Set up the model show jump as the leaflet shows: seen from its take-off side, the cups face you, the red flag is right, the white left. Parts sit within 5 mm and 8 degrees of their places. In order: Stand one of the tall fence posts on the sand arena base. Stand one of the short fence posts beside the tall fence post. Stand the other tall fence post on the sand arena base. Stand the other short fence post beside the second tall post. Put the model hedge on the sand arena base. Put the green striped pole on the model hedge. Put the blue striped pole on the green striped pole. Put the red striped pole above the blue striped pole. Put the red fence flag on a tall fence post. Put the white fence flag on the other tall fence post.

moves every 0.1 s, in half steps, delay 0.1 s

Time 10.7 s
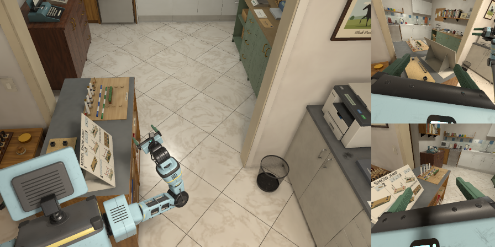C546 R453787502448517584579471554110e503850441 L303795419543510590589512456110e246857354

hold
R500496500 L500496500
R501486497e500488500 L502486499e496480484
R501472497e499474498 L501472497e496464474
R501460497e501462497 L500460496e498454473
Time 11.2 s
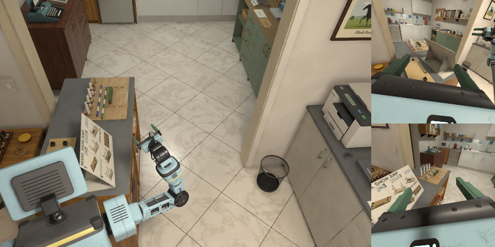C546 R453784502448517584579471554110e503847441 L303791419543510590589512456110e245852351

R501450497501500502500e503452497 L501452497e498446477
R501440497e505442496 L500442500503500501500e495436483
R502446499502500499500e505448496 L502446499e499442486
R502452499e503452497 L501450497e501448487
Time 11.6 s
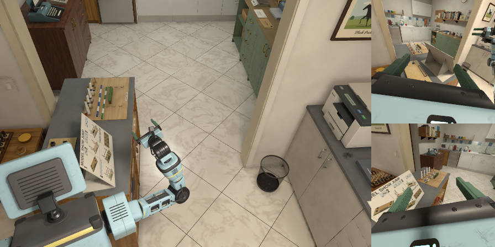C546 R454772502448516584579470554110e504835441 L304780418543509590589513456110e244840348

R500454500e500454496 L499452498e503450486
R499454498e502454495 L500456500e505452485
R501456497e502458493 L502458499e505456485
R501456497501500502500e502458493 L501456497e507456484
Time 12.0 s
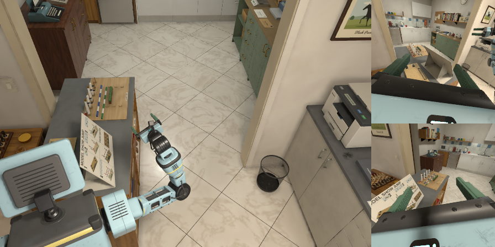C546 R454762501448516584579470554110e505825440 L304770418543509590589513456110e245829345

R501454497e501456491 L501454497e509454484
R502458499e503456490 L500456500500500500500e510454481
R502456499e504454488 L500456500e510454481
R500462500e504456488 L500460500e511458479
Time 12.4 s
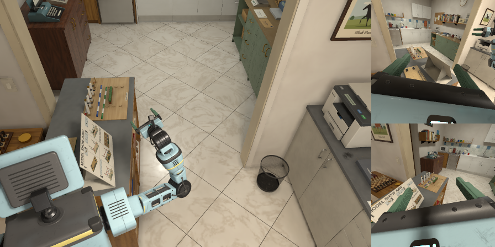C546 R454752501448515584579471554110e505815437 L304759418543509590589513456110e247819341

R499464503e505456485 L500466500e513460478
R498474505497500499500e504462483 L497474503e516466475
R497488508e502474484 L497488508497500499500e516476475
R495502508497500499500 L497502508e510488481
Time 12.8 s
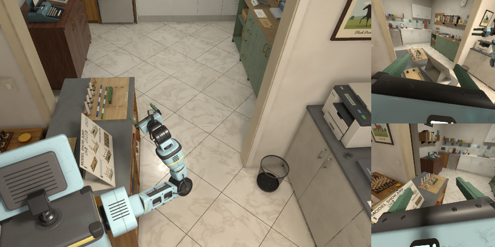C546 R454746502448516584579471554110e506807434 L304754418544509590589513456110e250812336

R496510506 L496508506497500499500
hold
R503492497
hold
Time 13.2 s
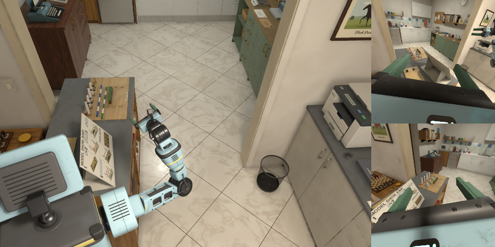C546 R453748503448517584579471554110e506808434 L303755419544510589589511455110e250812335

hold
B500499500
B499497500
B498494500
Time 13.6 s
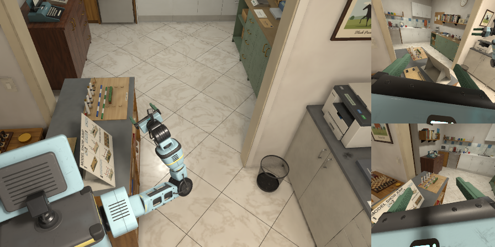C546 R453748503448517584579471554110e507808434 L303755419544510589589511455110e251812335

B497492499
B496490499
B496488499
B495486499
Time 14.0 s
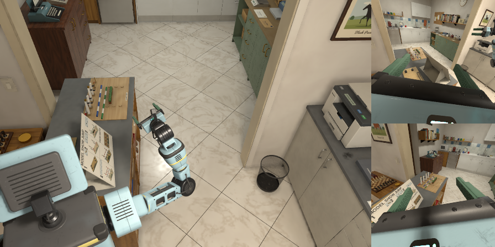C546 R458747503448517584579471554110e511807434 L308755420544510589589512455110e255812336

B495483499
B494481499
B493479499
B492478499
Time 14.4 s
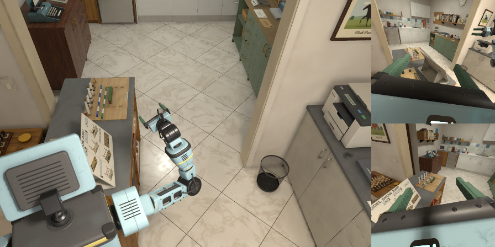C546 R467748504449517584579471554110e520807435 L317755422544510589589512455110e263812337

B492476498
B491474498
B491472498
B490470498
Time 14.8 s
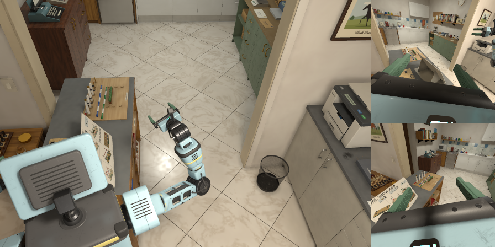C546 R480747505449517584579471554110e532807436 L329755423545510589588512455110e275812340

B489469498
B489467498
B489466498
B488465498
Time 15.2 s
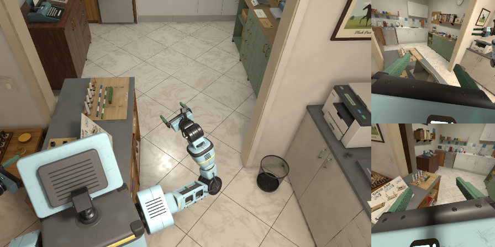C546 R495747506450517585580471553110e547807437 L344755426545510589588512454110e290812342

L501500502 B488464498
B487463498
B487462498
B487461497
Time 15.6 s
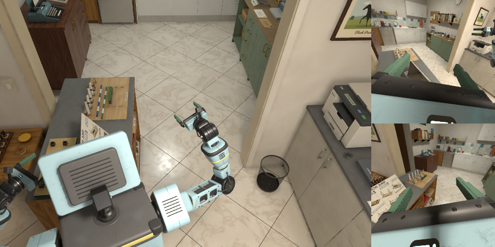C546 R513747508450517585580471553110e565807438 L361755428546510588588512453110e306812345

B487461497
B486461497
B486460498
B486459498
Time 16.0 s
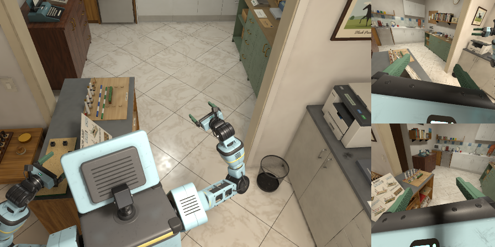C546 R532747509451517585580471552110e583807439 L380755431546510588587512453110e325812348

B487459497
B486459497
B486460497
B487460498
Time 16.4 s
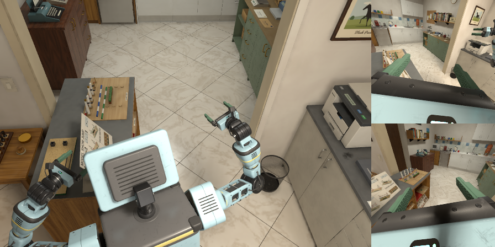C546 R553748511452517586581471551110e603807440 L399755434547510588587512452110e343812351

B487460498
B487461498
B487462497
B487462497
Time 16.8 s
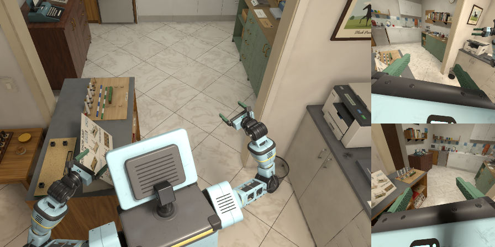C546 R571748512452517586581471551110e621807441 L418755436548510587587512451110e361812354

B487463498
B488465498
B488466498
B489467498
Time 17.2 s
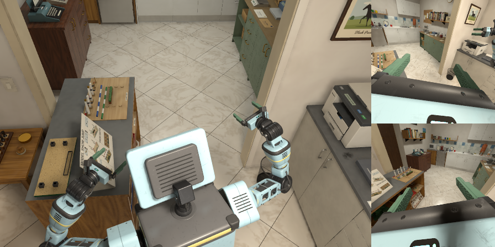C546 R589747513453517587582471550110e638807441 L435755438548510587586512451110e377812356

B489468498
B490469498
B490470498
B491473498
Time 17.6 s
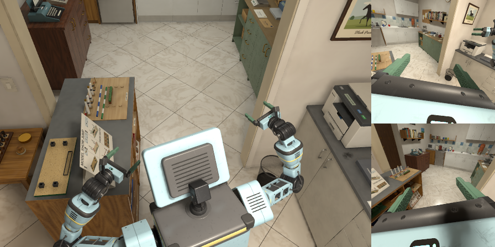C546 R604747514453517587582471550110e653807442 L449755439549510587586512450110e391812358

B491475498
B492477498
B493478499
B493480499
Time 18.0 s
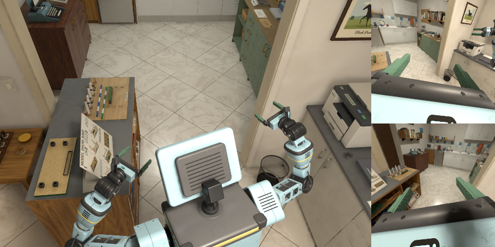C546 R615747514454517587582471549110e664807442 L460755441549510586586512450110e402812360

B494482499
B495484499
B496487499
B496489499
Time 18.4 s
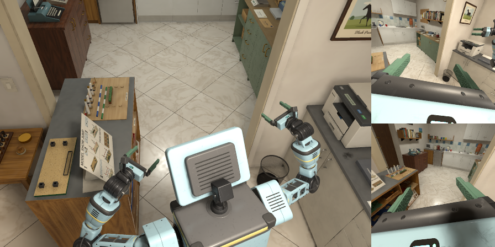C546 R623747514454517587582471549110e671807442 L468755441550510586586512450110e409812361

B497491499
B497493500
B498495500
hold
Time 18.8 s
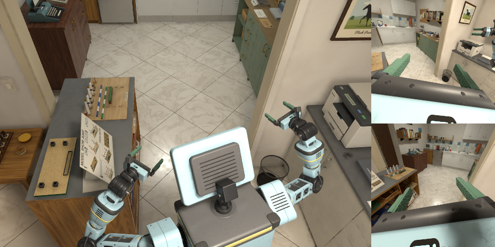C546 R627747514454517587582471549110e675807442 L472755442550510586586512450110e413812361

hold
hold
hold
hold
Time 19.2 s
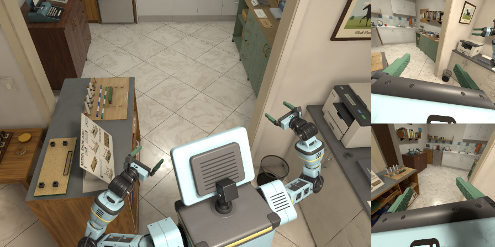C546 R627747514454517587582471549110e675807442 L471755442550510586586512449110e413812361

hold
L498502501
L491510505494498496500
L478520511486494491500
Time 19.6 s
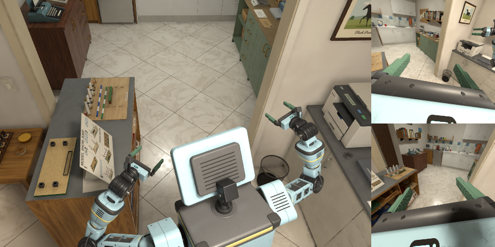C546 R627747514454517587582471549110e675807442 L471756442549511586586510450110e413812361

L463534516476490483500e495496472
L448550520470488477500e494494457
L432568524461482472500e494492451
L419584523453478467500e493486445
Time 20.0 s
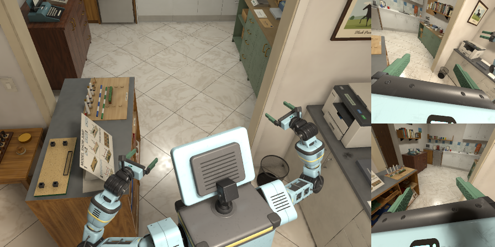C546 R627748514454517587582471549110e675808442 L460766447544523587590485459110e412811353

L408596517446472461500e495478438
L397608506443464458500e496472435
L386620493439458455500e498462428
L380628478437452454500e499452432
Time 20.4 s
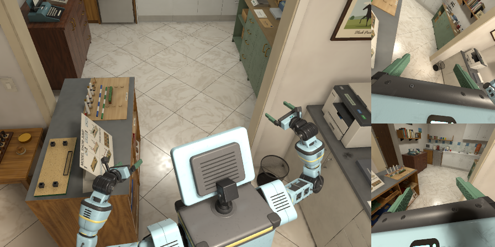C546 R627748514454517587582471549110e675808442 L438789448533547582585447496110e411805339

L373628461434444453500e500440440
L370630443433440455500e501434448
L368622425435434459500e503424454
L370606409439428464500
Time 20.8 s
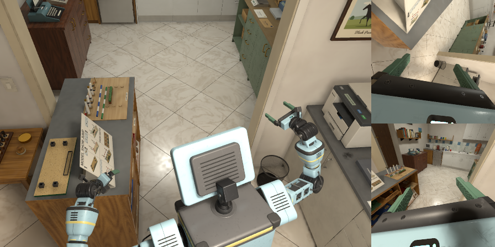C546 R627748514454517587582471549110e675808442 L410817437521574564550436558110e411791327

L376590398442426471500e507412474
L380574390446424476500e507410491
L386552390450424483500e508412505
L391526392453426490500e509414518
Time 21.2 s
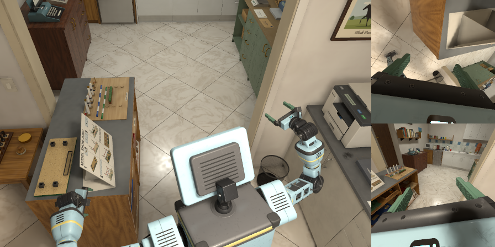C546 R627747514454516587582471549110e675807442 L383832414507592539495462592110e413772324

L402518397456430498500e510420531
L406504397458442512500e510426537
L413494392455454522500e513432538
L421480396456462526500e513440540
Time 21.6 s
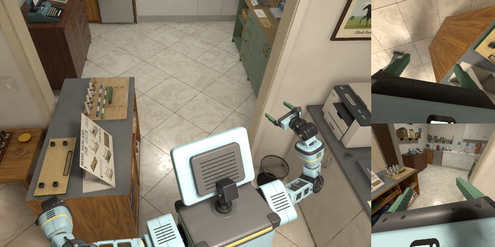C546 R627747514454517587582471549110e675807442 L362834391490599507454489588110e415756331

L430470409461468526500e513452538
L442466422466474524500e514458535
L452462437472480522500
L461466451478484519500
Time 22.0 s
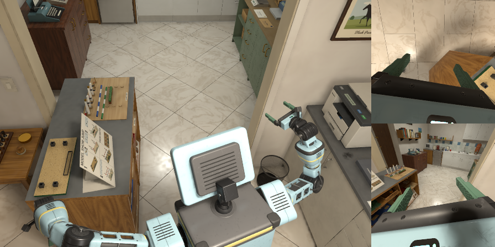C546 R627747514454517587582471549110e675807442 L349826374474594479437500578110e418747339

L473472463484490515500
L483482479491494510500
L494492490493498505500
L499498496
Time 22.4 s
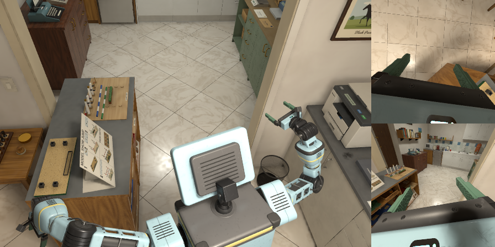C546 R627747514454517587582471549110e675807442 L345822369468590470433501574110e419744341

L500500500500500500500
hold
hold
B502501499
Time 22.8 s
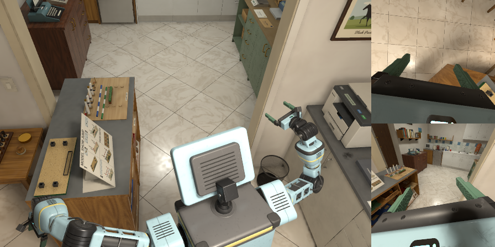C546 R627747514454517587582471549110e675807442 L345822369468590470433501574110e419744341

B506502497
B512503494
B519504490
B526505487
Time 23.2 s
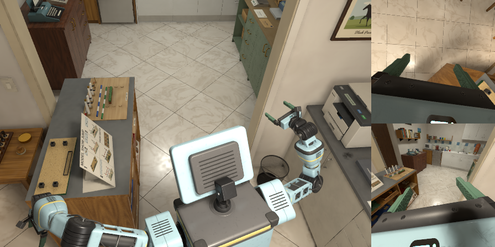C546 R627747516456517588583471547110e673807444 L342822376467590471434500575110e416744347

B532506484
B537507481
B542508478
B547509476
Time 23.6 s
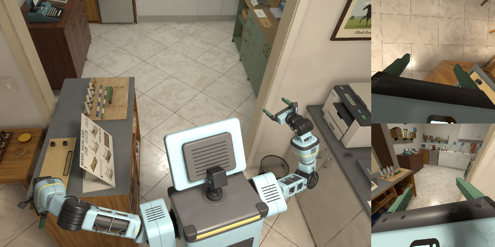C546 R626747526461517590586471543110e669807451 L335822401466590473438501579110e406744369

B551510473
B556511471
B560512469
B563512467
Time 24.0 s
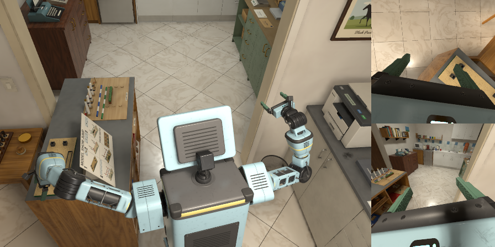C546 R626747539469517593589471535110e662807461 L325822440463590476445501584110e393744402

B565513466
B568513465
B570513464
B571513463
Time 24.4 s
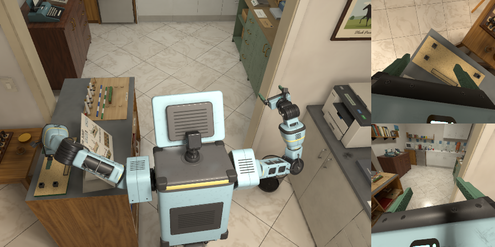C546 R628747556479517596592471525110e655807474 L318822489461590479455501589110e382744444

B572513463
B573513463
B572514463
B570514463
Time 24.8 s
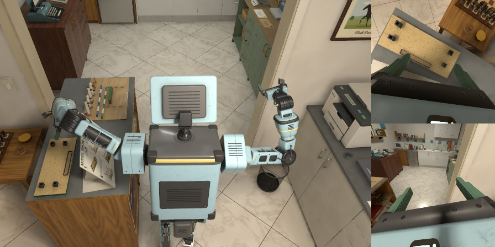C546 R631747573490517598595471515110e649807489 L316822543459590484465501594110e374744490

B569513464
B567512465
B564512467
B561512469
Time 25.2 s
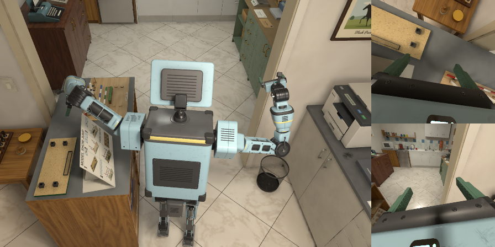C546 R637747589500517599596471505110e646807503 L320822592458590488475501597110e372744533

B558511470
B554510472
B549510474
B544509477
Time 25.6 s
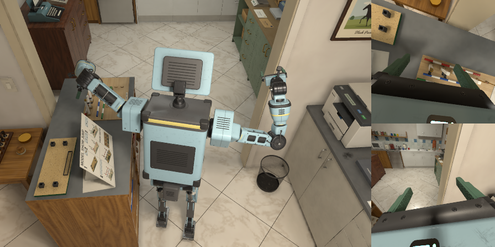C546 R642748602509517598596471497110e644807515 L327822632457590492483501599110e374744568

B539508480
B534507483
B528506485
B522505488
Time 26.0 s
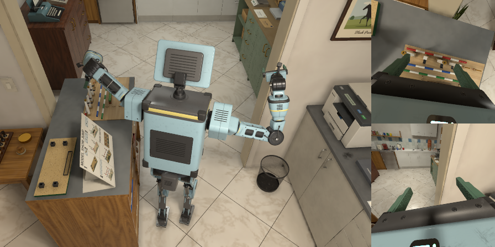C546 R646747609514517598595471491110e643807522 L333822656456590494489501599110e376744590

B516503492
B509502495
hold
hold
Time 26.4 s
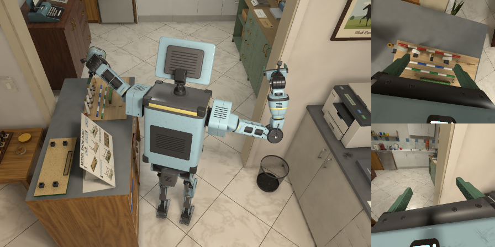C546 R648748611516517597595471490110e643807524 L335822664456590495491501600110e378744597

hold
hold
hold
L499510503500500500460
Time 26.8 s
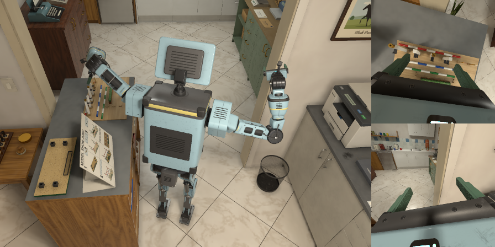C546 R648747611516517597595471490110e643807524 L335822663456590495491501600110e377744597

L496524501500500500460
L494544500501500502460
L492560501
L490564502503500501500
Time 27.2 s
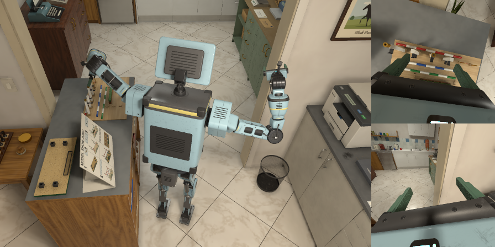C546 R648747611516517597595471490110e643807524 L334831664456589495491501600110e376748599

L488560502
L484552502502500499460
L480546499500500500460
L480544497500500500473
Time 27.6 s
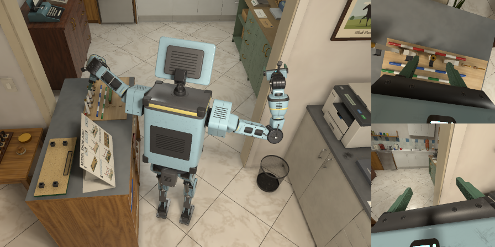C546 R648747611516517597595471490110e643807524 L330843664456590496490500600054e375756602

L480540497
L484530498
L491520499
L496510500
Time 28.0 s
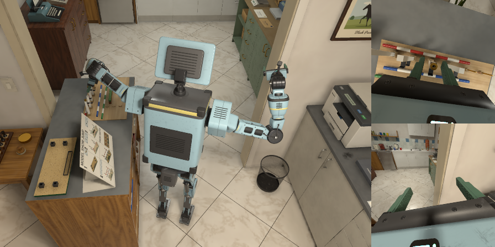C546 R648747611516517597595471490110e643807524 L327849664456590496490500600042e373761604

hold
hold
L500500500500500500460
L500500500500500500460
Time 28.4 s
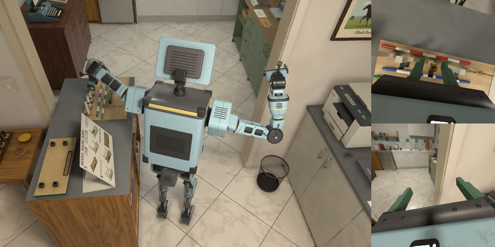C546 R648747611516517597595471490110e643807524 L327850664456590496491500600034e373761604

L500500500500500500466
hold
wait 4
L501490502
L503478501
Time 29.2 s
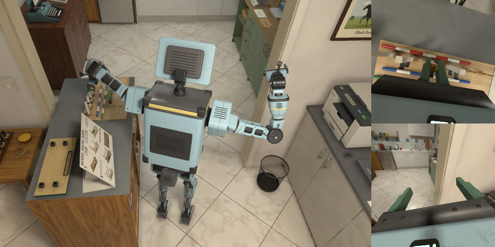C546 R648747611516517597595471490110e643807524 L327850664456590496490500600014e373761603

L502468499
L500464500
L499462498500502500500
L499464496500504500500
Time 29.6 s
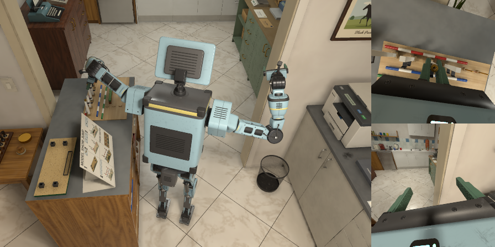C546 R648747611516517597595471490110e643807524 L327843664456590496491499600014e374756601

L497464493500512500500
L492462484500518500500
L485464472500524500500
L480466459500528500500
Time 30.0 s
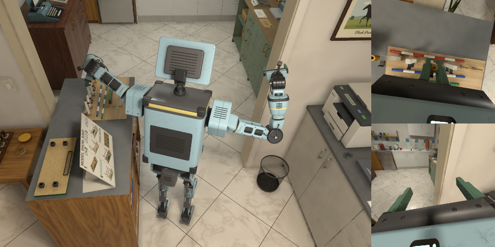C546 R648747611516517597595471490110e643807524 L326834661455589501501499600014e372750594

L474474446500532500500
L468482435500532500500
L465492428500532500500
L466496425500534500500
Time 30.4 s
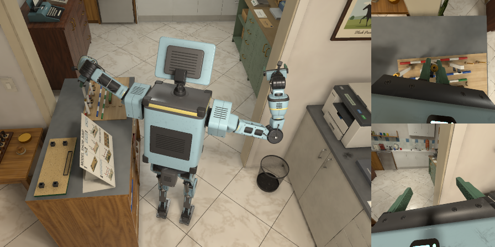C546 R648747611516517597595471490110e643808524 L319829648456589512524499597014e370744578

L467498427498534501500
L469500431498530501500
L473502442500526500500
L478502455500520500500
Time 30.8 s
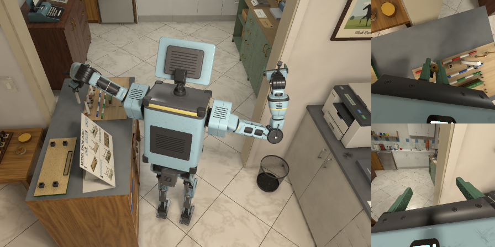C546 R648747611516517597595471490110e643808524 L312829633460589521547500588014e369742563

L486500469500514500500
L493500481500508500500
L497500493500504500500
L499500498
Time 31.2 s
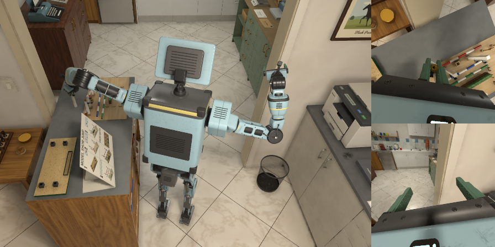C546 R648747611516517597595471490110e643807524 L309830627462589525555500584014e368743558

hold
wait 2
B499500501
B498500506
B497500517
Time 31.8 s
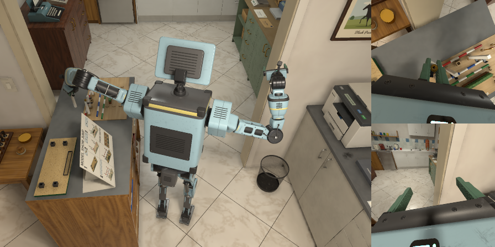C546 R647747611515517597595471490110e643807525 L309830625462589525554500584014e368743557

B496501530
B493501542
B491501552
B490501561
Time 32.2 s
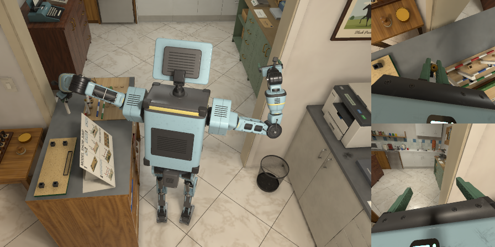C546 R637747626503517599596471502110e643807539 L299830600460589520544500590014e366743538

B489501568
B488501573
B487501576
B487500576
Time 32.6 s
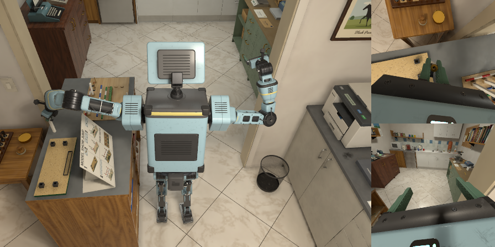C546 R613747648482517597593471522110e638807565 L289830550456589511524500597014e368744504

B488500575
B489501572
B489501567
B490501560
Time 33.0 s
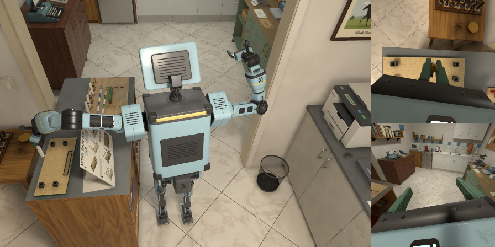C546 R586747665462517591586471542110e628807589 L291830499455589501502500600014e378744472

B492501550
B494501539
B495500528
B497500516
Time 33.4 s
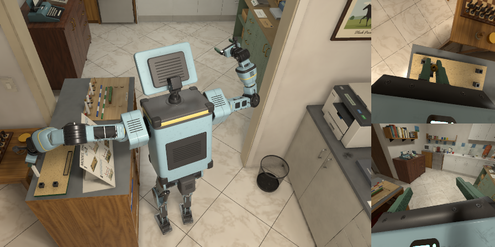C546 R569747672451517585580471552110e620807602 L297830470455589496490500599014e386744454

hold
hold
hold
hold
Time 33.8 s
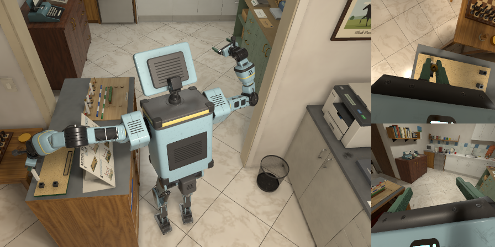C546 R568747673450517585580471553110e619807603 L297830468455589495489500599014e387743453

hold
L501512497
L502526495
L502538493499500498500
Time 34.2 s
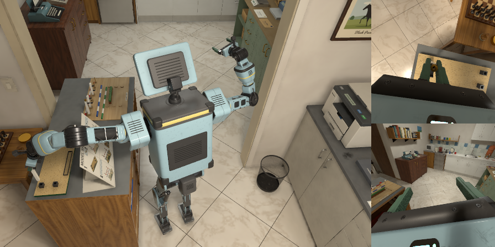C546 R568747673450517585580471553110e619807603 L298832467455589495489500599014e386744453

L500540496
L501534497
L499522498500498500500
L502518499
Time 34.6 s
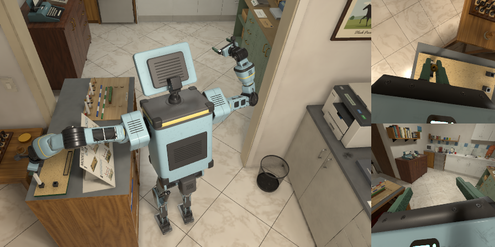C546 R568747673450517585580471553110e619807603 L298839467456590495488500599014e383747454

L500518500
L500522500
L499526498499500498500
L499524498
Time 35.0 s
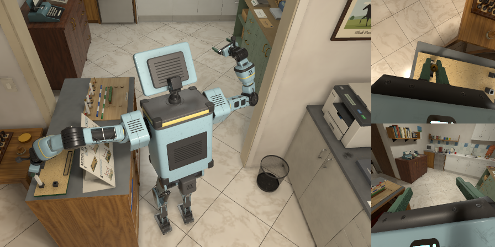C546 R568747673450517585580471553110e619807603 L298844467456590495488500599014e381749455

L500516500
L502508499
hold
hold
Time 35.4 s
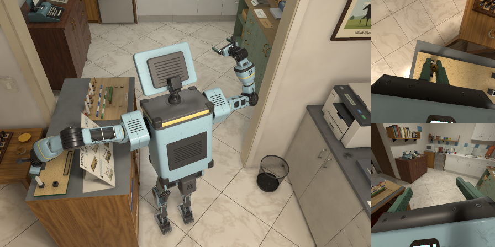C546 R568747673450517585580471553110e619807603 L298846467456590495488500599014e380750455

hold
L500502500499500498524
hold
hold
hold
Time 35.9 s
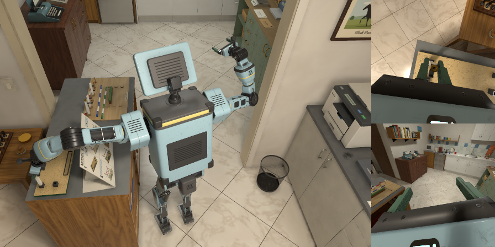C546 R568747673450517585580471553110e619807603 L298847467457590494488500599036e380750455

hold
hold
L502494499
L506484500
L516466502
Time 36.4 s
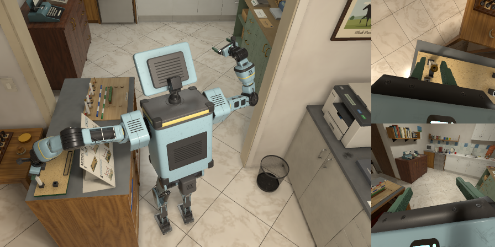C546 R568747673450517585580471553110e619807603 L298846467457590494488501599038e381749455

L526448505
L525440514500496500500
L519444527500488500500e521462511
L507454545499480498505
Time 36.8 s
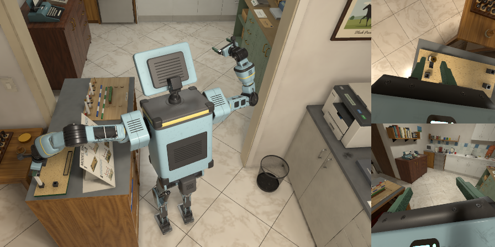C546 R568747672450517585580471553110e619807603 L303835469457590493486500599038e387740456

L495466560501472497500
L485478572501466497500
L477490580501464497500
L469504585501466497500
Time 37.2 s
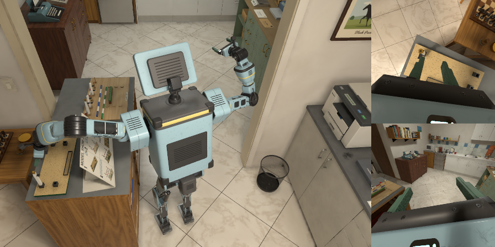C546 R568747673450517585580471553110e619807603 L302828483460591485465500594043e381737468

L461512588499466498500
L461520586499466498500
L462524584502466499500
L464524574502470499500
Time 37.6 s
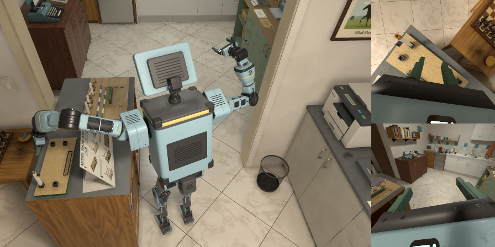C546 R568747673450517585580471553110e619807603 L294831502467591476442501581043e369746483

L471520558500476500500
L478514543500482500500
L487510528502490499500
L493506516502494499500
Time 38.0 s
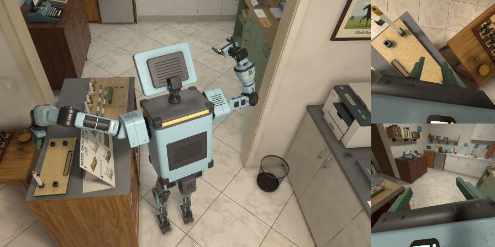C546 R568747673450517585580471553110e619807603 L288835514472592471429501570043e364754494

hold
hold
hold
B501500497
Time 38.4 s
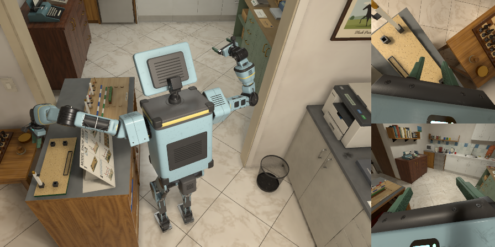C546 R568747673450517585580471553110e619807603 L288835515473592471427501569043e363755495

B503500489
B507500476
B510499464
B513499453
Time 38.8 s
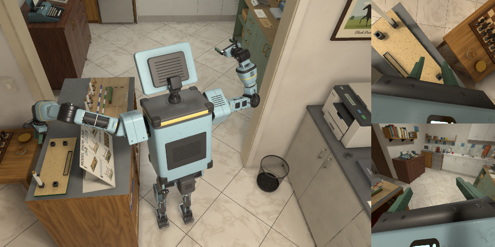C546 R576747670455517588583471548110e623807598 L286835531471592473432500573043e361754506

B516498444
B518498435
B520498429
B521498425
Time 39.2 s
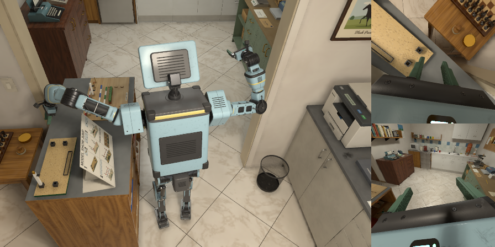C546 R600747660473517595590471531110e633808580 L289835578467592479447501585043e358755540

B522498423
B521498423
B521498425
B520498430
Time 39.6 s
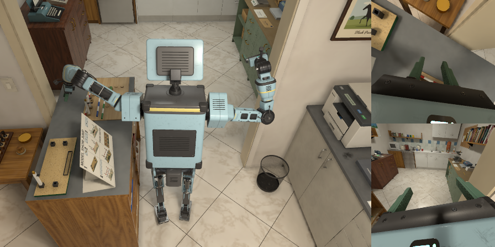C546 R626747643495517598595471510110e639808557 L305836634463592487468501595043e362755581

B518498436
B515498444
B513499454
B510499464
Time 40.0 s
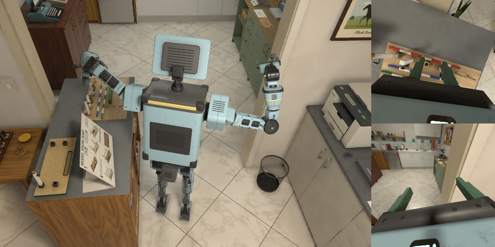C546 R642747626512517598595471493110e641808539 L325835673461592493485501599043e372755611

B507499476
B503500488
hold
hold
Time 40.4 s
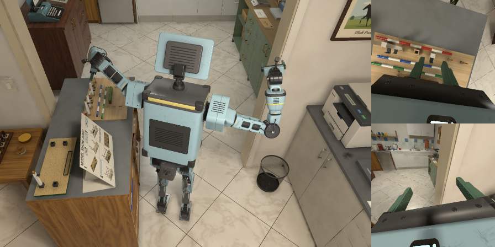C546 R646748621517517597595471489110e640807534 L331835683461592495490501599043e376754618

hold
hold
hold
hold
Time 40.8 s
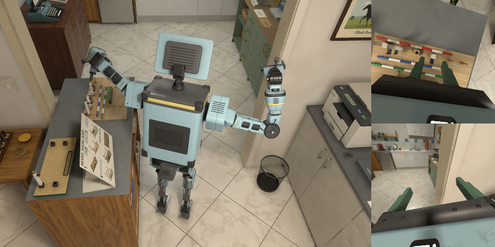C546 R646747621517517597595471489110e640807534 L331835682461592495490501599043e376754618

hold
L500510500
L498522501
L496538501503502501500
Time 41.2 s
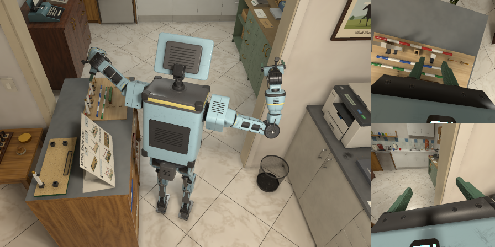C546 R646747621517517597595471489110e640807534 L331838682461592495490501599043e376756619

L493550503
L487552499
L484548498
L484544498
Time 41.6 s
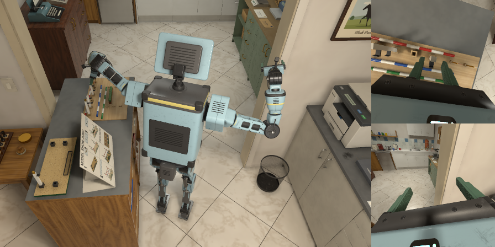C546 R646747621517517597595471489110e640807534 L328848683460592497490500600043e375762621

L482540498
L487532501
L491520499
L496508500
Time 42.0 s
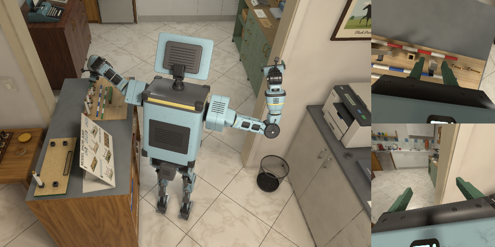C546 R646747621517517597595471489110e640807534 L325855682460592497491500600043e374767623

hold
hold
L501500502500500500460
L500500500500500500460
L500500500500500500460
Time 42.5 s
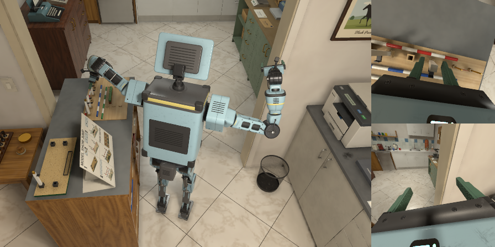C546 R646747621517517597595471489110e640807534 L325856682460592497491500600036e374767623

L500500500500500500471
hold
hold
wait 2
L502488499
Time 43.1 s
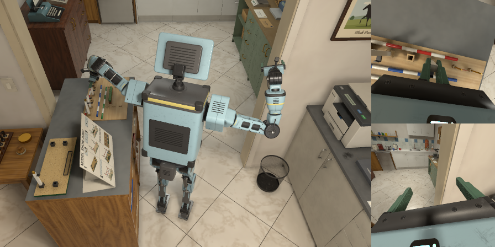C546 R646747621517517597595471489110e640807534 L325856682460592497491500600013e374767623

L502476499
L500466500
L500462500
L494462500500504500500
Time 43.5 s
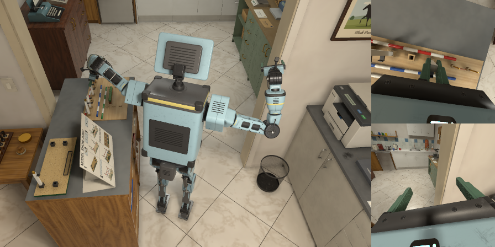C546 R646747621517517597595471489110e640807534 L325850682460592497491499600013e374763621

L482468498500508500500
L464478497500512500500
L452486497500516500500
L459492499500516500500
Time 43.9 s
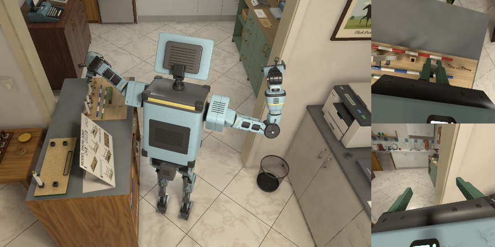C546 R646747621517517597595471489110e640807534 L320844682460592500498499600013e372764618

L473496498500510500500
L489498500
L496500501501502502500
L500500500
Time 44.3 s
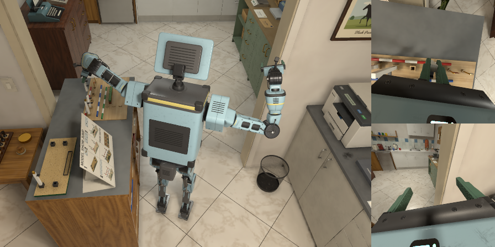C546 R646747621517517597595471489110e640807534 L315843682460592502504499600013e370765617

hold
hold
hold
B496499501
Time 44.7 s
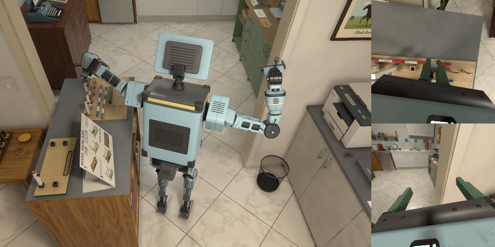C546 R646747621517517597595471489110e640807534 L315843682460591502505499600013e370765617

B490498503
B482496505
B474494507
L500498496502500499500 B467492509
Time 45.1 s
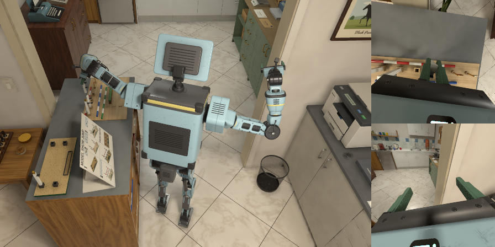C546 R645747616515517597595471490110e640807529 L313843672460592502503500600013e369765608

B461491511
B455490512
B449488514
L499498496 B445487516
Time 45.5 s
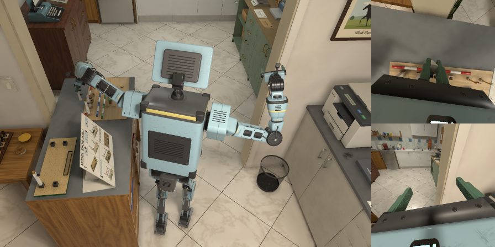C546 R642747602512517598595471493110e641807515 L308843646460592501500499600013e367765583

B440486517
B437485517
B434484518
B432484519
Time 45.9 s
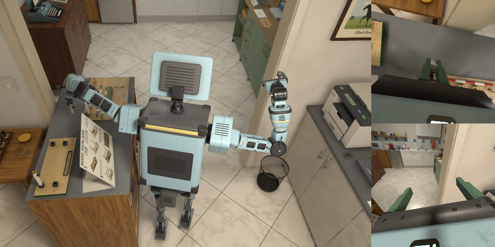C546 R639747581507517598596471499110e642807494 L303843608460592499494499600013e365765548

B431483519
B431483519
B430483520
B431484519
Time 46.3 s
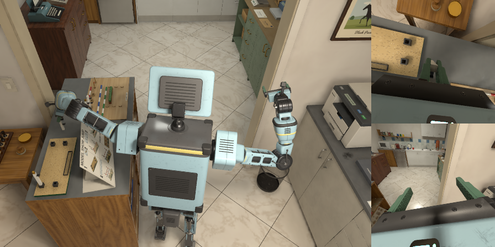C546 R636747558501517599596471504110e645807472 L300843565460592496488499599013e365765509

B434484518
B436485518
B440486517
B444487516
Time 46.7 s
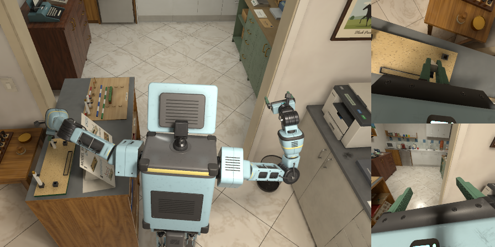C546 R635747537495517598595471509110e648807451 L299843525460592494483499599013e367765473

B448488514
B454489513
B460490511
B467492509
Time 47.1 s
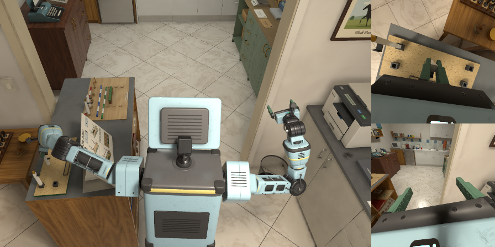C546 R635747521492517598595471513110e652807436 L300843496461592493479499598013e370765447

B473494507
B481496506
B488498504
hold
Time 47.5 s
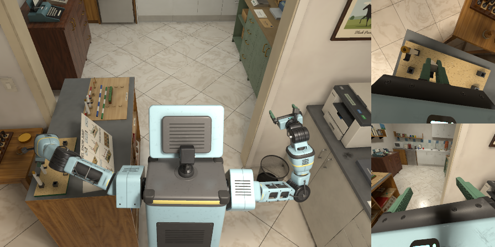C546 R635747514490517598595471515110e653807430 L300843483461592492477499597013e371765436

hold
hold
hold
hold
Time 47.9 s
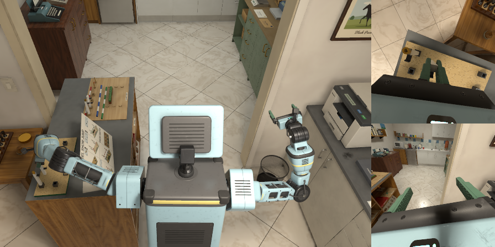C546 R635748515490517598595471515110e653807430 L300843484461592492477499597013e371765436

hold
hold
hold
L509496495500502500500
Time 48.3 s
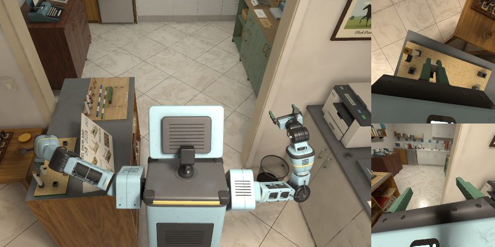C546 R635747514490517598595471515110e653807430 L300843484461592492477499597013e371765436

L520494486500504500500
L537488475500506500500e507452467
L550486463497508499500
L560486455497510499500
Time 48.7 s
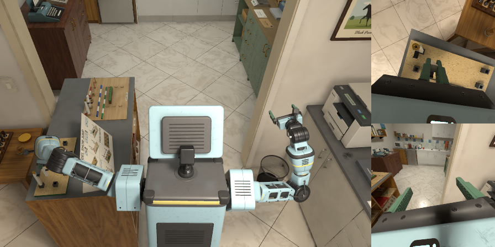C546 R635747514490517598595471515110e653807430 L307841478460591493482499598013e372755429

L560490455497510499500
L549500461499508498500
L534510472499506498500
L518516485
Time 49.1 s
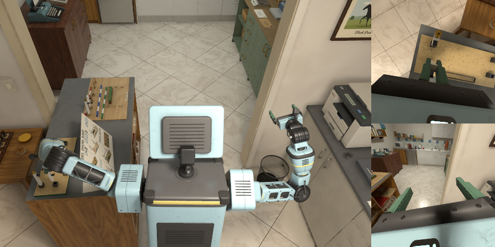C546 R635747514490517598595471515110e653807430 L318841470460592495488500599013e376745423

L505516496
L500512500
hold
hold
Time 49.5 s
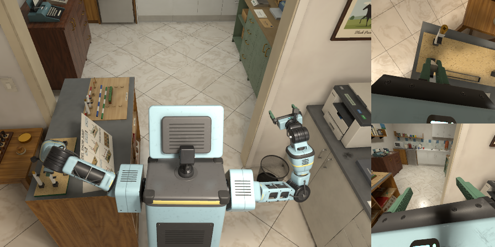C546 R635747514490517598595471515110e653807430 L318843469460592495488500599013e376746423

L498506505501502502500
L497514508
L497516508
L499514503
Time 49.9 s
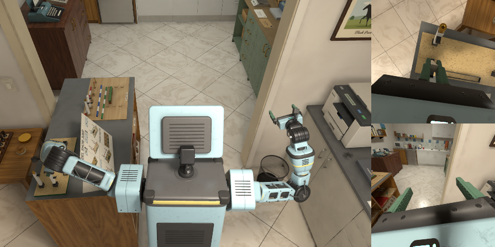C546 R635747514490517598595471515110e653807430 L318845471460591496489500599013e375747424

L500516500
L500518500
L500522500
L500526500
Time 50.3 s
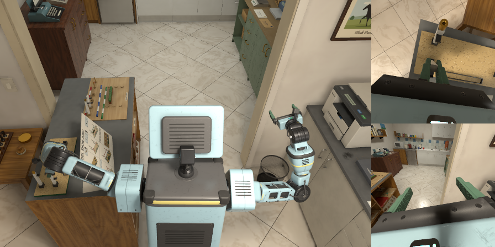C546 R635747514490517598595471515110e653807430 L318849471460591496489500599013e374750425

L500524500502500499500
L500516500
hold
hold
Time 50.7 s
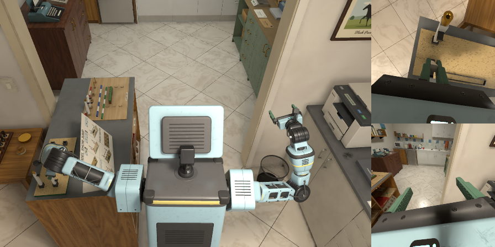C546 R635747514490517598595471515110e653807430 L318853470460592496489499599013e373752426

hold
L500502500499500498500
hold
hold
L500502500500500500525
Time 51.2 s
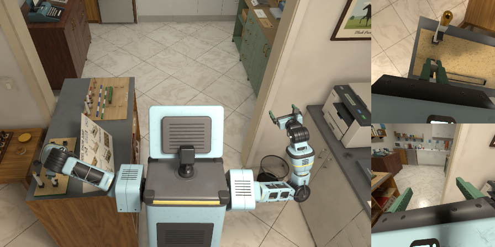C546 R635747514490517598595471515110e653807430 L318853471460592496489500599013e373752426

hold
hold
hold
L500498500
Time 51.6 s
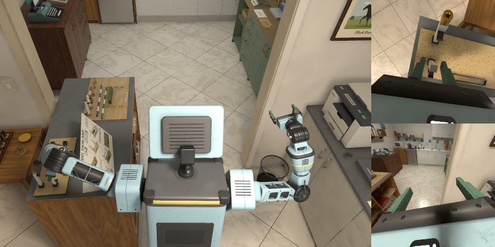C546 R635747514490517598595471515110e653807430 L318853471460592496489500599038e373752426

L504488500
L509478501
L513468501
L516462502
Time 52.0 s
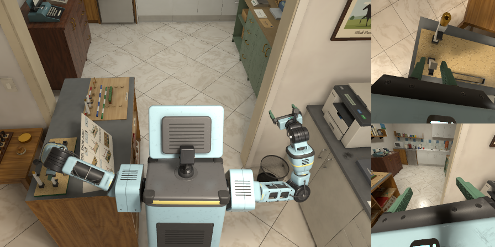C546 R635747514490517598595471515110e653807430 L319849471460592496489500599038e375748425

L507458508
L498456511500498500504
L489452517
L484454519
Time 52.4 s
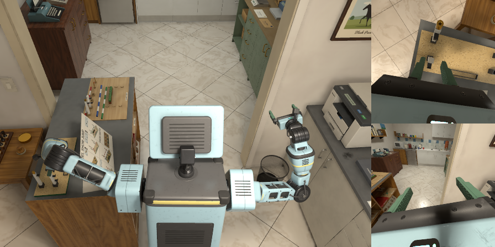C546 R635747514490517598595471515110e653807430 L319839473460592496488499599042e377744424

L487466516498498501500
L491478510
hold
hold
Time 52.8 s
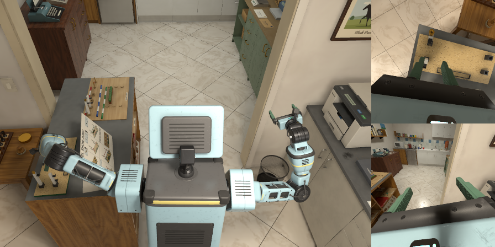C546 R635747514490517598595471515110e653807430 L317834475460591495487500599042e377744424

hold
B502500500
B508501499
L499500503 B517502498
B527504497
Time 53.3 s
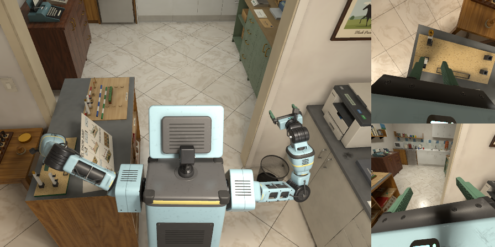C546 R635747515490516598595471514110e653807433 L317833477460591495487500599042e377744428

L498502507500500500500 B535505496
B543506495
B550507495
B556507494
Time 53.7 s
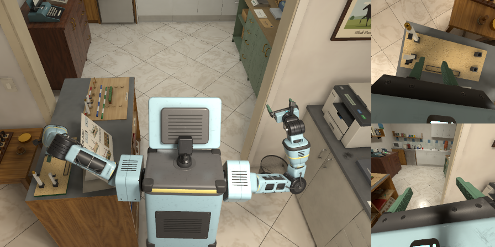C546 R634747530491517598595471513110e650807449 L316833496460591496489499599042e374744448

B560508494
B564508493
B567509493
B568509492
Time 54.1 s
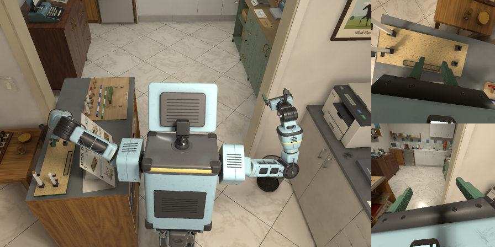C546 R633747555493517598595471512110e648807473 L314833527460591497491500600042e371744478

B569509492
B569509492
B566509493
B563508493
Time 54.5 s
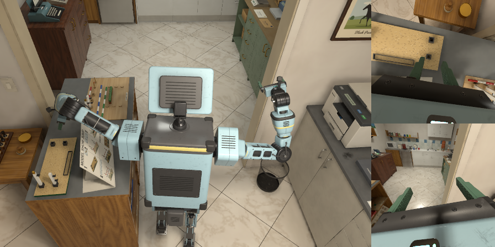C546 R632747582495517598595471509110e645807500 L312834562460591497493500600042e369744511

B558508494
B553507494
B547506495
B539505496
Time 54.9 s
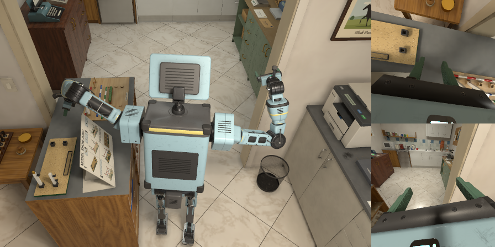C546 R632747605497517599595471508110e643807521 L312834590460591498495500600042e367744537

B531504497
B522503497
B514502498
hold
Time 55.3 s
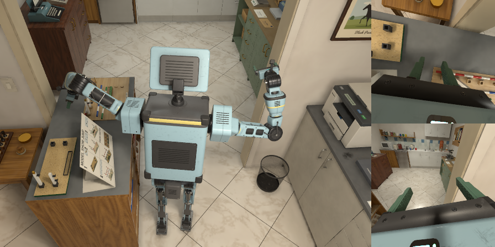C546 R632748616498517599595471507110e643807530 L312834605460591498496500600042e367744549

hold
hold
hold
hold
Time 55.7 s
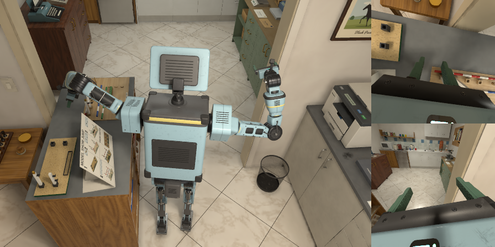C546 R632747616498517599595471507110e643807530 L312833604460591499496500600042e367744548

L501500504
L508496505
L519490510
L537484522
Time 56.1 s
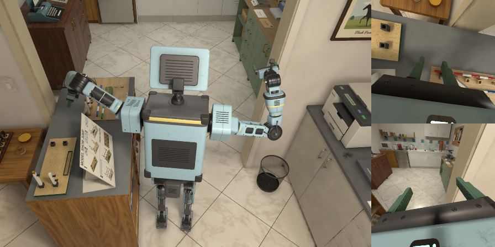C546 R632747616498517599595471507110e642807530 L313833605460591499496500600042e368743549

L555476537501498502500
L569472546
L575472550499498503500
L569480550499496503500
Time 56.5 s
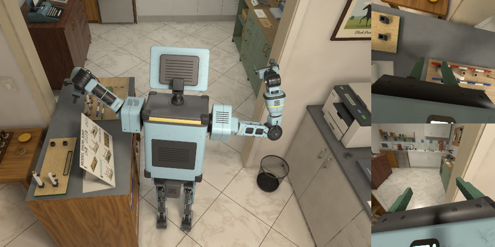C546 R632747616498517599595471507110e643807530 L326828614458591498495499600042e374737555

L558494550499496503500
L545512549499496503500e509512539
L532526543501496502500e497526537
L511536528501496502500e495528532
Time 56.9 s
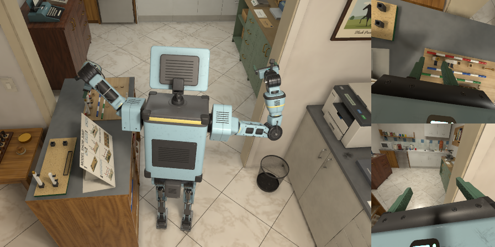C546 R632747616498517599595471507110e642807530 L338828624456590496492500600042e377738564

L497542514
L491534505500498500500
L493520503
L496508500
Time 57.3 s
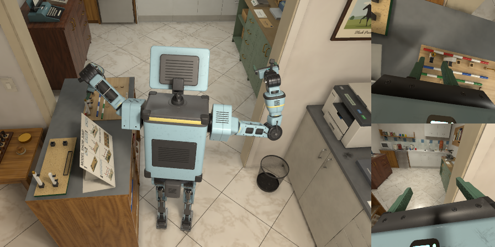C546 R632747616498517599595471507110e642807530 L337835627456590495490500599042e376743568

hold
hold
R500500500
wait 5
L495512498
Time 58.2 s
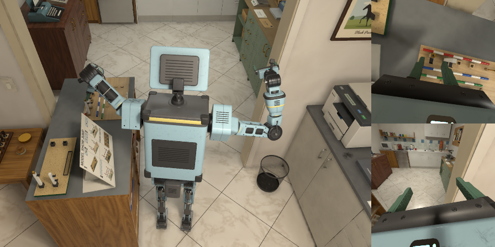C546 R632747616498517599595471507110e642807530 L337836627456590496490500599042e376743568

L490526495
L483540494503502501500
L478548498
L480546497
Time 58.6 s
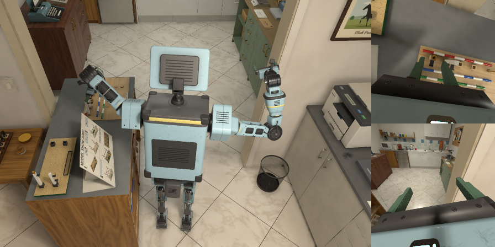C546 R632747616498517599595471507110e642807530 L334842626455589497491499600042e374747570

L482538498
L489524500500500500500
L494514500
hold
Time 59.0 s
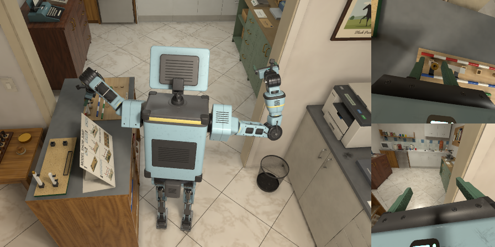C546 R632747616498517599595471507110e642807530 L331850626455589497491499600042e373751572

hold
L500500500
L500500500500500500460
L500500500500500500460
L500500500500500500460
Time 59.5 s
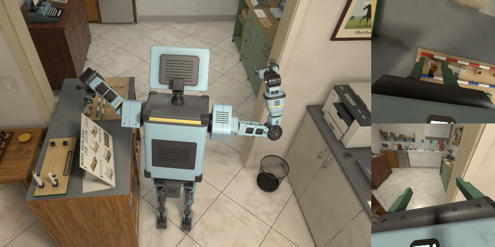C546 R632747616498517599595471507110e642807530 L331850626455589497491499600034e373751572

L500500500500500500473
hold
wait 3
L500490500
L500478500
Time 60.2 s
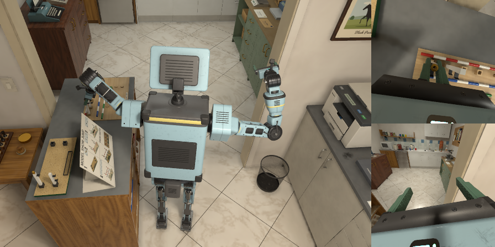C546 R632747616498517599595471507110e642807530 L331850626455589497491499600014e373751571

L500466500
L501462497
L499458496
L497456493
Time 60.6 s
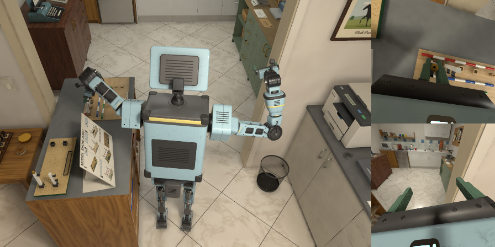C546 R632747616498517599595471507110e642807530 L331843626455589497491499600014e373747568

L488450475
L477446453
L465450432
L457458418
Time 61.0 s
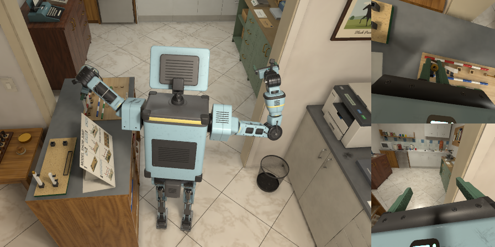C546 R632747616498517599595471507110e642807530 L327832619455589497491499600014e372740557

L454468410
L454474409
L453480407
L451486407
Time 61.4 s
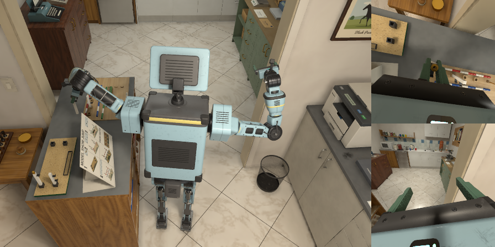C546 R632747616498517599595471507110e642807530 L317825599455589497490499600014e371735541

L450490406
L451492407497498499500
L451496407
L450502406
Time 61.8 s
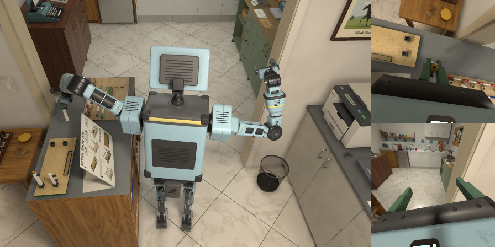C546 R632747616498517599595471507110e642807530 L306823579456590496490500599014e371734528

L451510407
L452516409
L453526413
L457536422
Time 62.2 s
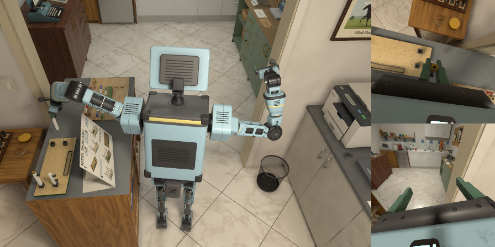C546 R632747616498517599595471507110e642807530 L295825558456590495489500599014e370737518

L469544443
L482546464e486528491
L492538484
L497526497
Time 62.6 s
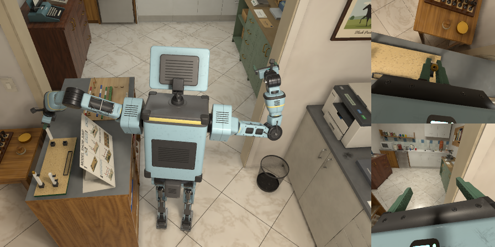C546 R632747616498517599595471507110e643808530 L289835547456590495489500599014e367743516

L500512500
hold
hold
hold
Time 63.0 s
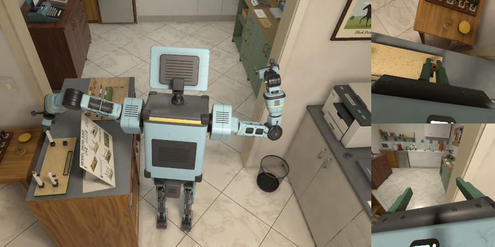C546 R632747616498517599595471507110e643807530 L289837547456590495489500599014e366744516

L500508500501498502500
L500516500501496502500
L499518498
L499516498
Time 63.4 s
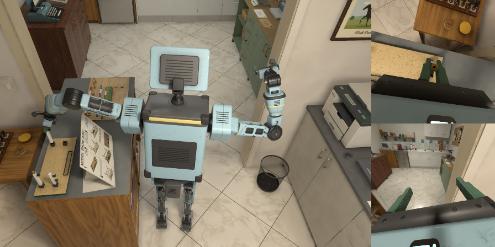C546 R632747616498517599595471507110e643807530 L289840547455589495488500599014e365744518

L500516500
L500518500
L500522500
L500526500502500499500
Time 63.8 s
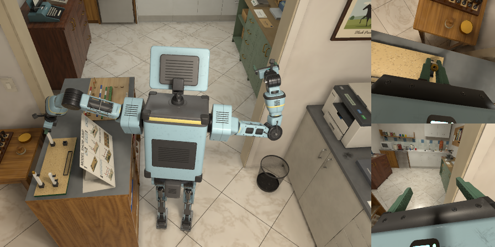C546 R632747616498517599595471507110e643807530 L289844547455589495488500599014e364746519

L500522500
L500514500
L500506500
hold
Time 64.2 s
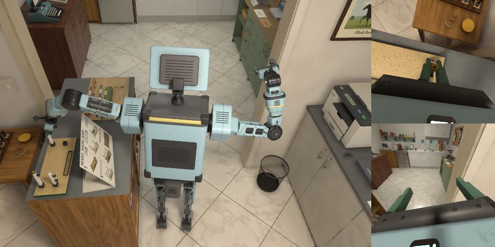C546 R632747616498517599595471507110e643807530 L289847547455589495488499599014e363748520

hold
hold
L500502500499500498524
hold
hold
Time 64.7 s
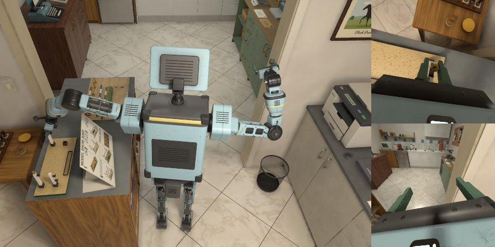C546 R632747616498517599595471507110e643807530 L289847547456590495488499599036e363748520

hold
L503494501
L507484502
L516468502
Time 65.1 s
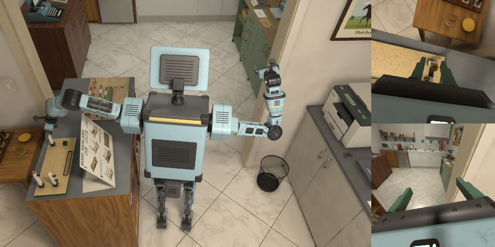C546 R632747616498517599595471507110e643807530 L289846547456590495488499599038e364747520

L525450503
L534442515
L541444533e528458495
L548454556499500498505e522466507
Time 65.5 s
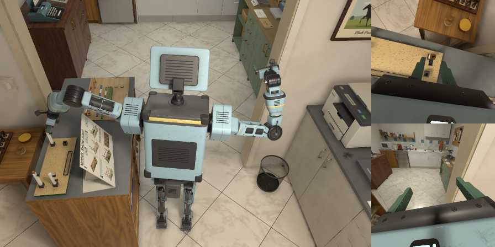C546 R632747616498517599595471506110e643807530 L296835551456590495488499599038e369738518

L549464575
L549476586500500496500
L546482591
L545488592
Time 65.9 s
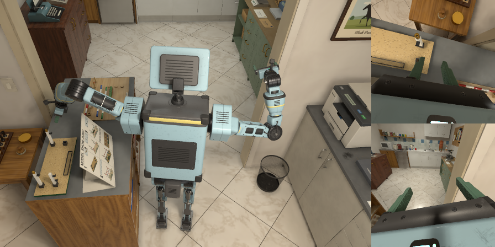C546 R632747616498517599595471507110e642807530 L307828569458590495488499599043e372733525

L543492593499502498500
L543494595
L542494595501500497500
L539496594501500497500
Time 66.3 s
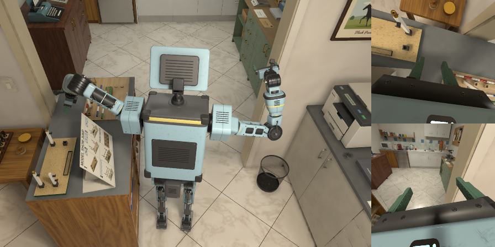C546 R632747616498517599595471507110e642807530 L317827589459591495488500599043e371734536

L540498596501500497500
L540500596501500497500
L538500597501502497500
L537502595
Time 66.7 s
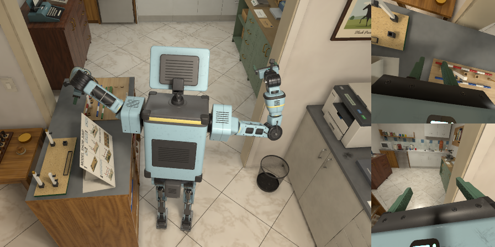C546 R632747616498517599595471507110e642807530 L325826610460592496489500599043e371739550

L535506596501500497500
L533512596
L529518596501502497500
L523528592501502497500
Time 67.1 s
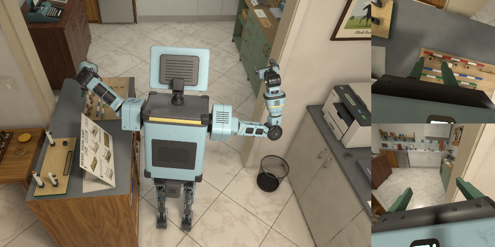C546 R632747616498517599595471507110e643807530 L333829631462592496489500599043e373745567

L516540584501500497500
L505548562501502497500
L493552537
L487544516
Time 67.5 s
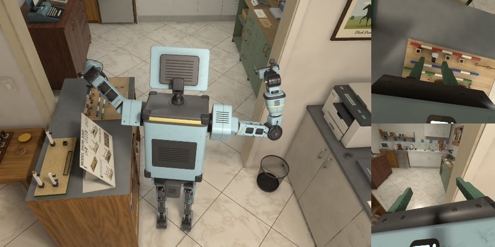C546 R632747616498517599595471507110e643807530 L335839645464593496490501599043e377756581

L489530504502500499500
L494514500
hold
L500502500
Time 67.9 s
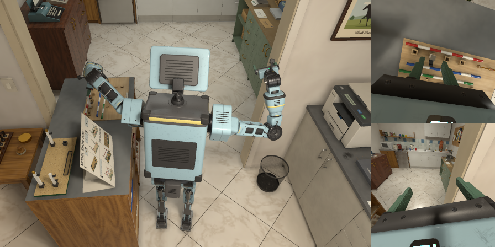C546 R632747616498517599595471507110e642807530 L333843646464593496490500599043e377759582

hold
hold
L497510499
L493522498501500502500
L489538498
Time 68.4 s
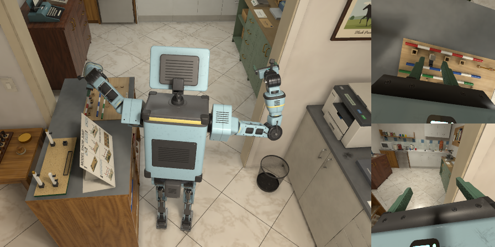C546 R632747616498517599595471507110e642807530 L333845646464593496490500599043e377760583

L486544497501502502500
L486542497
L489534498
L491524499
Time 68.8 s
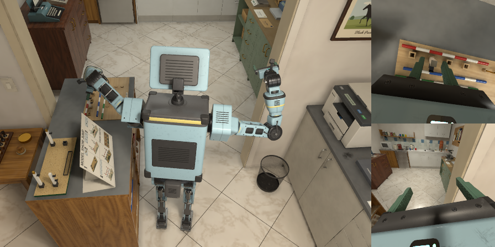C546 R632747616498517599595471507110e642807530 L330853645463593497491499600043e376766584

L494514500
hold
hold
L500500500500500500460
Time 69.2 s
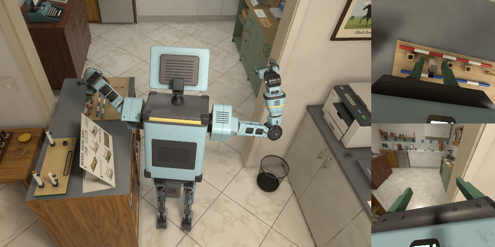C546 R632747616498517599595471507110e642807530 L329856645463593497491499600043e376767585

L500500500500500500460
L500500500500500500460
L500500500500500500471
hold
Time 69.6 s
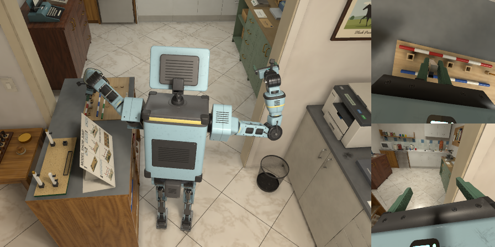C546 R632747616498517599595471507110e642807530 L329856645463593497491499600014e376767585

hold
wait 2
L500488500
L502478499
L502468499
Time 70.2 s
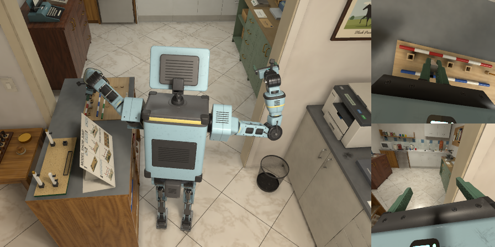C546 R632747616498517599595471507110e642807530 L329855645463593497491499600013e376766584

L500464500
L499458498
L499456492
L496450474
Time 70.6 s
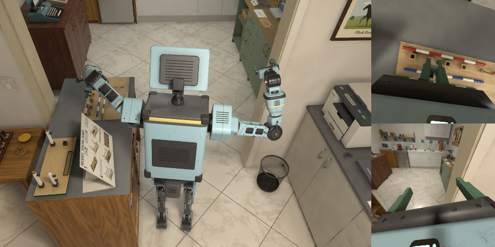C546 R632747616498517599595471507110e642807530 L329846645463593497491499600013e376760581

L490446452
L485450429
L483460412499498498500
L482470404
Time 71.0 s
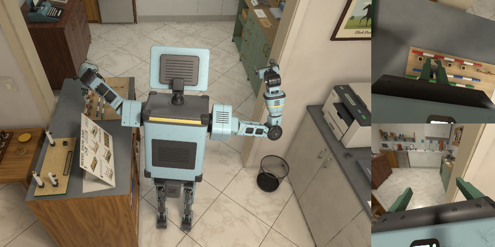C546 R632747616498517599595471507110e642807530 L327835633463593498491499600013e370750566

L481478402
L482484400
L482486398
L481488396
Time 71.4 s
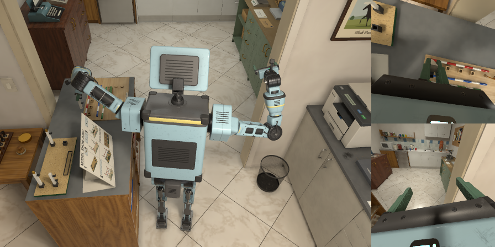C546 R632747616498517599595471507110e642807530 L322831611463593497490499599013e368742548

L481488396
L480490398
L480494398
L480498398
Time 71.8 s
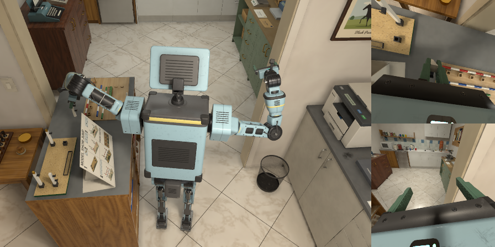C546 R632747616498517599595471507110e642807530 L318828589463593497490499599013e370735532

L479502397
L479510397498498501500e512492442
L479518401
L479528407
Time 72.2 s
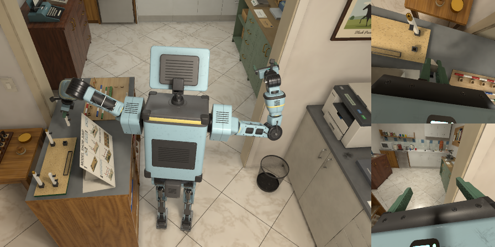C546 R632747616498517599595471507110e642807530 L313830566463593496489500599013e373733520

L481538417
L488546440
L492548462500498500500
L495536483
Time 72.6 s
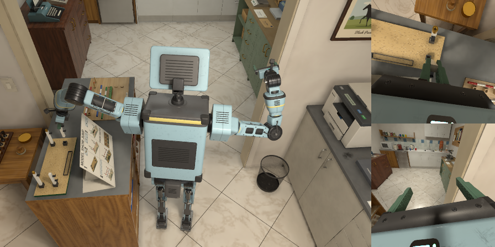C546 R632747616498517599595471507110e642807530 L309839550463593496489500599013e371736516

L499524496
L500512500
L502504499
hold
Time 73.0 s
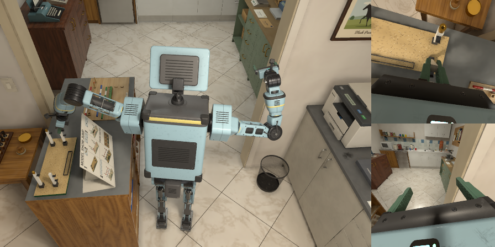C546 R632747616498517599595471507110e643807530 L309843549463593496488500599013e370737518

hold
L499508503
L499516503502502499500
L498518501
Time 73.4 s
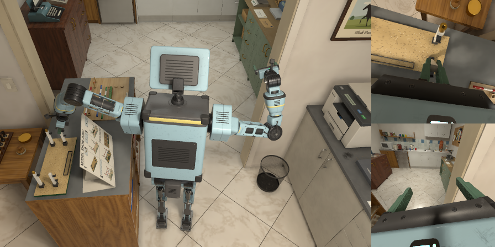C546 R632747616498517599595471507110e643807530 L309845549464593496488499599013e369738518

L498514501
L498516501
L500518500
L500522500
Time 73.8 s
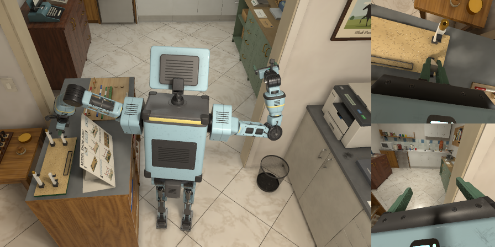C546 R632747616498517599595471507110e643807530 L309849549463593497489499599013e368740520

L501526502
L500522500
L502514499499500498500
L502506499
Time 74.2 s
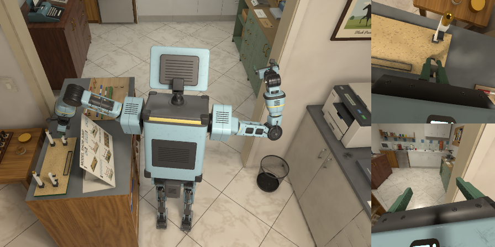C546 R632747616498517599595471507110e642807530 L308853549464593497489499599013e366742522

hold
hold
L503502501499500498525
hold
L500500500502500499500
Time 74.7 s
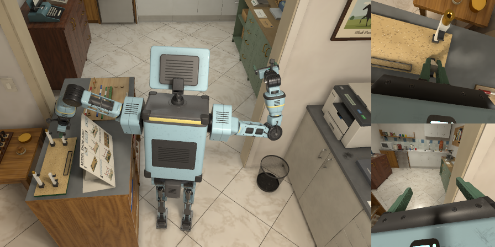C546 R632747616498517599595471507110e643807530 L309854550464593496489500599027e366742522

Le498504490
L502494499500500500500
L505482502
L510466503
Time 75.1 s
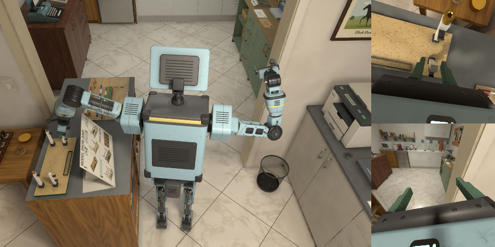C546 R632747616498517599595471507110e642807530 L309853549464593497489499599038e367741521

L514452503
L516454507500506500500
L508462514500514500500
L501476523500522500510
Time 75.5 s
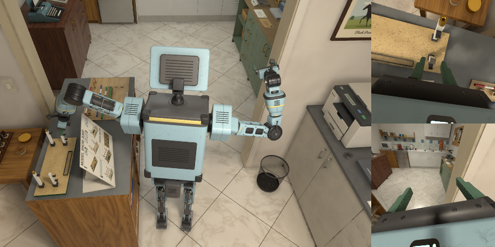C546 R632747616498517599595471507110e642807530 L312843551464593498492499600038e371736517

L495484532500530500500
L495488536501534502500
L494492539503536501500
L492498540502536499500
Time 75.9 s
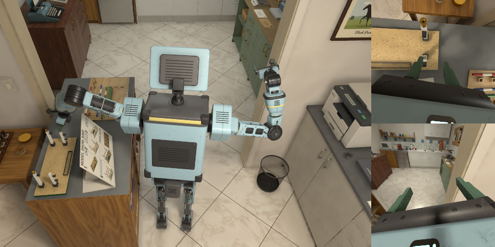C546 R632747616498517599595471507110e642807530 L311840558463593506514499599048e371737513

L491502538500536500500
L491504538501536502500
L490506536501536502500
L493510531503532501500
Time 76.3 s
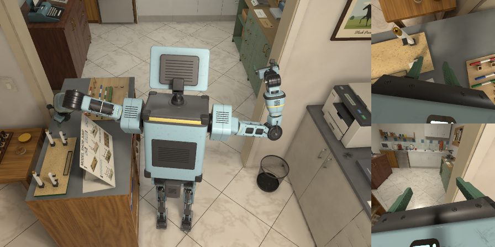C546 R632747616498517599595471507110e642807530 L309840566466593516540499591048e367743511

L495514526503526501500
L496516519501520502500
L497518510500512500500
L500512504500506500500
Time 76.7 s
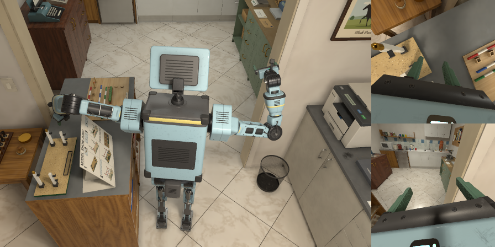C546 R632747616498517599595471507110e642807530 L308843571469592522556499583048e365749510

L501506502
hold
hold
hold
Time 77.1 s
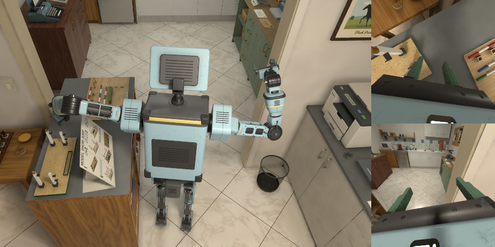C546 R632747616498517599595471507110e642807530 L308845571469592523558499582048e364749510

B502501496
B508503484
B518505467
B527507451
B534509440
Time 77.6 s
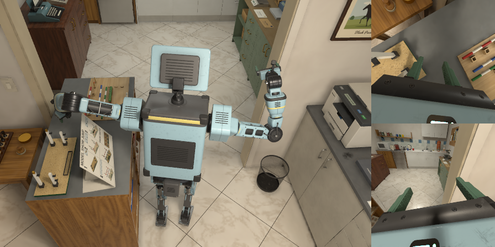C546 R637747611505516599596471500110e641807524 L311844588471592525563499578048e363749529

B538510434
B538510434
B534509439
B529508447
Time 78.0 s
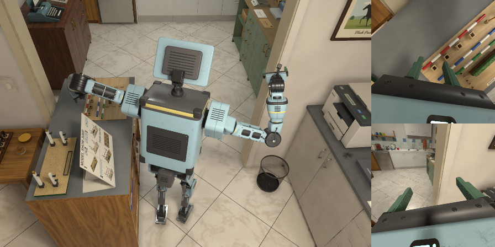C546 R649747601524517596594471482110e637807513 L325845641476592530577499564048e364749572

B521506461
B512503478
hold
hold
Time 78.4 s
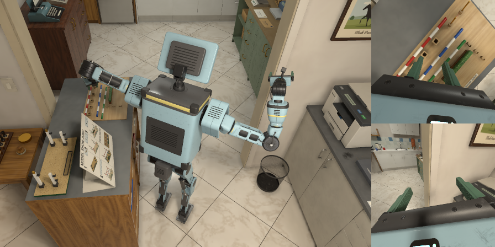C546 R655747594533517593592471472110e635807509 L337845666479593532583500556048e368749589

hold
L500500500
hold
hold
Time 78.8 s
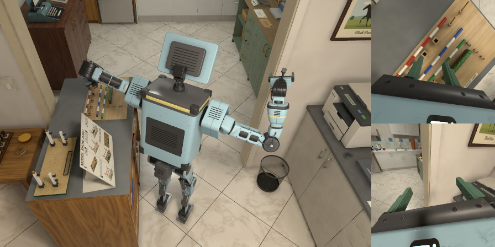C546 R655747593533517593592471473110e635807509 L336845664479592532583499556048e368749588

hold
hold
L511504500500504500500
L523508504500508500500
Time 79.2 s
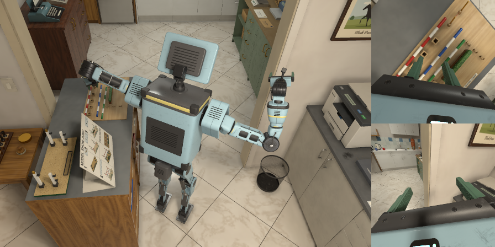C546 R655747593533517593592471472110e635807509 L336845664479592532583499556048e368749588

L544516509500516500500
L562520510501524502500
L564522509501528502500
L556518511501528502500
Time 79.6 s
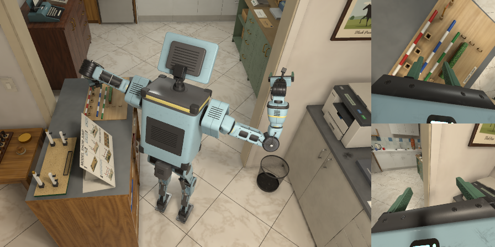C546 R655747593533517593592471472110e635807509 L347848666483592535590500544048e368748590

L550516517502530499500
L547518522502530499500
L546522525500528500500
L542526526500526500500
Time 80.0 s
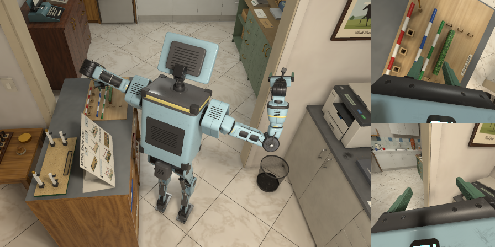C546 R655747593533517593592471472110e635807509 L358852670491592539597500523048e367751593

L532534526500518500500
L518540523501510502500
L508534516500506500500
L502522510e493524509
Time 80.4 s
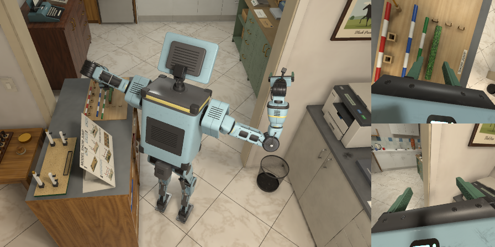C546 R655747593533517593592471473110e635807509 L364860675495592539599501511048e366757599

L500510504
hold
hold
hold
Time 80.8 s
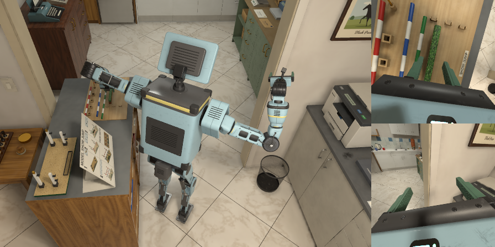C546 R655747593533517593592471472110e635807509 L364862676495592539599500511048e365758599

L497510503
L494522507500498500500
L494536511
L493544516502498499500
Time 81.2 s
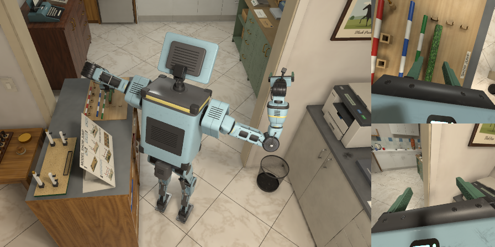C546 R655747593533517593592471473110e635807509 L363866678495592539599500511048e365761602

L495542515
L497532514
L499522509
L500512504
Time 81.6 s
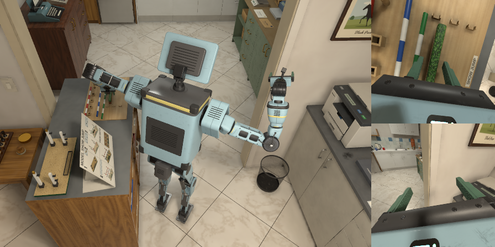C546 R655747593533517593592471473110e635807509 L362873681495592540599500512048e365767606

L501506502
hold
hold
L498500501500500500460
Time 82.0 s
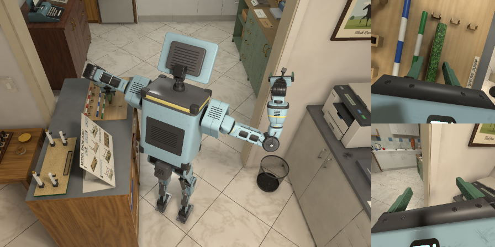C546 R655747593533517593592471472110e635807509 L362874681495592540599500512048e365768607

L498500501500500500460
L500500500500500500460
L500500500500500500467
hold
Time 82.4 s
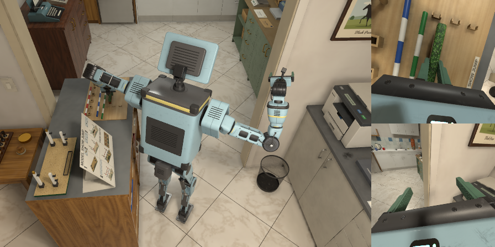C546 R655747593533517593592471472110e635807509 L362874681495592540599500512020e365768607

hold
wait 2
L502486499
L499468498500502500500
L497440499500510500500
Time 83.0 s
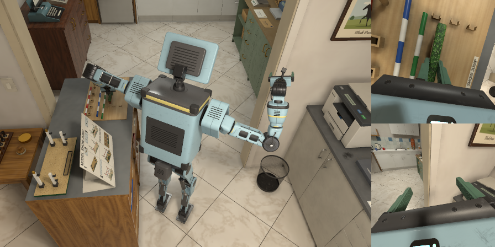C546 R655747593533517593592471473110e635807509 L362871681495592540599500512020e365766605

L493416498500520500500
L480400499500526500500e493476438
L469398497500526500500e491490437
L461400498500524500500e493496445
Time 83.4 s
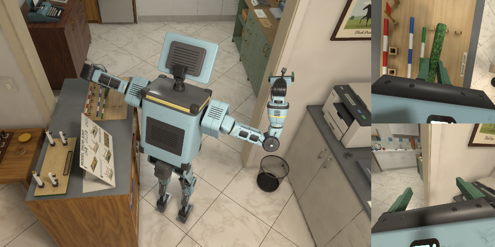C546 R655747593533517593592471472110e635807509 L358851680501592540600501495020e364760594

L457404500500520500500e495500459
L461420498498516501500
L468434500500514500500
L478456500500510500500
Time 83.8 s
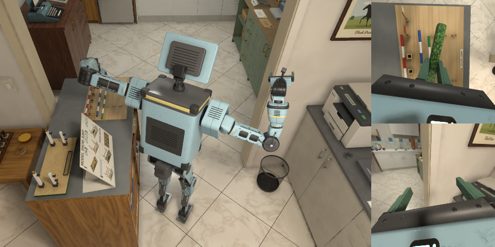C546 R655747593533517593592471473110e635807509 L350833680506592539598501482020e363760587

L487472499
L494488500500502500500
hold
hold
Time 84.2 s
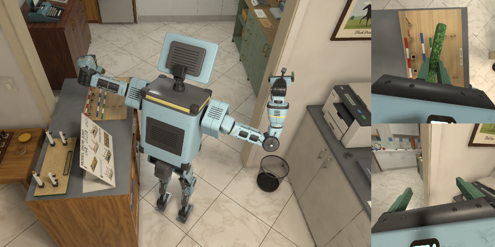C546 R655747593533517593592471473110e635807509 L348830680508592539598500480020e363760586

hold
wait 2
B497499503
B490497510
B479494521
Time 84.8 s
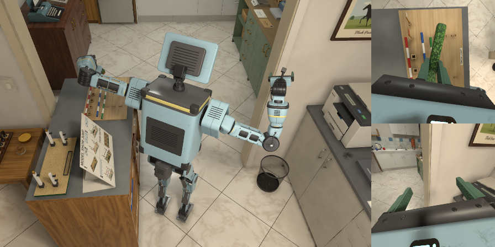C546 R655748594532517593592471474110e635807509 L346830677507592539598501481020e362760583

B468491533
B458487543
B450484550
B444482556
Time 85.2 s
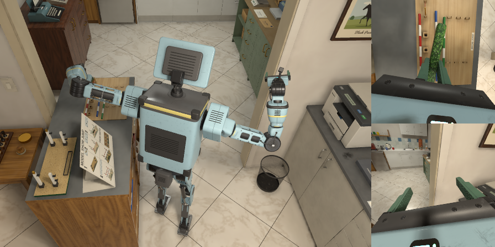C546 R646747594521517596594471485110e637807508 L330830639502592539600500493020e357760549

B440481561
B438480564
B438479564
B440480562
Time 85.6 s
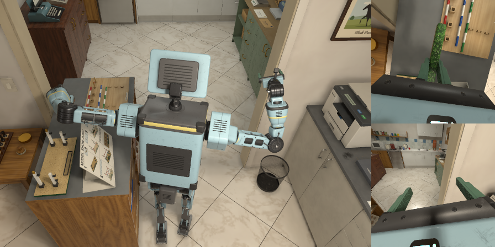C546 R632747593502517599596471503110e640807507 L313830578495592539599500512020e358760494

B444482558
B450484552
B457486545
B465489536
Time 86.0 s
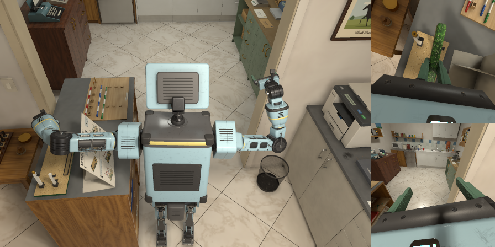C546 R622747590486517598594471518110e643807507 L310830524489592538596500528020e366760449

B475493525
B487496514
hold
hold
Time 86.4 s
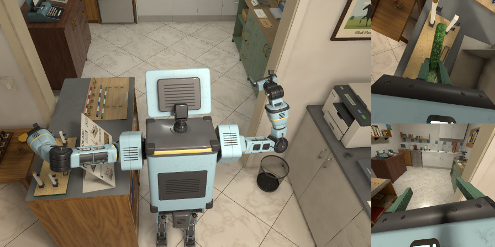C546 R619747589481517597593471523110e644807507 L310830507486592538594500533020e371760435

hold
hold
hold
hold
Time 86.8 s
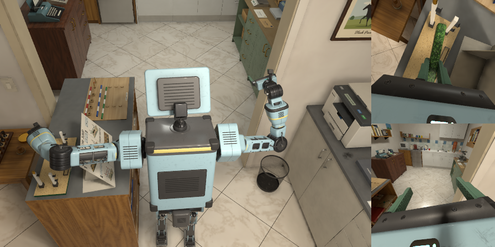C546 R619747590481517597593471523110e644807508 L310830508487592537595501533020e370760436

hold
hold
hold
hold
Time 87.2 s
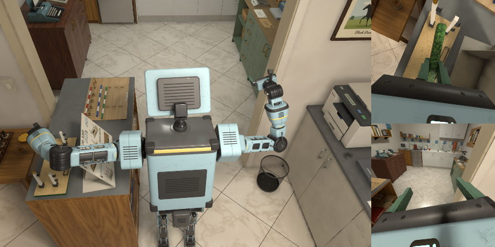C546 R619747590481517597593471523110e644807507 L310830508487592537595501533020e371760436

L504508500500502500500
L511522500
L522542502500506500500
L530560501500508500500
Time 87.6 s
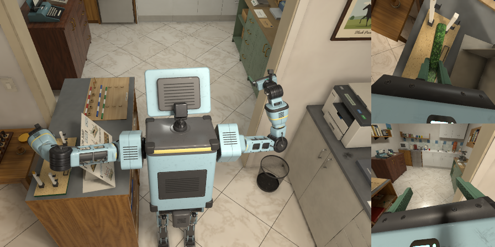C546 R619747590481517597593471523110e644807507 L313835508487592537595501531020e370761436

L538574504500512500500
L542582507500514500500
L543584511500516500500
L538578515500518500500
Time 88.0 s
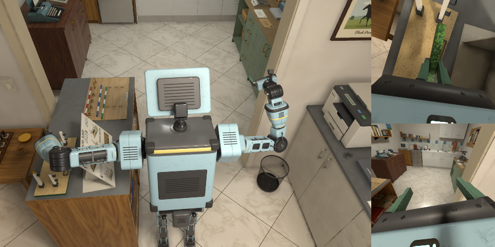C546 R619747590481517597593471523110e644807507 L321852510491592538598501521020e369764437

L526566511500516500500
L516554507500512500500
L507536502
L502522499e496514501
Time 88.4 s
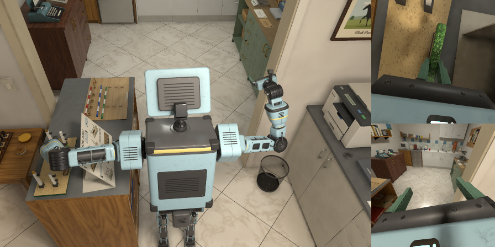C546 R619747590481517597593471523110e644807507 L325864512495592539599501512020e366769441

L500510500
hold
hold
hold
hold
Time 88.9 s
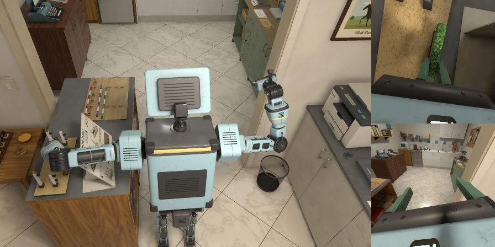C546 R619747590481517597593471523110e644807507 L325865512495592539599501512020e366770441

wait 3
L500508500
L499516498501500502500
L499520498
L499518498
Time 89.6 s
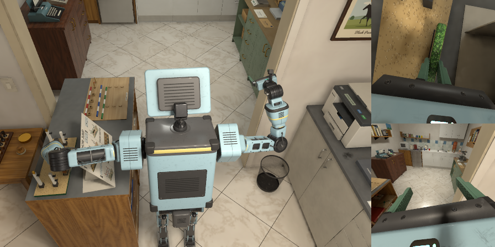C546 R619747590481517597593471523110e644807507 L325868512494592539599501512020e365771441

L500516500
L500514500
L500512500
L500510500
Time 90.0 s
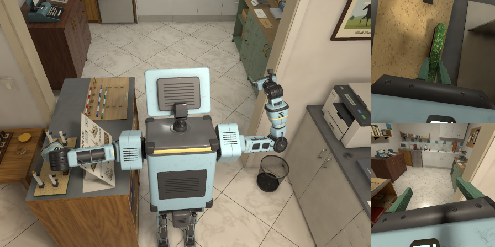C546 R619747590481517597593471523110e644807507 L325871512494592539599501512020e364773443

hold
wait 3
L500502500500500500516
hold
hold
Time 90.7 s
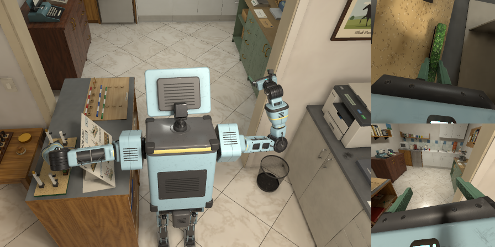C546 R619747590481517597593471523110e644807507 L325872512494592539599501512032e364773443

hold
L501494497
L502482493
L502462484
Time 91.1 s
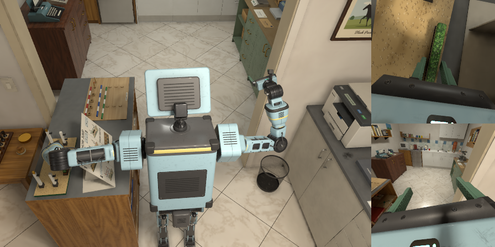C546 R619747590481517597593471523110e644807507 L325871511494592539599501512036e365772442

L504440477
L503430480500498500500
L500430489500494500500
L496428500500492500500e519474478
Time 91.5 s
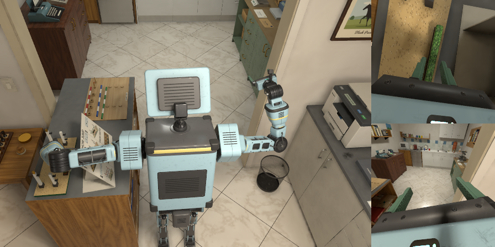C546 R619747590481517597593471523110e644807507 L326858507493592539599502513036e369764435

L490420506500494500500
L487418510502496499500
L487426510
L490444508
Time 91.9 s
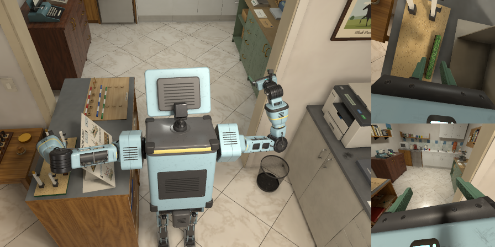C546 R619747590481517597593471523110e644807507 L324842508492592539598502517036e373760432

L493464505
L497482503499498498500
hold
L500498500500500500500
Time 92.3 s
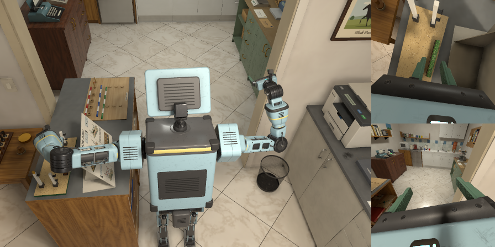C546 R619747590481517597593471523110e644807507 L323834509492592539598501518036e373758432

hold
L500500500
B502500499
B508501498
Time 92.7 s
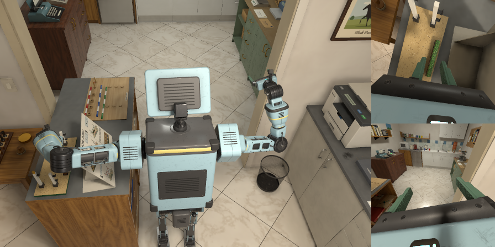C546 R619747590481517597593471523110e644807508 L323834509492592539598501518036e373758433

B517502496
B527502494
B536502492
B544503490
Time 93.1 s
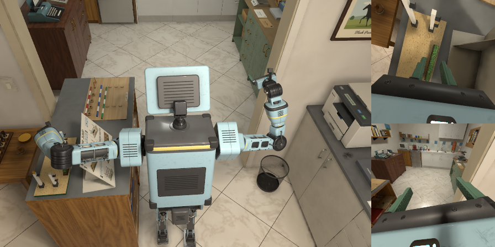C546 R619747596483516597593471522110e643807516 L322834520492592540599501517036e371758445

B550504489
B556504487
B561504486
B565505485
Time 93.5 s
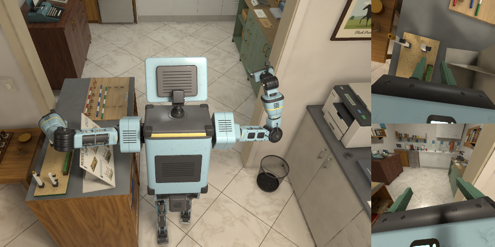C546 R620747615486517598594471518110e640807534 L320834549494592540599501513036e366758474

B568505484
B569505484
B569504484
B569504484
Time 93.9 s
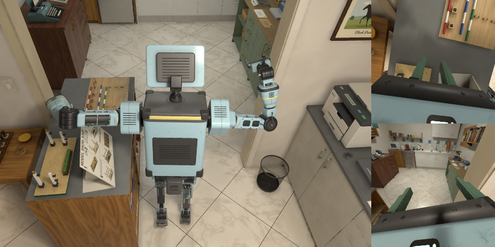C546 R621747639491517598595471514110e638807557 L319835587496592540600501508036e361758510

B566505485
B563505485
B558504486
B553504488
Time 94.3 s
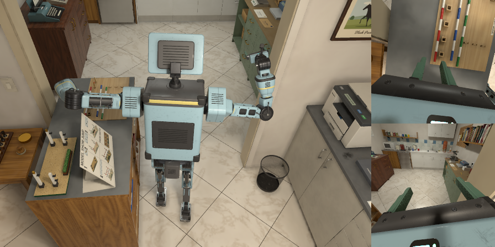C546 R624747662495517598595471509110e638807578 L320835624498592540600501504036e358758544

B546503490
B539503491
B530502493
B521502495
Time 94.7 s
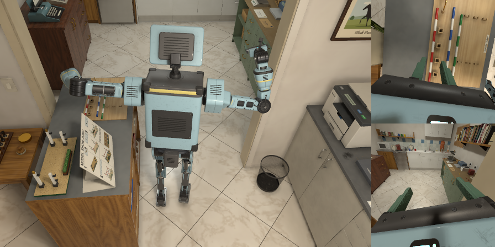C546 R627748677498517599595471507110e637807592 L321834649499592540600501501036e357758565

B513501497
hold
hold
hold
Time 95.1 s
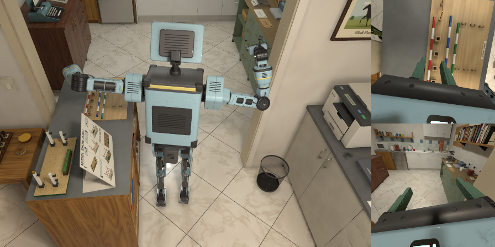C546 R628747681499517599596471506110e638807594 L322835655499592540600501500036e357758569

hold
hold
L509508501
L523516498500498500500
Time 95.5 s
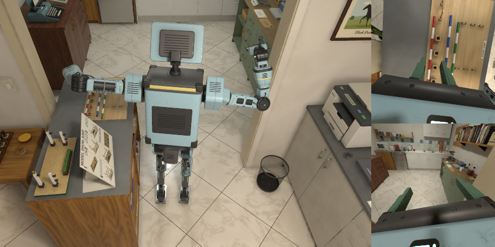C546 R628747680499517599595471506110e638807594 L322835654499592540600501500036e357758569

L539528496
L552538497500496500500
L555538498500496500500
L549534498502496499500
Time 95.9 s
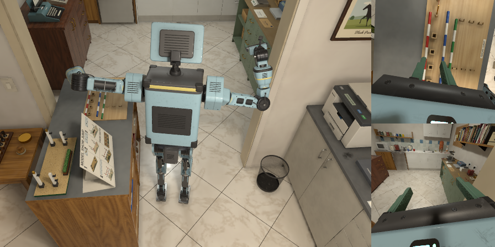C546 R628747680499517599596471506110e638807594 L331841653498592540600501502036e359755569

L535526497502494499500
L529522497500494500500
L539526500500494500500
L552534501500494500500e499478530
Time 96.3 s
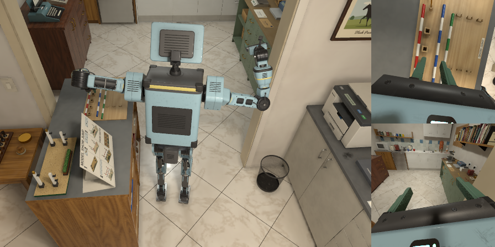C546 R628747680499517599596471506110e638807594 L339847653496591541600501506036e359751572

L557542503500494500500e498480544
L554546507e494490550
L544550509502498499500e486512540
L527550515502498499500
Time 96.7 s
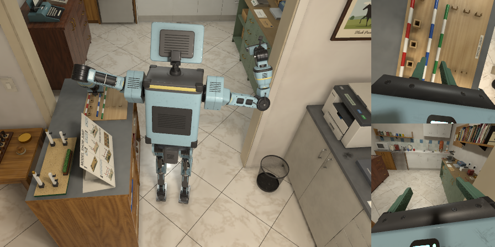C546 R628748680499517599596471506110e638807594 L351856654495591541600501509036e358750582

L513546516
L502534512
L498518507
hold
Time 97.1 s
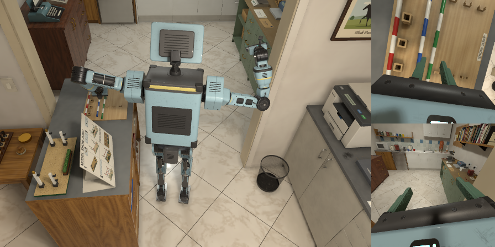C546 R628747680499517599595471506110e637807594 L353865657495591541600501510036e354757584

hold
hold
L500500500
L501504502
L500514504
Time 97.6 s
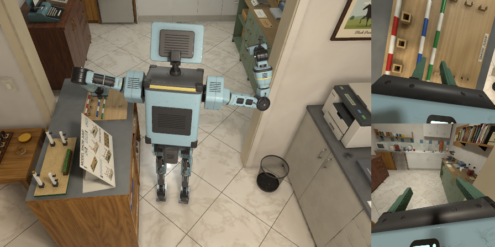C546 R628747680499517599596471506110e637807594 L353865657495591541600501510036e354758584

L498528507
L498540511
L499542513
L498538511
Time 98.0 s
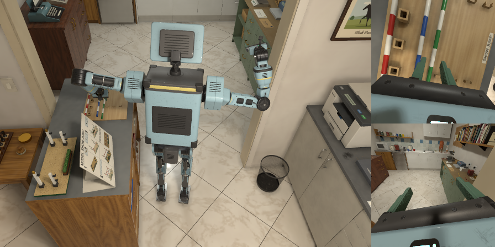C546 R628747680499517599595471506110e638807594 L353872659495591541600501510036e351765587

L498528511
L498518507
L500510504
hold
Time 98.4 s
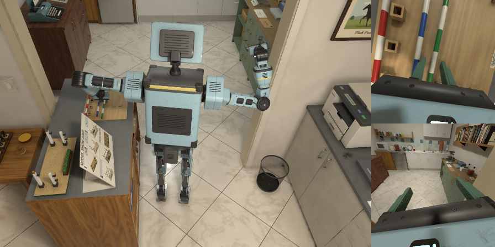C546 R628747680499517599596471506110e638807594 L353877661495591541600501510036e350769590

hold
L500498500500500500465
hold
hold
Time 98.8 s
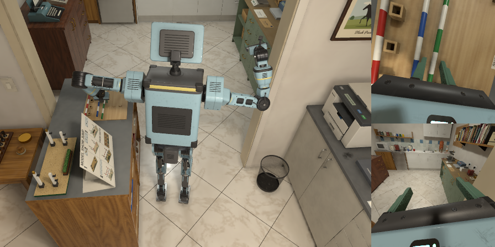C546 R628747680499517599596471506110e638807594 L353878661495591541600501510019e350769590

hold
hold
hold
L500490500
L499474498
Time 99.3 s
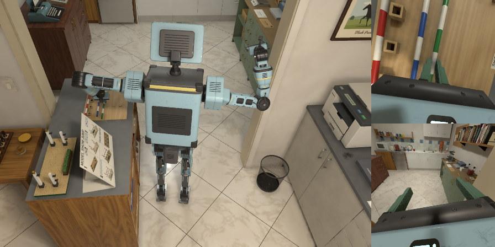C546 R628747680499517599595471506110e638807594 L353877661495591541600501510012e350768589

L495452498499506503500
L489436498499512503500
L479430495500516504500
L469432493500518504500
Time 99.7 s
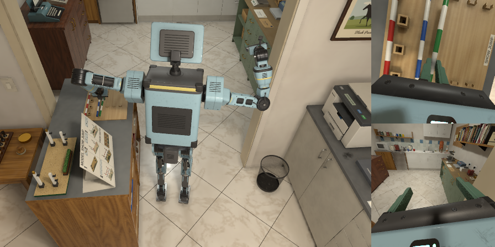C546 R628747680499517599596471506110e638807594 L351866661496591541600503504012e354757587

L458430493500518504500e520468458
L446426489501516504500e514496432
L442424484501516502500e513508428
L441424482501514502500e512510442
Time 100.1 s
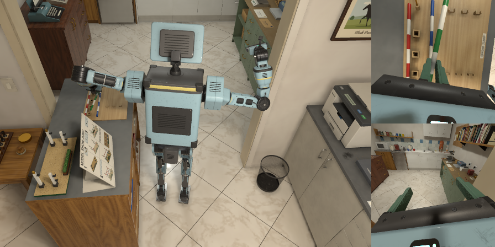C546 R628747680499517599596471506110e638807594 L341850659497591541600506492012e357753575

L447434486501510502500e509510458
L455444490501508502500
L467460492499506503500
L476476494
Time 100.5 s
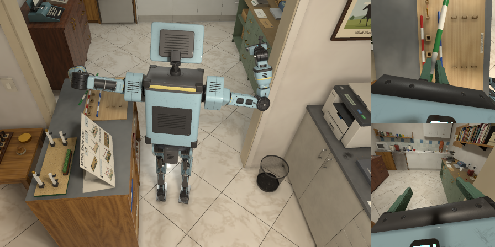C546 R628747680499517599596471506110e638807594 L330837656500591542599507485012e359755569

L488488496500502500500
L496494500
hold
hold
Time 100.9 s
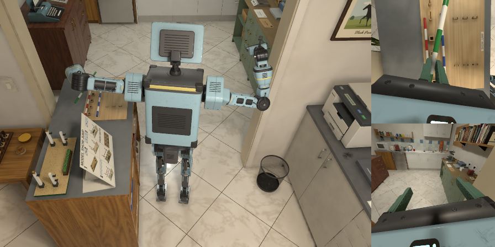C546 R628747680499517599596471506110e638807594 L328834655500591541598508484012e359755568

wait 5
B497500501
B490500506
L499500496 B480500512
B469499519
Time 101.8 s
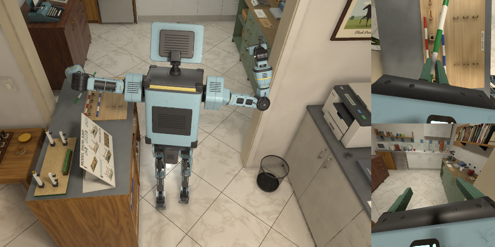C546 R626748680498517599595471507110e637807592 L327835651499591541599508485012e359755562

L499498492 B458499525
B449499531
B442498535
B438498538
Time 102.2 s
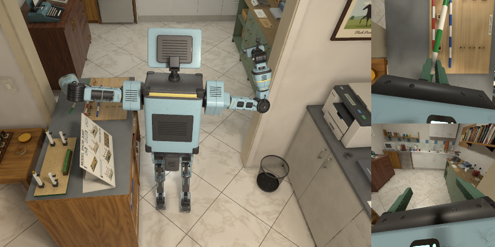C546 R618747671490517598595471515110e635807584 L321835618496591541599508493012e361755529

B435498539
B434497540
B434497540
B437498538
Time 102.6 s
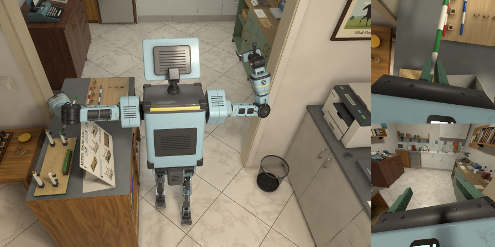C546 R606747656478517596592471526110e634807573 L318835568491591541600508505012e368755485

B443498535
B450498530
L500502506498500501500 B458499526
B468500520
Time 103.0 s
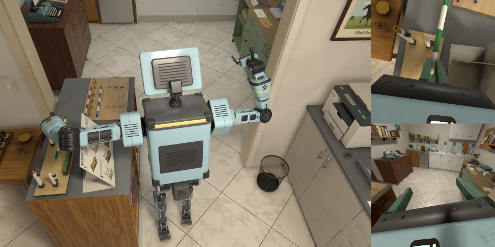C546 R598747642469517594589471535110e634807563 L320834526487591540599508515012e378755451

B479500513
B489500506
hold
hold
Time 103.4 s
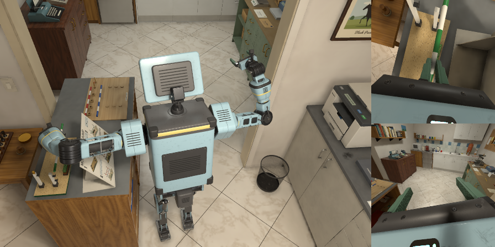C546 R595747638466517592588471538110e634807561 L322834512485591539598508518012e381755442

hold
hold
hold
hold
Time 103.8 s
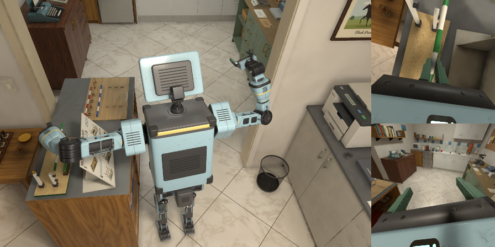C546 R595747638466517592588471538110e634807561 L322835513485591538598508518012e380755442

hold
L509506501
L519512499500502500500
L533526496
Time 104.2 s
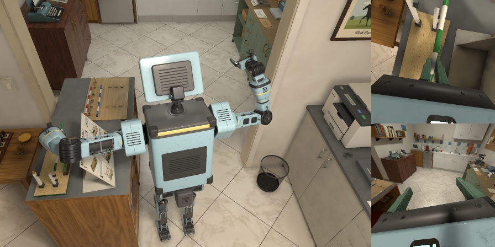C546 R595747638466517592588471538110e634807561 L323835513486591538598508518012e381755442

L545538495500504500500
L543548496501504502500
L533554496501504502500
L511554496500504500500
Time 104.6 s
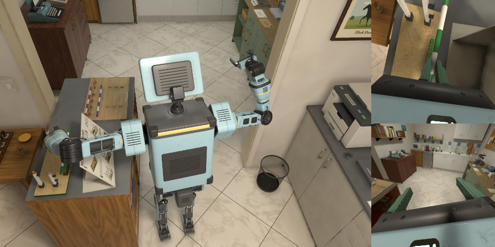C546 R595747638466517592588471538110e634807561 L331844512486591539598509515012e382754441

L488548496500504500500
L471540498500504500500
L467532498
L473520498
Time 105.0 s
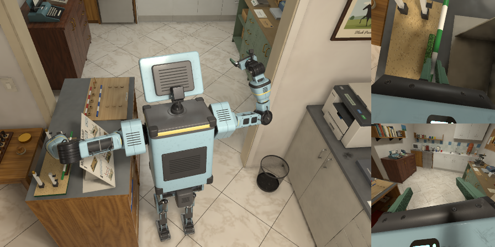C546 R595747638466517592588471538110e634807561 L328854511487591540599509512012e377760443

L481510496
L490502497
hold
hold
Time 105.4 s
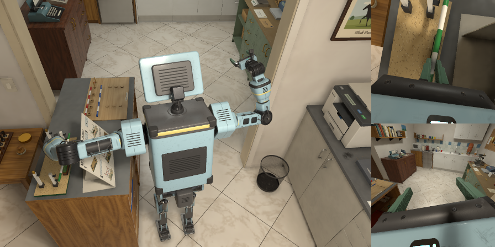C546 R595747638466517592588471538110e634807561 L325856511487591539599509512012e376762444

hold
hold
L500500500
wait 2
L489500500501502502500
L478500500
L471504498
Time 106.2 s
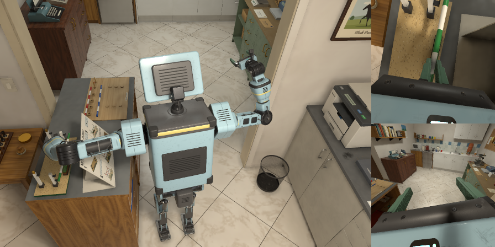C546 R595747638466517592588471538110e634807561 L324856511486591540599510512012e375763444

L471508496
L480514497
L489520498
L495520498499500503500
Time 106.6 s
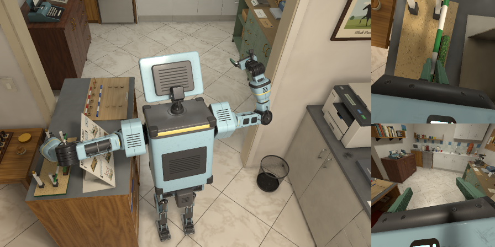C546 R595747638466517592588471538110e634807561 L319858510487591540599509512012e373767446

L498514501
L502508499500500500500
hold
hold
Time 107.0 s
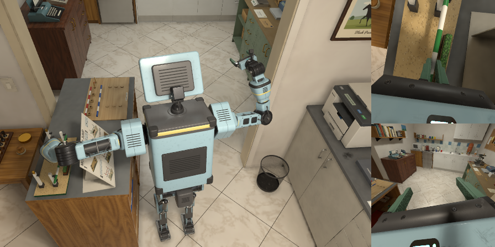C546 R595747638466517592588471538110e634807561 L318861510486591540599510512012e373767446

hold
L500500500500500500517
hold
L498500501
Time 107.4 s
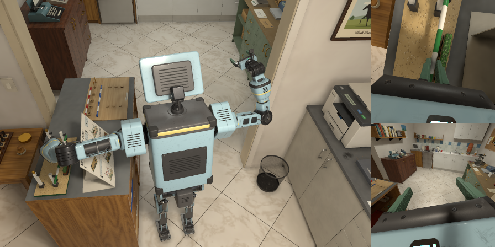C546 R595747638466517592588471538110e634807561 L318861510486591539599510512027e373767446

hold
L500498500
L502488495
L505476490
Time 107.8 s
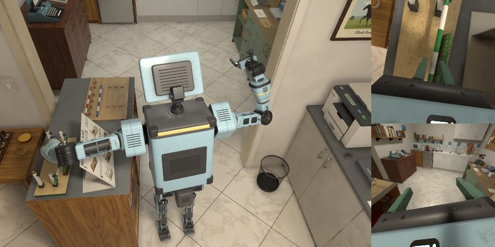C546 R595747638466517592588471538110e634807561 L318861510486591540599510512029e373767446

L503464486500496500500e518486480
L499450486501490497500
L493430481500480496500
L488418479500472496512
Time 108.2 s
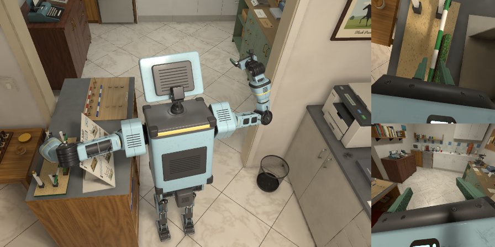C546 R595747638466517592588471538110e634807561 L318851507485591539598509517029e378761442

L486420482500472496500
L490436485500476496500
L492456490499484498500
L495474493499490498500
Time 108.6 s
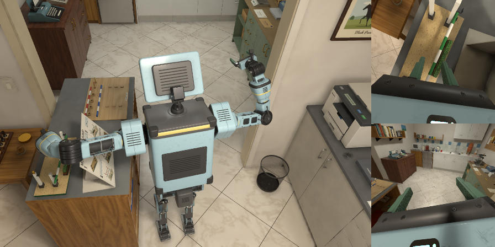C546 R595747638466517592588471538110e634807561 L316836503480591536593506536041e382753441

L497488497
hold
hold
B501500499
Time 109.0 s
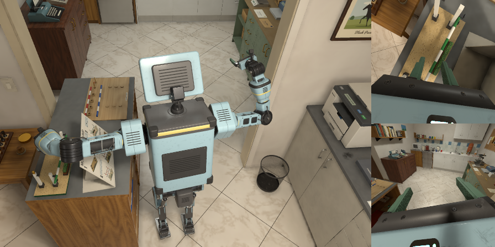C546 R595747638466517592588471538110e634807561 L315833503480591535592506538041e383753441

B503501494
B507501483
B513502470
B518503458
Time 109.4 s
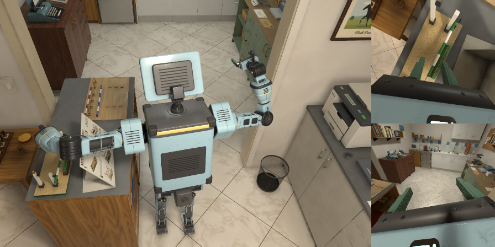C546 R601747636470516594590471533110e635807557 L314833514481591536594506534041e379753449

B522503448
B526503439
B529504432
B532504427
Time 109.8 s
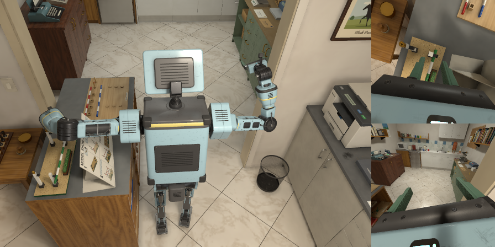C546 R618747627487517598594471517110e638807543 L315833558488591539598506516041e367753483

L501500502 B533504424
B533504423
B532504425
B531504429
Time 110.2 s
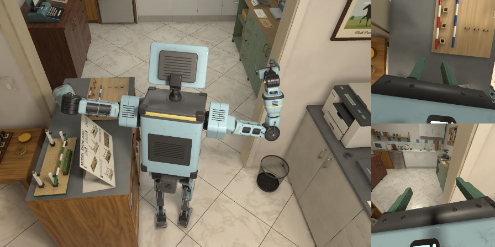C546 R638747611510517598596471495110e639808524 L327833613497591540600506494041e360753528

B529504433
B525503440
B521503450
B516503461
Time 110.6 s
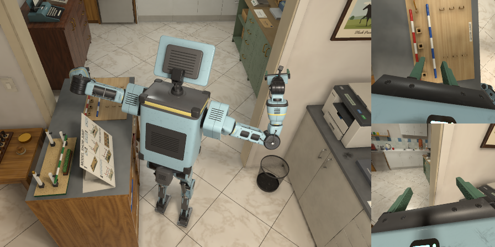C546 R652747595528517595593471478110e636807510 L346833654505592540597506475041e363753564

B512502472
B507501484
hold
hold
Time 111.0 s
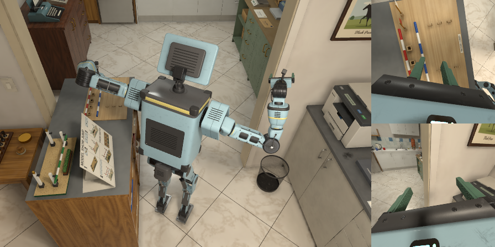C546 R655747590533517593592471473110e634807505 L353833665507591540595506470041e365752574

hold
hold
hold
L496512500500496500500
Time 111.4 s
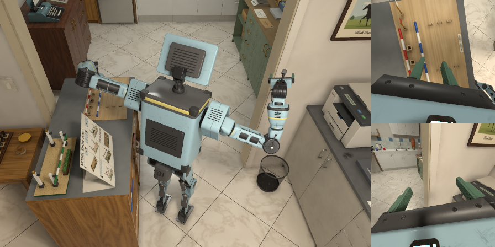C546 R655747589533517593592471473110e635807505 L353833665507591540595506470041e365753574

L489528494499490498500
L480554488497482499500
L471574486497474497500
L466582485499468496500
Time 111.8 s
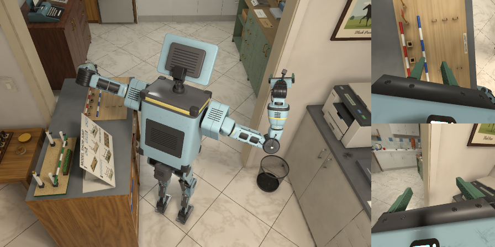C546 R655747589533517593592471473110e635807505 L349844663503592539598504482041e364754577

L467578487499464496500
L475560490497468497500
L483544496497474499500
L490540502497480499500
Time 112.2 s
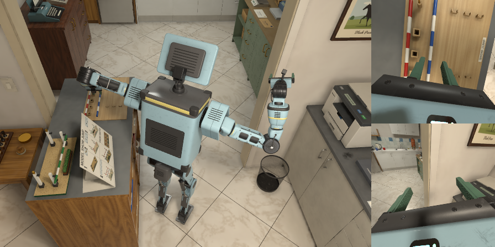C546 R655747589533517593592471473110e635807505 L343858661497592538600501506041e364757585

L494540507497488499500
L497532510500494500500
L499524509
hold
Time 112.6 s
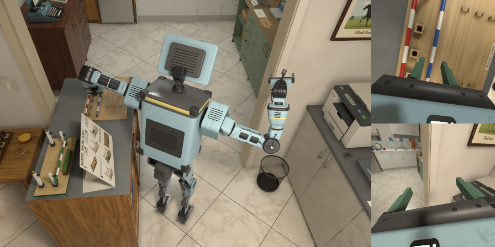C546 R655747589533517593592471473110e635807505 L342865663495593537599501512041e363760591

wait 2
L500500500
hold
L497502499
hold
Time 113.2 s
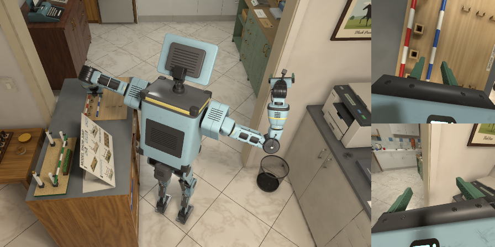C546 R655747589533517593592471473110e635807505 L342865663495593538599501512041e363760591

L500500500
hold
hold
L501510502
L500522506
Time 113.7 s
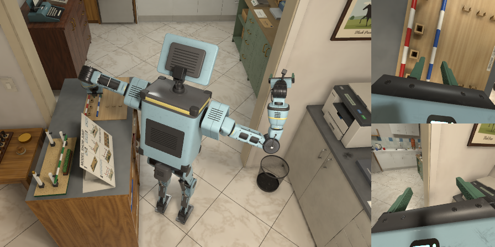C546 R655747589533517593592471473110e635807505 L342866663495593538599501512041e363761591

L499536513
L498542516
L499540515
L498532511
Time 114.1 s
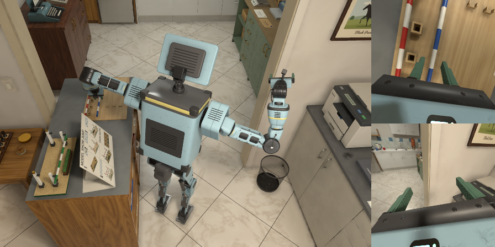C546 R655747590533517593592471473110e635807505 L342874666495593537599501511041e363767596

L499522509
L500514504
hold
hold
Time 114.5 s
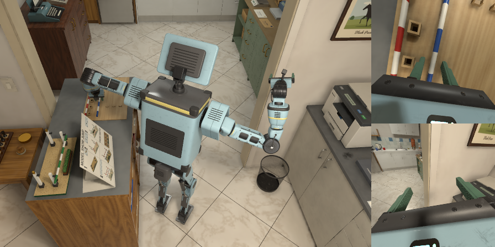C546 R655747589533517593592471473110e635807505 L342877667495593537599501512041e362770598

L500500500500500500460
hold
hold
hold
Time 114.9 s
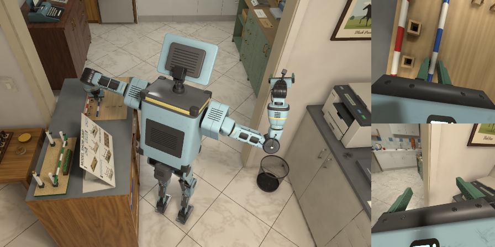C546 R655747589533517593592471473110e635807505 L342877667495593537599501512013e362770598

hold
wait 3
L500488500
L500474500
L501454497500502500500e499476477
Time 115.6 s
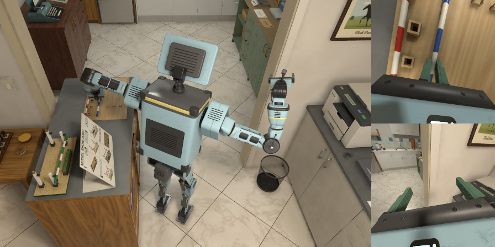C546 R655747589533517593592471473110e635807505 L342876667495593538599501511012e363768597

L503434497500506500500e501464463
L505416496501514502500e503458454
L508410493501524504500e503462447
L508418493500530504500e501476448
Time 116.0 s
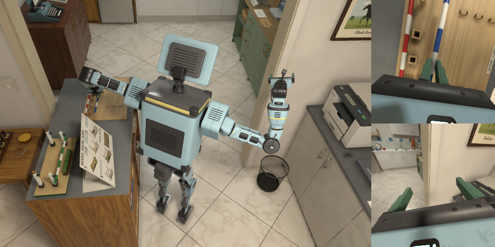C546 R655747590533517593592471473110e635807505 L343861666496592538600502504012e363760588

L505428496500532504500
L502432499501530504500
L501426502501528504500
L501432502501522504500
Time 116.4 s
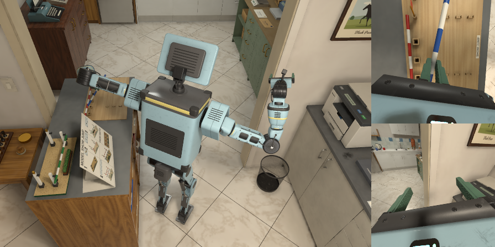C546 R655747589533517593592471473110e635807505 L343845665501592539598506482012e363757579

L501444502501516502500
L500462500501510502500
L500476500500506500500
L500488500
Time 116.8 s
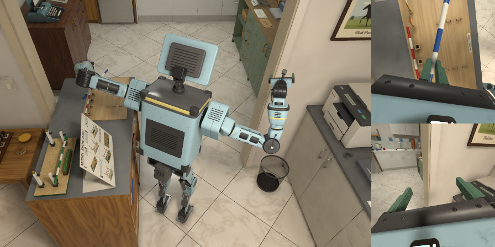C546 R655747589533517593592471473110e635807505 L344834665504592539595508471012e364755576

hold
hold
hold
B497499504
B488497514
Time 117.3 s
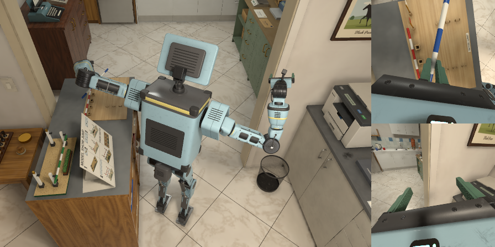C546 R655747590533517593592471473110e635807505 L344833665505592538595508470012e364755575

L499500498 B477493528
B465488542
B455485554
B447482563
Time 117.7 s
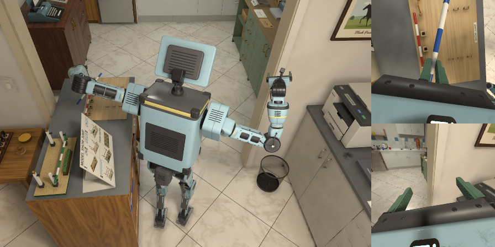C546 R648747593524517596594471482110e637807507 L331833639501592538598508480012e360755545

B443480570
B441478573
B441478573
B443479570
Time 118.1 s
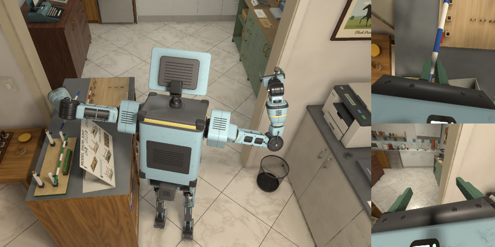C546 R634747597503517599596471502110e641807511 L314833575493592538600507501012e362755489

L503498501499500503500 B449482563
B457485553
B466489543
B476493529
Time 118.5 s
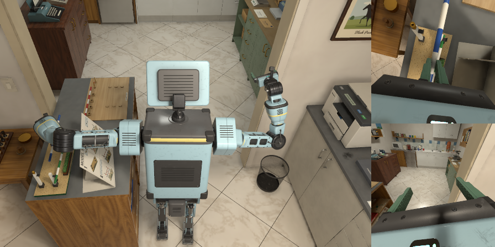C546 R622747598485517598594471519110e644807515 L312833518485592536598509519012e373755446

B489497514
hold
hold
hold
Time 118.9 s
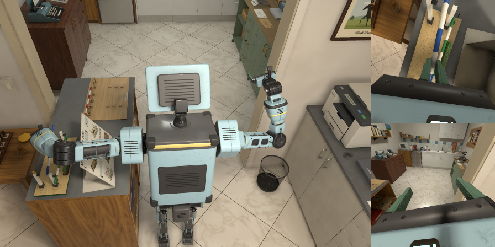C546 R619747599482517597593471523110e644807516 L312833507484592535597509522012e374755441

hold
hold
hold
hold
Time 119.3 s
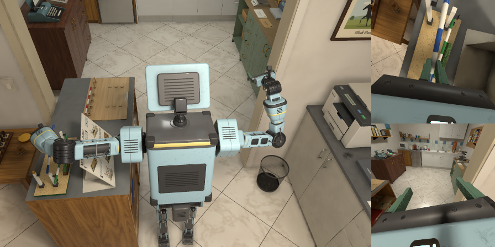C546 R619747598482517597593471523110e644807516 L312833507484592535597509522012e374755441

hold
hold
L511506502500502500500
L523516504500506500500
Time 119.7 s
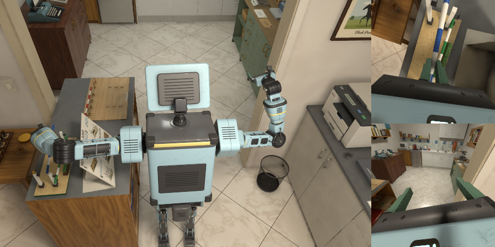C546 R619747599482517597593471523110e644807516 L312833507484592535597509522012e375755441

L538530509500510500500
L546540512501512502500
L540542510499510503500
L526534507498508501500
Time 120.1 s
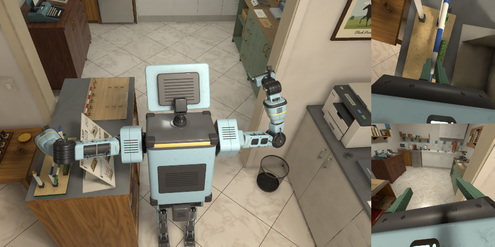C546 R619747599482517597593471523110e644807516 L320840510486592536598510515012e375754440

L508524503
L494516502
hold
L497502499
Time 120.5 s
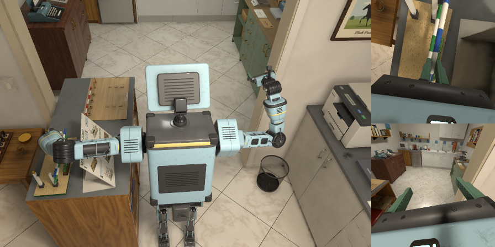C546 R619747599482517597593471523110e644807516 L322845510487592536599510512012e374756441

hold
hold
L489502500
L482506498500502500500
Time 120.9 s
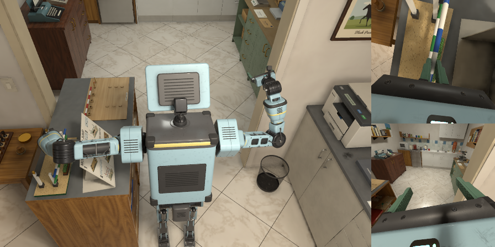C546 R619747599482517597593471523110e644807516 L321845510486592536599510513012e373756442

L484516498
L491522499
L496520500501500502500
L498514501
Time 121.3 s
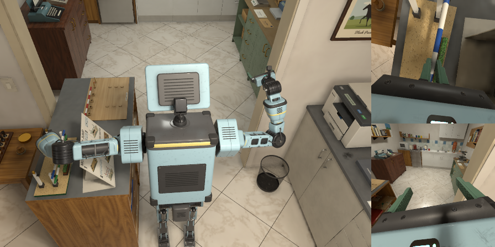C546 R619747599482517597593471523110e644807516 L318849510487592536599510512012e372759443

L500508500
hold
hold
L500500500500500500517
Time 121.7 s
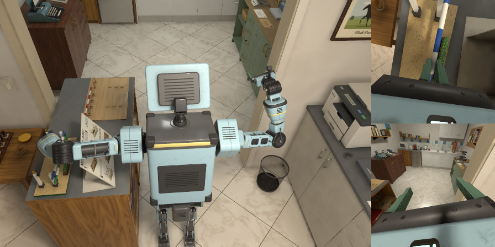C546 R619747599482517597593471523110e644807516 L318850510486592536599510512012e371759443

hold
hold
hold
hold
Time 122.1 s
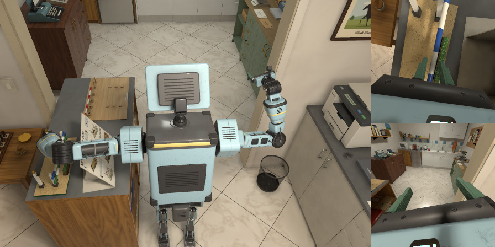C546 R619747599482517597593471523110e644807516 L318850510486592536599510511029e371759443

L500490496
L503478492
L503468490502498499500
L500460489501496497500
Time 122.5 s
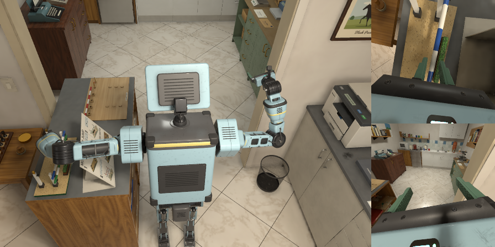C546 R619747599482517597593471523110e644807516 L319846508486592536599510512029e373757441

L498452490501494497500
L495450493501492497512
L497460497501492497500
L496474500
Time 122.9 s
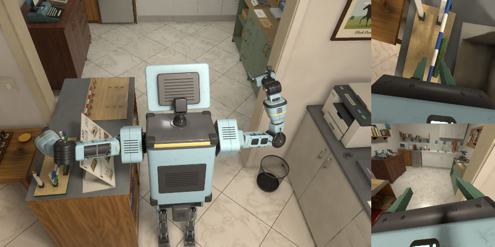C546 R619747599482517597593471523110e644807516 L318836507486592536598508518041e376753439

L497490499500498500500
hold
L500500500
hold
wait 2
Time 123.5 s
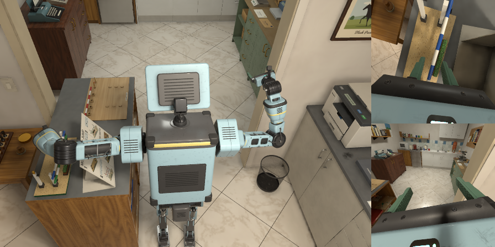C546 R619747599482517597593471523110e644807516 L318834507485592536598508518041e377753439

B503500498
B510502494
B521504487
B532505480
B542507474
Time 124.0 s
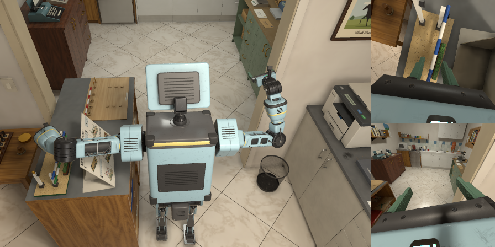C546 R621747600484516597594471520110e643807519 L317834517486592537598508516041e373753451

B551508470
B557508466
B562509462
B565509460
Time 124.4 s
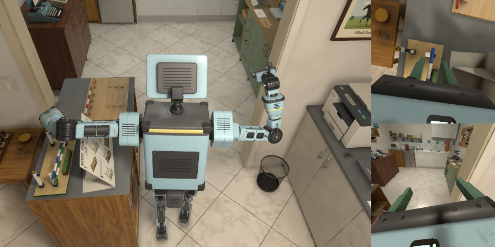C546 R626747612493517598595471511110e640807528 L316835557490592538599508506041e365753488

B566509460
B565509460
B563509461
B558509464
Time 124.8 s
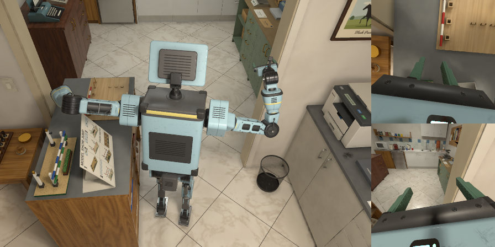C546 R635747625505517598596471500110e639807539 L320835608495592539599508494041e361753533

B551508469
B542506474
B532505480
B522504486
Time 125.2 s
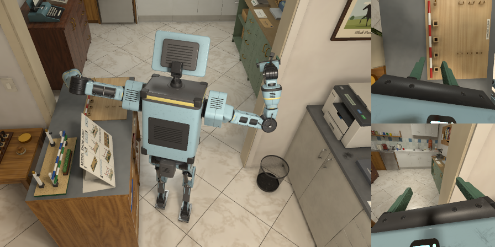C546 R642747634514517598595471491110e639807547 L327835645498592539599508485041e361753564

B511502493
hold
hold
hold
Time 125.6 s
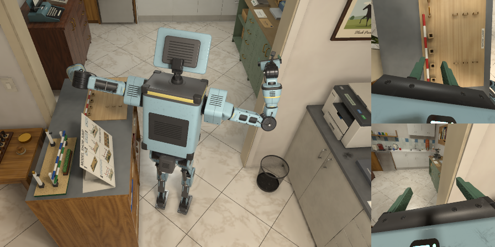C546 R644747635516517597595471489110e638807548 L329835652499592539598508483041e361753568

hold
hold
hold
hold
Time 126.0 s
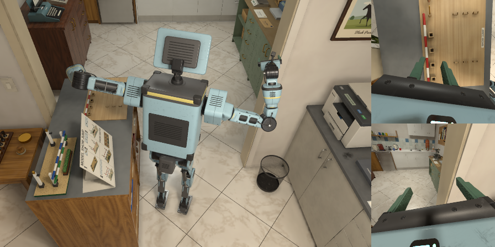C546 R644747635516517597595471489110e639807548 L329835652499592539598508483041e361753568

L499502498
L496510495500498500500
L490524491501494497500
L481546484501488497500
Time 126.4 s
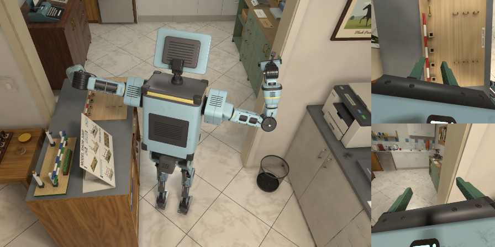C546 R644747635516517597595471489110e638807548 L329836651499592539598508485041e361754568

L473564476500482496500
L476568477502482495500
L481564484503486497500
L489558494501484497500
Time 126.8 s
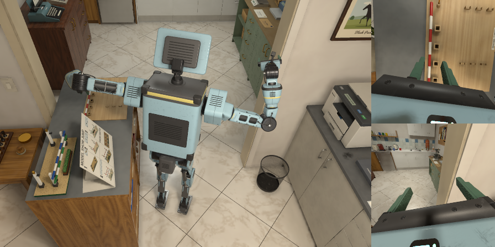C546 R644747635516517597595471489110e638807548 L324849647497591540600505496041e358759569

L494552502500482496500
L497550508500484496500
L496544512501488497500
L497534510501492497500
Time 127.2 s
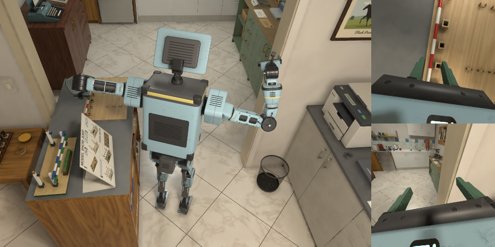C546 R644747635516517597595471489110e638807548 L322861648495591541600501508041e356764575

L498522507
L500512504
L501504502
hold
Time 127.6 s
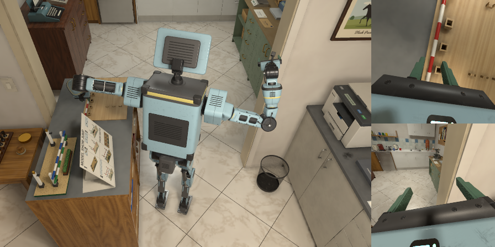C546 R644747635516517597595471489110e638807548 L322865649495591541599501510041e355766577

hold
L499510503
L498522507498500501500
L498536511
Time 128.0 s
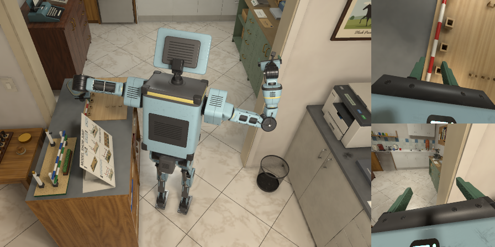C546 R644747634516517597595471489110e638807548 L322867650495591541599501510041e355767578

L498544516
L498540516501500502500
L499532513
L498522507
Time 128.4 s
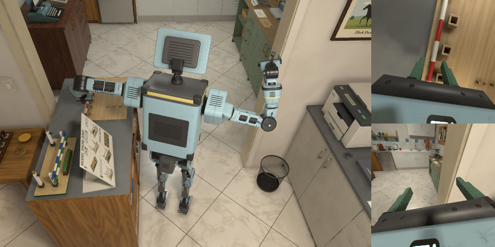C546 R644747635516517597595471489110e638807548 L321876653494591540599502510041e354772584

L500514506
hold
hold
L500500500500500500460
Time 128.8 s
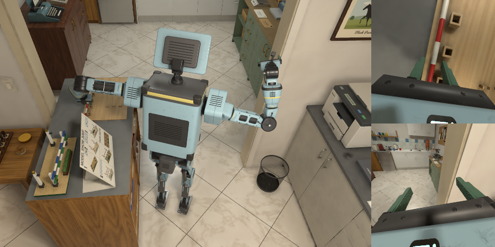C546 R644747635516517597595471489110e638807548 L321877654494591540599502510041e353774585

hold
hold
hold
hold
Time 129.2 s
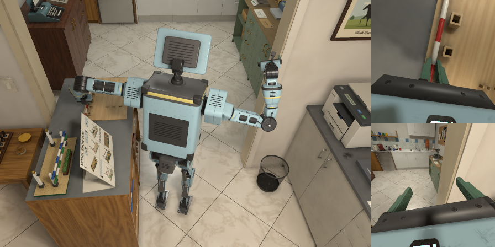C546 R644747635516517597595471489110e638807548 L321877654494591540599502510012e353774585

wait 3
L500488500
L499472498
L496448495500504500500e504476473
L493428492501508502500e508470460
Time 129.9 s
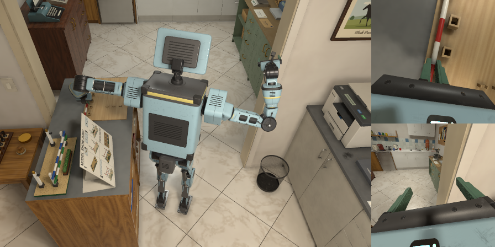C546 R644747635516517597595471489110e638807548 L321873654494591540599502510012e354770582

L486412486501514504500e511468451
L481406478500520504500e512472448
L475402475500522504500e513478446
L473404474500522504500
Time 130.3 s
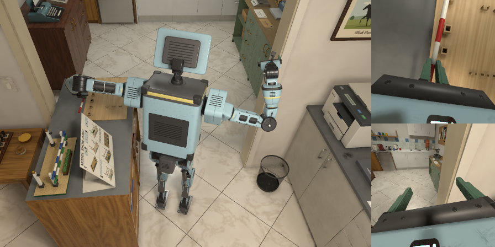C546 R644747634516517597595471489110e638807548 L318854650496591541600505498012e357764571

L475410473501522504500
L475414475501520504500
L479426478500516504500
L483442485500512504500
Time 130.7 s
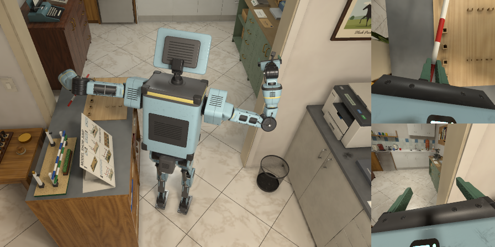C546 R644747635516517597595471489110e638807548 L312835644499591542598508483012e359761564

L487462490501508502500
L493476494500504500500
L497490499500502500500
hold
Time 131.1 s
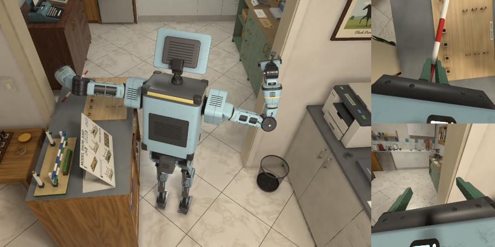C546 R644747635516517597595471489110e638807548 L310827642500591541597509478012e360760563

L500500500
hold
B499500501
B494499504
B484497511
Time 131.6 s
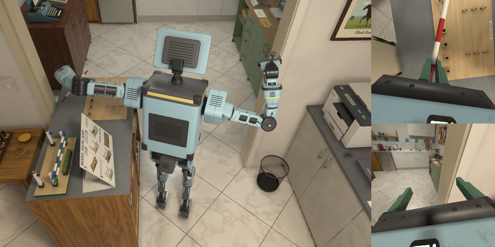C546 R644747635516517597595471490110e638807548 L310827642500591541597510478012e359760562

B471494520
B460491528
B450489535
B444488540
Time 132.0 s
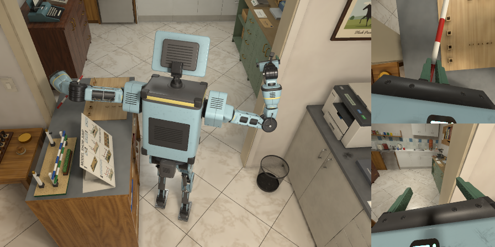C546 R638747631510517598596471496110e639807543 L305827616498591541598509484012e360760535

B439487543
B437486544
B437486545
B438486544
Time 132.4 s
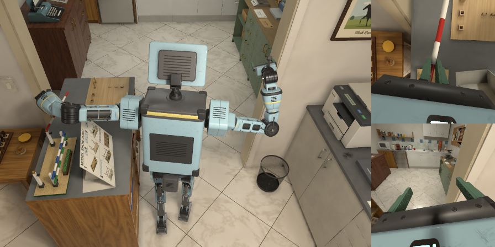C546 R628747621497517599595471508110e640807534 L300827563492591541600509497012e364760489

B443487541
B450489535
B458491530
B469494522
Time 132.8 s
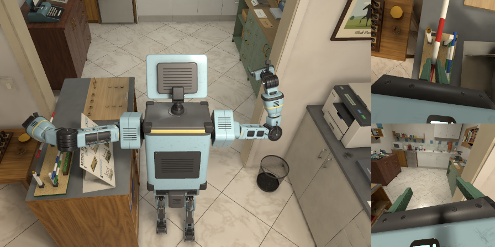C546 R620747611485517597594471519110e642807527 L301827515488591540599510509012e373760452

B480496515
B491498506
hold
hold
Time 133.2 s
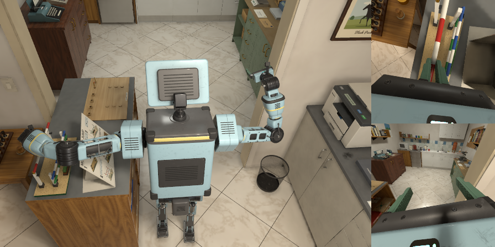C546 R618747608481517597593471523110e643807526 L303827500486591539599510513012e376760443

hold
hold
hold
hold
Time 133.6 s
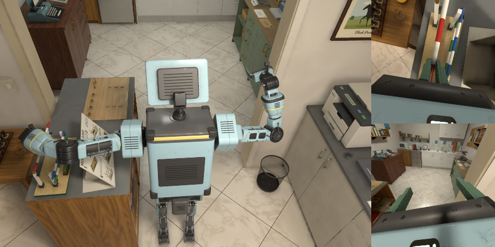C546 R618747609482517597593471523110e643807526 L303827501486591539599510513012e376760444

hold
L501508504
L503516503
L506530504
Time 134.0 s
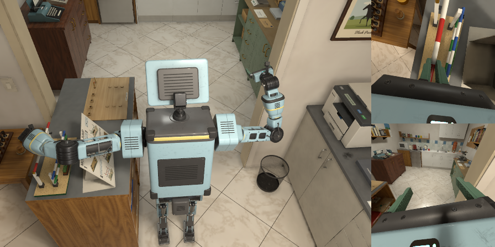C546 R618747609482517597593471523110e643807526 L303828501486591539599510513012e376760444

L505542507
L498546507
L493540503
L494526500
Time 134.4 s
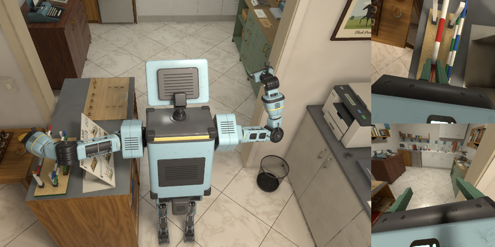C546 R618747609482517597593471523110e643807526 L303837502486591539599509512012e374764445

L496514500
L497506499
hold
hold
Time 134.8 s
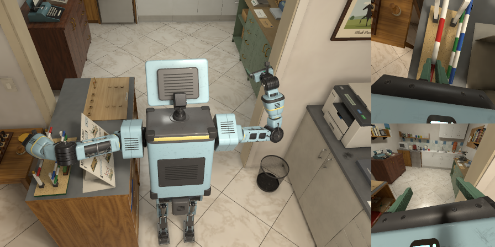C546 R618747609482517597593471523110e643807526 L302840502486591539599510513012e373765446

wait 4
L501500502
hold
hold
hold
L492504497501502502500
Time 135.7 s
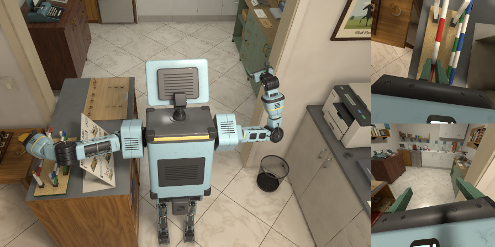C546 R618747609482517597593471523110e643807526 L302840502486591539599510513012e373764446

L484508493
L485516495
L490522497
L496520500
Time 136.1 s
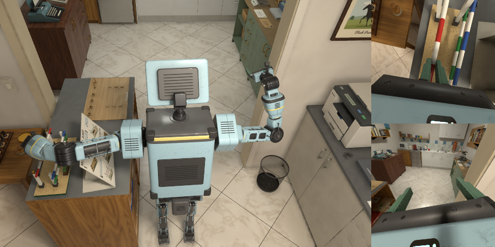C546 R618747609482517597593471523110e643807526 L299843501486591539599510512012e371767447

L499514498
L500506500
hold
hold
L500502500502500499517
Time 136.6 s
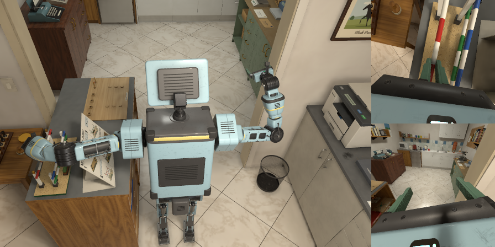C546 R618747609482517597593471523110e643807526 L299845501486591539599510512012e371768447

hold
L500500500500500500500
hold
L500498500
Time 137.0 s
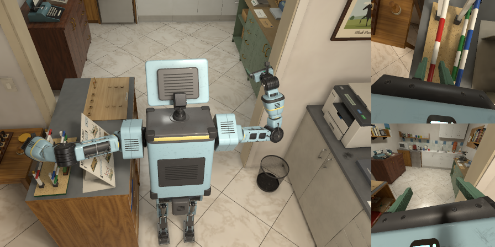C546 R618747609482517597593471523110e643807526 L299845501486591540599510512029e371768447

L500490496
L503482492
L508476493
L512472498499498498500
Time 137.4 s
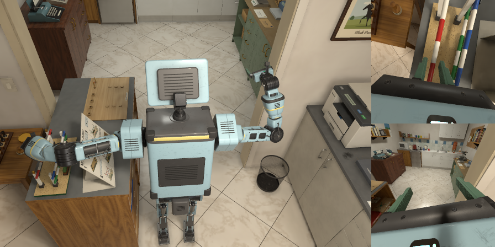C546 R618747609482517597593471523110e643807526 L300842500486591540599510512029e372766446

L524474512497494497500
L538478532493492494504
L549482548491490493500
L552488557491488493500e501460523
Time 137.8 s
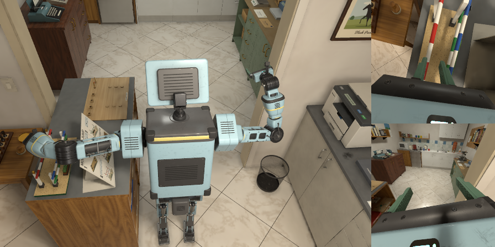C546 R618747609482517597593471523110e643807526 L306837504487592536598508516033e374758447

L546492553493490492500
L536496542493492494500
L524498529
L515498518499498498500
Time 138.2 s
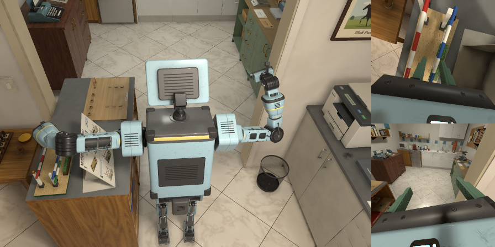C546 R618747609482517597593471523110e643807526 L315835515489595530597505523033e374753452

L507498508499498498500
hold
hold
hold
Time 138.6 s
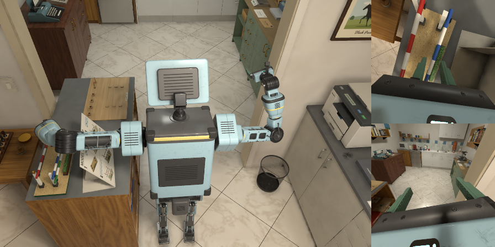C546 R618747609482517597593471523110e643807526 L317835517489595529597504524033e374752453

B502500500
B507501498
B515502497
B523502495
B531503493
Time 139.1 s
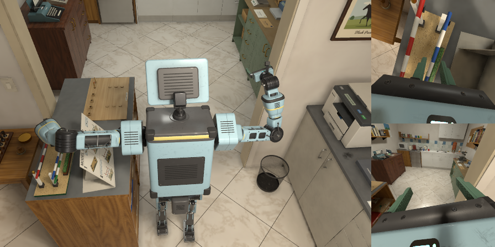C546 R618747611482516597593471522110e642807530 L316835521489595529597504523033e372752459

B538504491
B545505490
B550505489
B555505488
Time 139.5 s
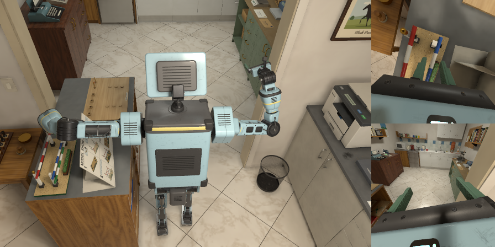C546 R618747625485517597594471520110e639807544 L313835544490595530598504520033e368752482

B560506487
B564506486
B568506485
B569507485
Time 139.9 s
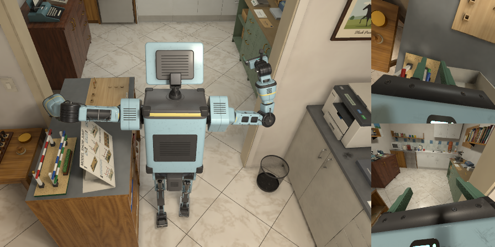C546 R618747647489517598594471516110e637807566 L311835578491595530599504516033e362752515

B570507485
B571507484
B570506484
B569506485
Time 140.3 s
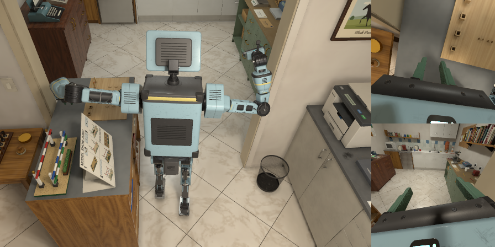C546 R620747672493517598595471511110e634807590 L309835618493595530599504512033e358752552

B567506486
B564506486
B561506487
B556506488
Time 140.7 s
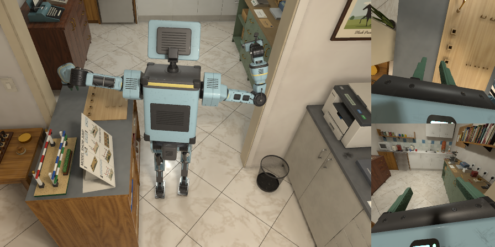C546 R622747696498517599595471507110e633807612 L310835654494595530600504507033e355752585

B550505489
B543504490
B537504491
B530503493
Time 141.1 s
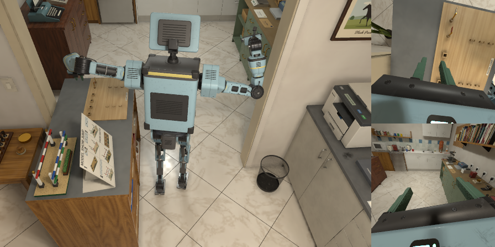C546 R625747713501517599596471504110e633807627 L311835681495595530600504504033e355752609

B523502495
B516502497
hold
hold
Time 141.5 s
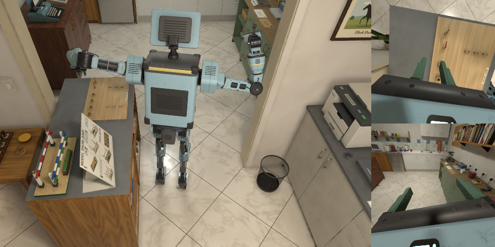C546 R626748720502517599596471503110e633807633 L312835693495595530600504503033e354752618

hold
hold
hold
hold
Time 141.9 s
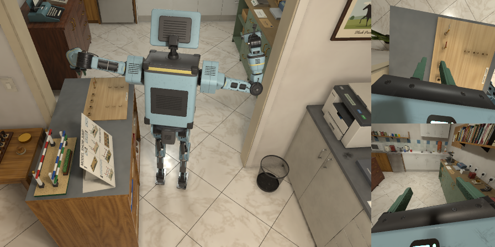C546 R626747719502517599596471503110e633807633 L312835692495595531600504503033e354752617

hold
hold
hold
hold
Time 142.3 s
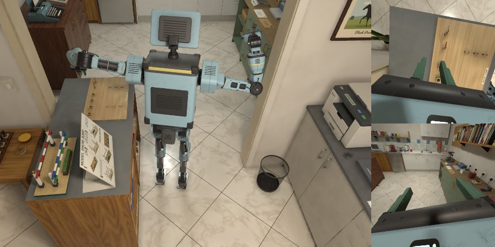C546 R626747719502517599596471503110e633807633 L312835692495595531600504503033e354752618

L507508506
L515520511497498499500
L529538519495494498500
L541552527494492496500
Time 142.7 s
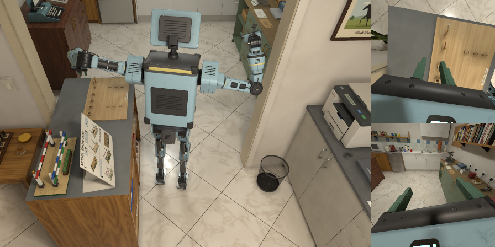C546 R626747719502517599596471503110e633807633 L314838694496595530600503504033e354752621

L544560530492492497500
L542562531492492497500
L531556524495494498500
L519546516
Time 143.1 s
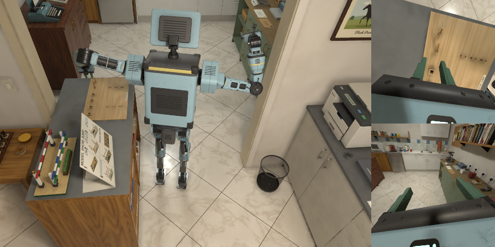C546 R626747719502517599596471503110e633807633 L323851700497597524600501510033e351754631

L508532510500498500500
L502522506
hold
hold
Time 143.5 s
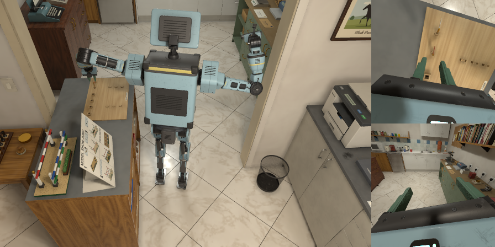C546 R626747719502517599596471503110e633807633 L325857702496597524599501511033e349756634

hold
L500500500
L500502500
L498510501
L498520501
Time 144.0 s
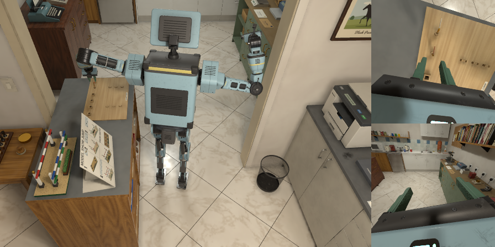C546 R626747719502517599596471503110e633807633 L324858702496597524599501511033e349757634

L497530503
L498538505
L498538505
L500530504
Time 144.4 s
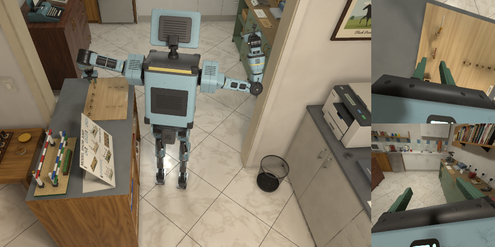C546 R626747719502517599596471503110e633807633 L324866703497597524599501511033e348761638

L499518503
L499510503
hold
L500502500
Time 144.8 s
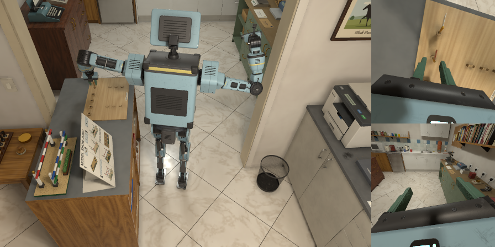C546 R626747719502517599596471503110e633807633 L324868704496597524599501511033e347763639

L500500500500500500467
hold
L500500500
hold
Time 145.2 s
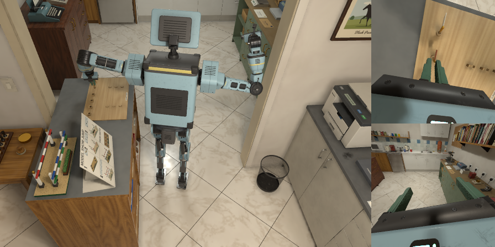C546 R626747719502517599596471503110e633807633 L324868704497597524599501511004e347763639

hold
hold
hold
hold
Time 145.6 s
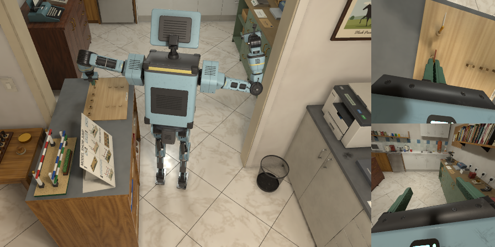C546 R626747719502517599596471503110e633807633 L324868704497597524599501511004e347763639

L498490501
L500478500
L500468500
L500464500
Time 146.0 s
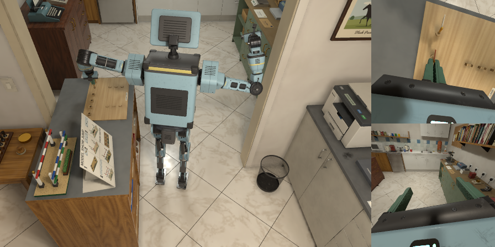C546 R626747719502517599596471503110e633807633 L324864704496597524599501511004e348760637

L500462500
L500460500500502500500e507486480
L499452496500506500500e509484473
L493444488502512499500
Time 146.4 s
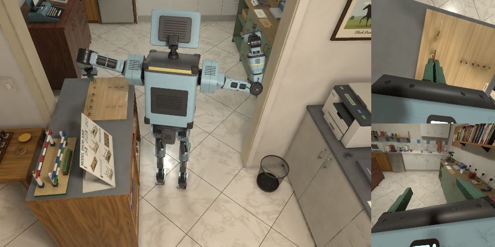C546 R626748719502517599596471503110e633807633 L324855704496597524600501509004e349757633

L481430478502520499500
L470422467503528501500
L461420460503528501500
L454422454502524499500
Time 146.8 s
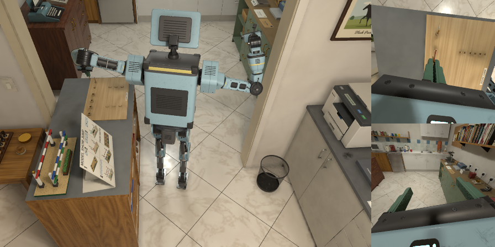C546 R626747719502517599596471503110e633807633 L318839697500597526600502491004e353753623

L451428452502520499500
L452434454502518499500
L459444462502516499500
L468456472500512500500
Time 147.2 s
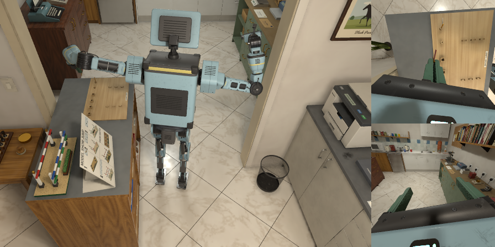C546 R626747719502517599596471503110e633807633 L308825687505596527597502477004e354753616

L478470481500508500500
L487482488500504500500
L493492494
hold
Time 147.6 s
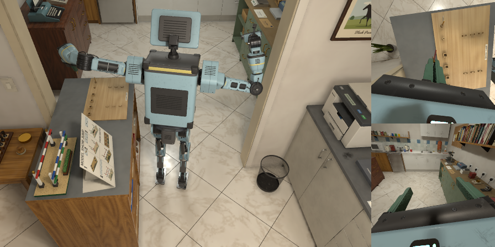C546 R626747719502517599596471503110e633807633 L305820684506596527596502474004e355754615

hold
B499500501
B493500507
B481500519
B467499532
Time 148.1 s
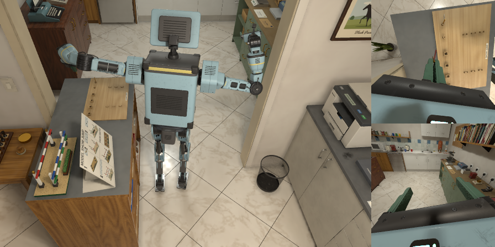C546 R623748721500517598596471505110e632807633 L303820677505596526597502476004e355753609

B455498543
B445497552
B440496558
B438496561
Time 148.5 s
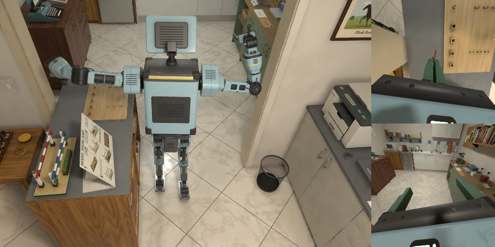C546 R607747716485517597594471519110e630807632 L297820625501596527600502491004e358754566

B440496559
B444497555
B452498547
B463498537
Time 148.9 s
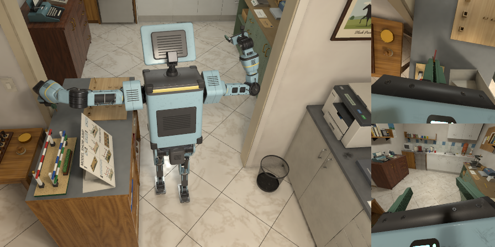C546 R591747709469517594589471535110e627807631 L300820568496596528600502508004e370754521

B476499525
B489499512
hold
hold
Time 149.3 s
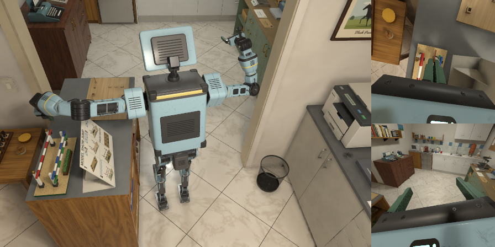C546 R587747707465517592587471539110e626807631 L303820553495596527599502512004e375754509

hold
hold
hold
hold
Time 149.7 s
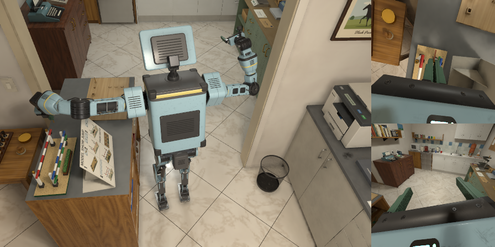C546 R587747708465517592587471539110e626807631 L303820554495596527599502512004e375753509

hold
L492500495
L479498485
L462498474
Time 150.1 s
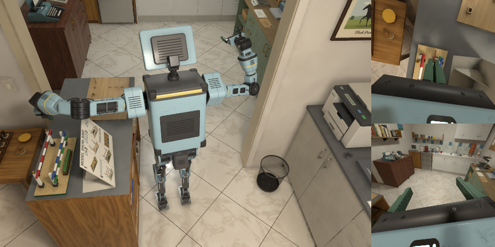C546 R587747708465517592587471539110e626807631 L301820552495596527599502512004e374754510

L451500468
L454508471
L465514477500500500500
L482516488
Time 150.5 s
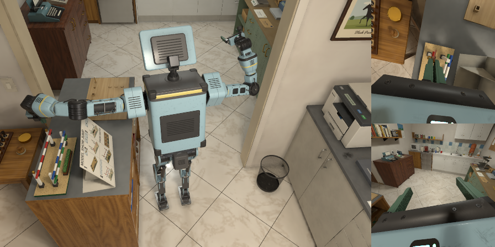C546 R587747708465517592587471539110e626807631 L291821546495596527599501512004e368760514

L494514496500500500500
L499510498
L500504500
hold
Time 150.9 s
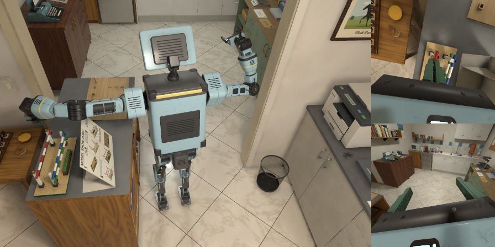C546 R587747708465517592587471539110e626807631 L291823545495596527599501512004e368761514

hold
L500502500497502499500
L501504497496504500500
L501508497493504498500
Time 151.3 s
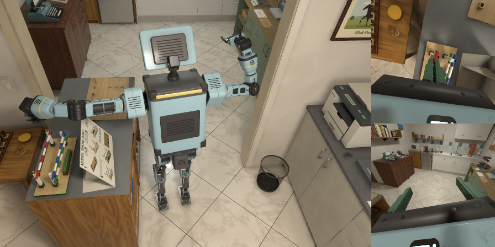C546 R587747708465517592587471539110e626807631 L291824545496597526599501511004e367761515

L501508497493504498500
L502510499496504500500
L501510497496504500500
L499510498
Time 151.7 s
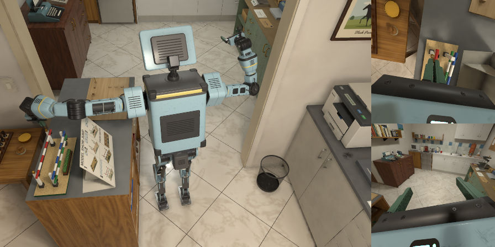C546 R587747708465517592587471539110e626807631 L291826545497598522600501508004e366761516

L500512500
L500516500
L501518502
L501516502
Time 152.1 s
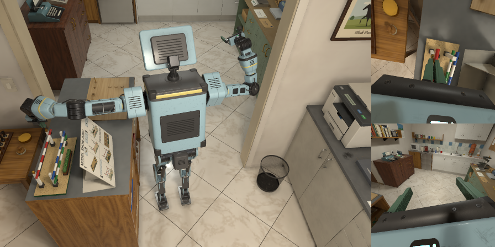C546 R587747708465517592587471539110e626807631 L291829545498598521600501507004e366762516

L500512500
hold
hold
L500502500500500500525
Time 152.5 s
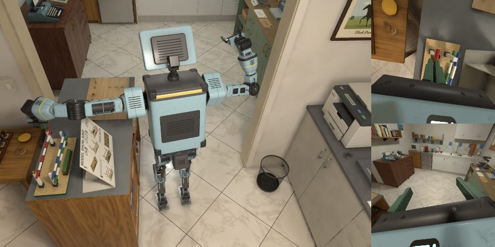C546 R587747708465517592587471539110e626807631 L291830545498598521600501508004e366762516

hold
hold
hold
L500496500
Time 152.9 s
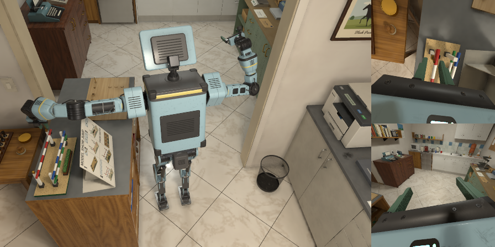C546 R587747708465517592587471539110e626807631 L291831545498598521600501508029e366762516

L499488498
L500476496
L503462492
L507452495500498500500
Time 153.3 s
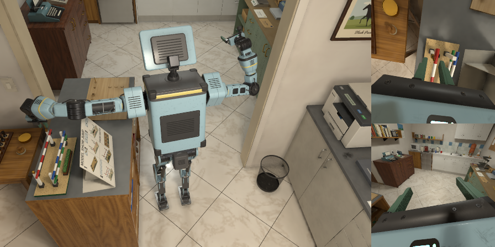C546 R587747708465517592587471539110e626807631 L291826544498598521600501507029e367761516

L519454510500492500500
L532466528500486500504
L543488543500480500500
L546512553500478500500
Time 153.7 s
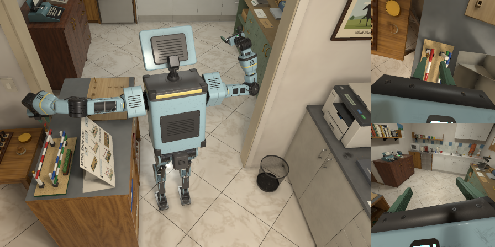C546 R587747708465517592588471539110e626807631 L297819549495598521598501517033e372753513

L544540558502478499500
L538562560503478501500
L534576560502478499500e491502510
L530582555502480499500
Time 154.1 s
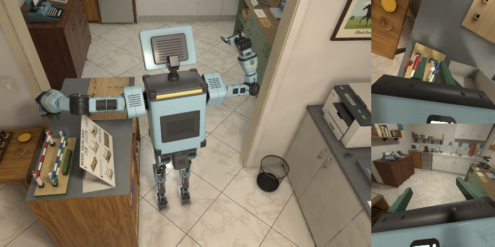C546 R587747708465517592587471539110e626807631 L306831562491597521594501533033e372751514

L526584550502480499500
L524580546501480502500
L520566540501484502500
L517552532500488500500
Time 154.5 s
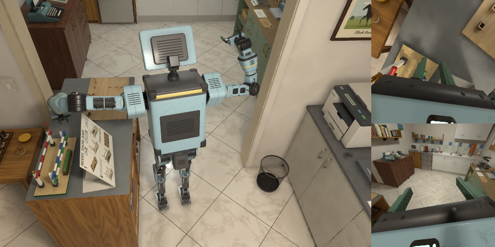C546 R587747708465517592587471539110e626807631 L311848572488597520589501546033e367752520

L511536522500492500500
L507522512500494500500
L501510504
L501502502
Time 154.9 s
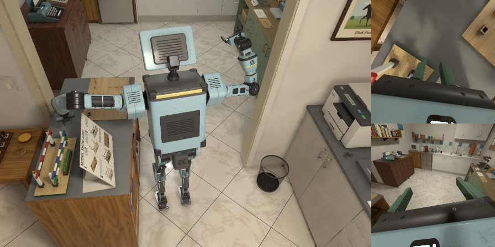C546 R587747708465517592587471539110e626807631 L313853576487597520586501550033e365753524

hold
hold
B501500499
B507500494
B517500485
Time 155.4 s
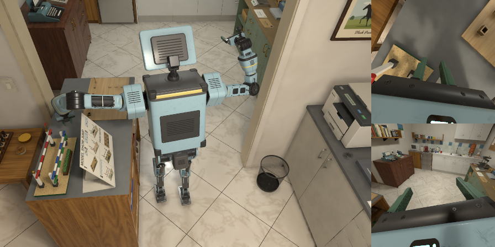C546 R588747708465517592588471538110e626807631 L313853577487597520587501550033e364753525

L498502505500500500500 B530500474
B542500464
B552500456
B558500449
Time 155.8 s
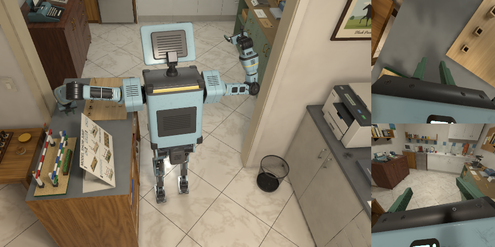C546 R596747714475517595591471529110e627807633 L309853612490597521591501541033e356754555

B562499445
B564499443
B564499444
B561499447
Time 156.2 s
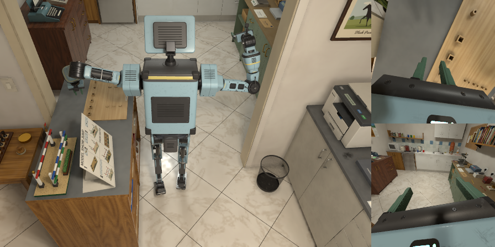C546 R612747722491517598595471513110e629807637 L312853670493597523597501525033e348754605

B555499452
B547499458
B536500467
B525500478
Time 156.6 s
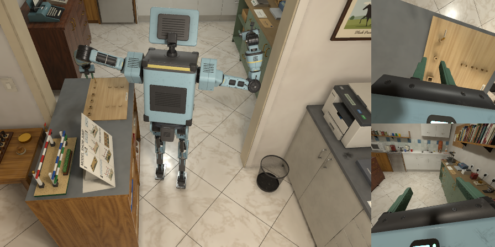C546 R626748727504517598596471501110e631807640 L321853713496597523599501512033e349754644

B513500489
hold
L500498494
hold
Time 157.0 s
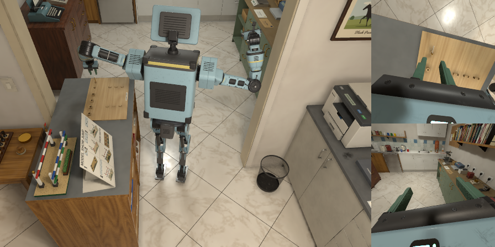C546 R628747726506517598596471499110e632807640 L323853719496597523599501510033e349754650

hold
hold
hold
hold
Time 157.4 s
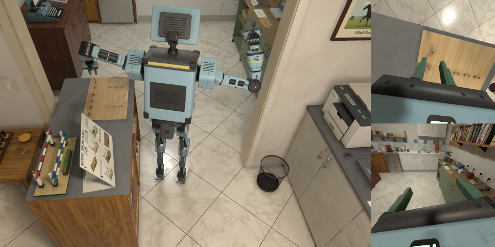C546 R628747727506517598596471499110e631807640 L323853719497597523599501510033e349754650

L499502498
L499512503
L498526505
L497542508
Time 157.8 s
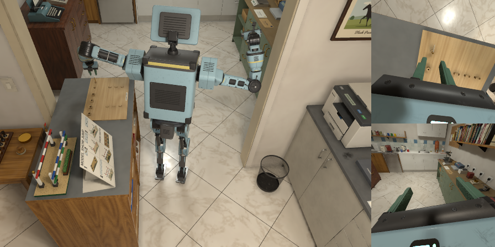C546 R628747727506517598596471499110e631807640 L323856719497597523599501510033e349755651

L497552508
L497550508
L497540508
L498528507501498502500
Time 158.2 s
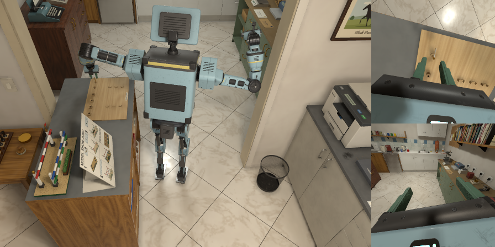C546 R627747727506517598596471499110e631807640 L322866721497597523599501510033e346761656

L499516503
L501506502
L500502500
hold
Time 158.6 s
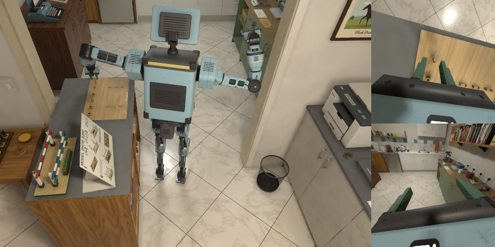C546 R628747727506517598596471499110e631807640 L322868722496597524599502511033e346762657

L500500500500500500467
hold
hold
hold
hold
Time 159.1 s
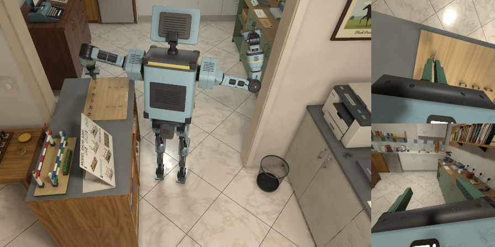C546 R628747727506517598596471499110e631807640 L322868722496597524599502511004e346762657

hold
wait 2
L500490500
L500478500
L500468500
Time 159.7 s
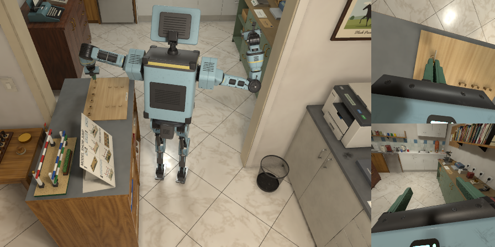C546 R627747727506517598596471499110e631807640 L322866722496597523599502511004e346761656

L500464500
L500462500
L500460500
L499454496500494500500
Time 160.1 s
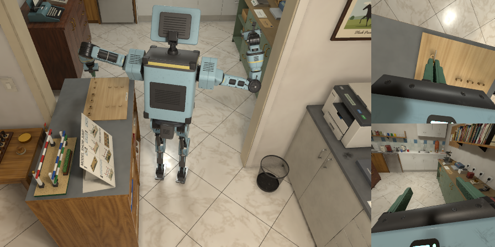C546 R628747727506517598596471499110e631807640 L322858722496597524599502511004e348757654

L495448493500484500500
L492440490500476500500
L489434489500472500500e520462479
L483428485500472500500
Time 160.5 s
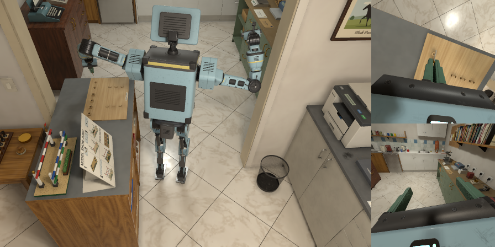C546 R628747727506517598596471499110e632807640 L321845720492597523596502527004e352748650

L479426478500472500500
L473420474500470500500
L468418474500470500500
L472428479500474500500
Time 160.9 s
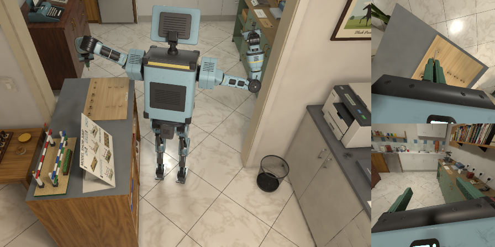C546 R628747726506517598596471499110e632807640 L315828715487597521588502547004e357740644

L478444483500478500500
L484462487498486501500
L491476493500492500500
L497490497500496500500
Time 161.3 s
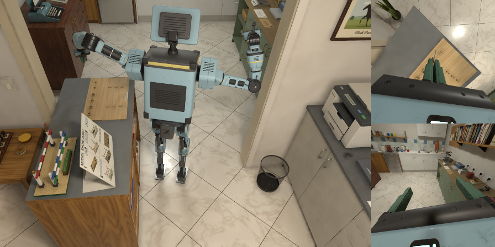C546 R628747727506517598596471499110e632807640 L312818712484597519582502557004e360736643

hold
hold
B499500501
B494500507
B484500519
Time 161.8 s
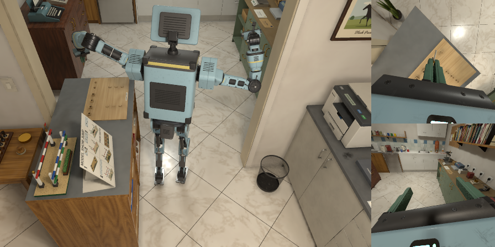C546 R627747727505517598596471500110e631807640 L311818711484597519581502558004e360736641

B471500532
B460500544
B451500555
B444499564
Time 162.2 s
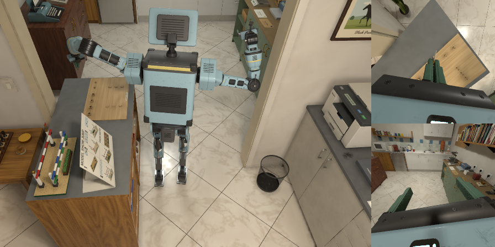C546 R616747728495517598595471510110e628807642 L303818678482597517575502566004e360736609

B439498570
B435498574
B435498575
B436498573
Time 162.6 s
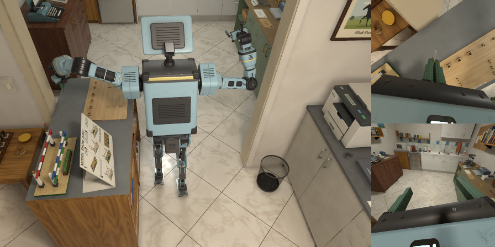C546 R592747726474517595591471530110e623807646 L297818611479597513559502581004e367736555

B440498569
B445499562
B453499554
B463499542
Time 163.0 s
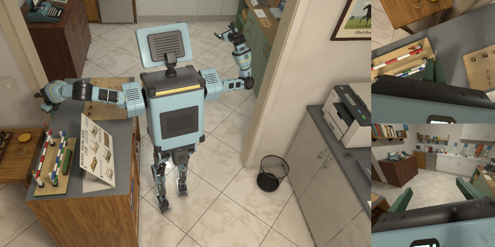C546 R571747719456517588583471547110e617807647 L305818548477597509542502591004e384736509

B474500530
B486501517
hold
hold
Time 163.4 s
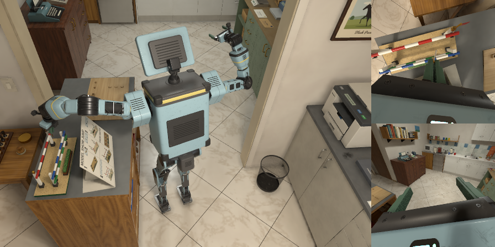C546 R564747716449517584579471554110e616807648 L312818524476597507534502594004e391736496

hold
hold
hold
hold
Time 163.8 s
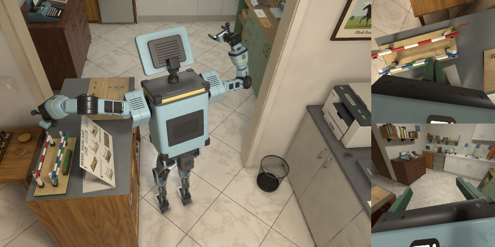C546 R563747717449517584579471554110e616807648 L312818525476597507535502594004e391736496

hold
hold
hold
hold
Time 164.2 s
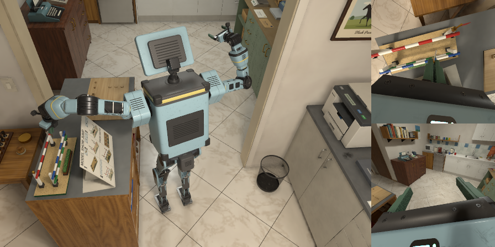C546 R563747717449517584579471554110e616807648 L311818525476597507535502594004e391736496

L499498492500496500500
L496494484500490500500
L493486471500480500500
L490482459500472500500
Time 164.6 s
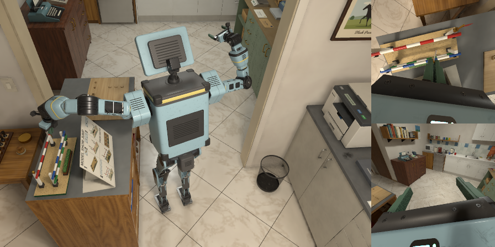C546 R563747717449517584579471554110e616807648 L311817523476597506529502596004e392735496

L489478449498466501500
L487476445498464501500
L485478446499464503500
L485478446501462502500
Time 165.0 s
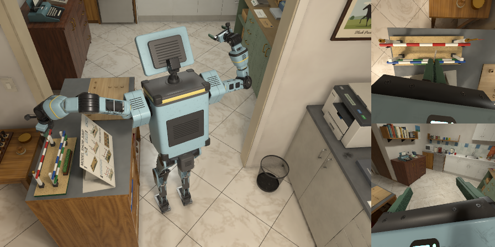C546 R563747717449517584579471554110e616807648 L308812512475597499505502600004e393732498

L488480447500462500500
L489484451498462501500
L491488454498462501500
L492488458498462501500
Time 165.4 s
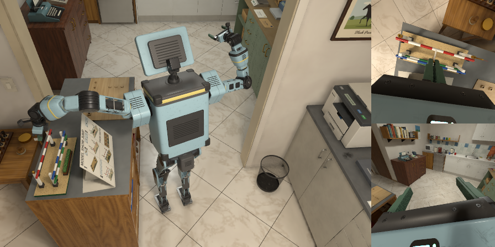C546 R563747716449517584579471554110e616807648 L306809501475597492476502597004e392731501

L491492461498464501500
L492494462501464502500
L493496464501462502500
L495498465498462501500
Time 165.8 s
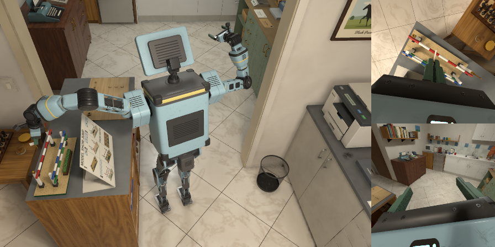C546 R563747717449517584579471554110e616807648 L304807492477596486450501587004e389731504

L496500467498464501500
L495502470500464500500
L495504472500462500500
L495504472498462501500
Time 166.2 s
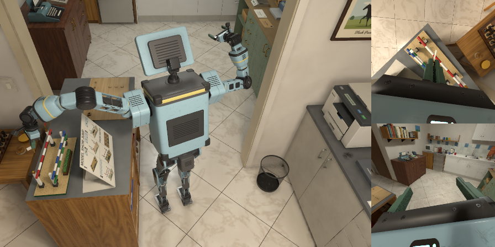C546 R563747717449517584579471554110e616807648 L303807485482596480428501569004e385733507

L495506472498464501500
L495508472501464502500
L495510472501462502500
L496512474500462500500
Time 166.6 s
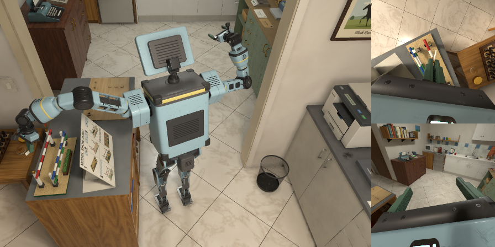C546 R563747717449517584579471554110e616807648 L302808479487596476411500547004e380736509

L495514476498462501500
L496516478498464501500
L498518477498464501500
L496520478500464500500
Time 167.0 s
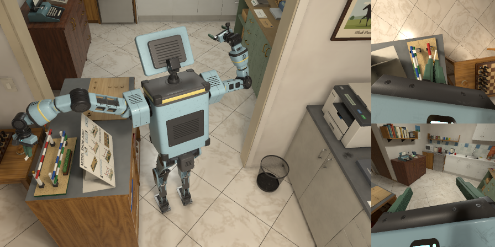C546 R563747717449517584579471554110e616807648 L301811474494596473402500520004e375742511

L496526480500466500500
L496528480500468500500
L498532484499474503500
L498534490499482503500
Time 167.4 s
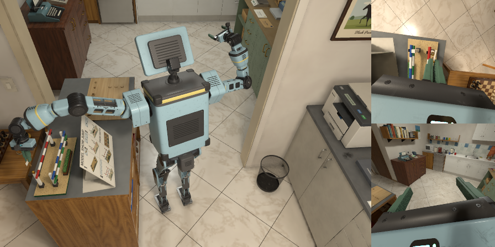C546 R563747717449517584579471554110e616807648 L300817470501596472400500495004e370750511

L500530496500490500500
L499522498
L500512500
L500504500
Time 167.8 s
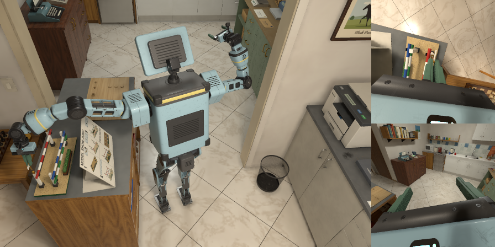C546 R563747717449517584579471554110e616807648 L300823469502596472401499489004e369753510

hold
hold
L500508500
L500516500501502502500
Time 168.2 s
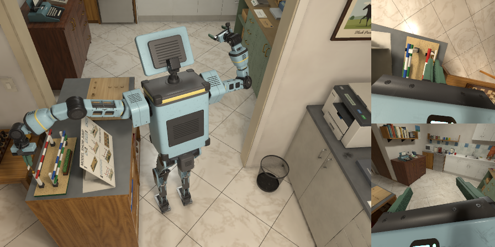C546 R563747717449517584579471554110e616807648 L300823469502596472401499489004e369753510

L500518500
L500514500
L500516500
L500518500
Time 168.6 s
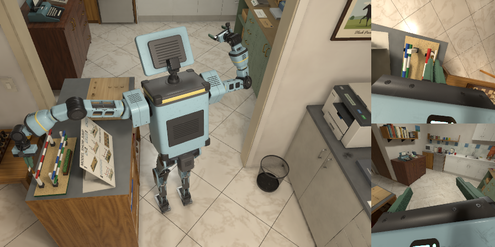C546 R563747717449517584579471554110e616807648 L300827469501596473401498490004e369754510

L500518500
L500514500
hold
hold
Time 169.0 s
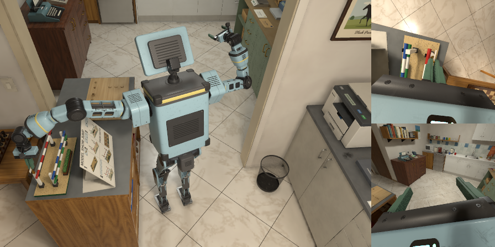C546 R563747717449517584579471554110e616807648 L300830469501596473401498489004e368755510

hold
L500502500500500500525
hold
L500500500
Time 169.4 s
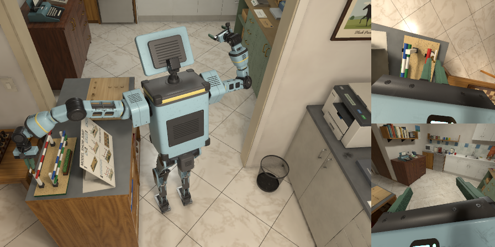C546 R563747717449517584579471554110e616807648 L300830469501596473401498490025e368755510

hold
L499494503
L500484504
L500472506
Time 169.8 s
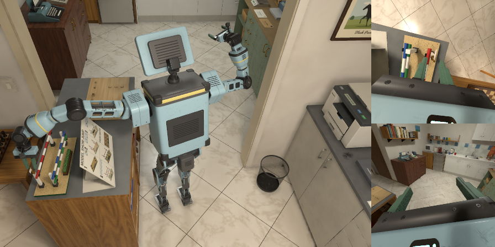C546 R563747717449517584579471554110e616807648 L300828469501596473401498490029e368754510

L502464510
L510462515497500503500
L528466521495500510500
L546474525493500516531e552406518
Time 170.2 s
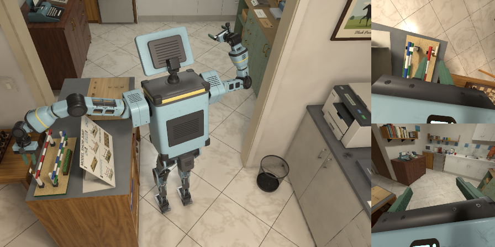C546 R563747716449517584579471554110e616807648 L302821472498596471401495490029e373744513

L560480526490498519500e558406529
L564486527488498520500e555416541
L559492524489500517500
L548494520492500514500
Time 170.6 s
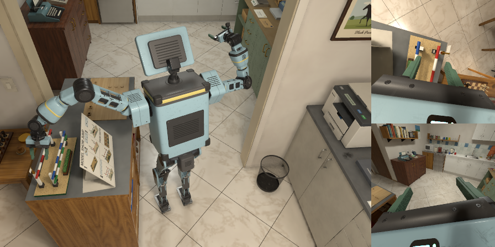C546 R563747717449517584579471554110e616807648 L315818478484592463403479490060e384726520

L536498514495500508500
L523500508498500505500
hold
hold
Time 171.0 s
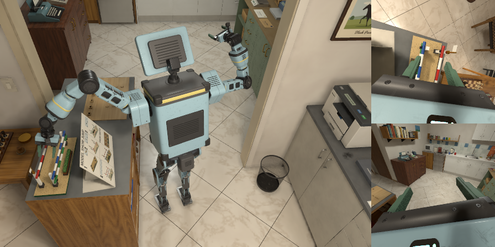C546 R563747717449517584579471554110e616807648 L320817480479590461404474491060e388721525

hold
hold
hold
hold
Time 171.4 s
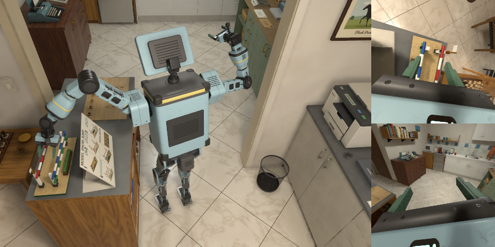C546 R563747717449517584579471554110e616807648 L320817480480590461404474491060e388721525

hold
hold
hold
hold
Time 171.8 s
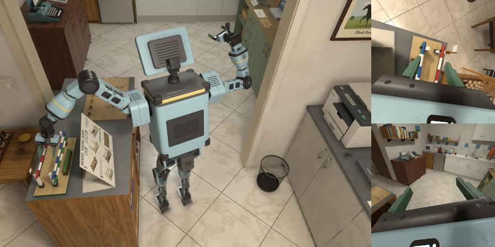C546 R563747717449517584579471554110e616807648 L320817480480590461404474491060e388722525

hold
hold
hold
hold
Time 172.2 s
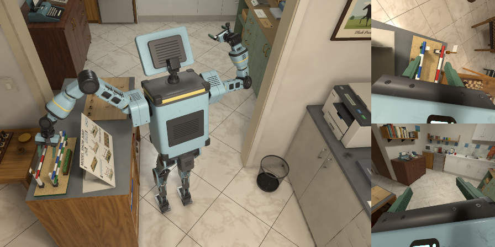C546 R563747717449517584579471554110e616807648 L320817480480590461404474491060e388722525

done
